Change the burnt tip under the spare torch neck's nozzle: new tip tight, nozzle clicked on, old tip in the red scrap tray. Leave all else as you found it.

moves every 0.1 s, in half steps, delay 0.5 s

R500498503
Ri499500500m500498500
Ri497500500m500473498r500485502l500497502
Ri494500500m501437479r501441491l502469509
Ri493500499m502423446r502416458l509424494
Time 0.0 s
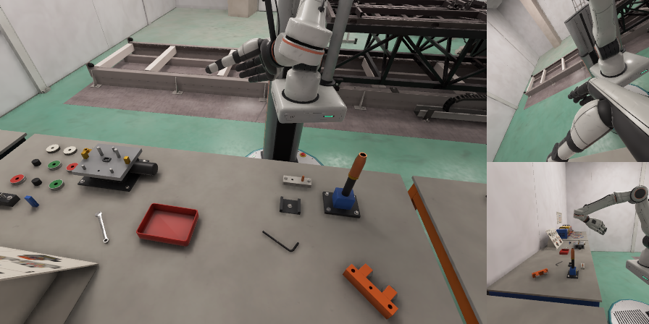C543 R489571431415544530543523587136t521485675i530648677m506649678r482650673l460647646e557512477

Rm503444439r503429424l511414454
Rm502477456r501467434l506445433
Rm501495483r501494465l502484452
Rm500498491l500502479
Ri499501500m500500494r501501497l501501493
R516504495500498500500t500506501i499496500l501501495
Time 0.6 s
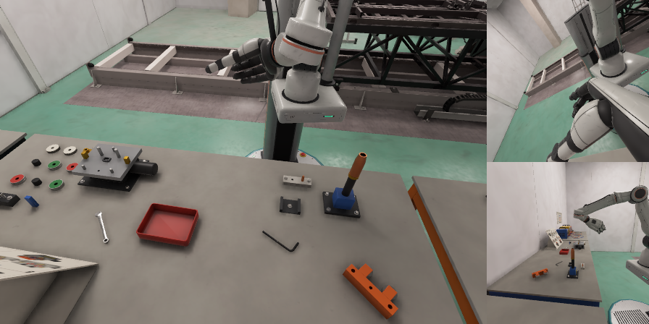C543 R489571431415544530543523587100t521484675i523644678m508567628r484563630l468570638e557512477

R543514483500496500500t500511501i500490500
R571522474501486498500t500513501i500488500
R590526471502472494500t500513500i500489500
R599524473503462492500t500512500i500488500
R598524475505454491500t500513500i500488500
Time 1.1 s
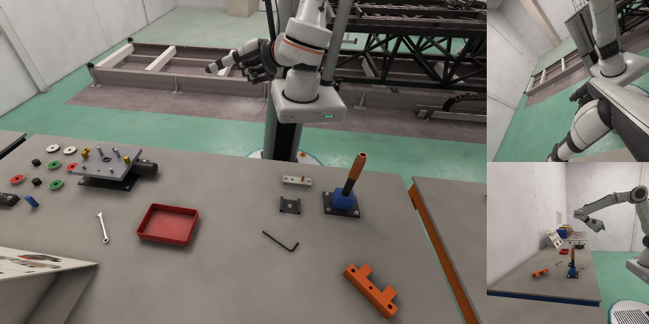C543 R490571431415544530543523587095t522486676i521642678m509562606r486557594l470555586e557512477

R596526473506448489500t500513500i500489500
R596526473507444488500t500512500i500488500
R595524475509442489500t500511500i500488500
R594526474510438490500t500510500i500490500
R592526473512436491500t500510500
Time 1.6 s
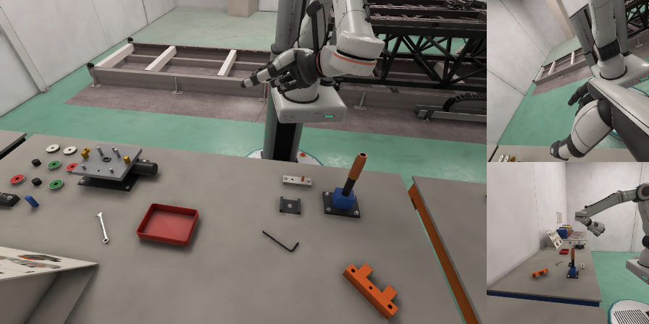C543 R513578421412547507517519597064t522507677i521622678m509562606r486557594l470555585e567510481

R592526470513436493500t500502500i500495500m500500499l500500499
R587526469512440494500t500510499i501486498m500500496r500500497l500501497
R587528466514442495500t500502500i500499500m500499500r500500501l501500500
R583528461512446497500t500507499i500496499m501500500r500500499l501500500
R583528458510450497500t500498501i499507501m500500502r500500502l501500502
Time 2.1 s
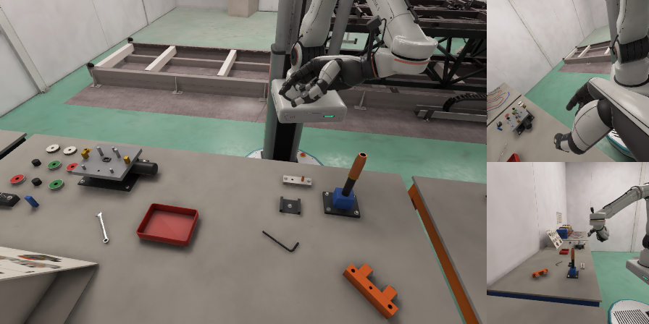C543 R539586411424554464464510593039t522524677i522606678m509562606r486557594l470555585e574507492

R579530453510458497500
R577534446508466499500
R560534442506476499500t500499500m500500501
R530528448
R509516462500496497500
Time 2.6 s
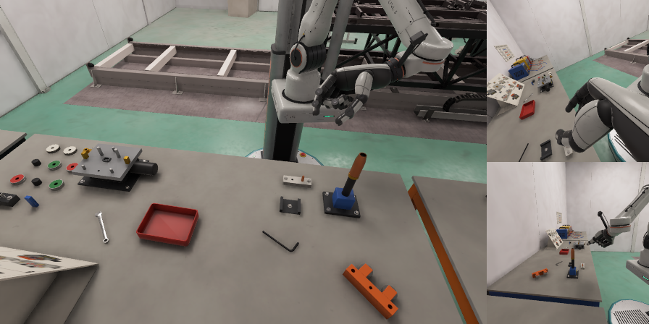C543 R565595399451561438423502564029t522531676i522601678m509562604r486557593l470555584e578506496

R501504483
R497498498
hold
hold
hold
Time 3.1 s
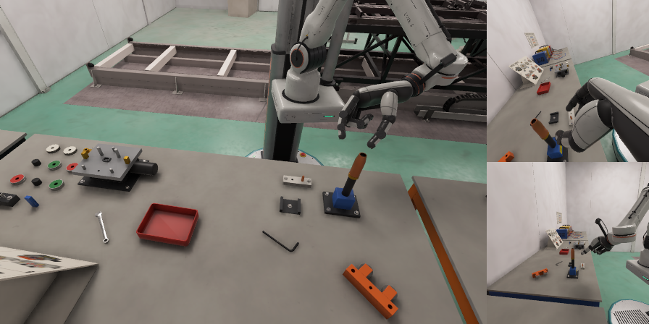C543 R579603386461564434413499550034t522528677i521605678m509562606r486557594l470556585e585510487

hold
hold
R496498502
R496496502
hold
hold
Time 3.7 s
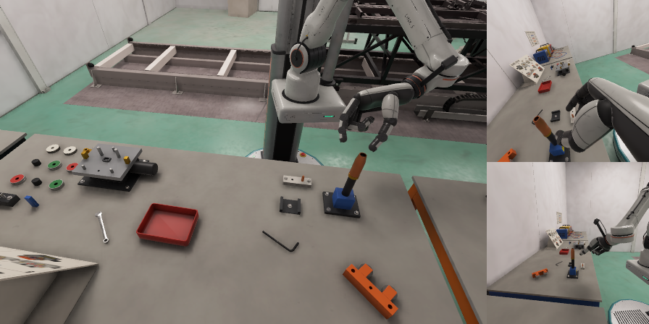C543 R579603385462564433413500549034t522528677i521605678m509562606r486557594l470556585e585510487

R495500496t500502500i500499500
R489500469t500506500i500494500
R481502440
R479506428t500501500i500498500
R483506434t500507499i500493499m500500499r500500498l500500499
R487502452t500502500i500498500m500501500r500500499
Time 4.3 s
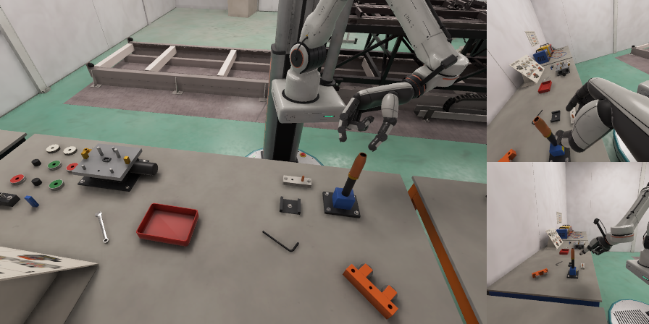C543 R578603385462564433413500549034t522528677i521605678m509562606r486557594l470556585e585510487

R489500471t500505499i500494499m500500499
R493498487t500498500i500501500m500500501r500500501
Rl500500501
R499498502
hold
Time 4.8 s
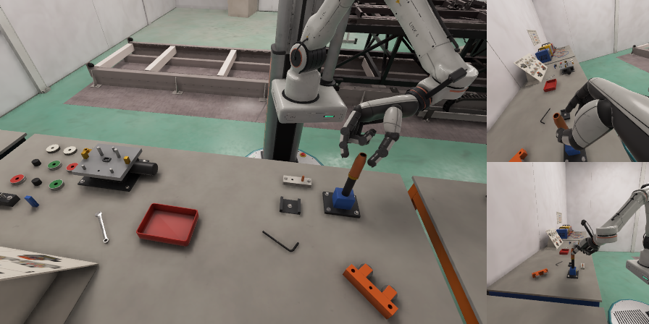C543 R574605368462565434413500550022t522536676i522597678m509562605r486557593l470556584e587514476

hold
Rt500504500i500496500
hold
Ri499496500
Rt499503500i499496500
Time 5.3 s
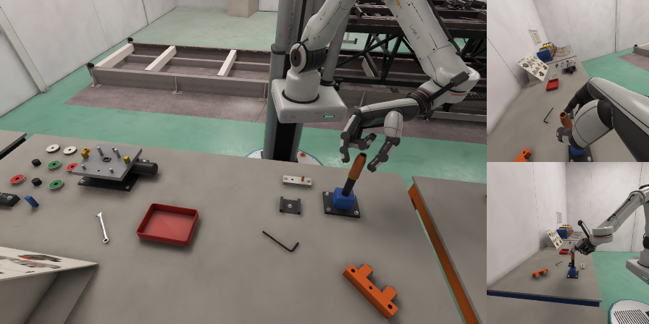C543 R573605366462564433413500549024t522535676i522598678m509562606r486557594l469556585e587515475

Rt500503500i500496500
Ri500495500
Rt500503500i500495500
Rt500503500i500495500
Rt500504500i501495500
Rt500499500i501495500
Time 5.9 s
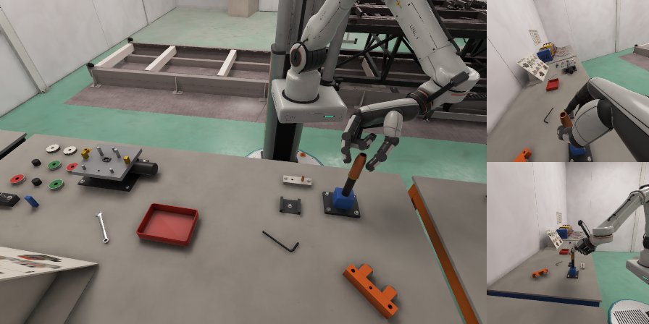C543 R573605366462564433413500549016t521540676i522592678m509562606r486557594l469556585e587515475

Rt499500500i500499500
Rt500510498i501490497m500500498r500500498l501500498
Rt502521494i503481493m500499495r500500496l501500496
Rt503528491i505474490r500500496
Rm500500495r500500496l501501496
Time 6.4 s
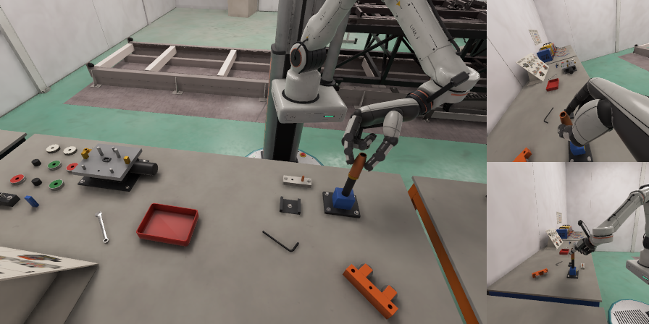C543 R573605367462564433413500549011t521542677i522586679m509562606r486557594l469556585e587515475

Rt503527491i504474490m500500495r500500496l501501496
Rr500500496
Rm500500496r500501496l500501497
Rm500500496r500501496l500501497
R499494502
R499486502m500500496r499501496l500501497
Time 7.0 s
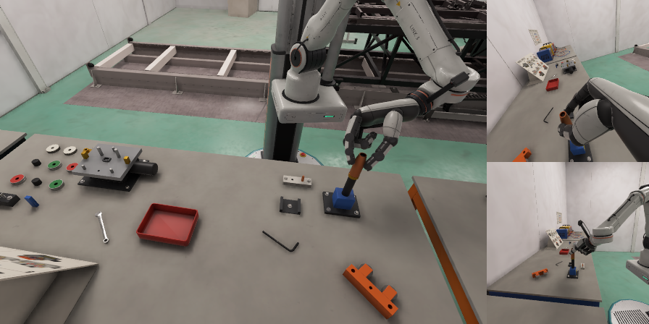C543 R573605367462564433413500549007t522545676i524584678m509561599r486557588l470557579e587515475

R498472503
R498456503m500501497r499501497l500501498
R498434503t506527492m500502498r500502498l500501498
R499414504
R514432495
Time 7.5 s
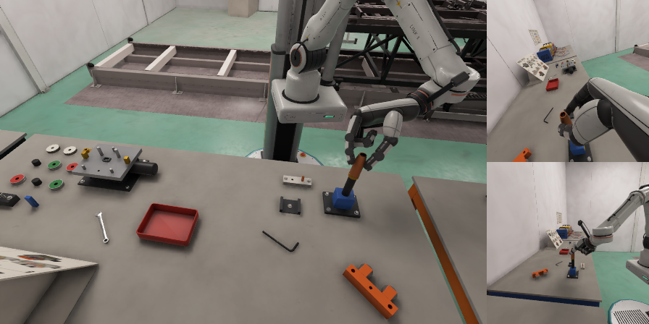C543 R573604366462565434413500549007t521545676i523584678m509561593r486558583l470558575e587515475

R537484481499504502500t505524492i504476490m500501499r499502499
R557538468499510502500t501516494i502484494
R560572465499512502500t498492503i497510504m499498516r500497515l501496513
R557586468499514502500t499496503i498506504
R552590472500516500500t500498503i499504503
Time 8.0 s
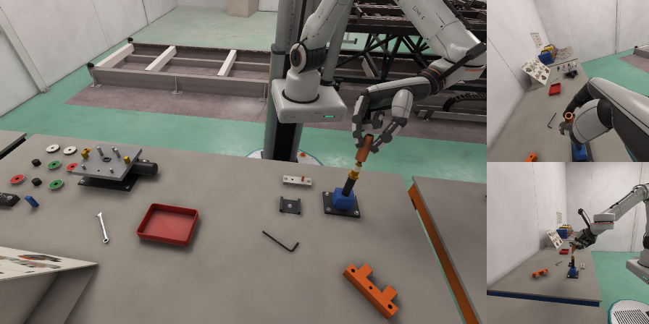C543 R574588366463565433413501549000t523557674i525572674m509563590r486560579l469560572e584512481

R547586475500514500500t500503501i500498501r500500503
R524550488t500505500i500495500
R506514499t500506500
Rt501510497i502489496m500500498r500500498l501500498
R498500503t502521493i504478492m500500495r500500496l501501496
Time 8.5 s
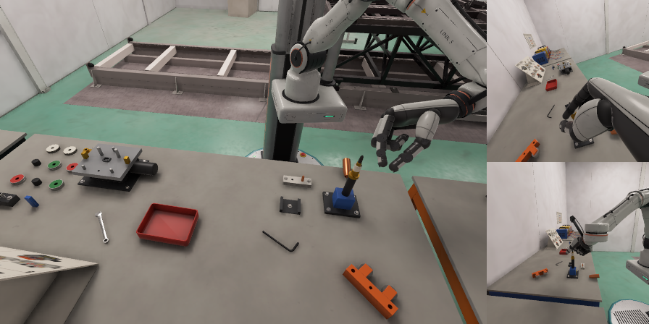C543 R589605358454564439420499560000t521552677i523579679m509561605r486557594l469555584e598527462

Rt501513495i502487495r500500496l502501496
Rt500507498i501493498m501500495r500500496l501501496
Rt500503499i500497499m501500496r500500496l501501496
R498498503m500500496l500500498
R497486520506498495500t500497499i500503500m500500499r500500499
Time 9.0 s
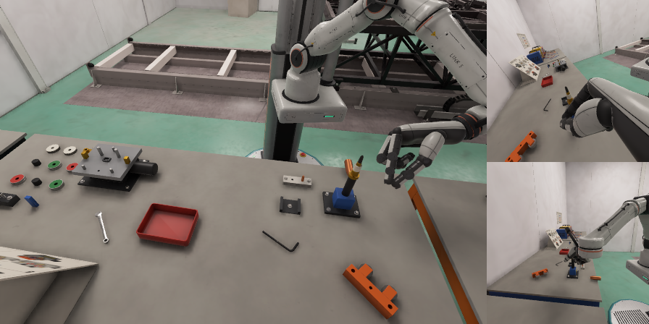C543 R593611356452564440421499562000t522558677i524574678m509562603r486557592l470556583e601533458

R494474544517494488500t500482500i499518501m500500504r500500503l500500502
R489478560530488478500t501478500i498530500m500500508r500498504l500499506
R486496567544484469500t500473500i498525500r500499504
R486508560553482468500t500483500i499517499r500500503
R488514554556480467500t500491500m500500501r500501502
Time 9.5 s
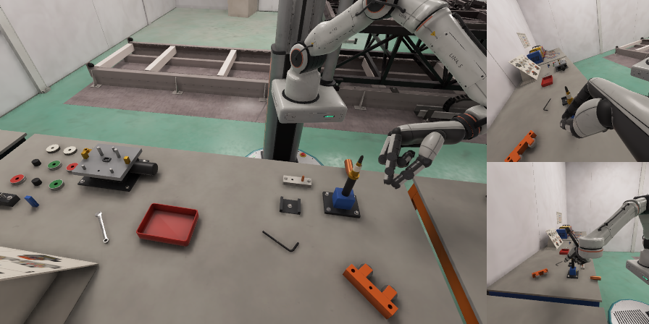C543 R593611357453566441421499561000t521557677i523575679m509562597r486557587l470557578e601531459

R489518547557480468500t500498500r500501502
R487520543560480471500i499500500
R488522541561482474500i500499500
R489528540561482476500
R492534539560480478500
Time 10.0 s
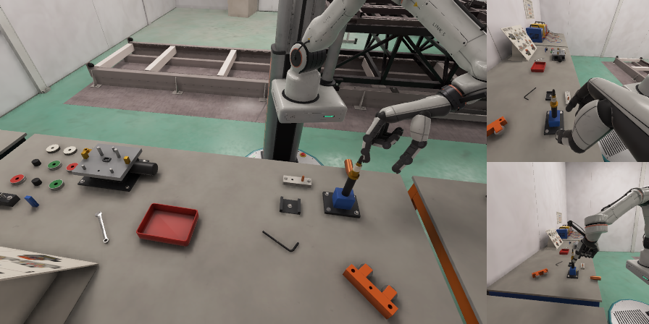C543 R592612375482593468413500548035t521527676i522606678m509562605r486556592l470556584e590518470

R493540542560480481500t500501500i500499499
R492548547562480485500
R494558551561482486500i500499500
R496562545544486489500
R497558533522492494500
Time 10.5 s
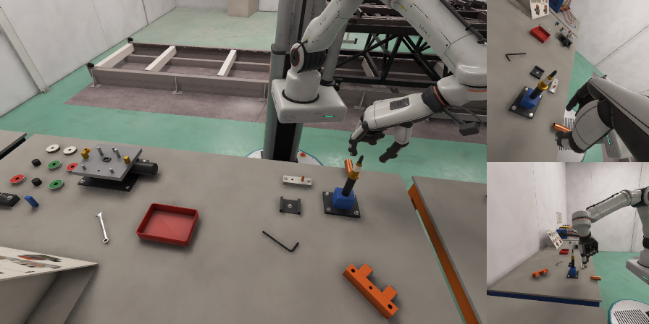C543 R591619389508597522405500532036t521527676i521606678m509562605r486557593l470556584e586523462

R497536520508498499500
R498512509
hold
hold
R497508480t500501500i500498500
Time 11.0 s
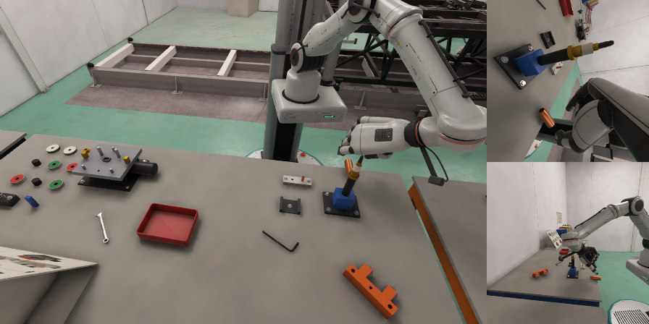C543 R591633402512577563402501518034t521528676i522605678m509562605r486557593l470556584e587535449

R497520465500502500500t500505500i500495500
R498538473502504501500i500495500
R501546493500504500500t500504500i500496500
R501540506t500502500i500496499
R499524507t501509499i501490498m500500497r500501497l500500498
R499510504t500501500i500498500m500500501r499500500l500500501
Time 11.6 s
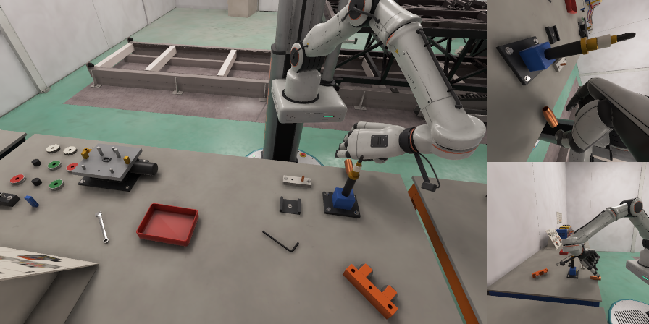C543 R590636401512576564402500519033t521528676i522604678m509562605r486557593l470556584e588539446

Rt500506499i500494499m500500499r500500499l500500499
Rt499496501i499505501m499500502r500500502l501500501
hold
hold
Rt500503500i499498500
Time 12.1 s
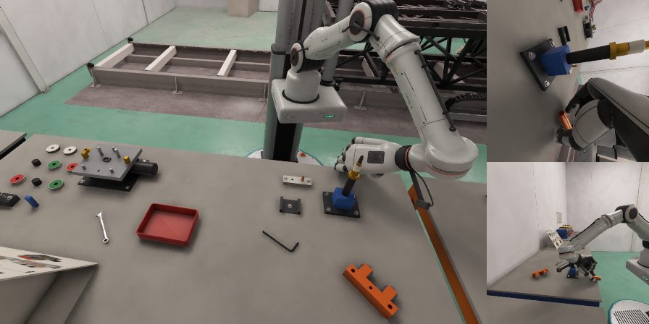C543 R591645399513576564402500521020t522537676i522594677m509562603r486557592l470556583e588544442

Rt500507500i499496500
Ri499495500
Rt500505500i500495500
Rt500505500i500494500
Ri500494500
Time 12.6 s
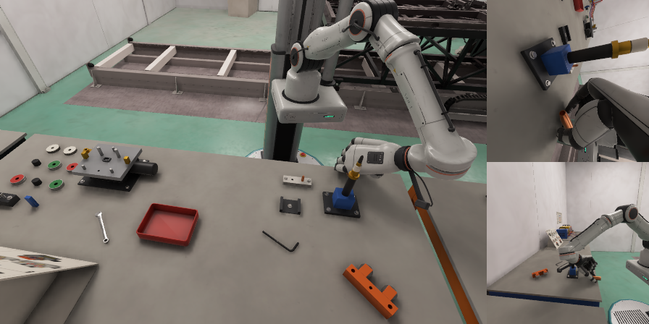C543 R591645399513576564402500521025t521534677i522598678m509562605r486557594l470556584e588544443

Rt500504500i501494500
Rt500505500i501494500
Rt500505500i501499500
R499500502t500503499i501495499
Rt501508497i501490497m500500497r500500497l500500497
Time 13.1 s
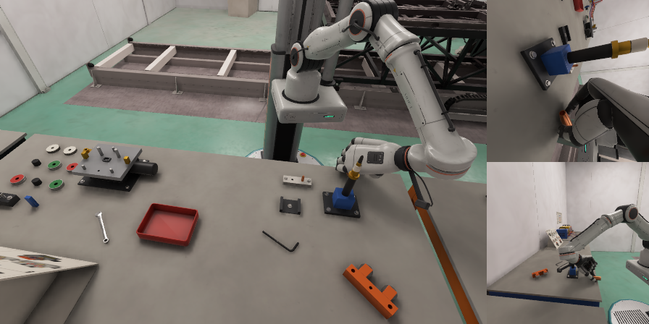C543 R591645399513576564402500521012t521543677i522592678m509561605r486557594l470556584e588544443

Rt501510496i501486496m501500495r500500496l501500496
Rt501512496i501486495r500500496
Rt501507498i501491497m500500495r500500496l501501496
Rt501506498i501494498m500500496r500500496
Rm500500496r500500496l500501497
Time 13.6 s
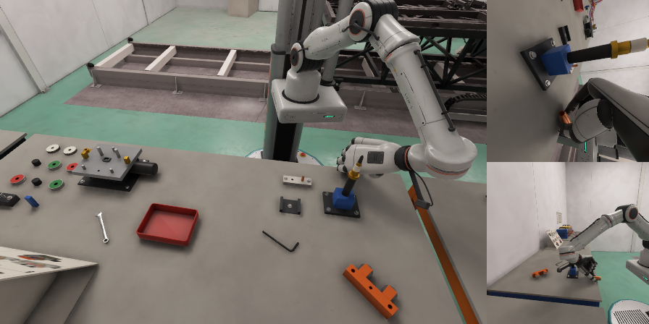C543 R591645399513576564402500521008t521546677i522589679m508562605r486557594l470556584e588544443

Rm500500496r499501496l500501497
Rt500507499m500500496r499501496l500501497
R499492502m500500496l500501497
R499484502m500501496r500501497
R499478502
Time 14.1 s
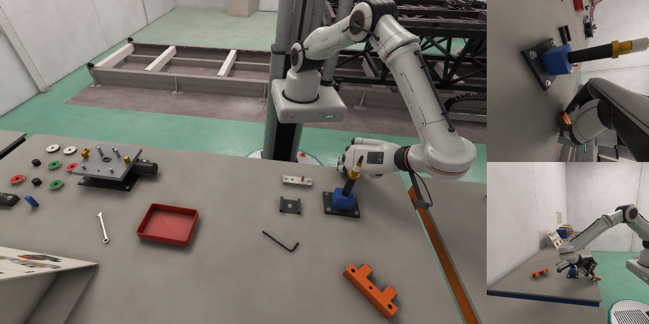C543 R591645399513576564402500521008t522545676i522587678m509562598r486557587l470557578e589544443

R500476500497502500500r500502499l500501499
R505466494486506505500t501508498i501493498m500501499r500502499
R511454486471510508500t500509498i501491498m500501499l500501499
R516454479456514511500t500511497i501490497r499502498
R519466479446516514500t501512497i502488497m500500499
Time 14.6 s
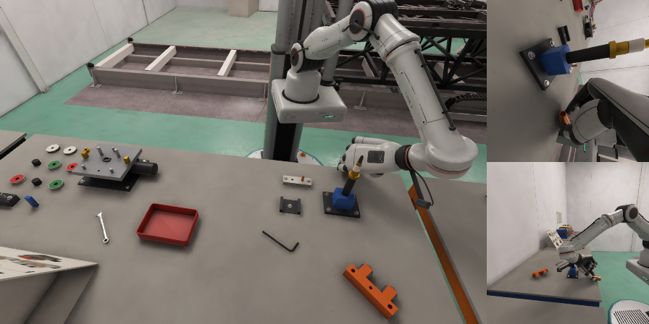C543 R591643399513576563402500521008t522545677i522587678m510563592r486558582l469558574e588542443

R520474480443518519500t501513496i502487496
R521480483444518520500t501515496i502485496
R521484483444518523500
R522488484443520524500
R522490484445520526500t502514496
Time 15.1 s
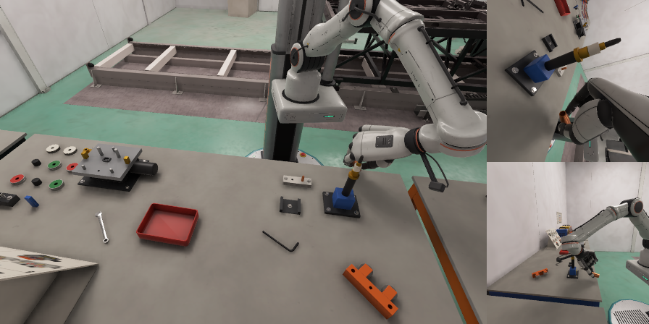C543 R594635394512590541404499529008t521546677i522587678m510564590r486561580l469560573e588530454

R522494482446520527500
R524498478447518530500
R526502477450518532500
R529508472449520534500
R529516469453518532500
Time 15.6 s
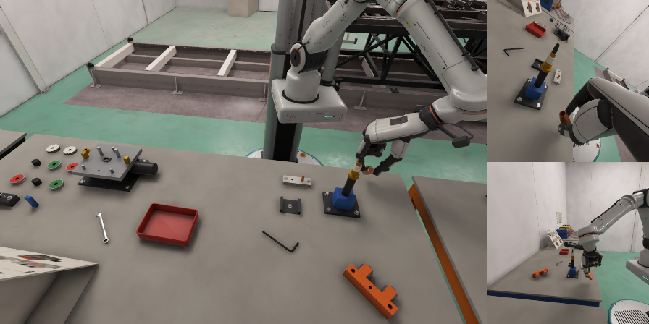C543 R598632386493599489411499545008t521547676i522587678m510564589r485561580l469560573e593523465

R523526470466512524500
R516528477481508515500
R507518488491502505500
R501506496
R497498500498498499500
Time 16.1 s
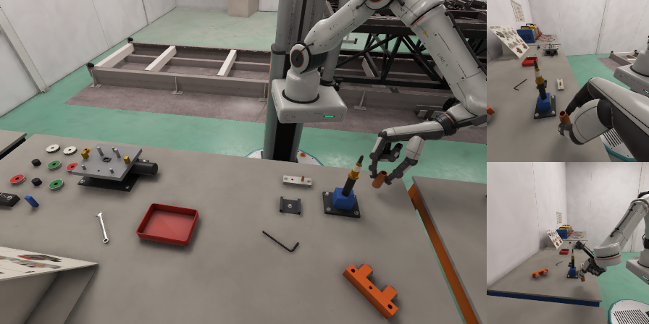C543 R604632376460576449421499561008t521547677i522587678m510564589r485561580l469560573e607533461

hold
hold
R499504502
R498510503
R498512503
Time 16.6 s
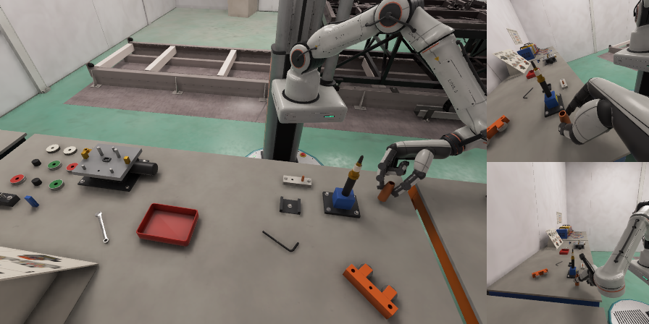C543 R607636371450564442423499564008t521547676i522587678m510564589r485561580l469560573e612541457

R499508502
R499506502
hold
hold
Rt501514496l500500499
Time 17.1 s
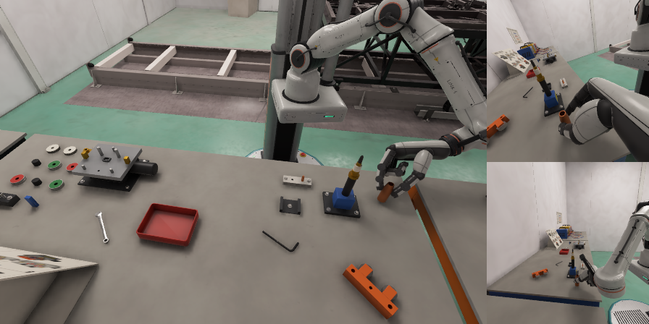C543 R607638371450564442423499564008t521547676i522587678m510564589r485561580l469560573e612542457

Rt500506498i501496499
Rt500489503i499517503m499500503r500499502l501499500
Rt499464504i497543502m499498510l502498503
Rt497446500i498555498m499498513r500499507l501498504
Rt500453496i500541495m500499506r500497511l501498510
Rt501473495i502521495m500500507r500498506l501498509
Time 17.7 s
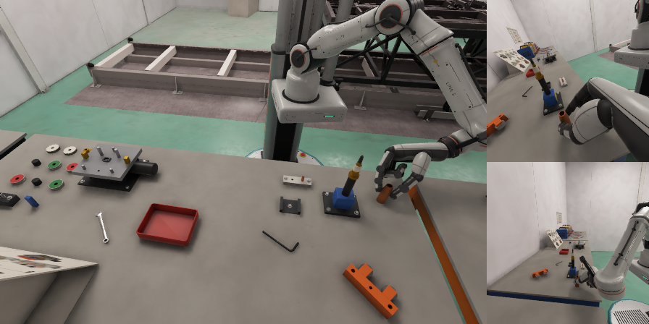C543 R607639371451564442423499564008t522547677i522587678m510564589r485561579l468560572e613542456

Rt502487497r500500503l501499506
Rr500500503l500500503
Rt500502501i500496502r500499504l500500502
R504480511t500512501i500486502
R514454524t500516501i500482502
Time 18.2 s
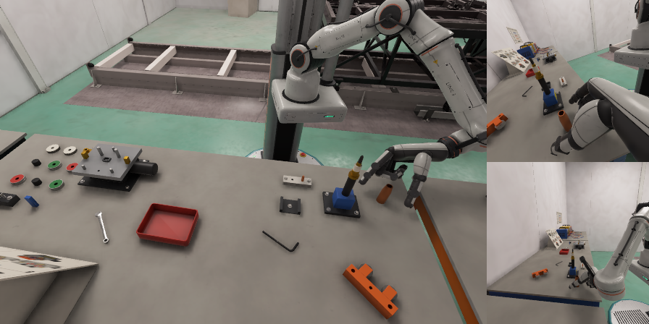C543 R607639371451564442423499564089t520493677i520644677m509562601r486558589l469556580e613542456

R513430533
R497422536t499510500i500490500
R462434536503500500500t499511500i500489500
R423456537504496498500t500513500i500489500
R396474533505490496500t500511500i500489500
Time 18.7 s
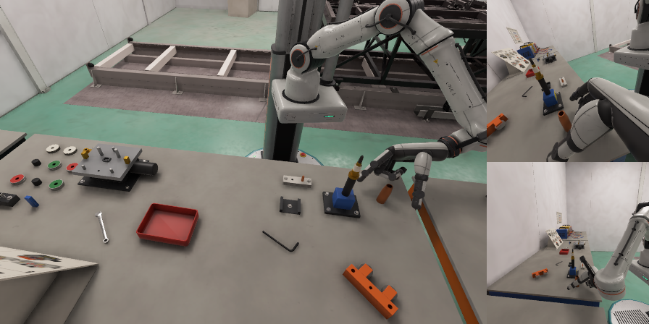C543 R608636373451564441423499564085t522493677i521638678m509562605r486557593l469556585e612539459

R390482531508486496500t500510500i500489493
R390486528509484495500t500509496i500489487
R389488523513482493500t500510489i502488480
R387490519515480494500t501510482i502490485
R385492515515478494500t501506486i502490492
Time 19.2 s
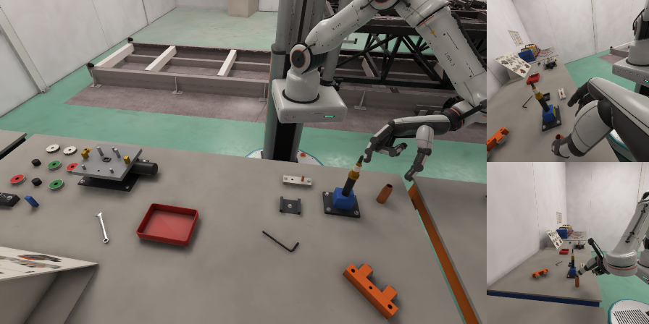C543 R596620383455567441420500560055t521514677i521617678m509562605r486557593l469556585e600522471

R386494513518476493500t501503491i502490498
R384494509519474495500t502507494i501494499
R385494505518472496500t502511496i501495500
R382494502518472496500i500496500
R387496499520472497500t501507499
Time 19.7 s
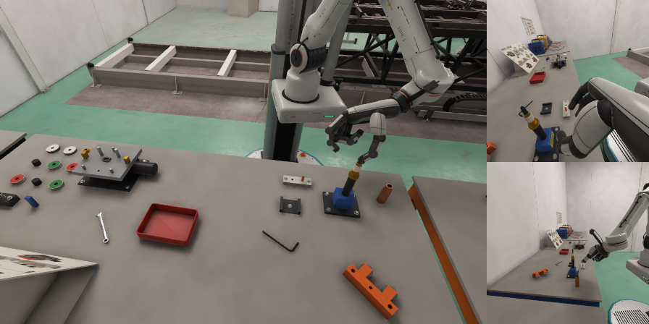C543 R570618388470575441411500545030t522529663i523599657m509562605r486557593l469556585e580509487

R384496496520472500500t500502500
R384496494520470500500t500501500
R386496490520470500500t500502500
R386498488520470503500t500501500
R388498484519472505500t500503499i500495499m500500499r500500499l501500499
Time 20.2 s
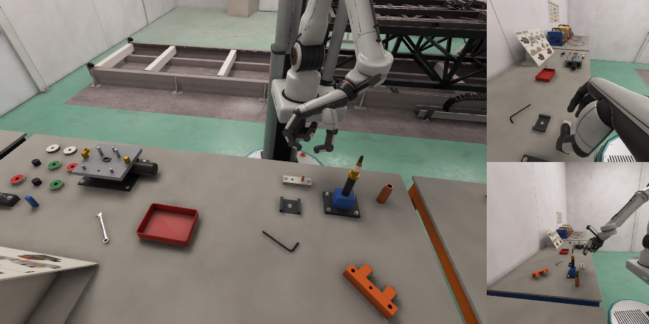C543 R541618390490586450402501520015t524540655i525590657m509562605r486557593l469556585e568504503

R389498483518472506500t500503500i500499500m500500501r500500501l501500500
R389498480517472508500t500504499i500497499m500500499r500500499l501500499
R392500477517472508500t500501500i500502500m500500501r500500501l500499500
R388500474517472508500i500501500
R388500474515474509500
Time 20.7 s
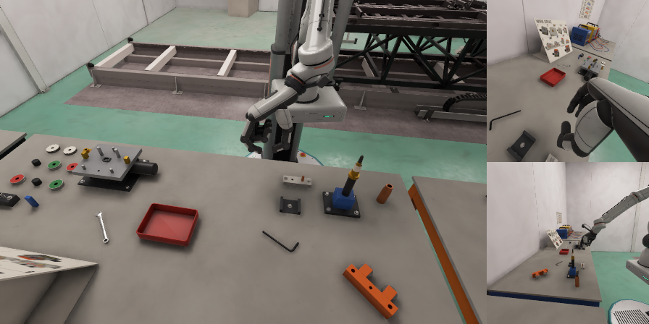C543 R512619388505594467400502491011t525543655i525589657m509562605r486557593l469556585e563505501

R393500475513478510500l501500500
R391500471513478510500
R394502471510478510500
R393502468508480509500
R396502468507484508500
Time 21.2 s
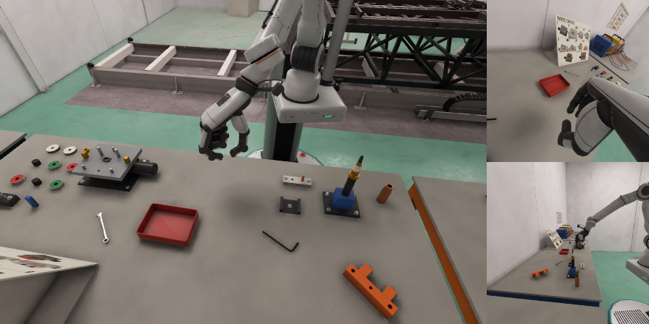C543 R483620383508599486407503464008t524546654i525588656m509561605r486557594l469555585e551509487

R397502466504488508500
R394502466502494507500
R411502472499498504500
R429500478
R457498487
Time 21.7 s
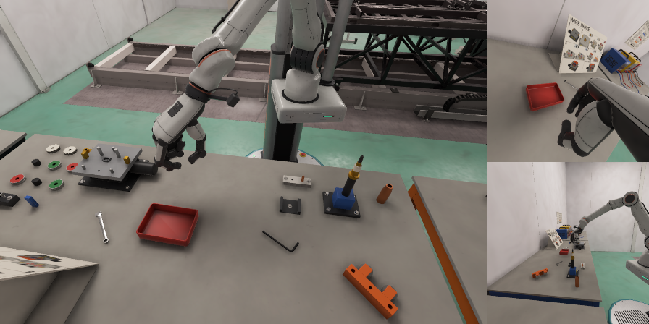C543 R455621376505600499416504446008t524545654i525588656m509561606r486557594l470555585e535520474

R482498497
R497498500
hold
hold
hold
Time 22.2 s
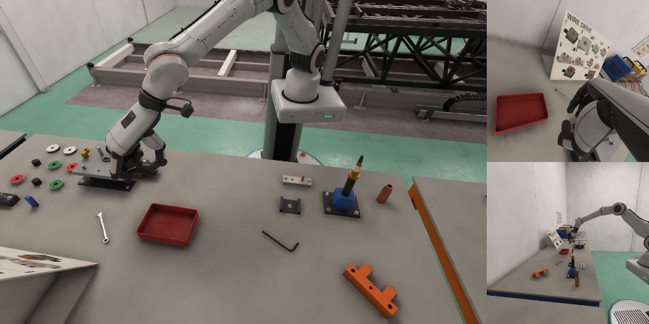C543 R432622368503600502419503442008t524545654i525588656m509561606r486557594l470555585e522533465

hold
hold
hold
R505494504
hold
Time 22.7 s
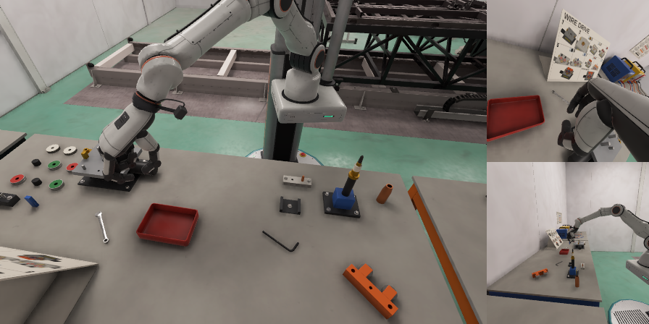C543 R430622368502600501418502442008t524545654i525588656m509561606r486557594l470555585e522533465

R504496501
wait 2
R502496504
B504493500
B512480500
B520467500
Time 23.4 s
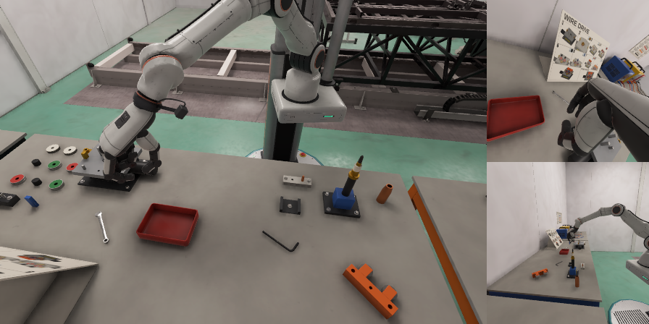C543 R431622368501600501418502442008t524545654i525588656m509561606r486557594l470555585e522533465

B525458500
B528453500
B528454500
B525459500
B521466500
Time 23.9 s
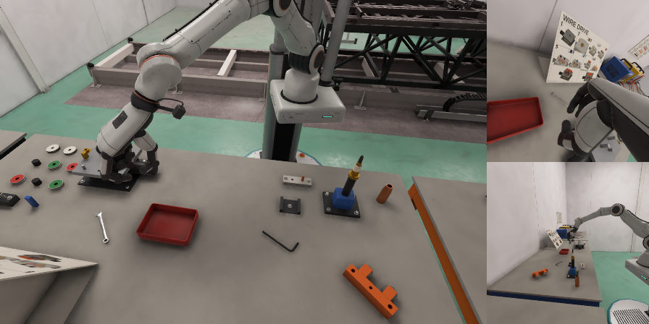C543 R426621364501600501418501442008t524545654i525588656m509561606r486557594l470555585e515533460

B513478500
hold
hold
hold
hold
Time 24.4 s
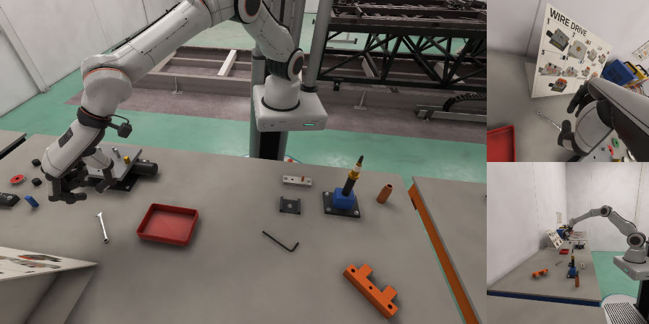C543 R402622349502600501418502442008t524545654i525588656m509561606r486557594l470555585e492533446

hold
hold
hold
R502522501
R502552501
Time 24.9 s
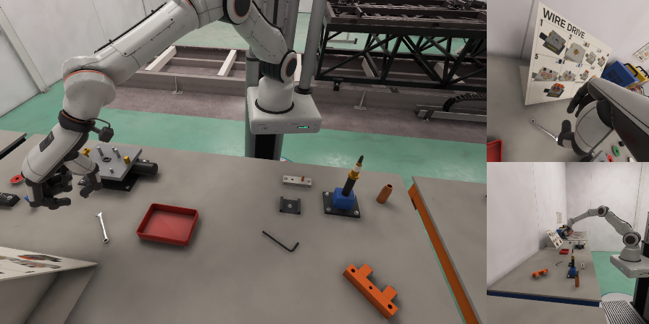C543 R399621347501600501418502442008t524545654i525588656m509561606r486557594l470555585e490533444

R503576500
R503582500
R504570501
R503552502
R502524501
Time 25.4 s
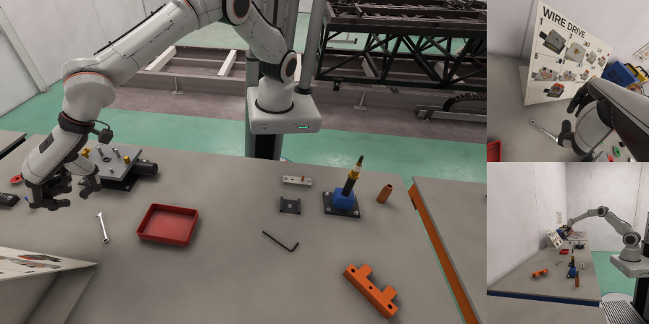C543 R399625347502600501418502442008t524545654i525588656m509561606r486557594l470555585e489534443

hold
hold
R514510508
R525522514499498502500
R521530512499496502500
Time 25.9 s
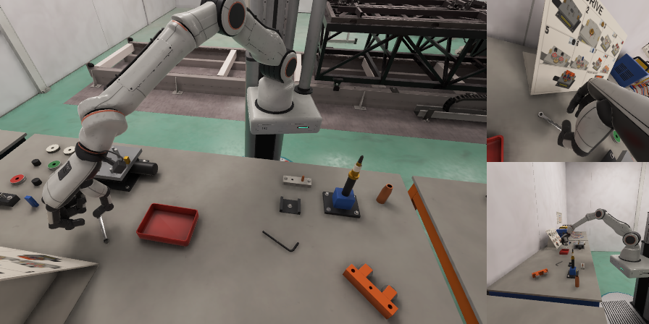C543 R399644346502600501418502442008t524545654i525588656m509561606r486557594l470555585e487539440

R511530506
R505526504
R503516502
R502504501
hold
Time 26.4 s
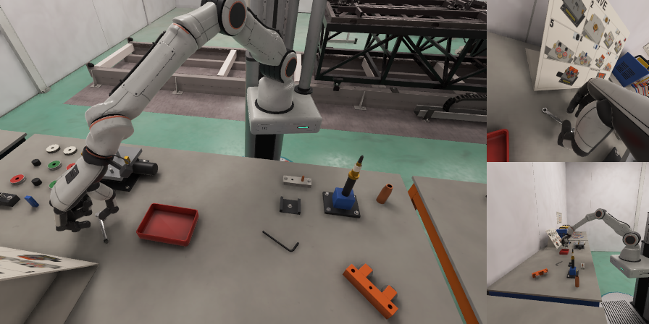C543 R402647348501600501419501441008t524545654i525588656m509561606r486557594l470555585e488538441

hold
Rt500505500i500497501
hold
Ri500496501
Rt500503500i500496501
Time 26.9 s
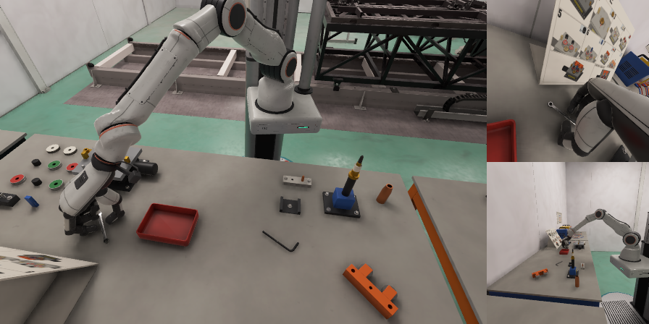C543 R403652348501600500419501441008t524545654i525587655m509561606r486557594l470555585e487539440

Ri500496501
Rt500503500i500496501
Rt500503501i501496501
Rt500503501i501496501
Rt500504500i500496501
Rt500504500i500496501
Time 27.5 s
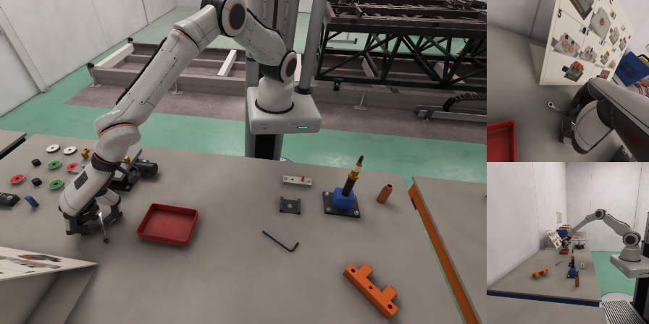C543 R403652348501600500419501441000t525551654i526582656m509561605r486557594l470555585e487539440

Rt500501498i500499499m500501499r500500499
Rt500503498i500497498m500500496r500500496l500501497
R504506505m500499495l501500496
Rt500504499i500496499m500500495r500500496l501501496
Rm500500495r500500496l501501496
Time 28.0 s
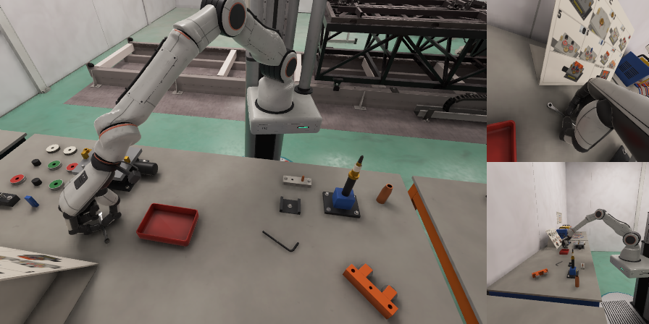C543 R403652348501600500419501441000t524555655i526577657m509561605r486557594l470555585e487539440

hold
Rm500500496r500501496l500501497
R502500504
R502494504m500501497r500501497l500501498
R502484504
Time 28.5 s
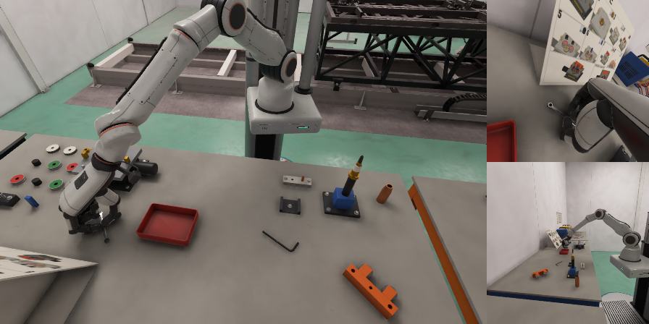C543 R403652348501600500419501441000t524555655i526577656m509562599r486557589l470556580e487539440

R503476502i501496498m500501498r499502498l500501499
R518464503
R544452506500498500500
R568440507502494501500
R585442508502486501500
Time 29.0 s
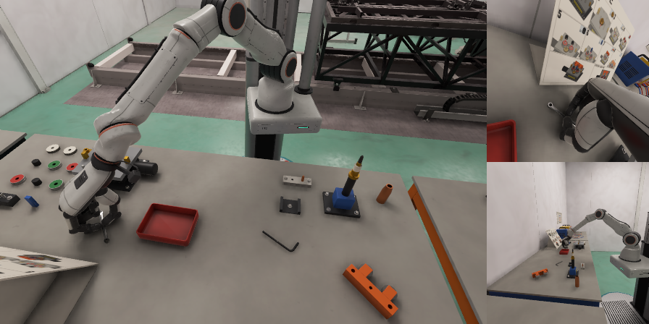C543 R403651348501600501419501441000t524555655i526577657m509562594r486558584l469558576e488538441

R597446509500480500500
R601452510500478497500
R604454509500474497500
R602456508501472498500
R603458511500470497500
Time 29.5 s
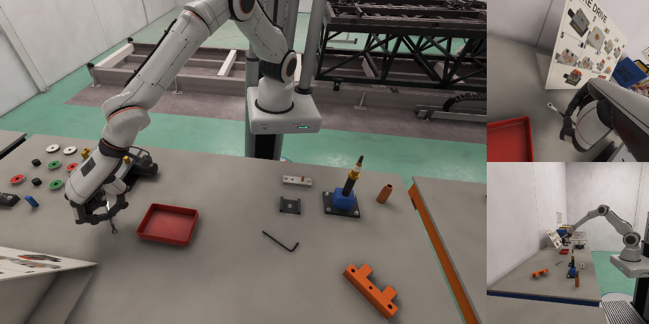C543 R416638349500600501422500437000t524555655i526577657m509563593r485559583l469558576e497527446

R603460511500468497500
R601460510501466496500
R605460508501464496500
R605462508498464496500
R604464509498464496500
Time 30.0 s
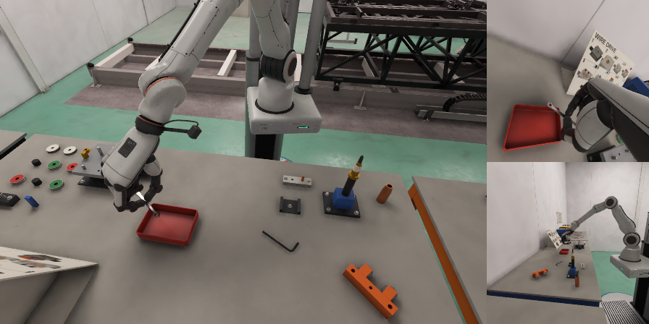C543 R443626351499600499440499420000t524555655i526577657m509563593r485559583l469558576e511514458

R605464511499462494500
R604466509501464496500
R605466508501464496500
R605466508499464494500
R604468509498464496500
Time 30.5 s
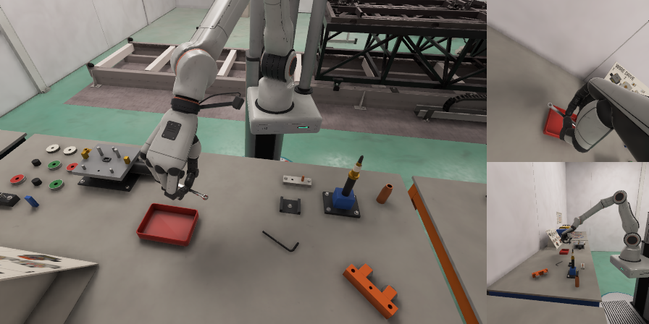C543 R471617353499600498469498405000t524555655i526577657m509563593r485559583l469558576e522508470

R605468511498464496500
R604470509499466494500
R607470509499468494500
R607472509501470496500
R607474509501472496500
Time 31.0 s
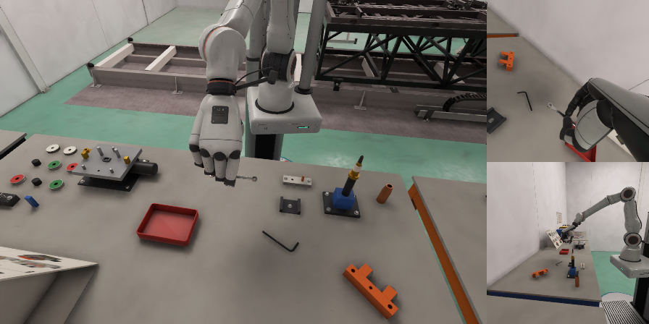C543 R499608355501600497502497400000t524555655i526577657m509563593r485559583l469558576e529505479

R608474508501474496500
R609478509501476496500
R609482509500480497500
R607486509500488497500
R594496509500494497500
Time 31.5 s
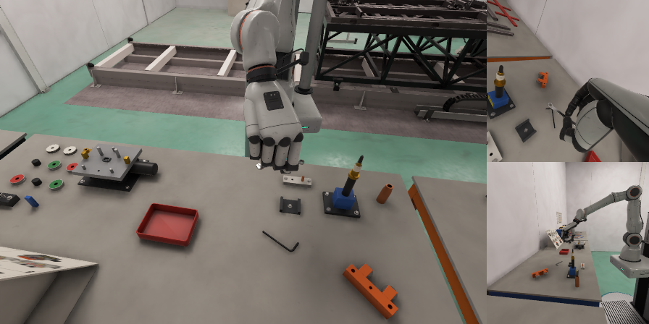C543 R527600358503600497530497405000t524555655i526577657m509563593r485559583l469558576e533504485

R571510507
R543514503
R519510502
hold
hold
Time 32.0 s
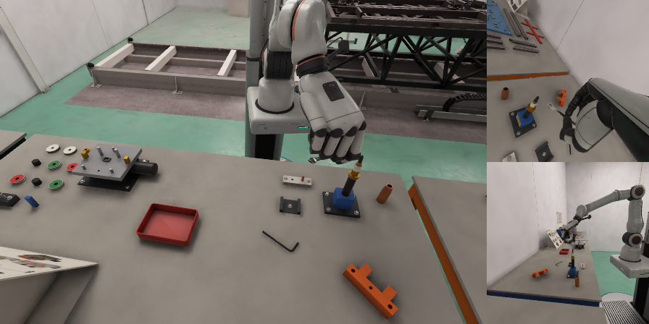C543 R555597360503600498543497410000t524555655i526577657m509563593r485559583l469558576e535504488

R499498502500500497500
hold
hold
R497500498497490498500
R496504495495482496500
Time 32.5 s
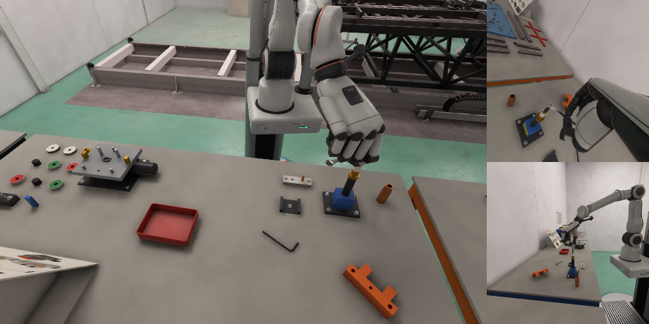C543 R561599360504600498544496410000t524555655i526577657m509563593r485559583l469558576e535504487

R498506493498488496500
R499506494
R500506497
R501506498t500503499i501495497
R500508500
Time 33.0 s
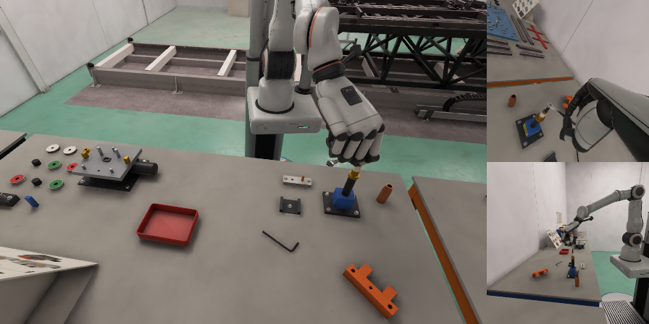C543 R561600360507600497549494413000t524555655i526577657m509563593r485559583l469558576e535504486

R499510504499500502500
R499508504495500509500
R501502506492502517500
R499498507492508517500
R498498509493514515500
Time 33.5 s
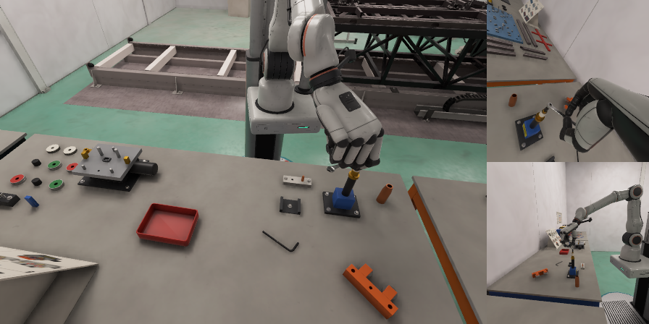C543 R561602358508600497551494414000t524555655i527577657m509563593r485559583l469558576e535504483

R498498509495516509500
R498500509498514503500
R498504503499504502500
R500508497501490498500
R498514496505490491500
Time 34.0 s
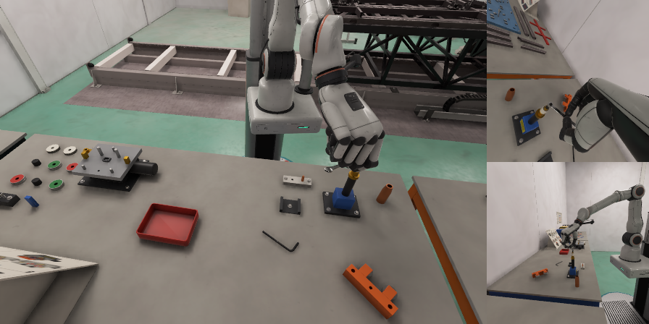C543 R560603359495600492546495411000t525554656i527577656m509563593r485559583l469558576e535504488

R497512498506496482500
R496504499504500485500
R497500500502500494500
hold
hold
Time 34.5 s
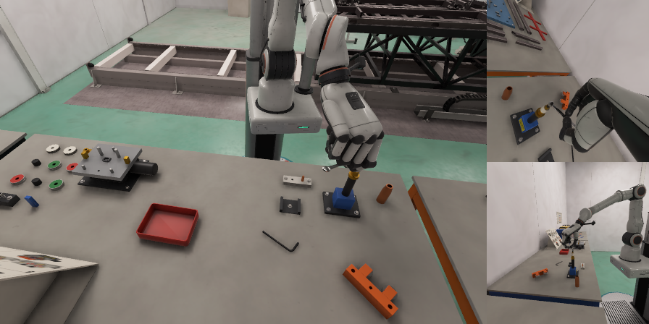C543 R560605360497600493545495411000t525554656i527577656m509563593r485559583l469558576e535504488

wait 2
R497500500
R497502500
hold
R497500500
hold
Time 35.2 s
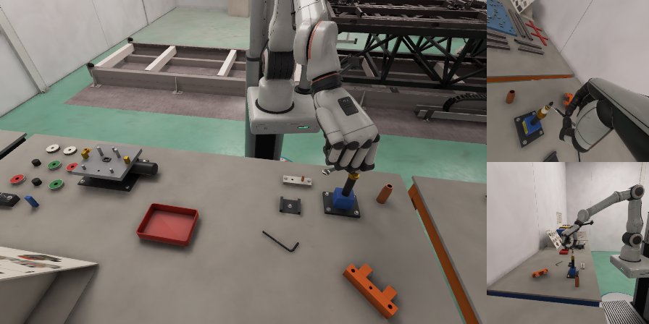C543 R560606360503600495545494411000t525554656i527577656m509563593r485559583l469558576e535504486

hold
Rt499502499i500498499
R497502500t499500500i500499500
Rt500499500i500501500
Rt500498500i500502500
Rt500497500i500503500
Rt500496500i500504500
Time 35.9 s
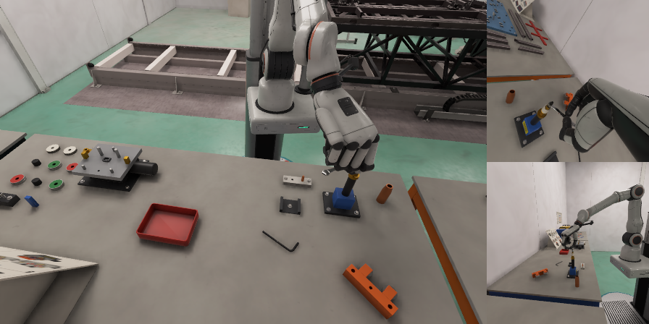C543 R560606360503600495545494411000t525554655i527577656m509563593r485559583l469558576e535504486

Rt500491500i499509500m500500503r500499503l501498503
Rt499487501i498513500m500499508r501497505l501497504
Rt498485499i497517500m500500508r501497505l500499503
Rt497484505i496517505m499499508r500498504l500500502
Rt496485513i497517515r500500503l501500502
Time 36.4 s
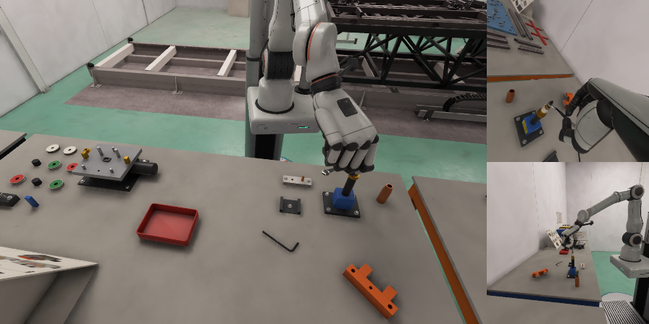C543 R560606360503600495545494411000t525551656i527580657m509563593r485559583l469558576e535504486

Rt498485519i498516520m500500503r500500503l501500502
Rt502489515l500500502
Rt502494508m500500501r500501502l500500503
Rt500498502i500501501r499501502
Rt501500500
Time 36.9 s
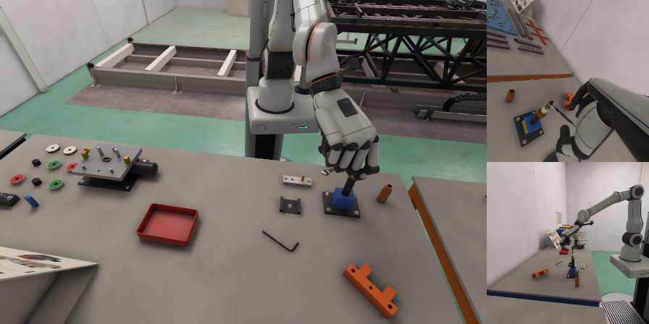C543 R560606360503600495545494411033t522529661i522604664m509562604r486556590l469556580e535504486

Rt501499500l501499501
R500498500t499499500
R506496495503500500500t498500500
R513496490504500501500
R519496485505500504500
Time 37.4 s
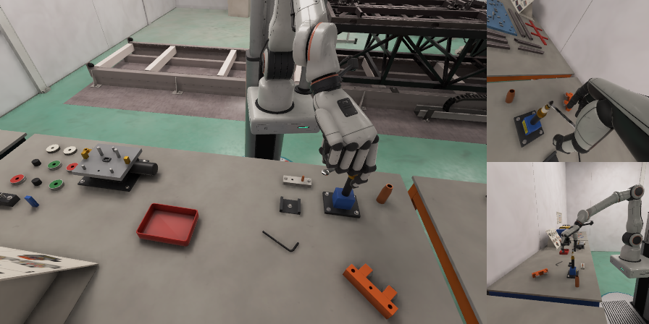C543 R560606360503600495545494411049t522518677i521615678m509562605r486557593l469556584e535504486

R523494483506500505500
R521492486506500502500
R516494489504500501500
R507496488502500501500
R502498484
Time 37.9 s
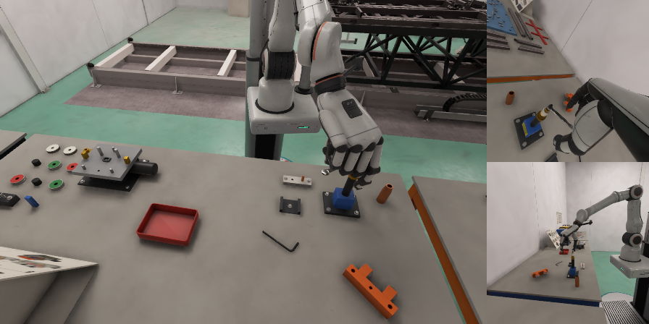C543 R563606357502600498545497411049t522518676i521615678m509562605r486557593l470555584e536504482

R501498483
R501498483498502499500
R503500482500504500500
R507498478500504500500
R518496471498504499500
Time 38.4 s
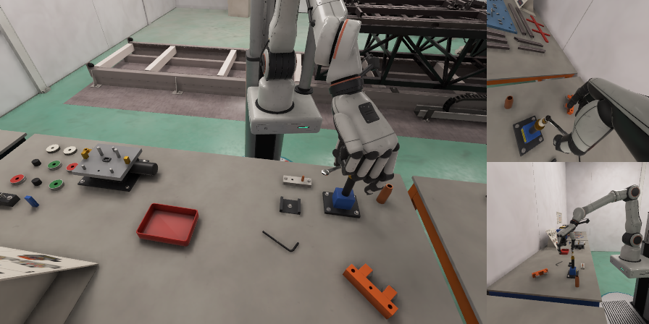C543 R566605353500600502545502411049t522518676i521615678m509562605r486557593l470555584e537505477

R528496464498506499500t500507500
R557496463499510502500t501513500
R584498474499514502500t503516500
R588498510497514500500t502508500
R575496550497514500500t501500500
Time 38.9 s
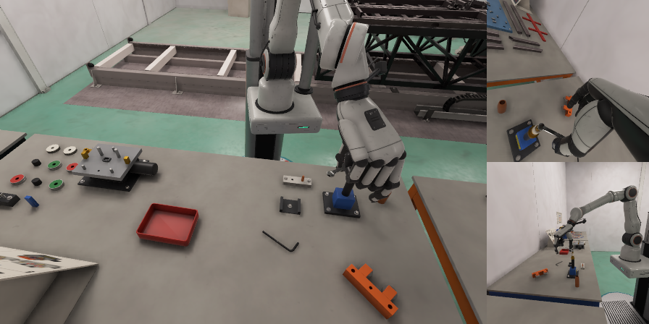C543 R568605348501600502542502409060t520508676i521615678m509562605r486557593l470555584e537506471

R542496583498514499500t500496500
R505496595498514499500
R460498588500514500500
R425498568500514500500
R401500530503514500500
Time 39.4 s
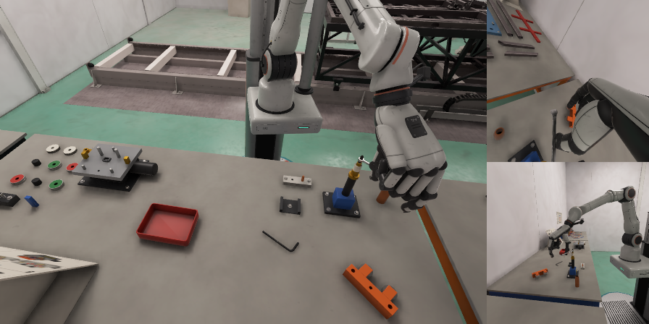C543 R587605347499600502531502405045t522522676i521615678m509562605r486557593l470555584e542507469

R393500491503514500500
R415500447504514501500
R442500418503514502500
R482500403502514504500
R523500409500514503500
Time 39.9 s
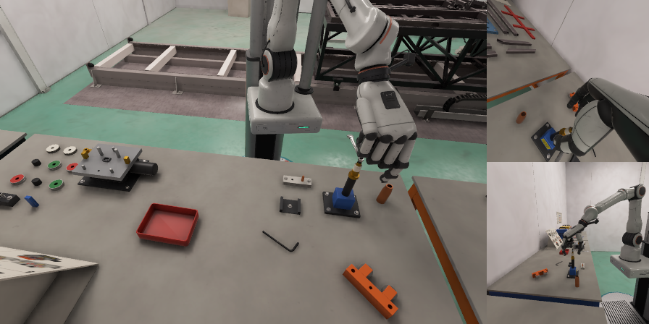C543 R575605365500600500518500402049t522518676i521615678m509562605r486557593l470555584e536504490

R560498435499516502500
R583498471496516502500
R585496518496514502500
R574496555497514500500
R539496583497514500500
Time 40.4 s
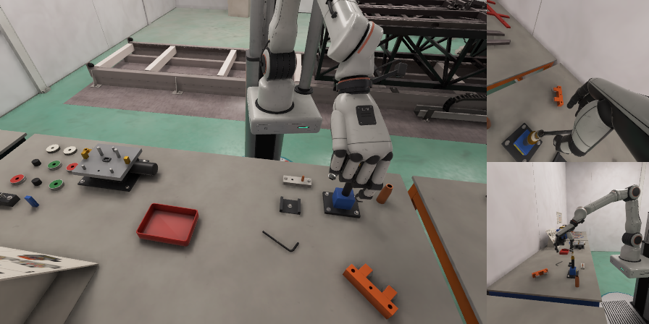C543 R567605343501600503503503400050t521518676i521615678m509562605r486557593l470555584e539506473

R499498596500514500500
R454500589501514498500
R420500567501514498500
R397500529503514500500
R396498488504514501500
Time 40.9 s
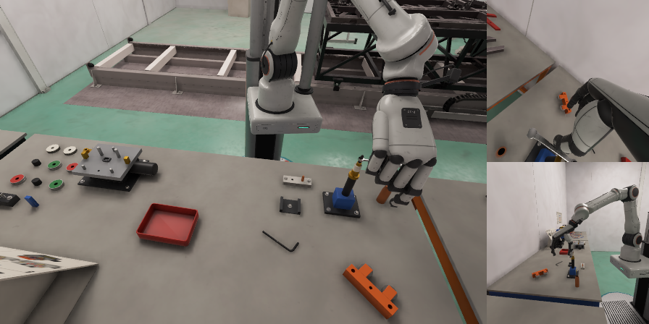C543 R584605351499600501491501400049t521518676i521615678m509562605r486557593l470555584e543506474

R413500446504516501500
R445500417502514501500
R489500406500514503500
R527500412500516503500
R564498441499516502500
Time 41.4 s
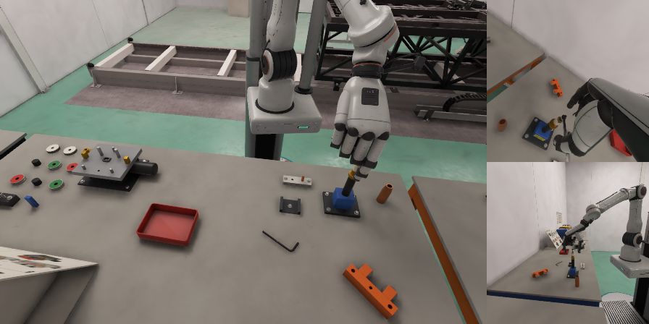C543 R562604362501600501476501403050t521518676i521615678m509562605r486557593l470555584e536504489

R587498476497514500500
R586498523497514500500
R569498561499514502500
R536498588499514502500
R495498598500514500500
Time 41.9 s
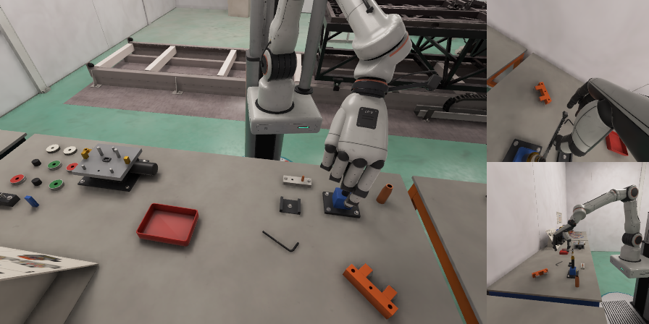C543 R565605343500600503464503407050t521518676i521615678m509562605r486557593l470555584e542507469

R450500590501514498500
R419500566501514498500
R399500526504514498500
R398498485504514501500
R419500445504514501500
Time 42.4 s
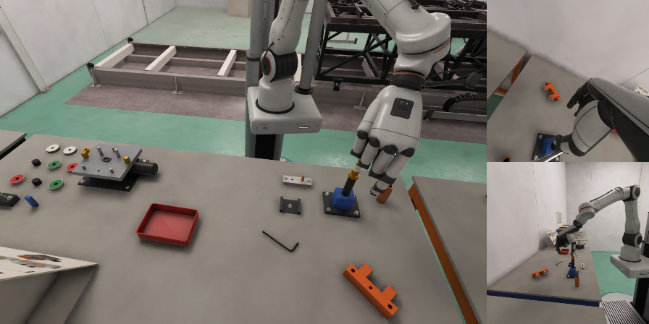C543 R578604358499600500452500412049t521518676i521615678m509562605r486557593l470555584e544506476

R448500417502514501500
R493500408502514501500
R534500417500514503500
R569498447498514503500
R589500483497514500500
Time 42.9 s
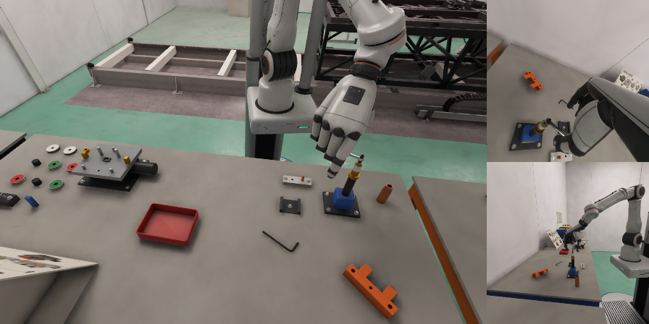C543 R556604361501600501441501419050t521518676i521615678m509562605r486557593l470555584e538504483

R585498528497514500500
R571498565500514500500
R530498592500514500500
R490498601501514498500
R449498589501514498500
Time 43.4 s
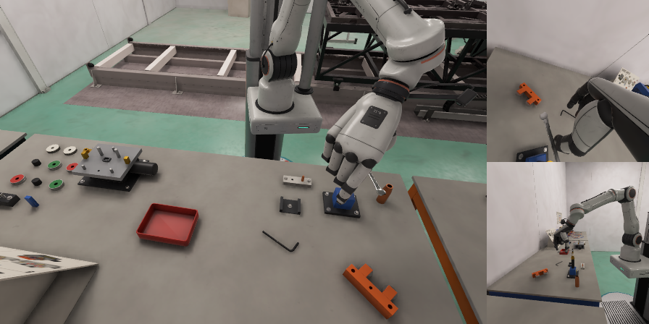C543 R566604345500600502430501428049t521518676i521615678m509562605r486557593l470555584e547509463

R419500566503514500500
R420500534503510500500
R439500511503508500500
R464500500
hold
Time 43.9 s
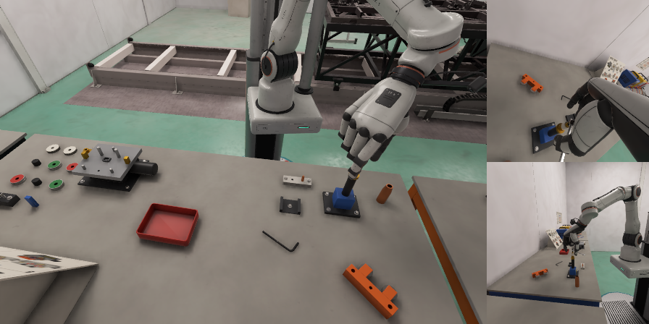C543 R571603366499600499421499439050t521518676i521615678m509562605r486557593l470555584e545506476

hold
hold
R518498493500504500500t500504497i500495495
R538498487500510500500t501510489i501489485
R545500484502510501500t502513479i502487480
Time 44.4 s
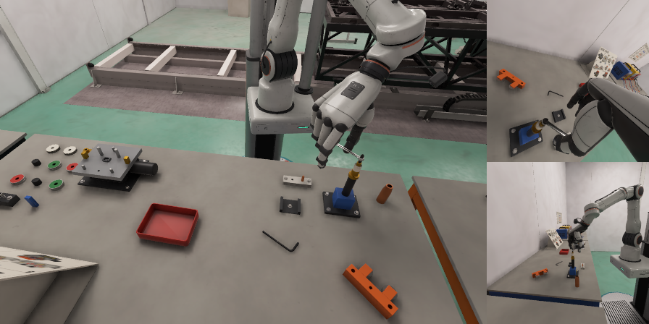C543 R559604370500600501418500443050t521518676i521615678m509562605r486557593l470555584e540504481

R542500485500510500500t501507486i502490485
R534498488501508498500t500502492i502490493
R525498491501506498500t500505496i501490498
R514498495t501511497i500494500
Ri500496500
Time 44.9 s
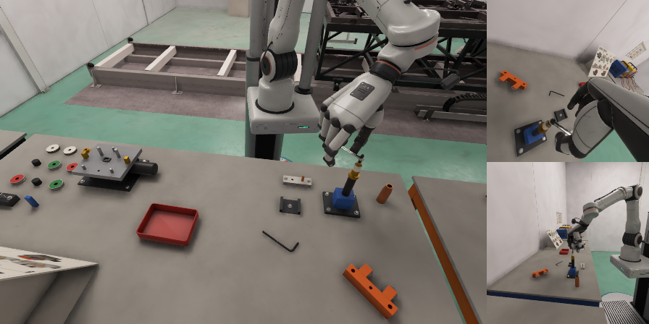C543 R565604368499600501415500448033t523529665i522603663m509562605r486557593l470555584e544506475

R500498500t501507499
Rt500498498i501495498m500500499
R497498500t500498500i500499500m500500501
Rt500498500i500499500
Rt501506499i501495498m500501498r500501498l500501498
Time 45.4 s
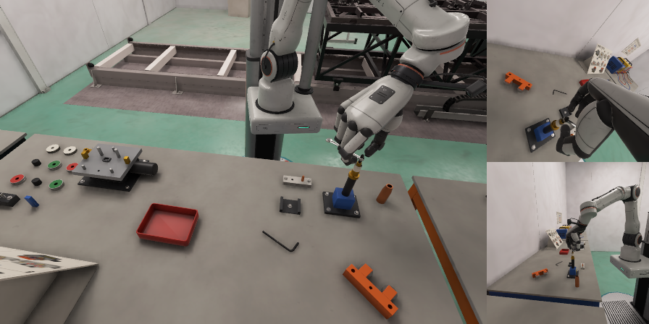C543 R572604366499600501412500452016t524540655i524592657m509561605r486557593l470555584e548507470

Rt501503500i500501500m500501500r500501500l500500501
Rt500506501i500496501r500500501l500500501
R499500502i500497501m500500502
hold
Rt500503500i501494500
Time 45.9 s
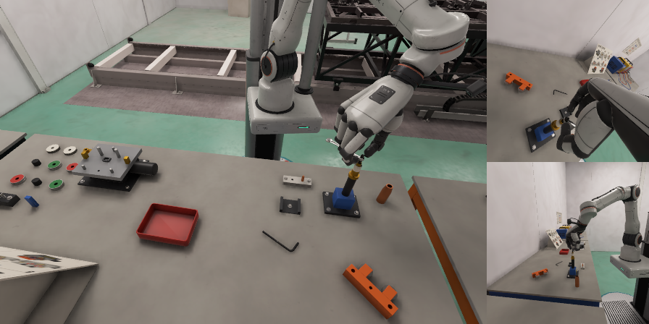C543 R572604365500600501412500452014t524540654i525589656m509561605r486557593l470556584e548507470

Rt500504499
Ri500495500
Rt500499500i500494500
hold
Ri501494500
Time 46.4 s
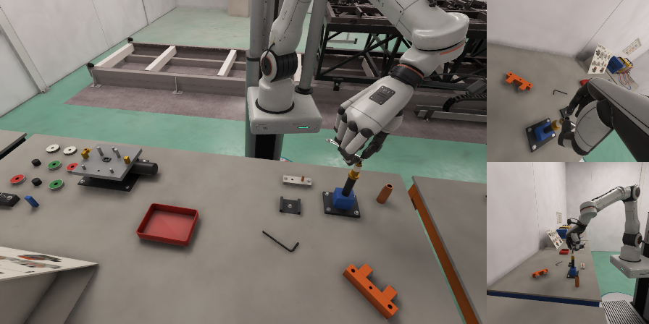C543 R572604365500600501412500452004t524547655i526583657m509562605r486557594l469556585e548507470

Rt501504499i501497498r500500499l501500499
Rt501509497i501494496m500500496r500501496l501500497
Rt502514495i502490494r500500496l501501496
Rt501512495i501491495m500500495r500500496l501501496
Rt501512495i502490495m500500495r500500496l501501496
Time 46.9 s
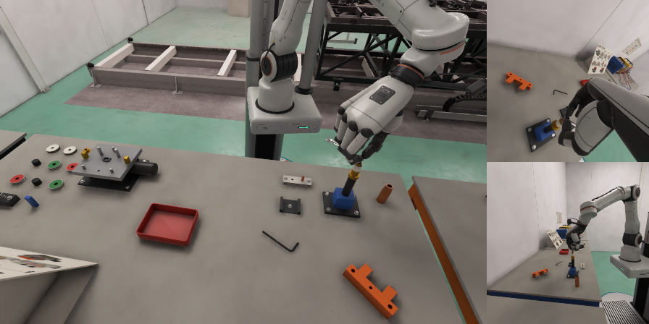C543 R572604365500600501412500452001t524547655i526577657m509562605r486557594l469556585e548507470

Rt501513494i502490494r500500496
Ri502489494m500500496r500501496l500501497
R497492500t502514493i502489493m500500496r500501496l500501497
R497480500
R500462500t502515493i503488493m500500496r500501496l500501497
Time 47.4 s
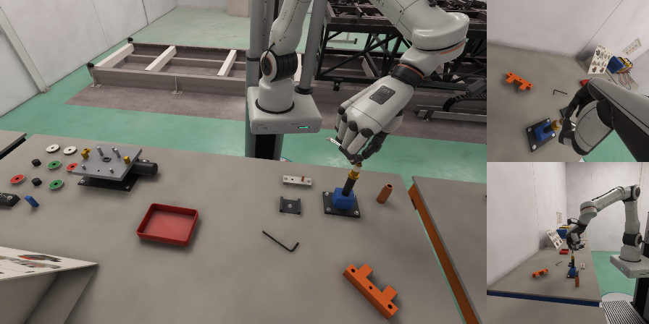C543 R572604365500600501412500452000t524549655i526576657m509562599r486557589l470557580e548507470

R506448495m500501496l500501497
R534458473
R562478449m500501497r499502498l500501498
R577512436
R577536436
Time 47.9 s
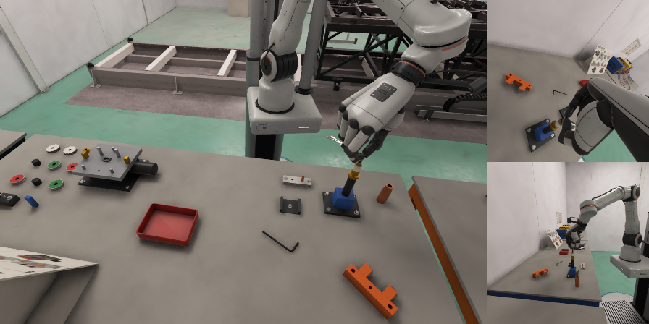C543 R572600365500600501412500452000t524549655i527576657m509562593r486558583l469558575e548507471

R571556441498488499500
R564566446498474499500
R559578452498460499500
R552584459498448496500
R544592466496440495500
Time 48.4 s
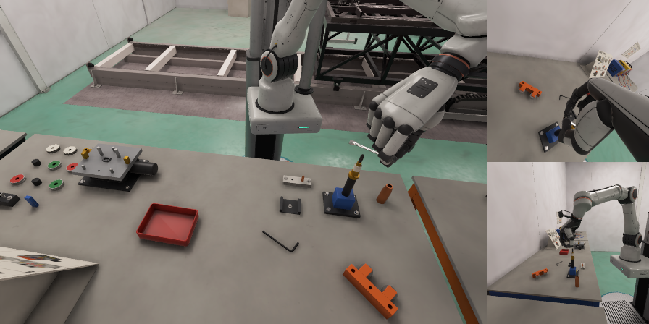C543 R587598352499600502412500452000t525550655i530576657m509563589r486560580l469560572e558515457

R535598471496438495500
R529602479496444495500
R518602486496452495500
R511598493497464498500
R504586498497480498500
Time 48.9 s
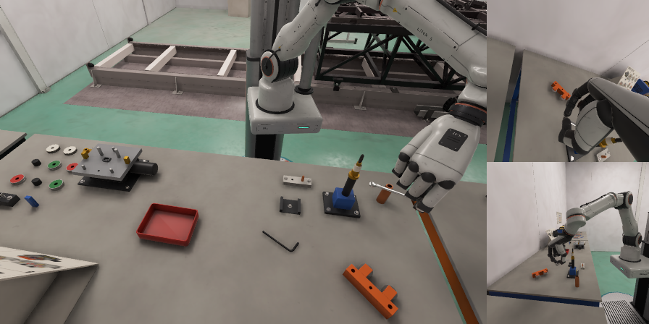C543 R603620339498600503437501422000t525550655i530576657m509563589r485560580l469560572e565522448

R502562501
R498536503
R496516502
hold
hold
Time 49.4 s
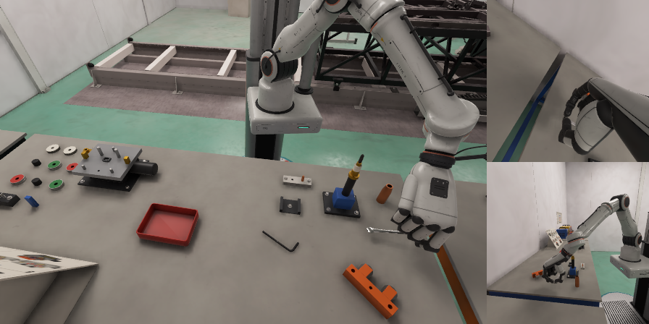C543 R608646335498600502471502404000t525550655i530576657m509563589r485560580l469560572e566527442

R498504503t502511495i499489494m500501500r500501499
Rt501504498i500496498
R498502503t500499500i501500500m500499500r500499500
Ri501501500m500499500r500499500
Rt500498500i500503500
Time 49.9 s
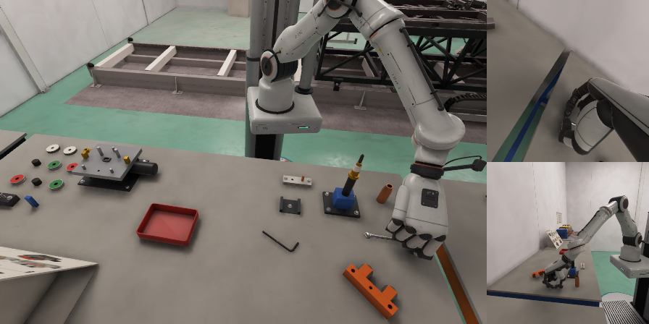C543 R608651335499600501471501404000t525550655i530576657m509563589r485560580l469560572e567528441

Rt500497500i500504500
Rt500494500i500507500m500500502r500500502l500499501
Ri498510500m500499508r500497504l501498505
Rt500498500i498508500m500500510r500498508l500498504
Rt500501500i498504500m500500509r500499506l501498507
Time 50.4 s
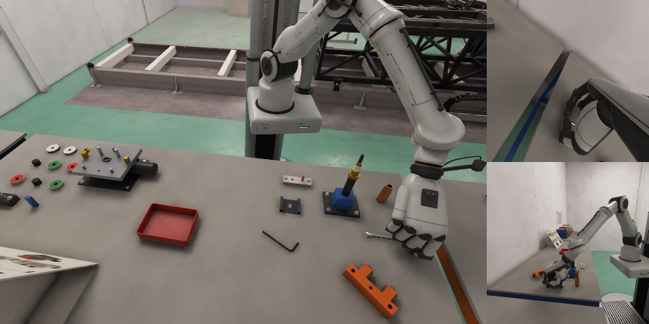C543 R608651335499600501471501404000t525549655i530577657m509563589r486559580l469560572e567528441

Rt500502500i497501500m500500508r500500504l500500505
Rm500499506r500500503l500501504
Ri498500500r500500503l501500502
Rr500500503l501500502
Rm499500501r500500503
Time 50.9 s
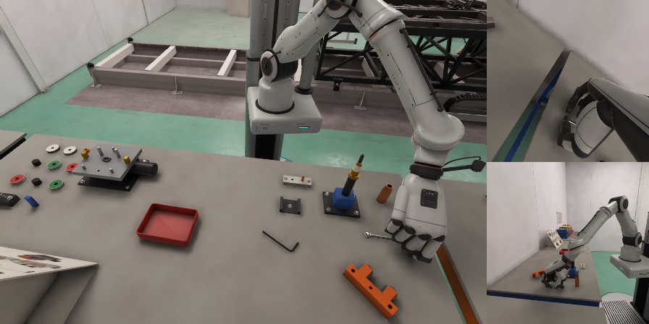C543 R608651335499600501471501404010t525544655i528588657m509562599r486557587l469557577e567528441

R497490500r500500503l500499502
R497480500
R492456507498502499500
R483436515500506500500r500500501l501499501
R474418523500514500500
R465412529500524500500
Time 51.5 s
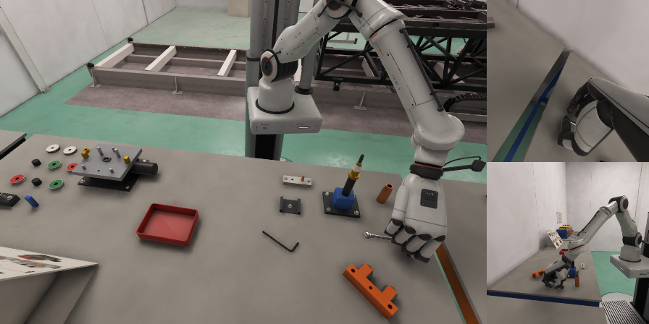C543 R608651335499600501471501404008t525546655i525588657m509561605r486557592l469557583e567528441

R459410537500532500500
R455414539503536500500
R454416540504538501500
R453416542503540502500
R451418543503540502500
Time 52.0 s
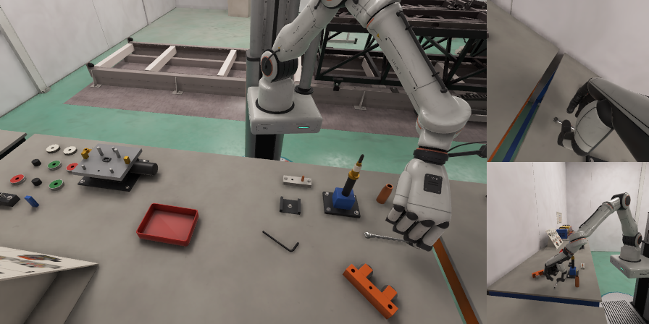C543 R604636338499600500464500407008t525546655i525588657m508561605r486557594l470555585e562520449

R447420545503540502500
R446426547503536502500
R445430548503534502500
R437438552503530502500
R436454554503524502500
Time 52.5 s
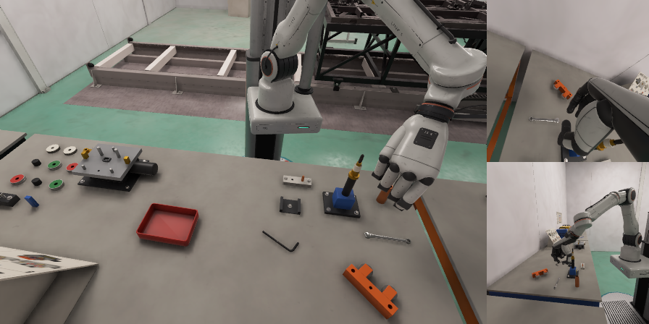C543 R592613349500600500434500425008t525546655i525588657m508561605r486557594l470555585e556513460

R450488542503514502500
R469520527
R486528512
hold
hold
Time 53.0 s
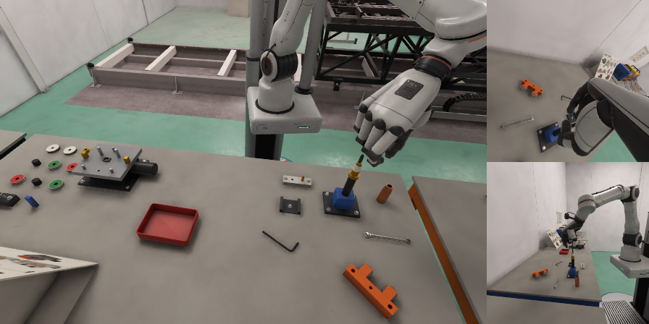C543 R577595361500600500414500448008t525546655i525588657m508561605r486557594l470555585e548507470

hold
hold
R502520501t500505500i501495500
R504538501
R503538502i500495500
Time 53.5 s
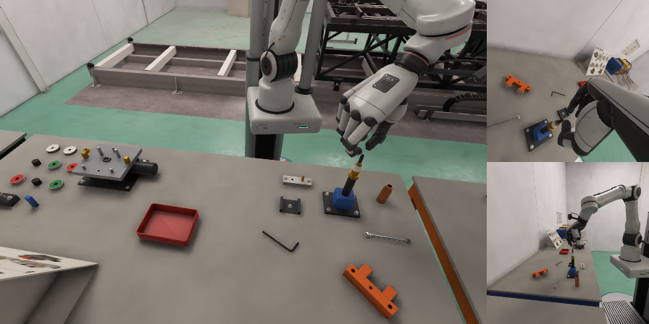C543 R572597366499600501412500452008t525546655i525588657m508561605r486557594l470555585e547507472

R500524503498500499500t500503500i500495500
R498510503i500495500
Rt500503500i501494500
Rt500504500i501494500
Rt500504500i500499499
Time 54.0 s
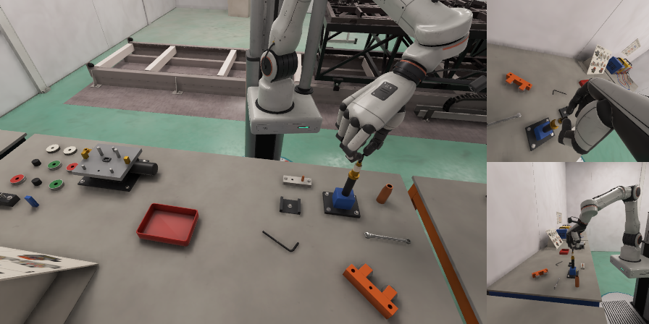C543 R572604366499600502412500452001t525550655i526583657m508561605r486557594l470555585e548507470

Rt500503498i500496497m500501499r500500499l500500499
Rt501506496i501492495m501500496r500500496l501500496
Rt501509494i502489493m501500495
Ri502490494m500500495r500500496l501501496
Rt501510496i502489495m500500495r500500496l501501496
Rm500500496r500500496
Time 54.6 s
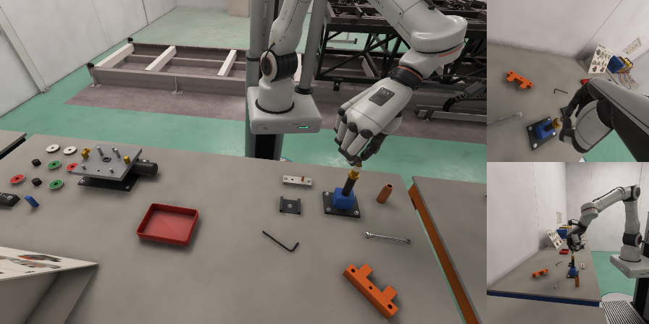C543 R572605366500600501412500452000t525553655i526579657m508561605r486557594l470555585e548507471

R499496502m500500496r500501496l500501497
Rm500500496r500501496l500501497
hold
Rt501510495m500500496r499501496l500501497
hold
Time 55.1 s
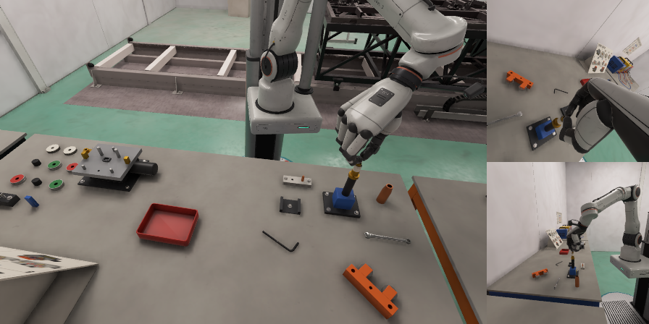C543 R572605366499600501412500452000t525554654i526577657m509562597r486557587l470557578e548507470

Rm500501497r499501497l500501498
Rm500502498r500502498l500501498
R499496502
hold
Rr499502499
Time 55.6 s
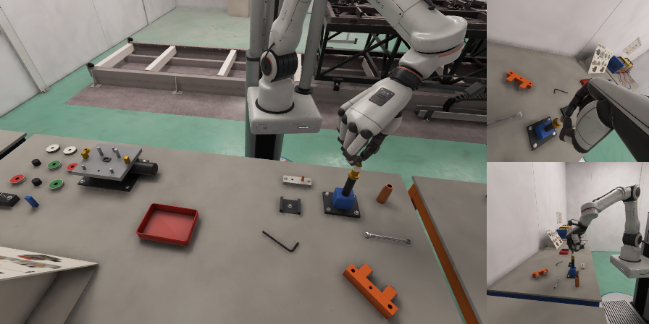C543 R572605366499600501412500452000t524554655i526577657m509562591r486558582l469558574e548507470

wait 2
R499496502500464500500
R497496500500426500500
R497496500498412499500
R497496500498414499500
R497494500498422499500
R499496502498434496500
R499496502498442496500
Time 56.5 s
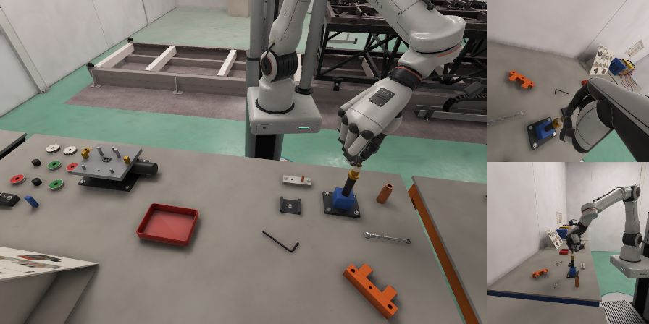C543 R572605366499600502422500437000t524554654i526578657m509564589r485561579l469559572e544506477

R499496502498450496500
R499496502498458499500
R500496503498462499500
R500496503500462497500
R499496502500462497500
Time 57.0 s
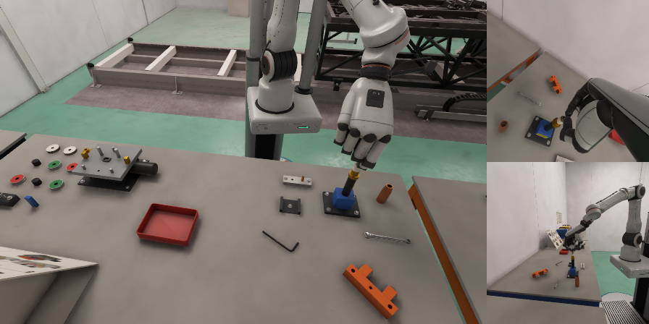C543 R572605366499600502483502401000t524554654i526578658m509564589r485561579l469559572e537504488

R499496502500462497500
R500496503500462497500
R502496501500462497500
R500498500500462497500
R498500499500456497500
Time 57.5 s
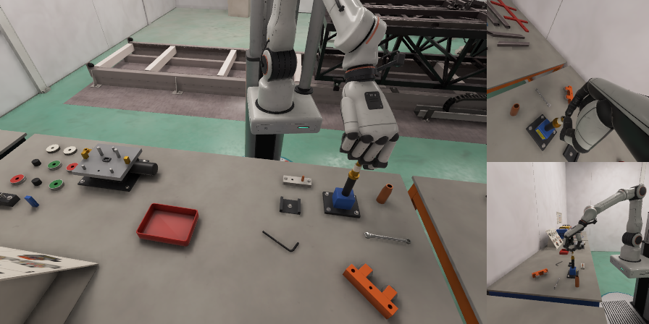C543 R572605365499600502523503403000t524554654i526578658m509564589r485561579l469559572e536504489

R500500500501450498500
R501498498500448497500
R500496500500462497500
R497496500502484497500
R499496502t503509496
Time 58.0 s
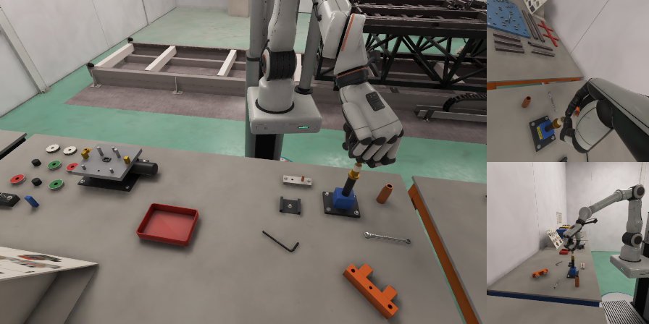C543 R573605365499600502557502418000t524554654i526578658m509564589r485561579l469559572e536504484

R499496502501500498500
hold
hold
R499496502
R497482500
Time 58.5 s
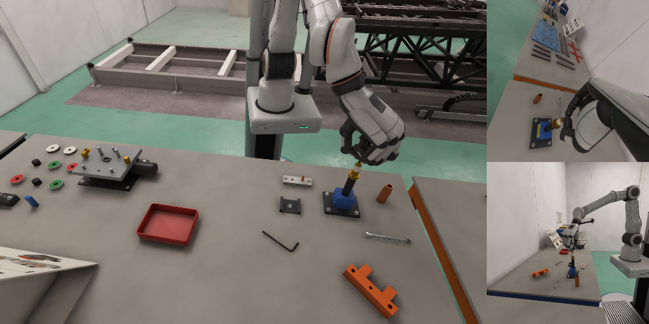C543 R573604365500600501580501440000t524554654i526578658m509564589r485561579l469559572e536505477

R488470499
R456470494499500502500
R423480488
R401492484496500502500
R394506484495502504500
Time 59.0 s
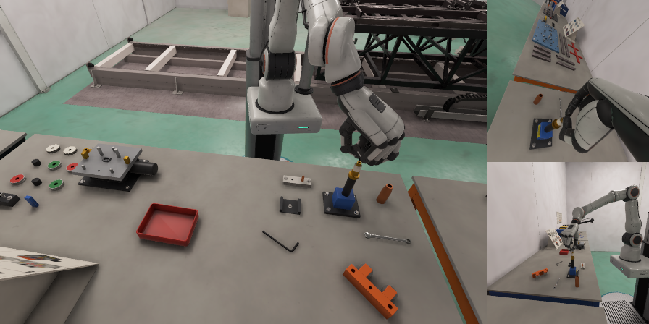C543 R573603365501600502580500440000t525554654i526577657m509564589r485561579l469559572e536505478

R393514485495502504500
R395518485494502505500
R394522484492502507500
R397522483492502507500
R397524483491502505500
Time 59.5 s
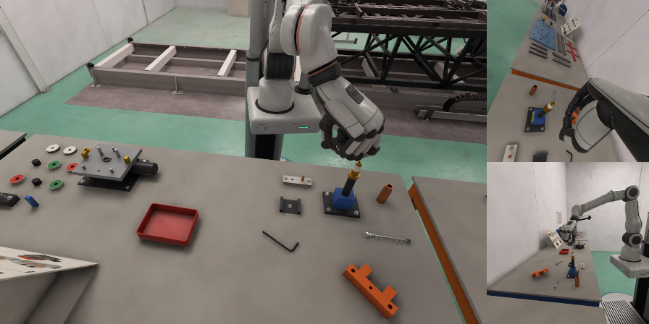C543 R553599361500600498579499439000t525554654i526577657m509564589r485561579l469559572e533505477

R395528485489502507500
R399530487489502507500
R401528487491502508500
R400530486491502508500
R401532484489502507500
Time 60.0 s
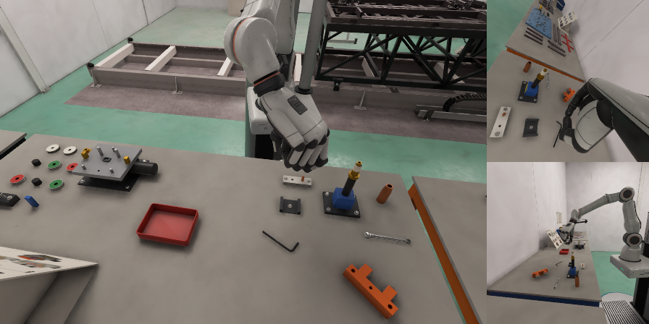C543 R525605356497600491579497438000t525554654i526577657m509564589r485561579l469559572e528506472

R401534484489502507500
R401534487489502507500
R401536487489502507500
R404538487491502508500
R404542484492502507500
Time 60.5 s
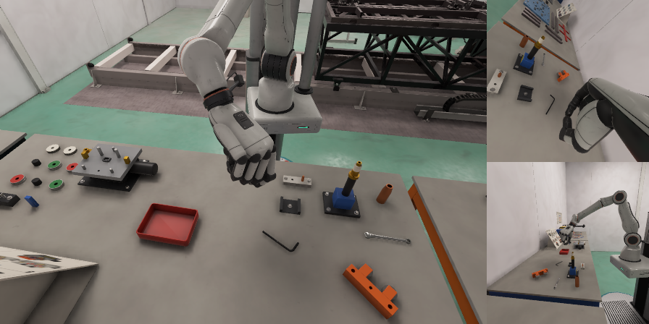C543 R497613351492598482578495437000t525554654i526577657m509564589r485561579l469559572e519510464

R405544485494502505500
R410548486494502505500
R416550488
R436550491
R462542493t501509496i502489493
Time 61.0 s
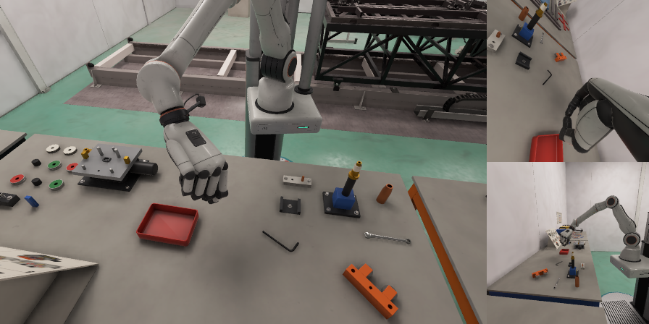C543 R470624347487596474577494437000t525554654i526577657m509564589r485561579l469559572e506517455

R484524498
R497506500
hold
hold
R502498501499500502500
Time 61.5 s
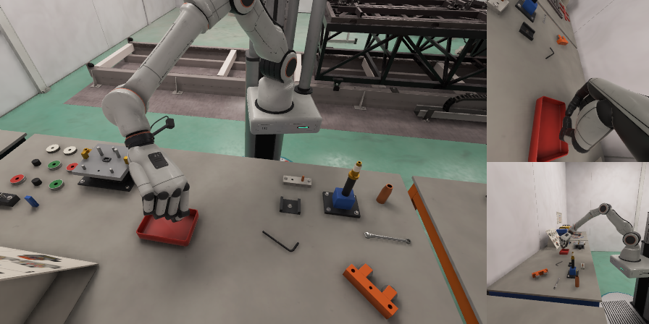C543 R450637344485595472577493437000t525554654i526577657m509564589r485561579l469559572e493529447

R502502501
R502520501
R503540502
R503542502
R502526501
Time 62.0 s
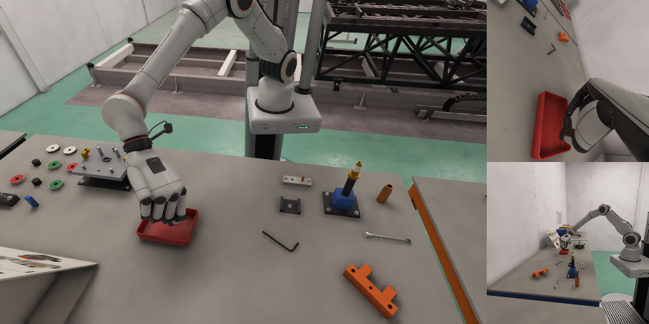C543 R450638343484595471577493437000t525554654i526577657m509564589r485561579l469559572e492529447

R502512501
R500504503
hold
hold
hold
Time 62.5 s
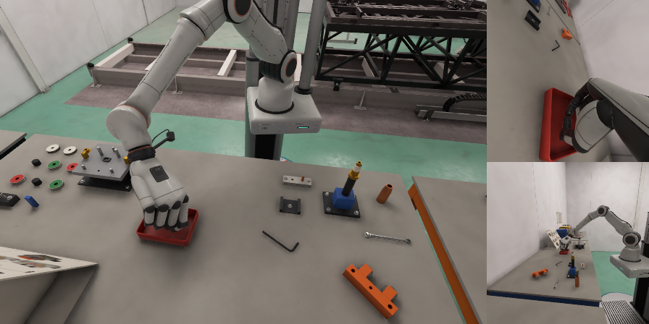C543 R450647343484595471577494437000t525554654i526577657m509564589r485561579l469559572e491532445

hold
hold
R504496501
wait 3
Rt501505498i501494497
Rt500501500i500499500
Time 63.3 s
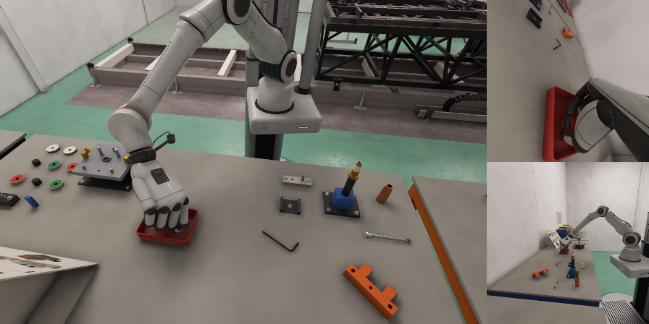C543 R450647343484594471577493437000t525554654i526577657m509564589r485561579l469559572e490532444

Rt500499500i500501500
Rt500498500i500501500
Rt500498499i500502499
Rt500497499i500502499
Rt500494500i499507499m500499506r500498505l501498505
Rt500496501m500499508l500498505
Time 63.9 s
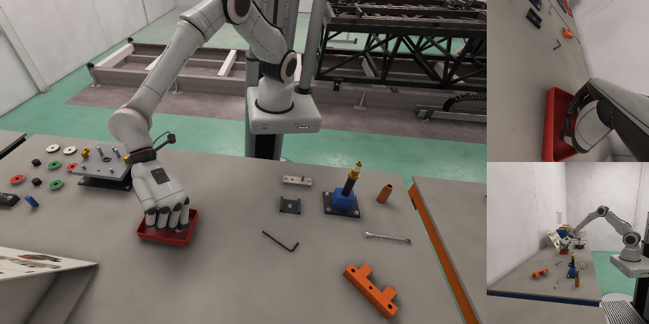C543 R450647343484594471577494437000t525553655i526578658m509564589r485561579l469559572e491532444

Rt500499501i499504500m500499508r500498510l501497508
Rt500501500r500499507l500499505
Rm500500503r500500505l500500504
Rm499500503r500500503l501500502
R503492502m499500503r500500503l501500502
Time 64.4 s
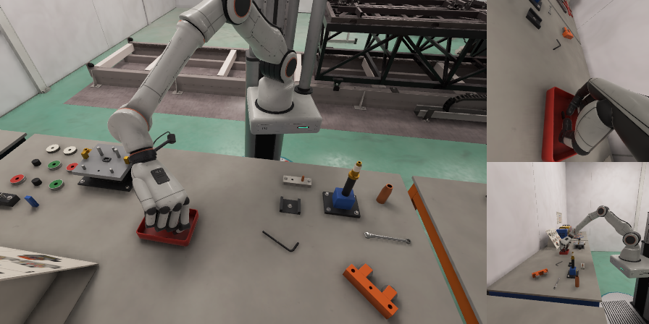C543 R450647343484594471577494437004t524548654i525584657m509563592r486559582l469558574e491532444

R503482502m500500503l501500502
R506464505i500499500m500500503r500499502l501500502
R515446509m500500503
R538438517501502498500m500500503l501499501
R567446531504506498500m500500503
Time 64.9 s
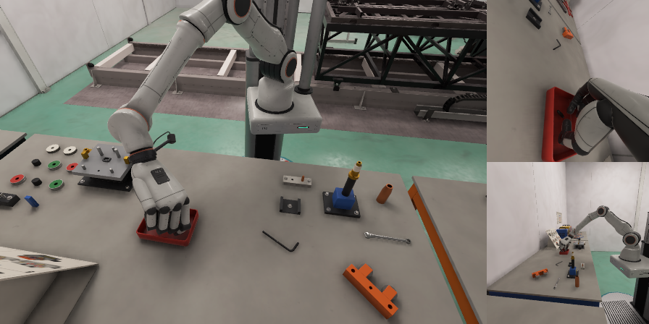C543 R450647343484594471577494437005t524548654i525586657m509562600r486558591l469556582e491532445

R586460539505508496500
R595470541506508495500
R594478542511508493500
R592484541511510493500
R595486541512512491500
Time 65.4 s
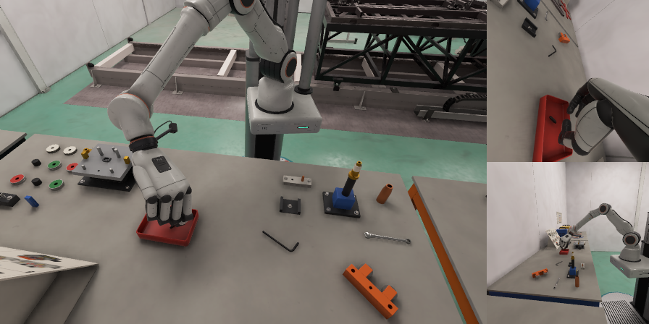C543 R458635347484595472576494435005t524548654i525586657m509562605r486557594l470556584e499523451

R595488541512512491500
R597490542512512491500
R594492542510512490500
R594494542510512490500
R592498541510512490500
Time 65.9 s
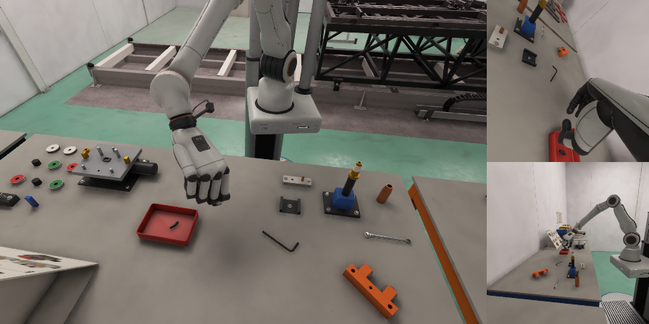C543 R481629357486597480569495428005t524548654i525586657m509561605r486557594l470555584e515511463

R594500542510512490500
R594502542510512490500
R594506542509510489500
R594510542507508491500
R591514543506508492500
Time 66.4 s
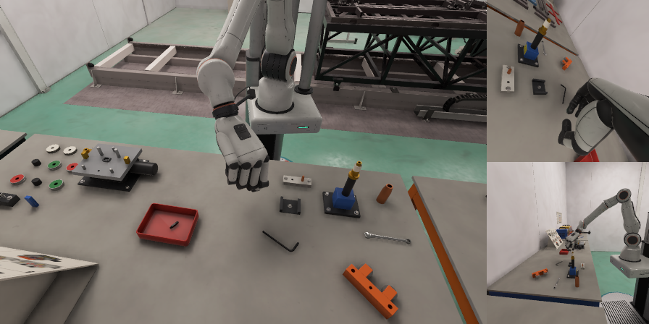C543 R507628368492599491560498420005t524548654i525586657m509561605r486557594l470555584e527506476

R591520543505506494500
R574528535501504496500
R552534525
R529530515
R511514506
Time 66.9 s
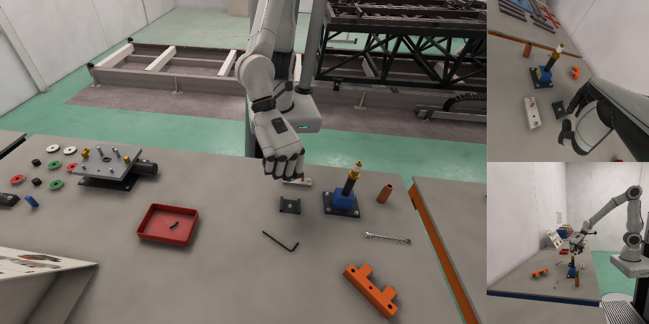C543 R533630380499600500551501414005t524548654i525586657m509561605r486557594l470555584e534504488

hold
hold
hold
R500500500
R500500500
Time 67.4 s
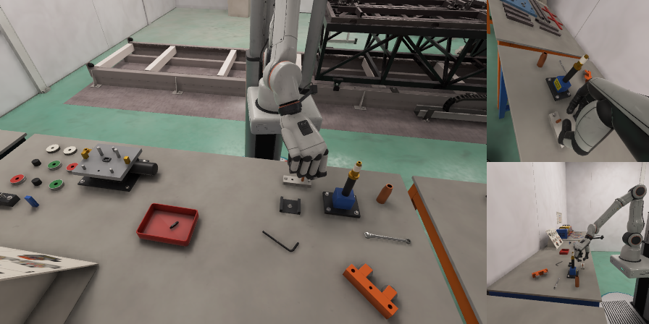C543 R548637387500600501548501412005t524548654i525586657m509561605r486557594l470555584e535504490

R500512500t500505500i501495500
R497534500
R497546500i501494500
R497540500t500503500i500494500
R499522502t500503500i500495500
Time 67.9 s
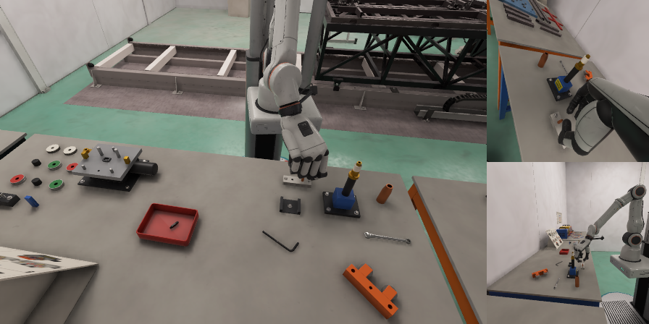C543 R548637387501600501548500413005t524548654i525586657m509561605r486557594l470555584e535504489

Rt500498500i500499499
R499500502t501502498i501496497m500500498r500500499l500500499
Rt501506496i502493495m500499495r500500496l500500497
R499500502t501510495i502490495l501501496
Ri501492496m500500495r500500496l501501496
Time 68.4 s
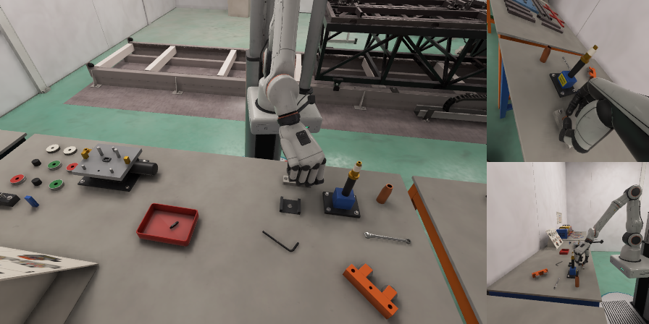C543 R548646387501600501549501413000t524553655i526579658m509562606r486557594l470555584e534504481

Rt501506498i501494498m500500495r500500496l501501496
Rt501503499i500497499r500501496
Rm500500496r500501496l500501497
Rm500500496r500501496l500501497
Rm500500496r500501496l500501497
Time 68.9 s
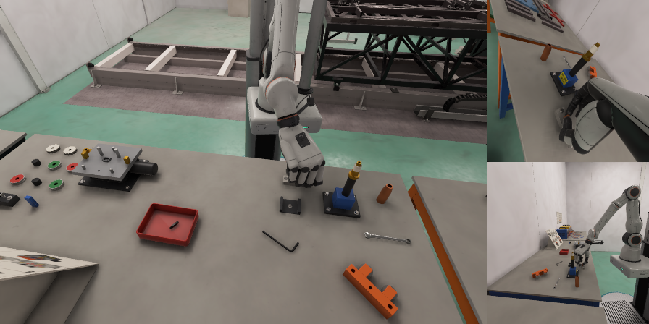C543 R548646387501600501548500413000t524554653i527577656m509561601r486557590l470556581e534504481

Rm500500496r500501496l500501497
hold
Rm500502498r499502498l500501498
hold
hold
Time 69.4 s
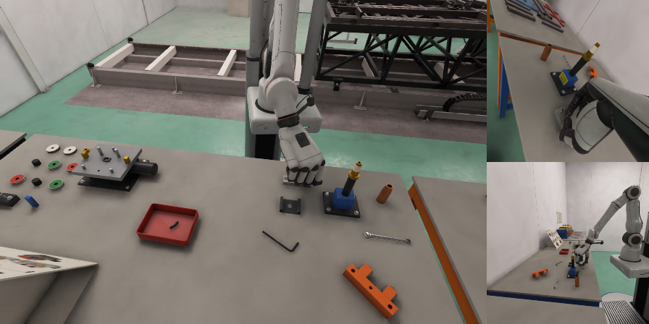C543 R548646387501600501548500413000t524553654i526577656m509561594r486558584l470558576e534504481

Rm500501499r500502499
R497502500
hold
hold
Rt501505499i501496498
Rt501506498i501495497
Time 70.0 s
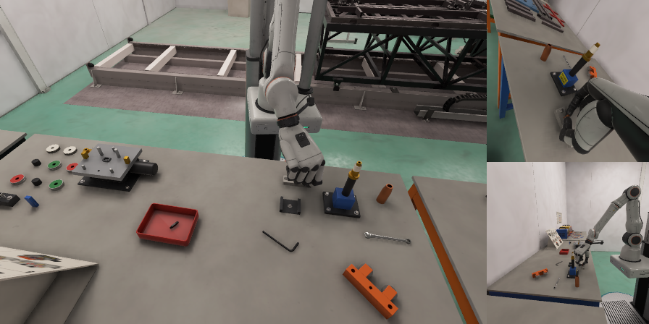C543 R548646387501600501548500413000t524553654i526577657m509563590r486560580l469559572e534504481

R500498500t501507497i501493496
R500492500t501508496i501492496
R499482502t501507497i501493497
R500464500500498500500t501503499i501496499m500501499r500500499
R504444498501492498500i501497499
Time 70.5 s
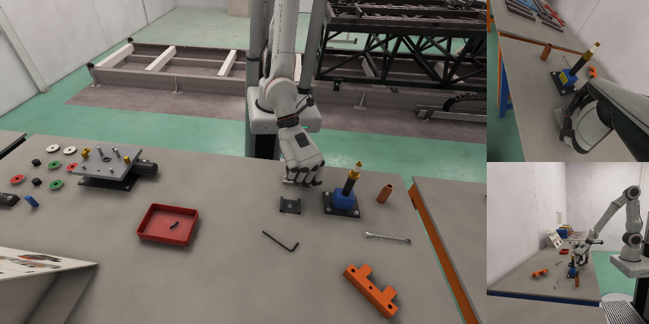C543 R547646387501600501548500413000t524553654i526577656m509564589r486561580l469559572e534504481

R511424493501478498500i501496498
R515408487500464500500t501505498i501495497
R522406482502452501500t501506497i501494496
R528408476503444500500t501507497i501493496m500499501
R534416468504440498500t501508497i501492496
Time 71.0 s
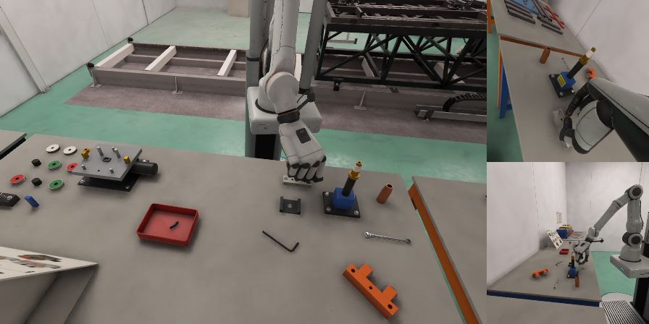C543 R548637386501600501553500415000t524553654i527577657m509565588r486561579l469559572e534504487

R541418463504438498500t501509496
R549426459503440500500
R554430456501444498500t502510496i502490495
R561440451502450497500
R563454448502458497500
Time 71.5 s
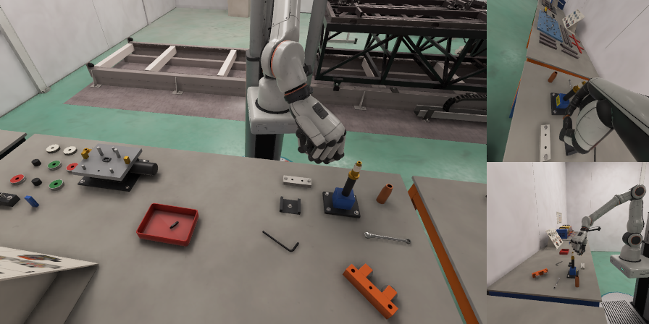C543 R554615381500600500583500444000t524554654i526577656m509564589r486561579l469559572e534504486

R551484456502476497500
R534512473501492498500
R517514488
hold
hold
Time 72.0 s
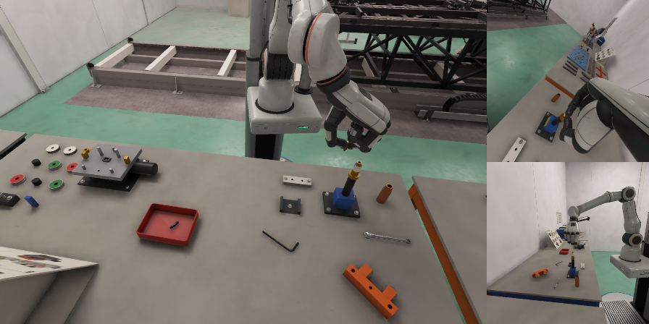C543 R569598368500600501600500490000t524554654i526577656m509564589r486561579l469559572e535508466

R499500502t501506497i501494497m500501499
Rt501504498i500496498
hold
Rt501504499i501496498
R500508503
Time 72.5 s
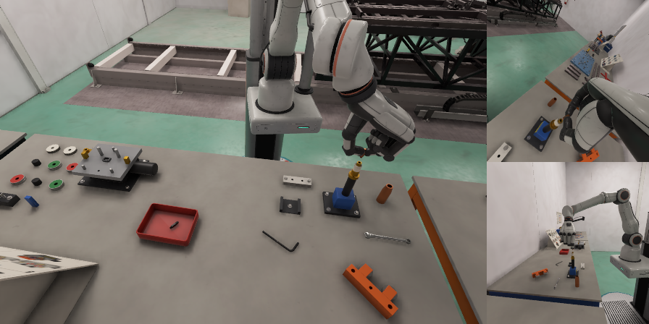C543 R574600364500600502600500494000t524554654i526577656m509564589r486561579l469559572e536510460

R502516501
R500518500
R500512500
R499508502
R498506503
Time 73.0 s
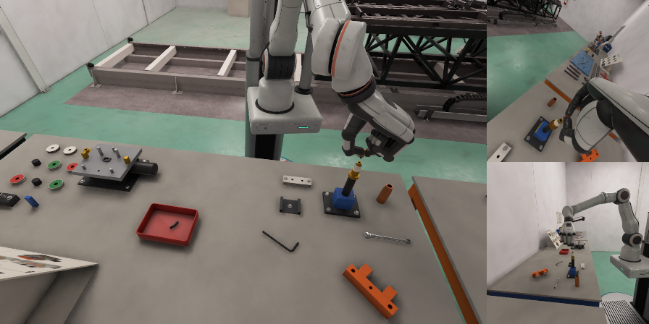C543 R574601364500600502600500494000t524553654i526577657m509565588r486561579l469559572e536510460

R500504503t501505497m500500501
R499506502500506500500t502506497i501494497
R498504503500536500500t502507497
R495502504500568500500t502508497i501493497
R494502505500580500500t501509497i501492497
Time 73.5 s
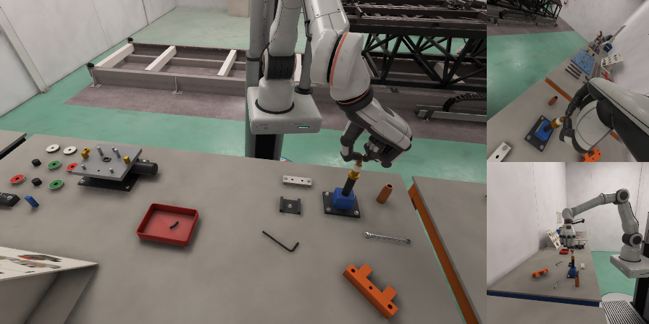C543 R574604364500600502600500494000t524553654i526577656m509565588r486561579l469559572e536510459

R496502505497576500500t501510496i501491496
R496502505496568502500t502510496
R496502505497558500500
R498504506499550502500
R498504506499548502500
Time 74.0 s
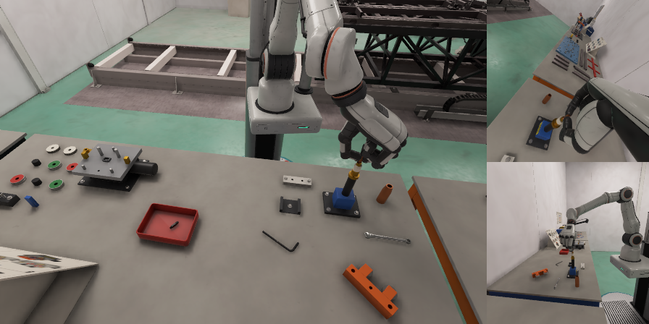C543 R573605364501600503589501454000t525554653i526577656m509565589r486561579l469559572e536506470

R499504504498544503500
R499504504498540503500
R499504504499538502500
R499504504499538502500
R499504504500538503500
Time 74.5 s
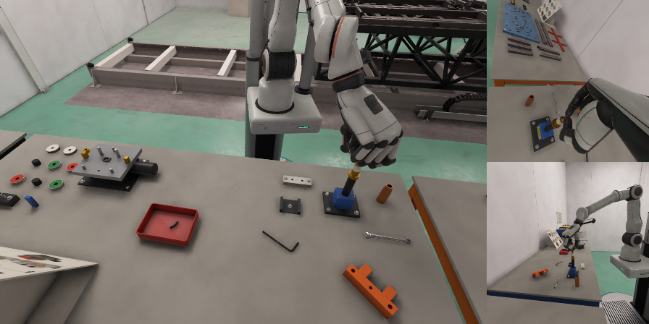C543 R572605364501600503552501415000t524554653i526577656m509565589r486561579l469559572e536504485

R499504504500540503500
R499504504502540501500
R500504503500540503500
R500502503500538503500
R500498503499524502500
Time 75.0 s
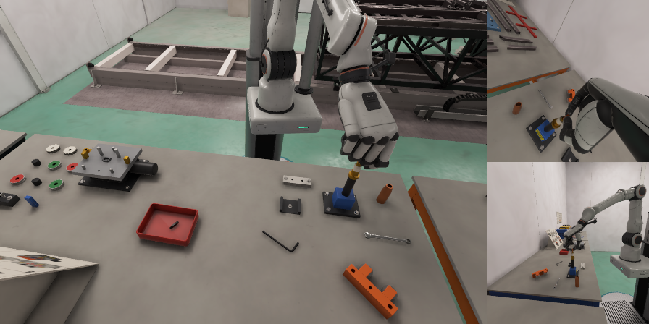C543 R572605365501600502518501402000t524554653i526577656m509565589r486561579l469559572e536504489

R500496500
R500496500
R500496500
hold
hold
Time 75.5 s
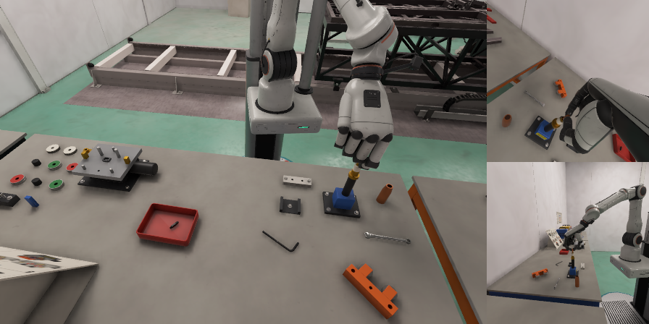C543 R572605365501600501485501401000t524554654i526577656m509565589r486561579l469559572e536504489

Rt501505498i501495498
R500494500t500500499i500499500
Rt500499500i500501500
Rt500499499i500502499
Rt501499499i500502499
R499498502t501498500i500503500
Rt501491501i499509500m500498506r500498505l501498504
Rm500497510l500498505
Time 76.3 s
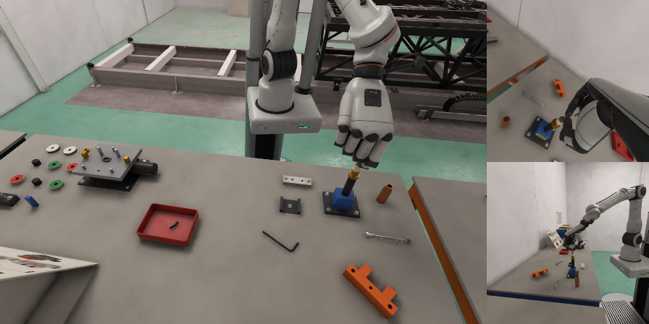C543 R572604365500600501485501401000t524552654i526578657m509565589r486561579l469559572e536504489

Rt500496500m500497511r500497510l501498509
Rt500501500m499500508l501499506
Rm499500506r500500505l500500504
Rr500500503l500500502
Rm500500503r500500503l500500502
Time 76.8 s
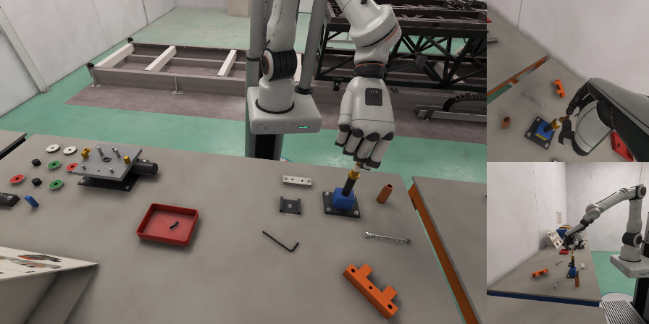C543 R572604365500600501485501401009t525544655i525586656m509562595r486559583l469557575e536504489

hold
R499484502r500499502l501500502
R500456500l501499501
R512458484l501499501
R536492457502498501500
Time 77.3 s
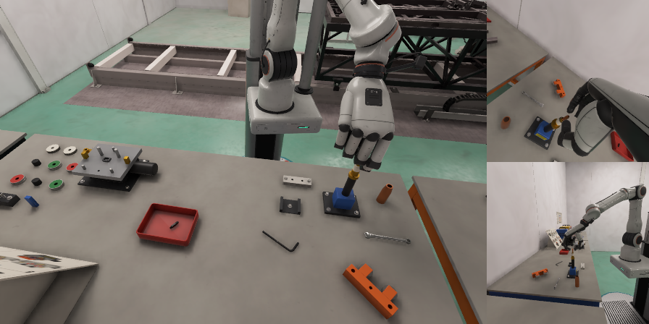C543 R572604365500600501485501401008t525545655i525588656m509561604r486558592l469556583e536504489

R550536438502494501500
R553560435500492500500
R547572443498492499500
R543576447498492499500
R541582451497492498500
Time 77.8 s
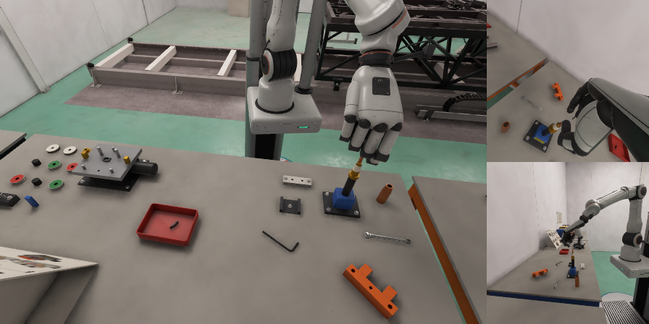C543 R575599361500600501485501401008t525545655i525588656m509561605r486557594l470555584e538504486

R537586453497492498500
R532590459497494498500
R528592466496494499500
R521586476496494499500
R511570486
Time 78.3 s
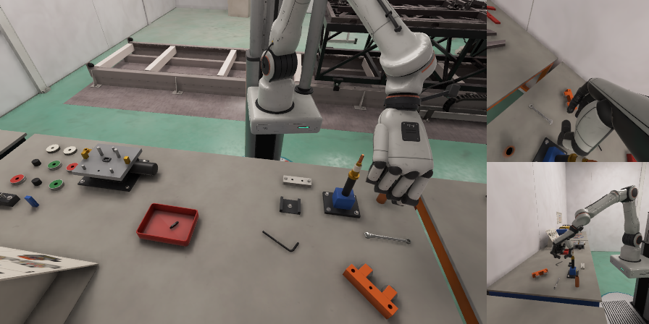C543 R588618345499600503493503400008t525545655i525588656m509561605r486557594l470555584e548510463

R504546495
R500518500
hold
R497498500
hold
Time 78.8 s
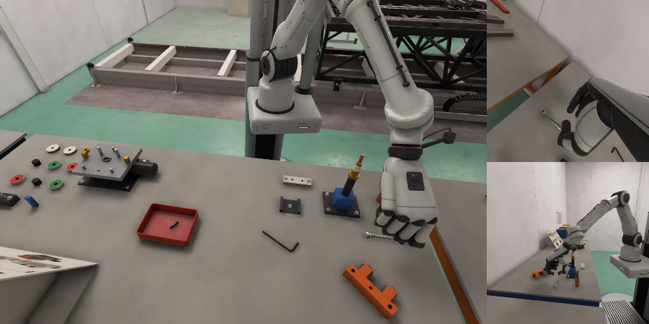C543 R595641337498600503498502400008t525545655i525588656m509561605r486557594l470555584e555519448

hold
hold
hold
hold
R498496503
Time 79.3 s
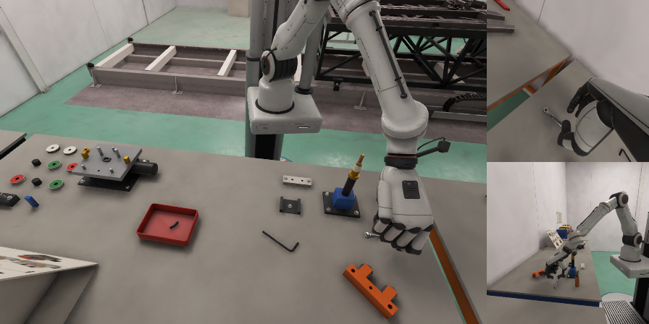C543 R595644336499600501498501400008t525545655i525588656m509561605r486557594l470555584e556520446

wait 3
R497522508500514500500
R496542515500524500500
R499542512500516500500
R499524504
R498512503
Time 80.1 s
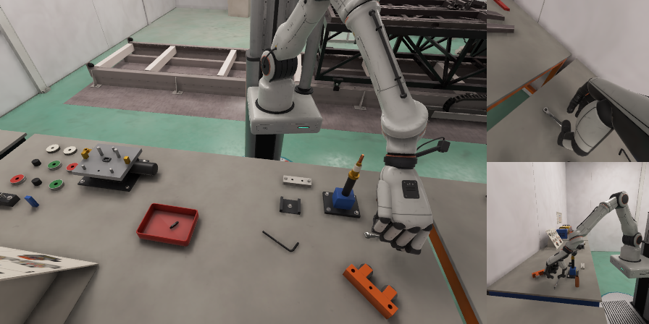C543 R595644336499600501498501400008t525545655i525588656m509561605r486557594l470555584e556519447

hold
R498502503
hold
Ri499500501
hold
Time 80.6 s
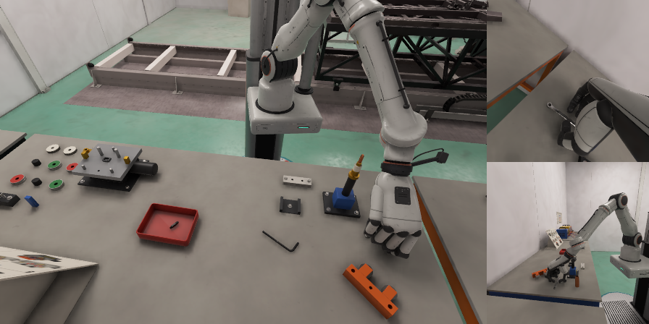C543 R595652338499600501487501401008t525545655i525588656m509561605r486557594l470555584e558522444

Rt500503500i500498501
R498502503500502500500t499505500i500496501
Rt500505500
Ri501495501
Rt500503500i500495500
hold
Rt500503500i500495501
Rt500503500i500496501
Rt500504500i500496501
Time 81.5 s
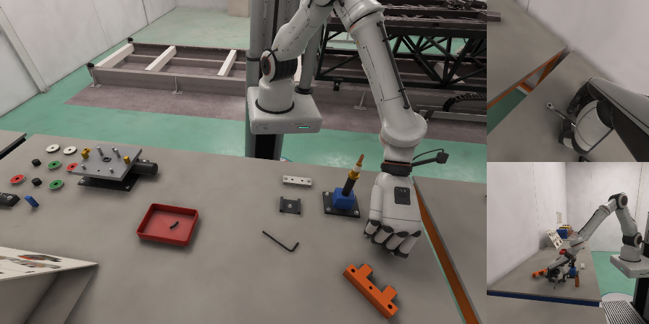C543 R595651338499600501486501401002t524550655i525585656m509561605r486557594l470555584e559522444

Rt500504499i501495500
Rt500499499i500499500
Rt500502498i500498498m500501499r500501499l500500499
Rt500503498i500497498m500500496r500500496l500500497
Rm500500495l501500496
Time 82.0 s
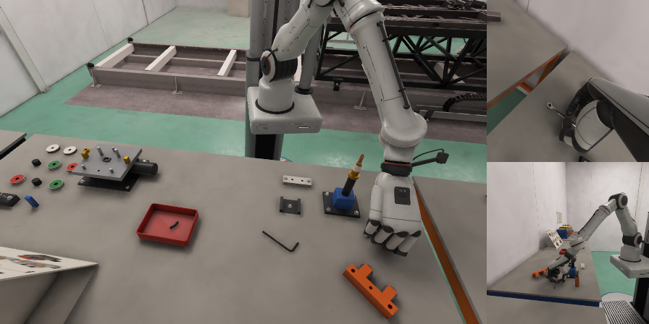C543 R595651338500600501486501401000t524554655i526578657m509561605r486557594l470555584e559522444

R498502503m500500495r500500496l501501496
Rm500500495r500500496l501501496
R498496503
R498488503m500500496r500501496l500501497
R499480502
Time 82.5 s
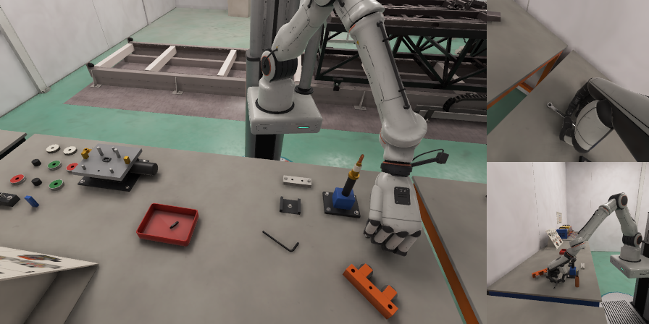C543 R595652338499600501486501401000t524554654i526577656m509562603r486557591l470555582e559522444

R497470500t501504499m500501497r499501497l500501498
R495452491500498500500
R489430481r499502498
R480412477498498499500
R470406480498498499500
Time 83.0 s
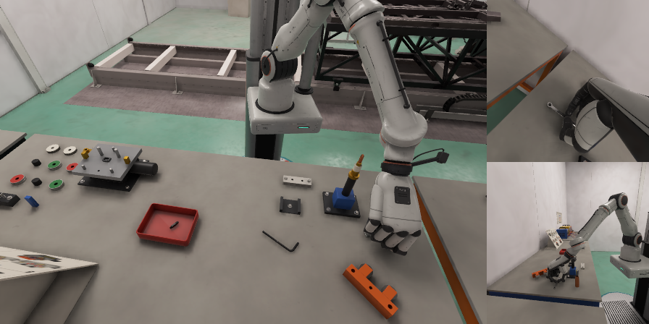C543 R595650338499600501486501401000t524554654i526577656m509562596r487557586l470557577e558521445

R460400489498498499500t500504498i501496498m500500499r500501499l500501499
R452404506498496499500
R446408524498496499500m500501498r500501498l500501498
R442418539498496499500
R442428552498496499500i501495498m500501498r500501498
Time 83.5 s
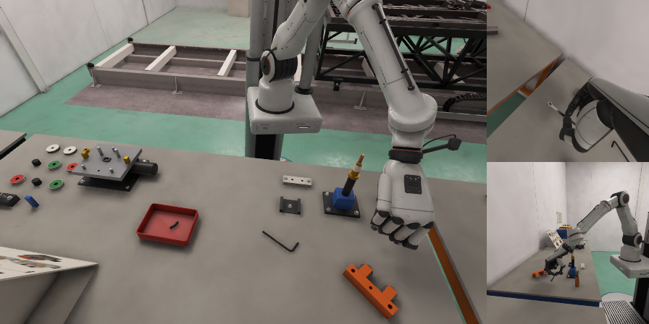C543 R592634334500600500487500401000t525555655i526577657m509563594r486559583l469558576e553517450

R440434562498496499500
R441442570498498499500
R440452578500498500500
R442464584500498500500m500500498r499501499l500500499
R444476586
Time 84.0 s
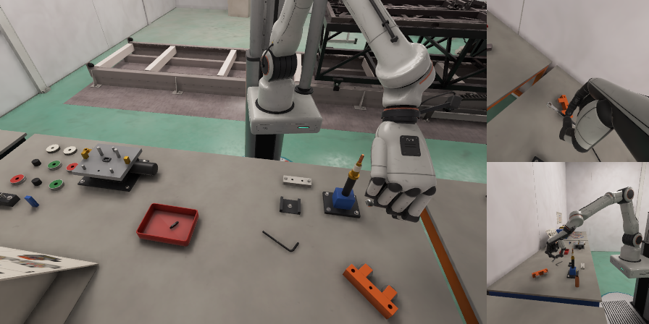C543 R579610338501600498491498400000t525555655i526577657m509564592r486560581l469559574e543508467

R456496570503498500500
R471512548
R484514523
R494506508
hold
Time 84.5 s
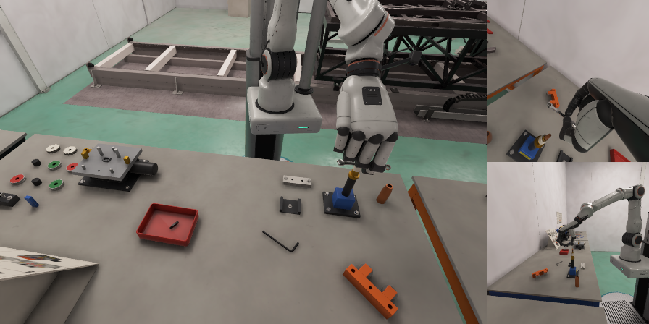C543 R564597358503600494493495400000t525555655i527577657m509564589r486561580l468559573e535504494

hold
hold
R499498502
hold
R500500500497494500500
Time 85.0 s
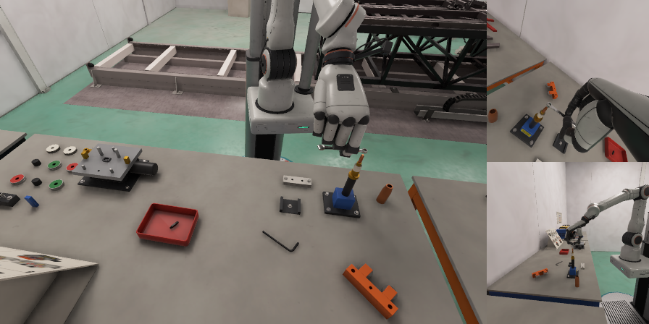C543 R558598367503600496494496400000t525555655i527577657m509564589r485561580l468559572e533504500

R501504498494484501500
R501506496493480499500
R499506494494480498500
R498506493494484498500
R496506495
R497506498
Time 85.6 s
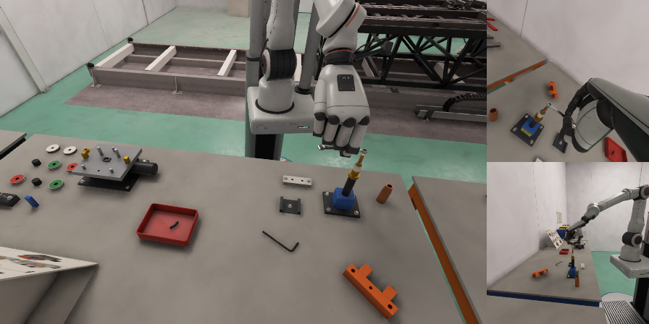C543 R559598367503600495497495400000t525555655i527577657m509564589r485561580l468559572e534504500

R500506497
R498508499
R499510502
R499508504499500504500
R502504504499500514500
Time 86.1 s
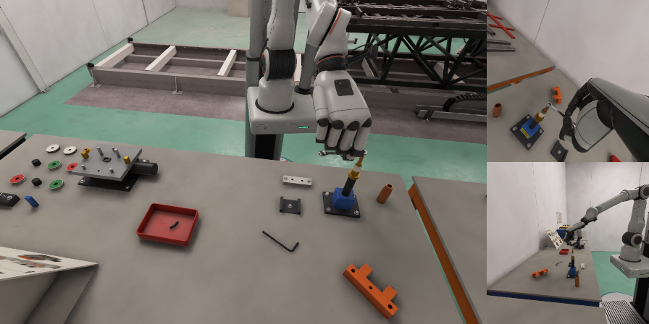C543 R559600365505600491510491401000t525555655i527577657m509564589r485561580l468559572e534504499

R504502505501506518500
R503500510502516514500
R501500511501522511500t499503498m500500502r500500501l501500501
R502498514501528508500
R503498515501534506500m500499503r500499502l501499502
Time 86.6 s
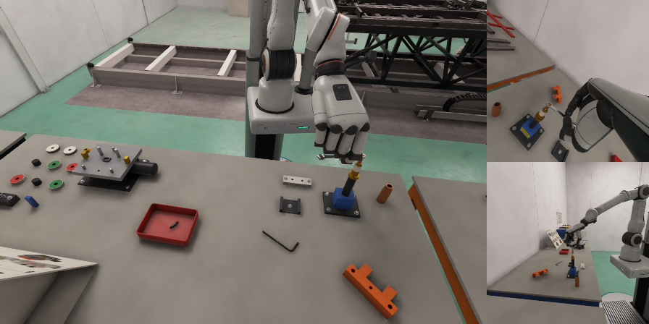C543 R559603365502600491511491401000t525555655i527577657m509564589r485561580l468559572e534504499

R500500510500520503500
R498506496499490502500
R495512491499478494500
R494512495498486483500
R494508501496496482500
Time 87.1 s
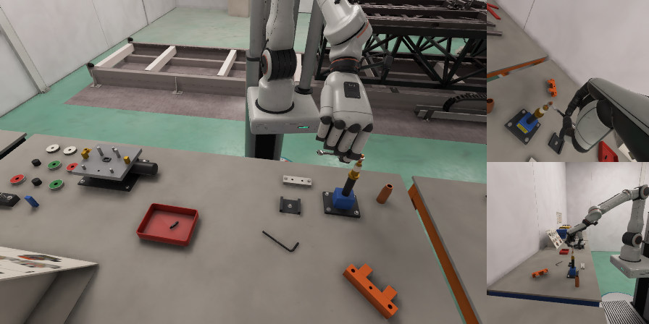C543 R558602368490599493493492401000t525554655i527576657m509564590r485561581l469559573e533504498

R496500502497500490500
hold
hold
hold
R497500500t500502500i500498499
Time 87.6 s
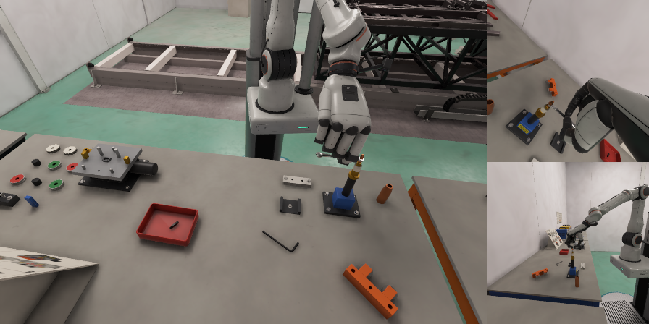C543 R559605367497600492497491400000t525554655i527576657m509563592r485560582l469558574e533504499

R497502500t501500500i500499500
Rt500499500i500501500
Rt500498500i500502500
Rt499497500i500503500
R500498500t500496500i500504500
Rt500492500i499510500m500499505r500498504l501498503
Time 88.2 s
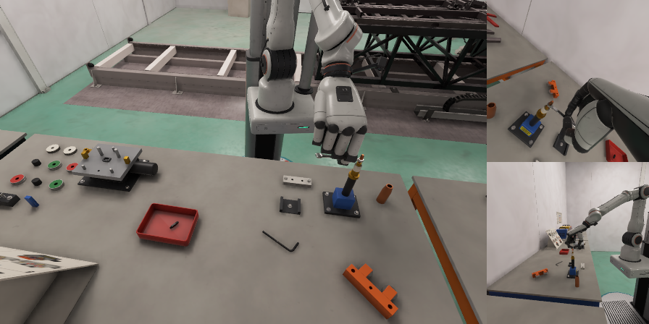C543 R559605367499600491497491400000t525554655i527576657m509563592r485560582l469558574e533504499

Rt500488500i498514500m500499508r500498506l501497504
Rt498485501i497517500m500499510r500499506l501497505
Rt497483507i497517505m500500508r500500505l501498504
Rt495485515i497517515r500501504l501500502
Rt498486518i498515520m499500503r500500503l501500503
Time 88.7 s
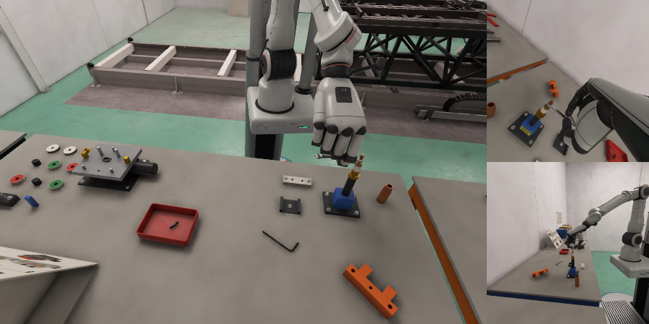C543 R558605367499600491497491400000t525550655i527580657m509563592r485560582l469558575e533504499

Rt501490514i499509514r500500503
Rt502494507i500504506
Rt501498502r500499502l500501502
Rt500499500i500501500
hold
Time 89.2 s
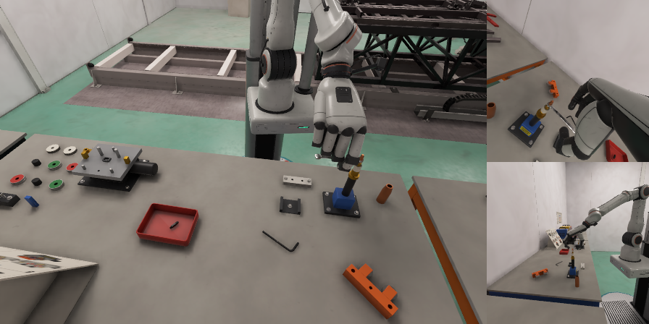C543 R558605367499600491497491400037t521526667i522608668m509562604r486559590l470555581e533504499

Rt499499500
R499500502
hold
R500500500
hold
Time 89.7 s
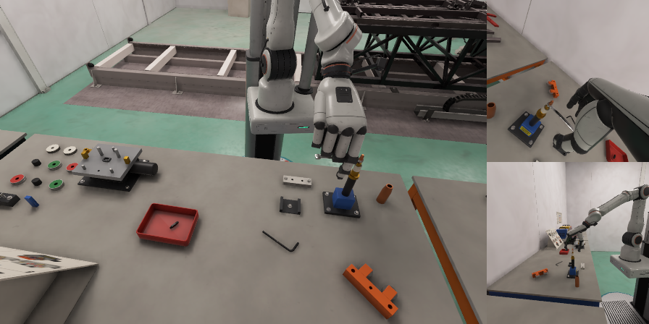C543 R558605367499600491497491400048t522519677i522615678m508562605r486557594l469555584e533504499

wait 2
R501498511504500498500
R504496521508500499500
R508494526510500500500
R508494529511500499500
R506494525511500499500
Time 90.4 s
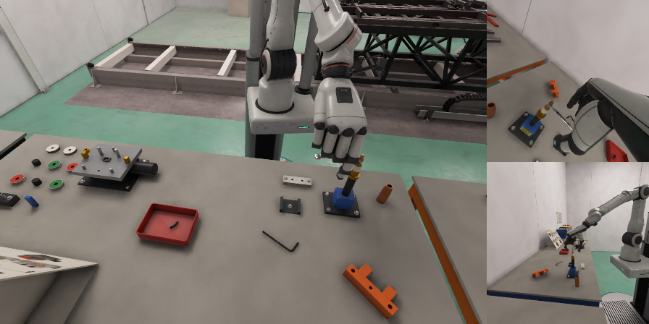C543 R559606367499600491497491400049t521518677i521615678m508562605r486557594l469555585e534504499

R506496522508500499500
R503498532504498501500
R503498548503494500500
R524498564501490498500
R550500569500488500500
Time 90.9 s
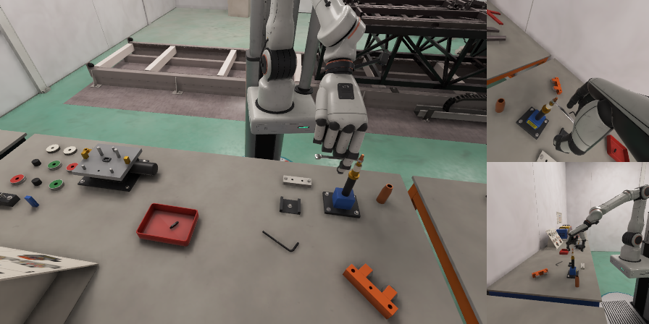C543 R561605373500600499496499400049t521518677i521615678m508562605r486557594l469555585e533504502

R576500546502486501500
R588500507503484500500
R582502460503484500500
R557502426501484498500
R518500405502484497500
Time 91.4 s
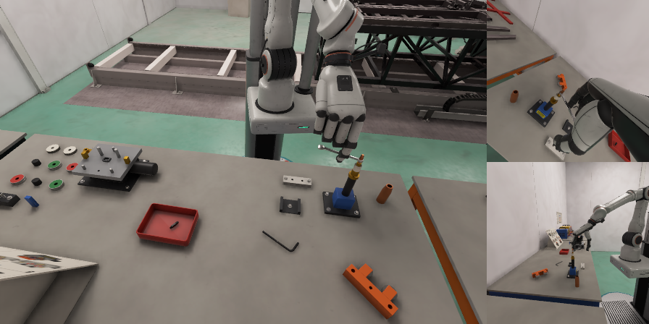C543 R565604385500600501501501400049t521518677i521615678m508562605r486557594l469555585e528506512

R475500402501486496500
R433498420498486496500
R407498453497486498500
R397496499497486498500
R404498539497486498500
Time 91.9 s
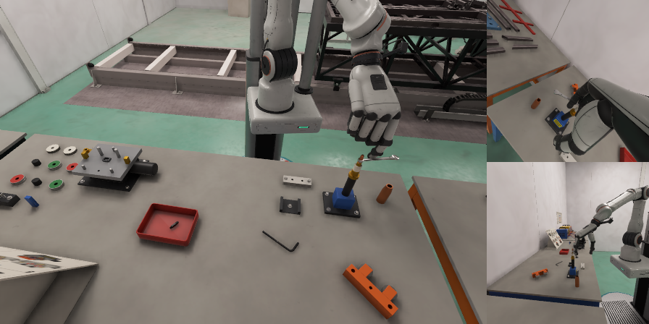C543 R583604379498600502516502401049t521518677i521615678m508562605r486557594l469555585e534504496

R434498573497486500500
R472500592499486502500
R517500589500486503500
R557500574502486501500
R582500535503484502500
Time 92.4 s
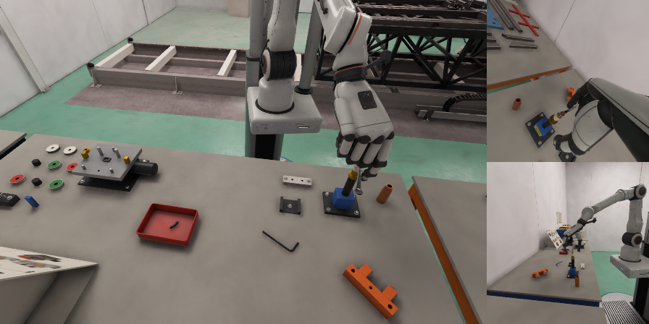C543 R564604368501600503530502405049t521518677i521615678m508562605r486557594l469555585e535504495

R590500494504484501500
R578502449503484500500
R552502416501484498500
R509500401501484498500
R466500403500486497500
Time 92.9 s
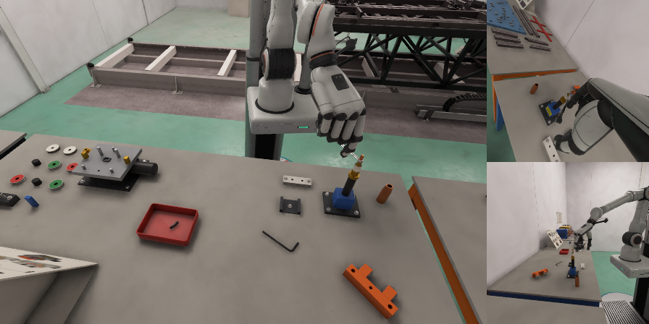C543 R566604388500600500542500409049t521518677i521615678m508562605r486557594l469555585e532506512

R425498430498486496500
R401498464497486498500
R401498510497486498500
R414498550498486499500
R448498581499484502500
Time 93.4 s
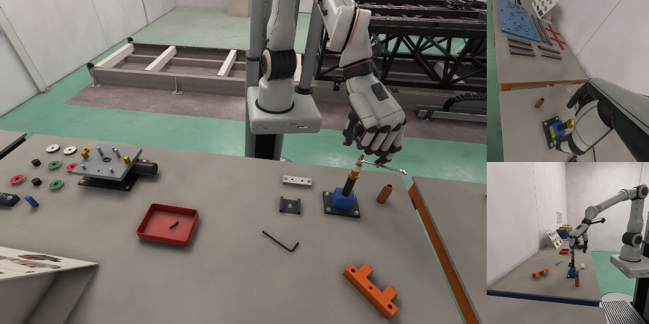C543 R578605370499600503555503417049t521518677i521615678m508562605r486557594l469555585e536504487

R489500593500484503500
R535502585503484502500
R571502562503484502500
R589502518503484502500
R593500478504484501500
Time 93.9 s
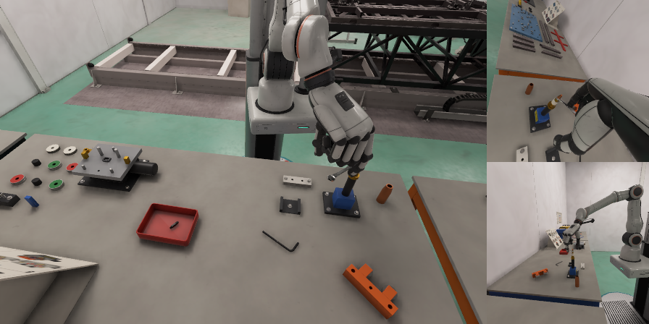C543 R555604370502600501566499425049t521518677i521615678m508562605r486557594l469555585e535504490

R571500434503484500500
R538500405501486498500
R493500398500486497500
R451502406498484499500
R417500441498484499500
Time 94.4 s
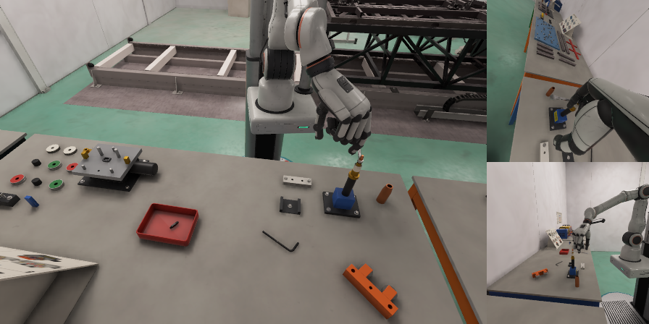C543 R569604384500600501576500435049t521518677i521615678m508562605r486557594l469555585e535504496

R399500480498486499500
R404498527497486498500
R424500563498486499500
R467500586502486501500
R509500593503486502500
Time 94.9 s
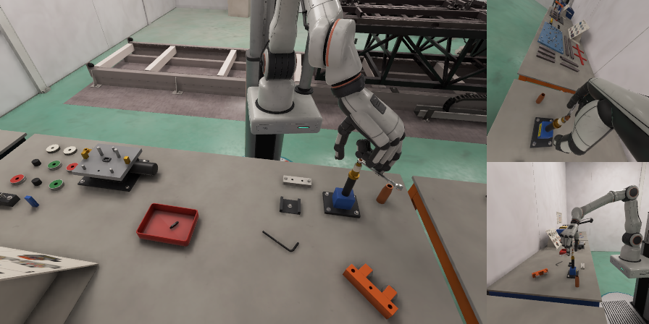C543 R569605361500600502585502447049t521518677i521615678m508562605r486557594l469555585e535507470

R553500576502484504500
R583500549503484502500
R596500503504484501500
R589500460503484500500
R560500422501484498500
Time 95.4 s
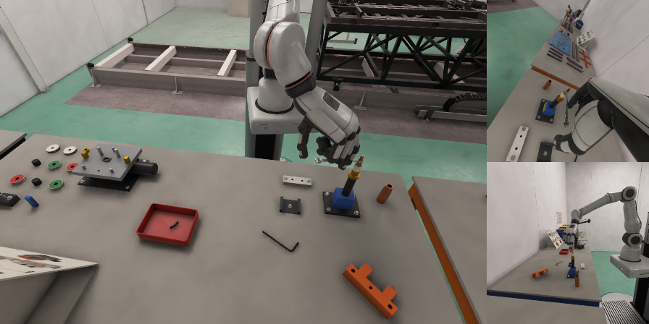C543 R552604373502600500591498459049t521518677i521615678m508562605r486557594l470555585e533505480

R529500404501486498500
R496502411500488497500
R473502436498490499500
R465498457498494499500
R464498472498496499500
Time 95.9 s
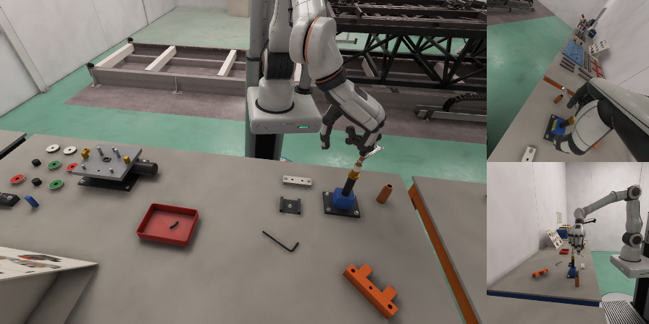C543 R572604375500600502596500473049t521518677i521615678m508562605r486557594l470555585e536506473

R467500484497496500500
R469500491497496500500
R474498495
R475498496500498500500i499495500
R476498499i499493500
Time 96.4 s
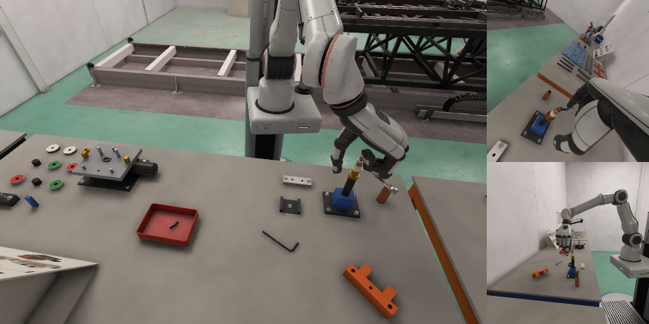C543 R569605357501600503598500482049t521518677i521615678m508562605r486557594l470555585e534512455

R477498500499498502500i499491500
R483498502i499488500
R489498501i500486500
Ri500484500
Ri500483500
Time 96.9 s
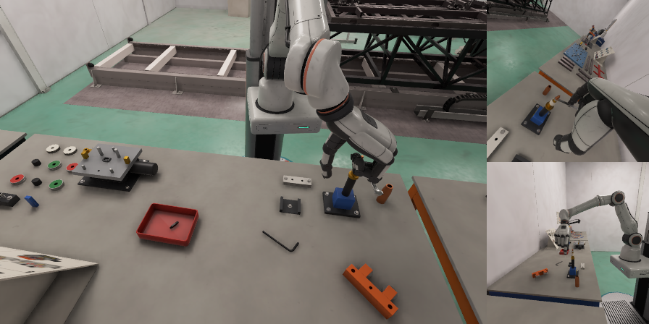C543 R562605354501600502599499486053t521518677i522622678m508562605r486557594l470555585e533513453

Ri500483500
Ri501483499
Ri501483499
R490498500i502483499
R482498501i502483499
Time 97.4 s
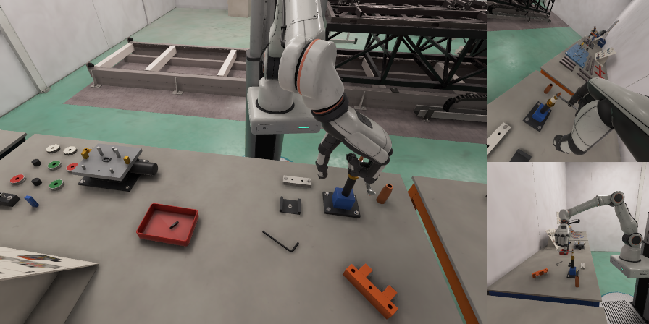C543 R561605354501600501599499487052t521518677i521621678m508562605r486557594l470555585e532513453

R473498502
R472498504i501481499
R476496504i501477499
Ri501474499
Ri502471498
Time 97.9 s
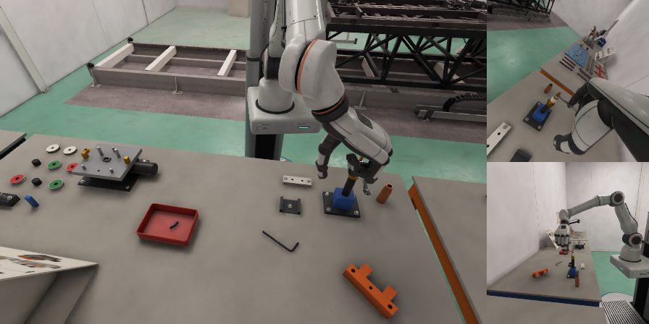C543 R560605354501600502599499487051t521518677i521619678m508562605r486557594l470555585e532513452

R482498501i503469498
Ri503467497
Ri503465497
Ri503464496
Ri503463496
R496498505500500500500i503461495
R524500508i503460495
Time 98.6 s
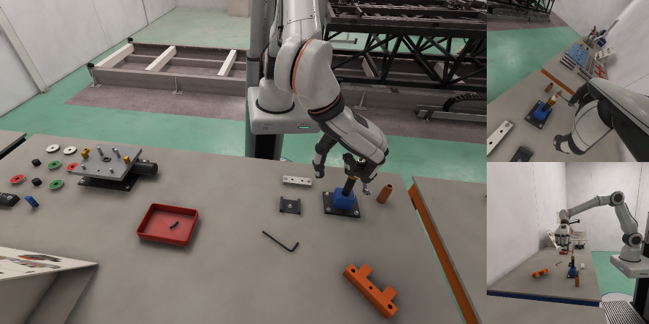C543 R559605355501600502599499487054t521518677i521624678m508562605r486557594l470555585e532513453

R543502510i504462494
R550502514
R540498511498498499500i502484497
R522494507i500497500
Ri499507502
Ri499513503
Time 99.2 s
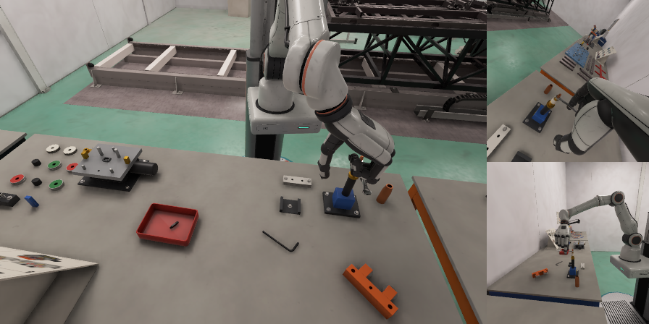C543 R565606355500600502599501486042t521518677i522600676m508561605r486557594l470555585e534513453

Ri498521504
R500500503i498521503
Ri498513500
R504498511500498500500t501505495i500499488
R510496526500496500500t501511486i502489478
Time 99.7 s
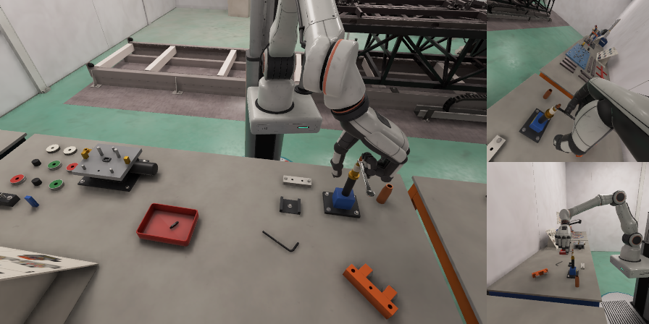C543 R570606356500600502599500487038t521518677i523593675m508562605r486557594l470555585e535512454

R513496535500496500500t502513478i502490481
R512498534500496500500t500505488i502491490
R509498527500496500500t500503491i501490498
R508498522t501506497i501495500
R506498515501498498500t502511497i500495500
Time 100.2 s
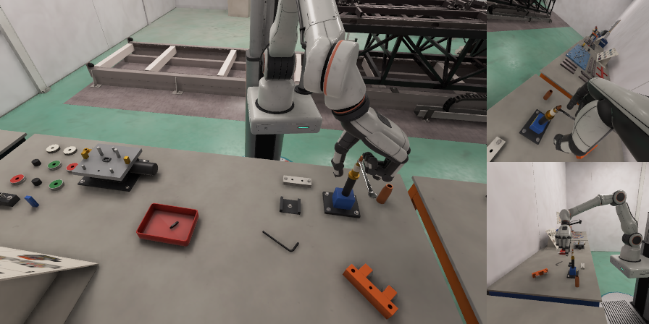C543 R572606359500600502599500489037t522524672i522604666m508562605r486557594l470555585e536512456

R501500508i500497500
Rt500498499i500496499
Rt500501498i501492497m500500497r500500497l501501498
Rt500502500i500499500m500501501r500499500l501500500
Rt500502501r500500501
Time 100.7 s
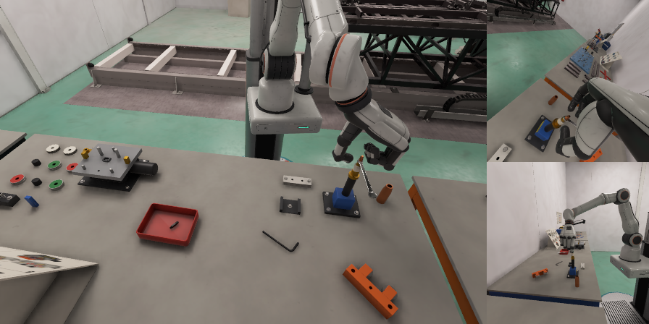C543 R574606365500600501600500491019t524537655i525593656m508561605r486557594l470555585e536510460

Rt500505499i500496499m500501500r500500499l500500499
Rt500504500i500496500m500500501r500500501l500500501
Rt500505500i500496500
R500500503t500503501i500497501
Rt500503500i500496500
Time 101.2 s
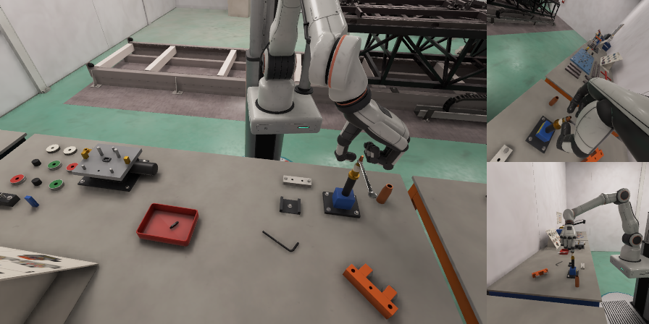C543 R574606365501600502600500492013t524541654i525590656m509562605r486557593l470555584e536510460

Rt500503500i501495500
Rt500503500i501495500
Rt500503500i501495500
Rt500499500i500495500
Ri500495500
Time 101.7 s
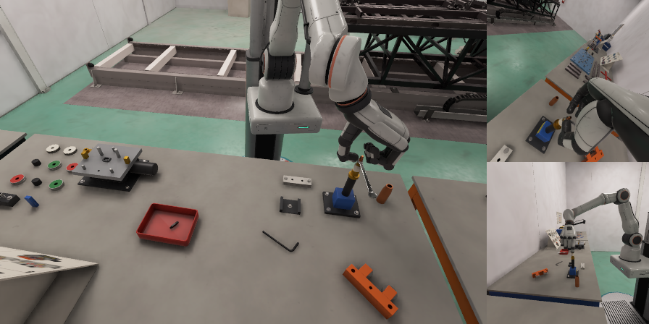C543 R575606365501600502600500492005t524547655i525585657m509561605r486557594l470555585e536510460

Ri500495500
Rt500503499i500498499r500500499l500500499
Rt501508497i501494496m500500497r500501497l500501497
Rt501513495i502490493m500499495r500500496l501500496
Rt501511496i502491495r500500496l501501496
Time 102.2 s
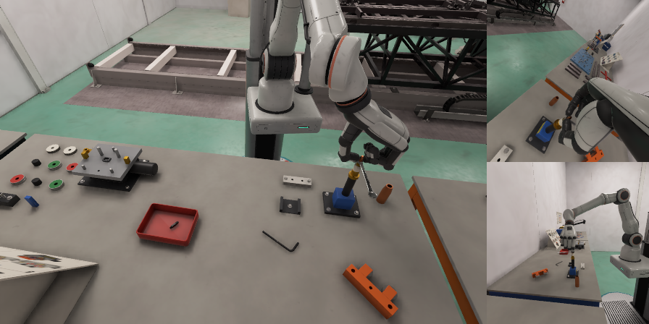C543 R575606365501600502600500492001t524548655i526578657m509561605r486557594l470555585e536510460

Rt501512495i502490494m500500495r500500496l501501496
Rt501513495i502489494m500500495r500500496l501501496
Rr500501496l501501497
Rt502514494i503488493m500500496r500501496l500501497
Rm500500496r500501496l500501497
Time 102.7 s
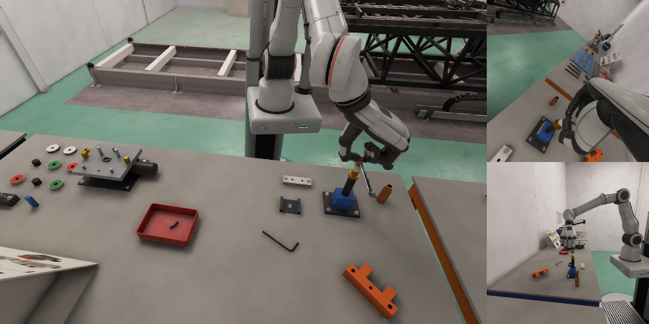C543 R575606365501600502600500492000t524549654i526577656m509561601r486557590l470556581e536510460

hold
Ri501487492m500501496r499501497l500501497
hold
Rm500502498r499502498l500501498
Rm500502498r500502498
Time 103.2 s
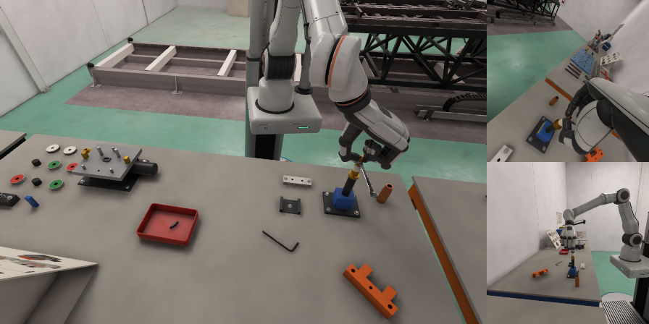C543 R574606365501600502600500492000t524550655i528577657m509561594r486558584l470558576e536510460

R498494503
R498488503
R499486502
R500490503
hold
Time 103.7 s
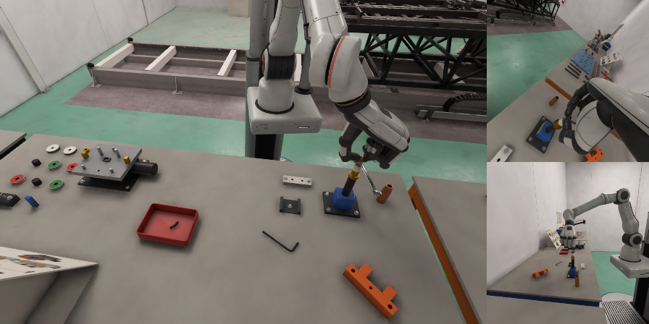C543 R574606365501600502600500492000t524550655i528577657m509563590r486560580l469559573e536510460

hold
R499488502
R496476502
R480466500
R459462494
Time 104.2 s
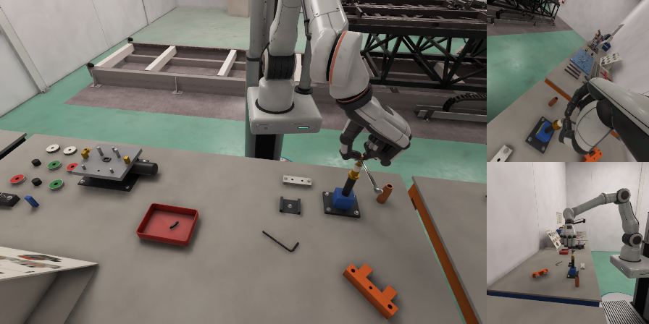C543 R574604365501600502600500492000t524550655i528577657m509564589r486560580l469559572e536510461

R426476488500510500500
R404492484500520500500t503514493i501488493r499501499
R394506484500530500500
R391512481500536500500
R392518482499542502500
R397520483500546503500
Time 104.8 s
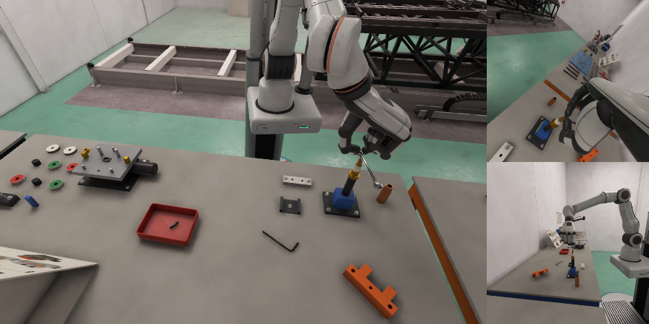C543 R569597364501600502600499491000t524550655i528577657m509564589r486560580l469559572e534509462

R397520483500550503500
R395520482499554502500
R395522482498558503500
R395524482499560504500
R395524482499562504500
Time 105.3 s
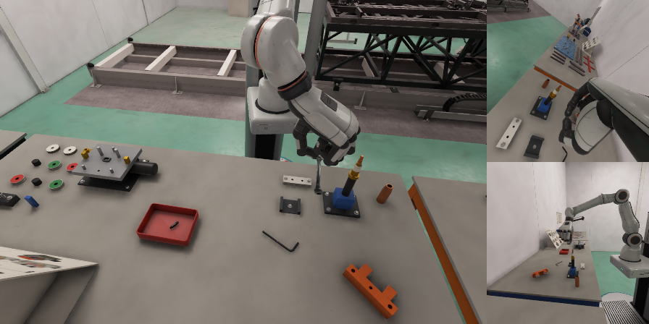C543 R541600359502600502591499459000t524551655i528577657m509564589r485561579l469559572e528509464

R395524482498562503500
R397526483496564505500
R397528483498566506500
R398528482499566504500
R398528482499564504500
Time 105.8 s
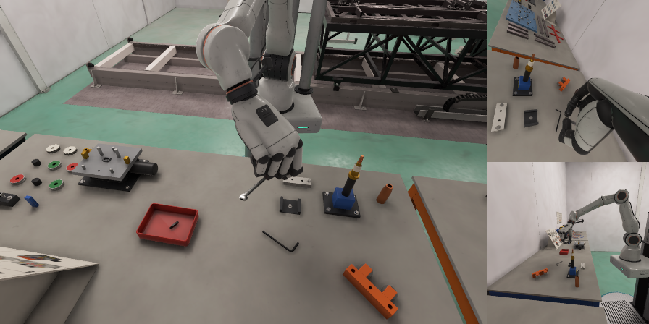C543 R513607354503600503559501419000t524551655i528577657m509564589r485561579l469559572e524508467

R405528482498560506500
R414524484498554506500
R418524485498550506500
R418524485498548506500
R418526485499546504500
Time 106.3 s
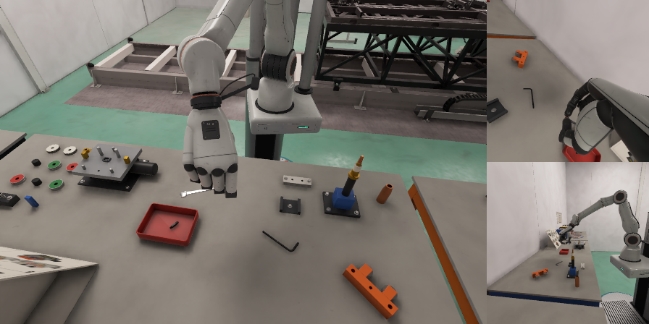C543 R485615349504600503502502400000t524551655i528577657m509564589r485561579l469559572e520509465

R415528485501548506500
R411530484501548506500
R406532481499548504500
R405534482499544504500
R402538483501542506500t504514492
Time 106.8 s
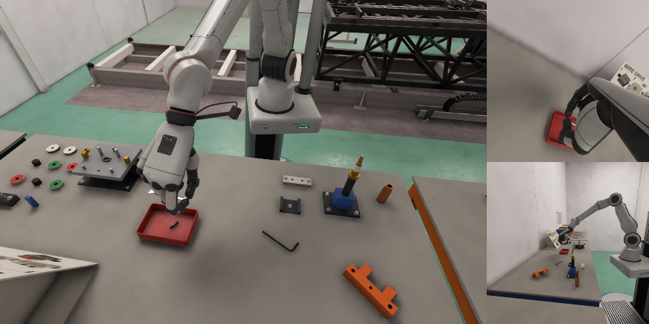C543 R461623345504600501455503411000t524551655i528577657m509564589r485561579l469559572e514514457

R399540483501538506500
R405544482501526506500
R408548482499518504500
R427552487
R449554491
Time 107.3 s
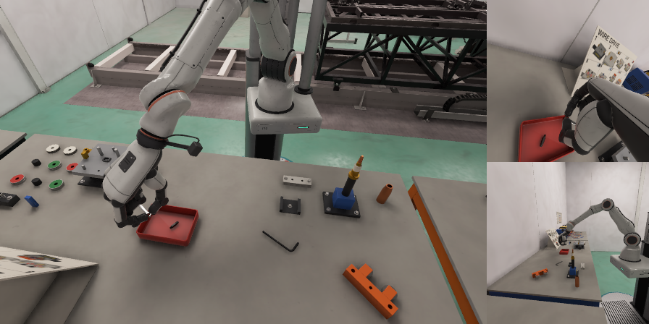C543 R436632341504600501421504438000t524551655i528577657m509564589r485561579l469559572e504525444

R474544495
R494528498
R503512500
R503504500499500504500
hold
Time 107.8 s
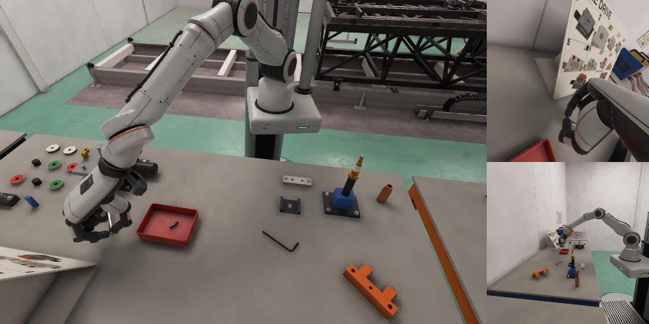C543 R413646337503600502411504454000t525550655i528577657m509564589r485561579l469559572e492542433

hold
Rt503512494i501490495
R503502502t501505498i500496498
Rt500499500i500501500
hold
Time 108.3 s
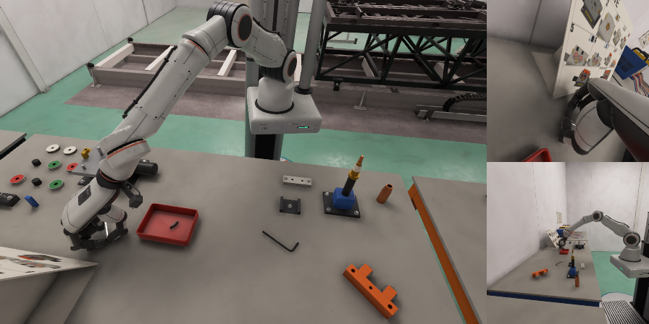C543 R410651336501600501411502454000t525550655i528577657m509564589r485561579l469559572e492544432

Rt500497500i500502500
Rt500497500i500503500
R502498501t500494500i499507500m500499502r500499501l500499501
Rt499492500i498515500m500499508r500500505l501498505
Rt500495500i497515500m500499508r500498505l500498504
Rt499499500i497512500m500500509r500498509l501498508
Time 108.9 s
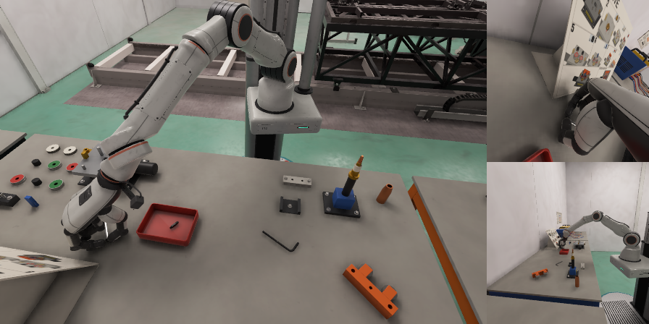C543 R410652336501600501411501454001t525549655i528578657m509564589r485561579l469559572e492544432

Ri497506500m500500508r500499506l500499505
Rm500499507r500500505l501500504
Ri498500500m500499505r500500503l501500502
Ri499498501r500500503l501500502
Ri499497501l501500502
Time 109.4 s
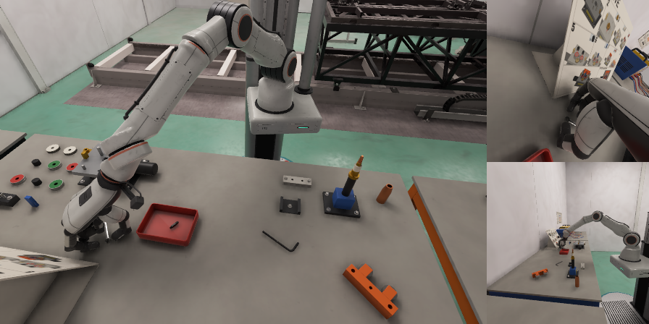C543 R410652336501600501411501454016t525541655i525594656m509563598r485558586l469557578e492544432

R503490502i499496501r500499502l501500502
R502482504l501499501
R496460512i500497500l500499501
R489442524
R479434544i500498499
R470438558
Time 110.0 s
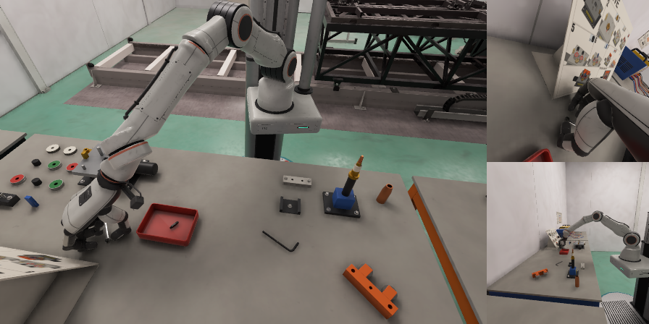C543 R410651336501600501411501454014t524542655i524594657m509561605r486558592l470556583e492543433

R472452556
R480466543
R489482524
R496490512
hold
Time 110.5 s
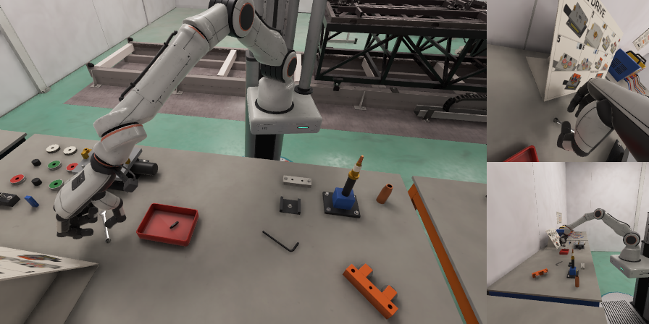C543 R407639343501600501411501454012t524543655i524591657m509561605r486557594l469555585e493535440

hold
hold
hold
hold
R503496502
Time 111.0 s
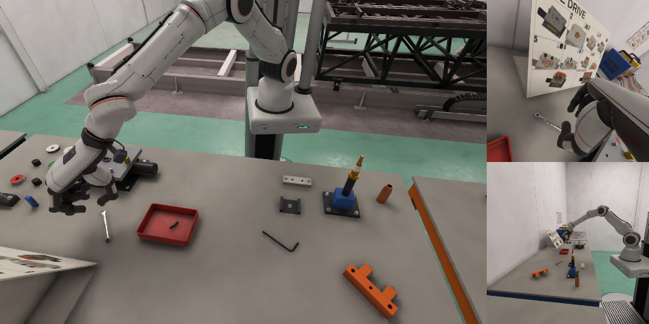C543 R403633350501600501411501454012t524543655i524591656m509561605r486557594l469555585e492532444

R505496504
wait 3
Rt501499501i500501502
Rt501492509i498511512
Rt500475520i496532521
Rt500456521i496545518
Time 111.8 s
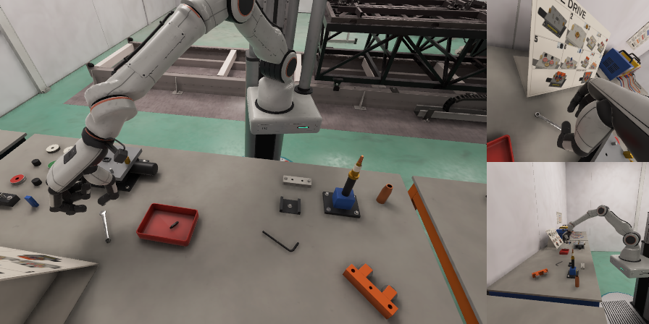C543 R403633350501600501411502454012t524543655i524591657m509561605r486557594l469555585e493531444

Rt500453511i500538507
Rt497468501
Ri502510497
Rt497495498
Ri500509497
R509492505t499504501i499498500
R531478516t500510501i499492500
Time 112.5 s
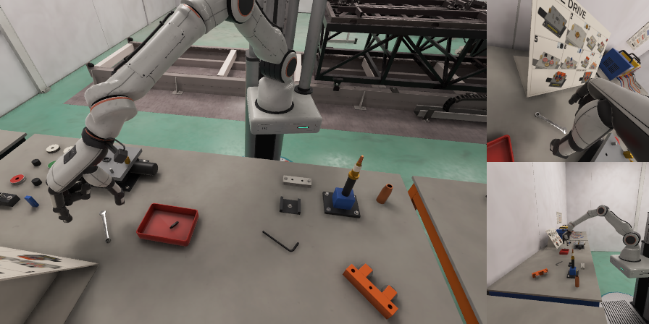C543 R403633350501600501411502454086t525493678i521640679m509562605r486557594l469555585e493532444

R556468528t500516502i499491500
R582466541500504500500t500513500i500493499
R596476546501508498500t500511500i500492499
R606482546501512498500t500510500i500490500
R609484546501514498500t500512500i500489500
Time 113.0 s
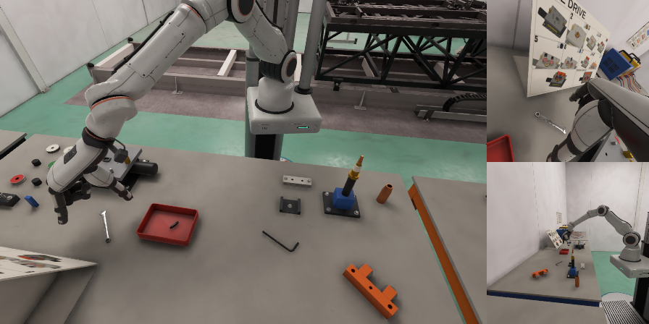C543 R404632351501600501411502454092t521487676i522639679m509562605r486557594l469555585e495529445

R607486545504516498500t500511500i500488500
R608490543504516498500t500509500i500489500
R608492540502518497500t500509500i500489500
R609492539502518497500t500509500i500488500
R609494536502520497500t500509500i500495500
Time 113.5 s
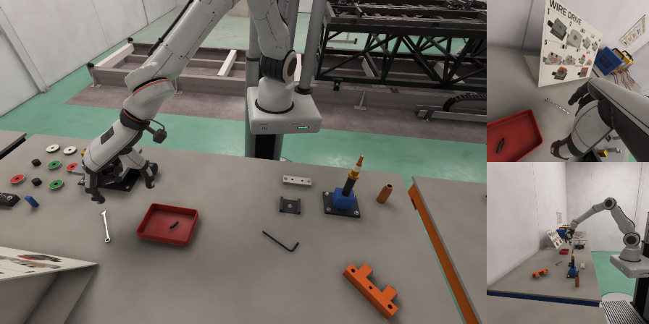C543 R428626361500600500408500460064t521508677i521625678m509562605r486557594l469555585e511514458

R610494534502520497500t500508500i500495500
R612496536502522497500t500503499i500493499m500500499r500500499l501500499
R610496534502522497500t500499500i500498500m500501500r500500501l501500500
R612498531501522496500t500501500i500498500r500500501
R612498528500522497500t501510499i501491499m500500498r500500498l500501498
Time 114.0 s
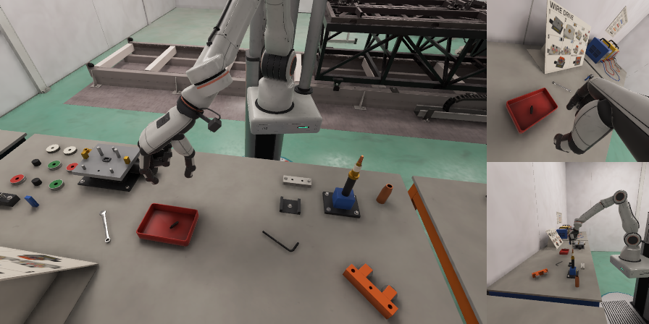C543 R456623372500600499403499476040t521523677i521606678m509562605r486557594l469555585e525507469

R612498528498524496500t500503500i500500499m500500501r501500500l500500501
R610498527496524495500i500502500r500500501l500500501
R612500526495524496500r500500501
R613502524491522498500
R613502521488522499500
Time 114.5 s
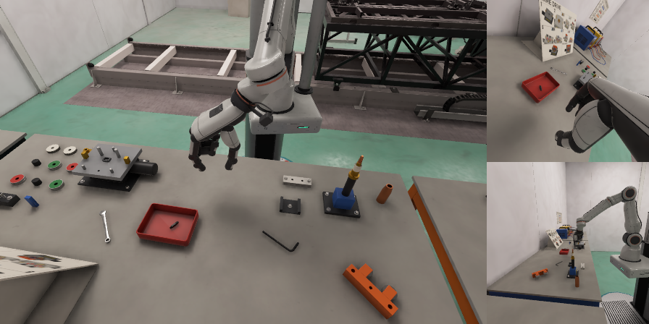C543 R486621380499600498400499497033t521528677i521603678m509562605r486557594l470555584e533505477

R613500521488522499500
R617502519484522501500
R615504518482522501500
R615504518479522504500
R616506516477522507500
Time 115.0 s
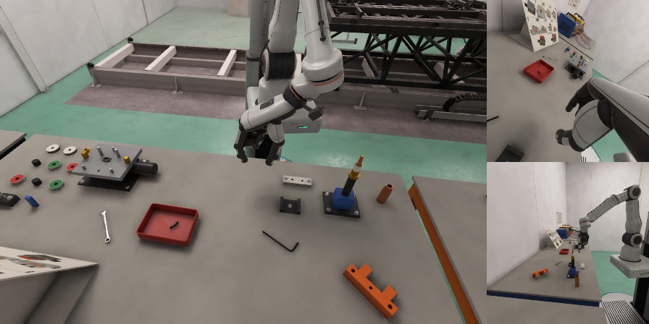C543 R516621387496599490402498519031t521530677i522603678m509562606r486557594l470555585e538505479

R617506512474520508500
R618508510473518509500
R619510509470516512500
R619512506469516514500
R617512502469516517500
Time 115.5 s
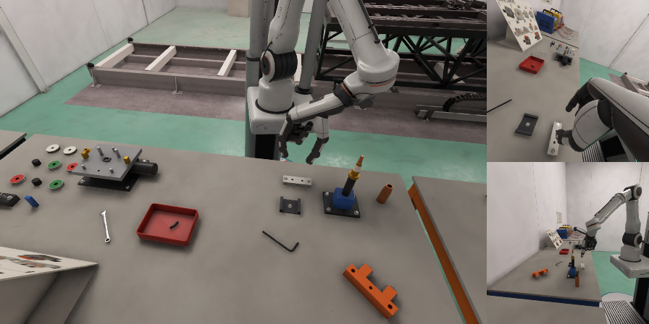C543 R546621390486595473408497539031t521530677i522603678m509562606r486557594l470555585e546506474

R615514498471514518500
R616518494472512516500
R617520489475508513500
R611522484484504508500
R600524479493500502500
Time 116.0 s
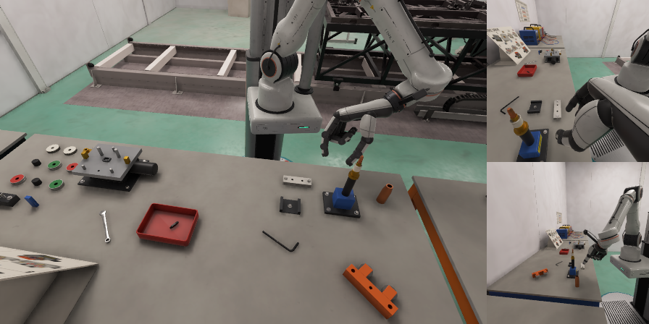C543 R577622391466581452417498555031t521530677i522603678m509562606r486557594l470555585e569516463

R575528475497498500500
R546528477
R521516486
R506504495
hold
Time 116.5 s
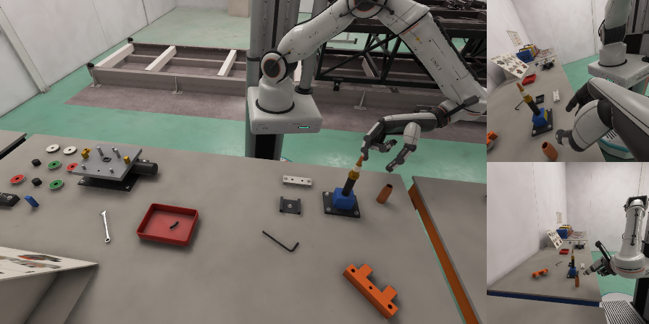C543 R607626387451564441423498563031t521530677i522603678m509562606r486557594l470555585e594538454

hold
hold
hold
R496500502
R494500501
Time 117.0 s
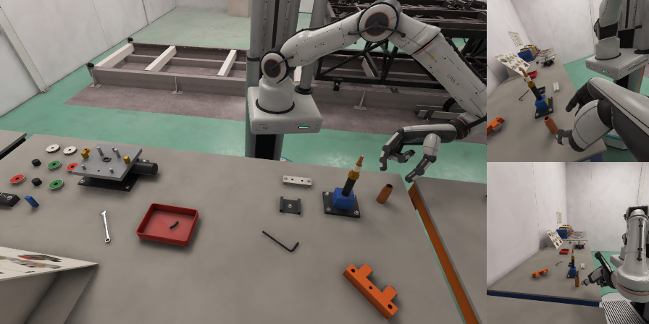C543 R616631383451564441422498563031t521530677i522603678m509562606r486557594l470555585e598545452

hold
hold
R482516481t500502500i500499500
R467534462
R460534454t501509499i501493499m500500498r500500498l501500498
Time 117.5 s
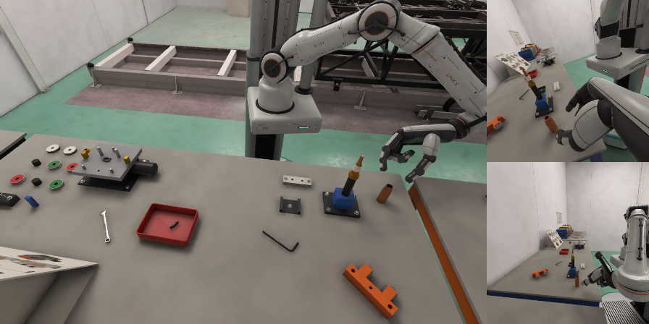C543 R616631383452564440422499562031t521530677i522603678m509562606r486557594l470555585e598545452

R465522457t500502500i500498500m499500500r499500500l501500500
R472510468t500504499i500496499m499500500r499500500
R480506480t501512498i501488498m500500497r500501497l500501498
R490500490t500501500i500499500m501500500r501500500l500501500
Rt500506499i500494499m500500498r501500498l500500498
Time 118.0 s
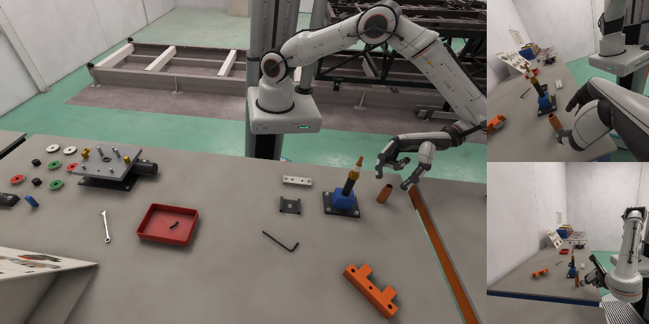C543 R610637375451564441422499563024t522535676i522599678m509562605r486557593l470555584e597547448

Rt499492501i498507501m500500502r500500502l500499502
Rt499494501
Rm500500502
Ri500502501r500500501
Rt500503500i500499500
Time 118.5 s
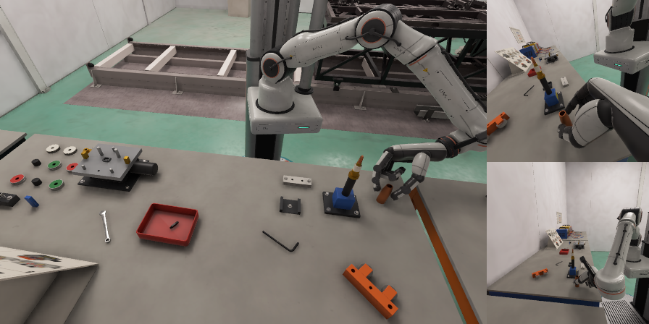C543 R606639371451564441422499562016t522540676i523594677m509562604r486557592l470556584e595548445

Rt500506500i500496500
hold
Rt500504500i500496500
Rt500504500i500496500
Ri500496500
Rt500504500i500496500
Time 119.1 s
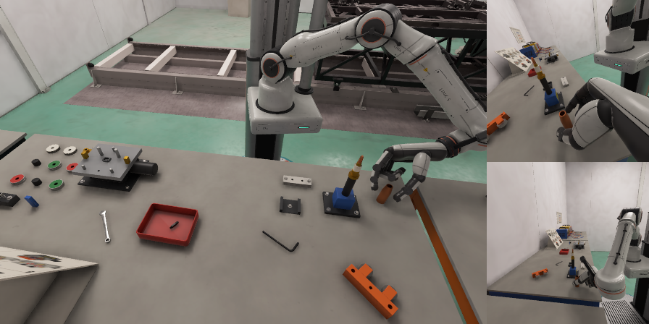C543 R606639371452564440422499562021t521537676i522598678m509562605r486557594l469555585e595548445

Rt500503500i500496500
Rt500504500i500496500
Rt500504500i500496500
Rt500499500i500495500
Rt500504499i500495499m500500499r500500499l501500499
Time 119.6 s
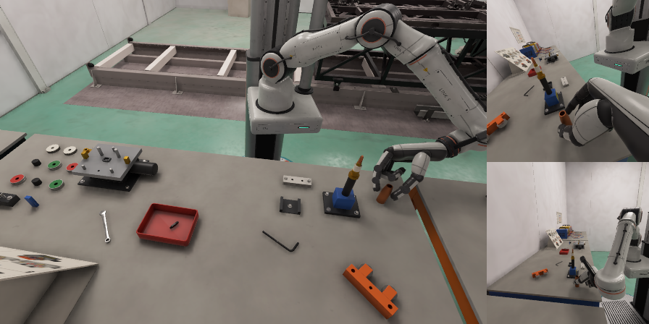C543 R606639371452564440422499562012t521544677i522592678m509562605r486557594l469555585e595548445

Rt501510497i501491497m500500496r500500496l501501496
Rt501517495i502487495m500499495
Ri502488496m500500495r500500496l501501496
Ri502487496m500500495r500500496l501501496
Rm500500496r500500496
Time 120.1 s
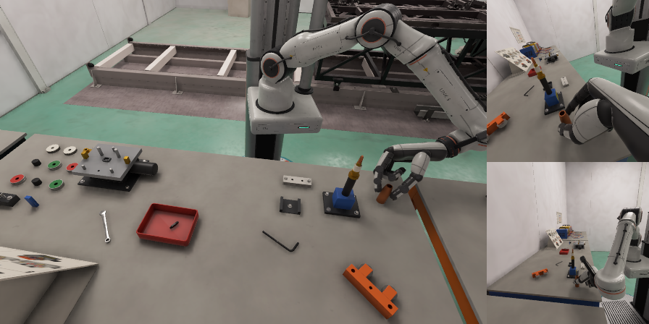C543 R606639371452564440422499562009t521544677i522588678m509562605r486557594l470555585e595548445

Ri502486496m500500496r500501496l500501497
Rm500500496r500501496l500501497
R496496502
R496480502t502515496m500500496r499501496l500501497
R495460504m500500496l500501497
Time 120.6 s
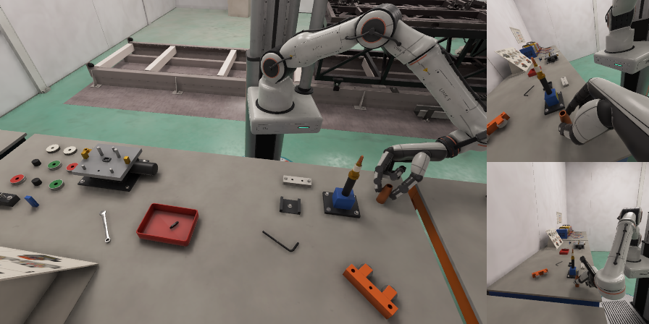C543 R606639371452564440422499562007t521547676i522587678m509562598r486557587l470557578e595548445

R485432509500498500500
R472410514m500501497r500502498l500501498
R459398517498496499500
R450398519500496500500
R444396523499496502500
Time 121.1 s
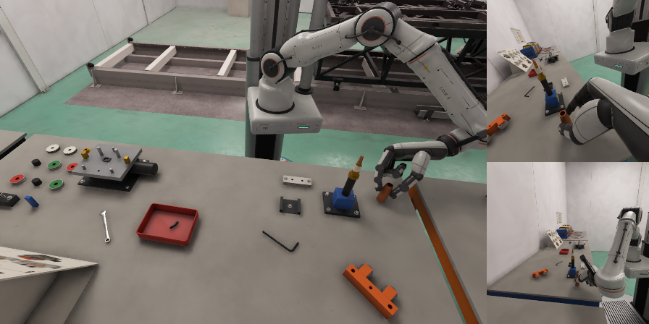C543 R606635371452564440422499562007t521547676i522587678m510562592r486559581l469559574e594545446

R443398522499496502500
R440400519500496503500
R439408514500498503500
R445426506
R456446499
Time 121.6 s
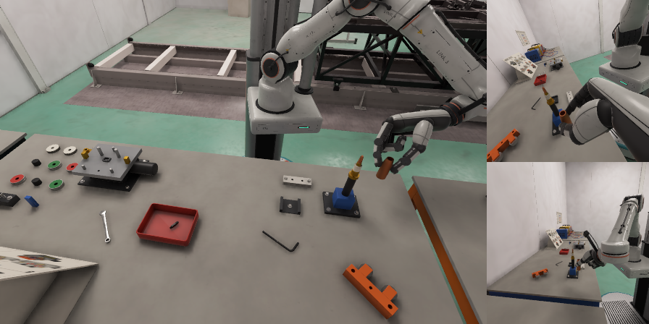C543 R596610375456565438418500558007t521547676i522588678m510563589r486560580l469560572e580525456

R474472498
R488490499
hold
R497500500499500502500
R499498502
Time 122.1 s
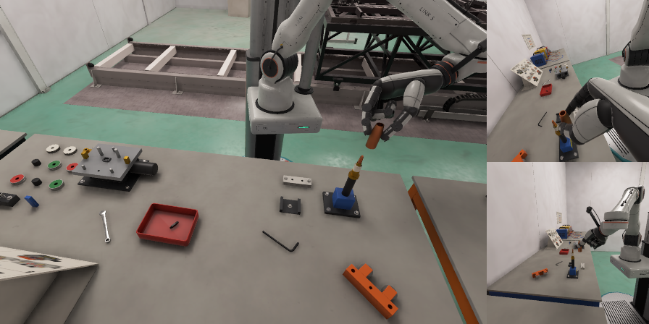C543 R582588378458565437416500555007t521547676i522588678m510563589r486560580l469560572e565513466

hold
R497498498
R486496482
R476494466
R469496458
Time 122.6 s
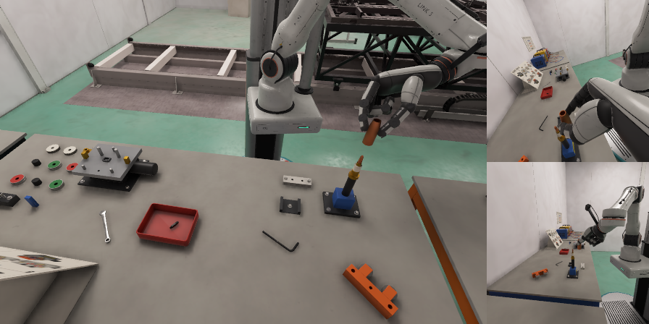C543 R581587377457564437417499555007t521547676i522588678m510563589r486560580l469560572e565513466

R472502461
R481518473
R488534486
R495540496
R497534500
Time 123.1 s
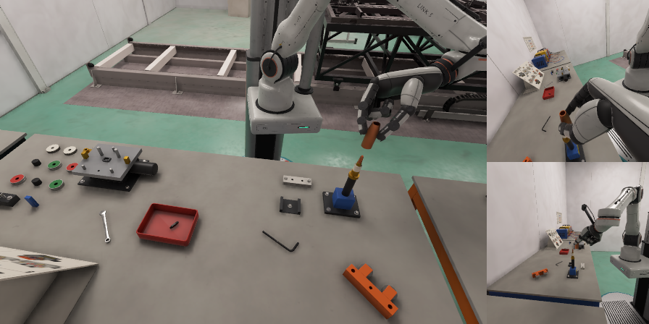C543 R577587371457565437417499556007t521547676i522588678m510563589r486560580l469560572e564514464

R498524503
R498516503
hold
R499502502
hold
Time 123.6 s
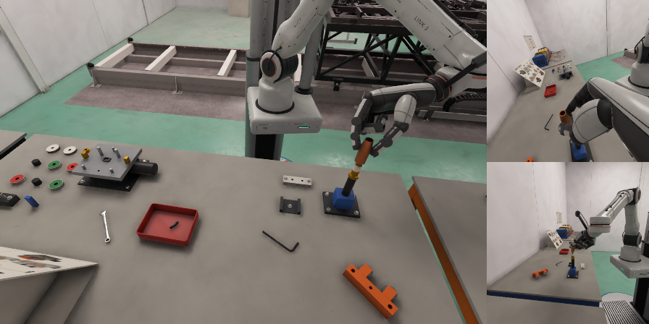C543 R574595366457564437417499556007t521547676i522588678m510563589r486560580l469560572e566516460

R498498503
hold
hold
R499508502t503517495i503483495m500501500r499501500
R499516502t504525491i504475491m500501501l501500501
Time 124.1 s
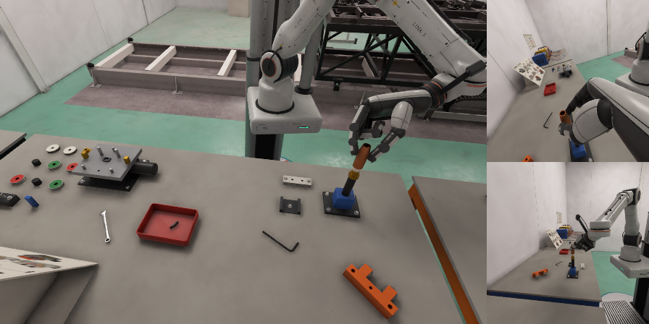C543 R574598366457564437417499555007t521547676i522588678m510563589r486560580l469560572e566516459

R499518502t504526491i504474491
R498514503
R498514503
R499512502
R499512502
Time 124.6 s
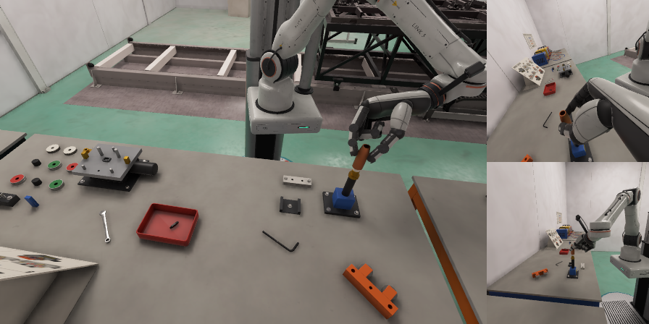C543 R574600367457564437417499556007t521547676i522587678m510564589r485561580l469560572e567517459

R497514500
R497516500
R499516502
R499520502
R497522500t500525491i505474490m500500499l500500499
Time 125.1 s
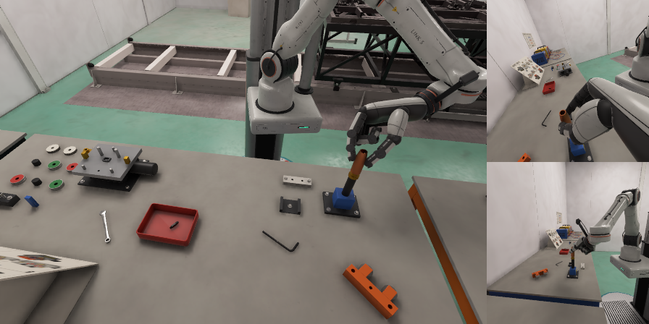C543 R574603367457564437417499556007t522548676i522587678m510564589r485561580l469560573e568518458

hold
R494512501
Rt497526491
hold
hold
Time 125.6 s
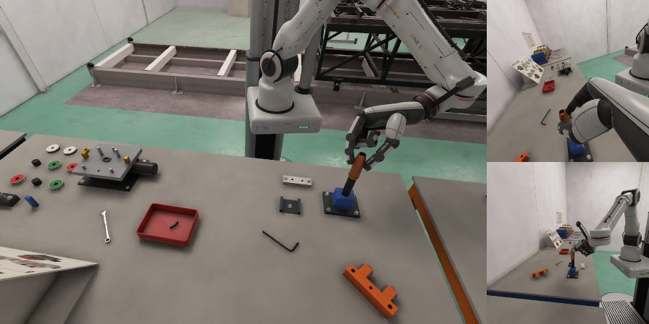C543 R574606367457564436417499555006t525548676i522587678m510564589r485561580l469560573e569518457

R496502499
R496492499
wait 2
R496496502
hold
Rt499520494i502480494
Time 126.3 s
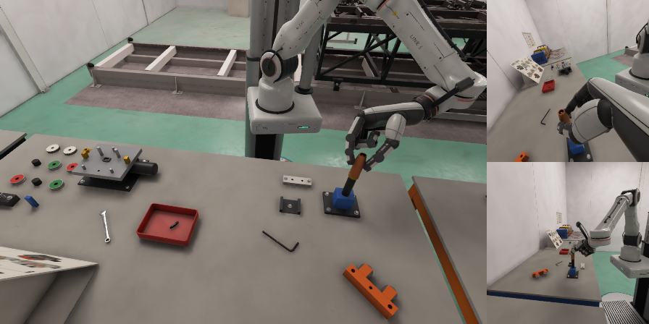C543 R574606367457564437417499555007t524547676i523587678m510564589r485561580l468560572e569518457

R497498500t500507498i501493498
R497500500t500499500i500501500
Ri501501500
Rt500498500i500502500
Rt500498500i500502500
R498500503t500493500i500506500m500499503r500499502l500499502
R503500512t499488500i499511500m499499508r500500505l501496504
R513496525t498484500i499516500m499500510r500498505l502496508
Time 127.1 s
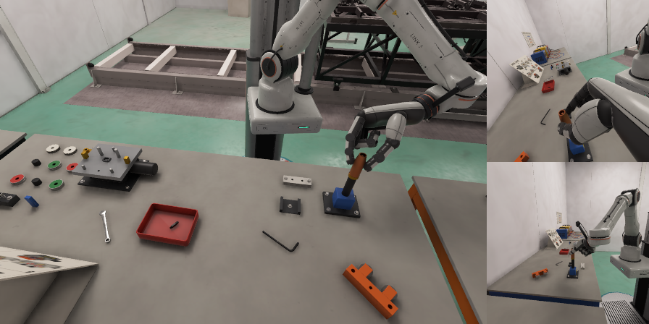C543 R574606367457564437417499556010t524545676i523589678m510564588r485561580l468560572e568518457

R527488544t498483500i499518500m499500509r501496506l501499504
R538480562t499488500i499511500m500499508r501497506l501500503
R547468577m500499506r500498505l501500502
R549456581t500497500i500501500m500499504l500500502
R537454564m500500502r500500503l500500502
R524456544r500500503l500500502
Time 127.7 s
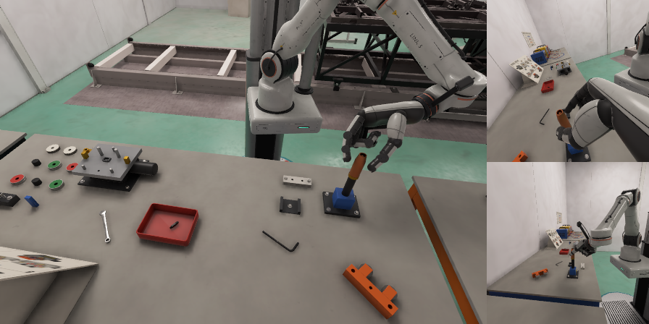C543 R576605370457564437417499555031t522531677i522604678m509563597r485559585l469556578e569517460

R510474520l501500502
R502490507r500501502l501500502
Rl501500502
hold
hold
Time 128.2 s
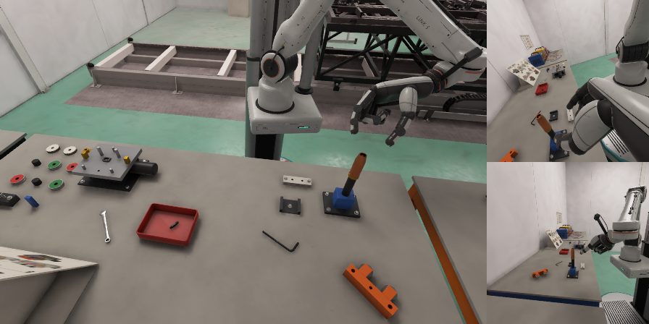C543 R589594389458564436416499555045t521521677i521612678m509562605r486556592l469556581e568514469

hold
hold
hold
hold
hold
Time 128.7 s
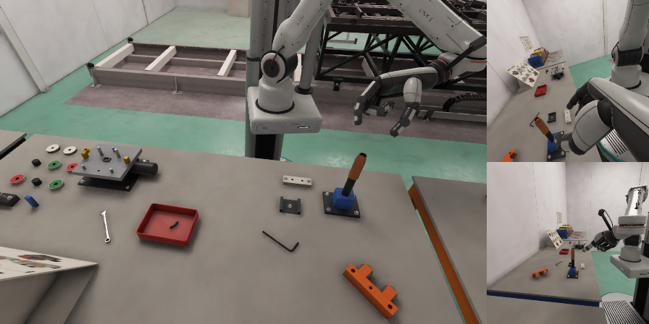C543 R589593390457564437417499555045t521521677i521612678m509562605r486557594l470556584e569514469

hold
hold
hold
hold
hold
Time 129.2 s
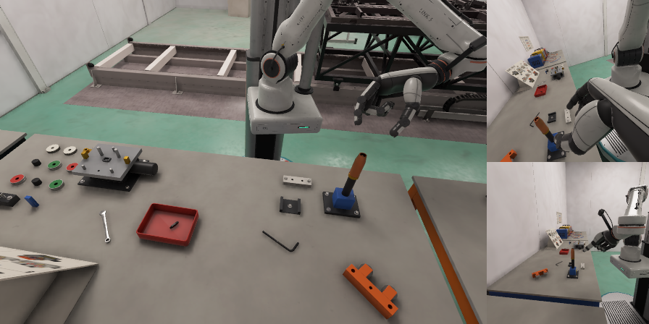C543 R589593390457564437417499555045t521521677i521612678m509562605r486557594l470556584e569514469

hold
hold
hold
hold
hold
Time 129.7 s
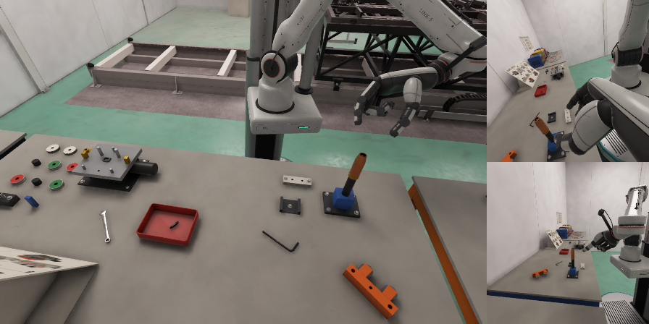C543 R589593390457564437417499555045t521521677i521612678m509562605r486557594l470556584e569514469

done
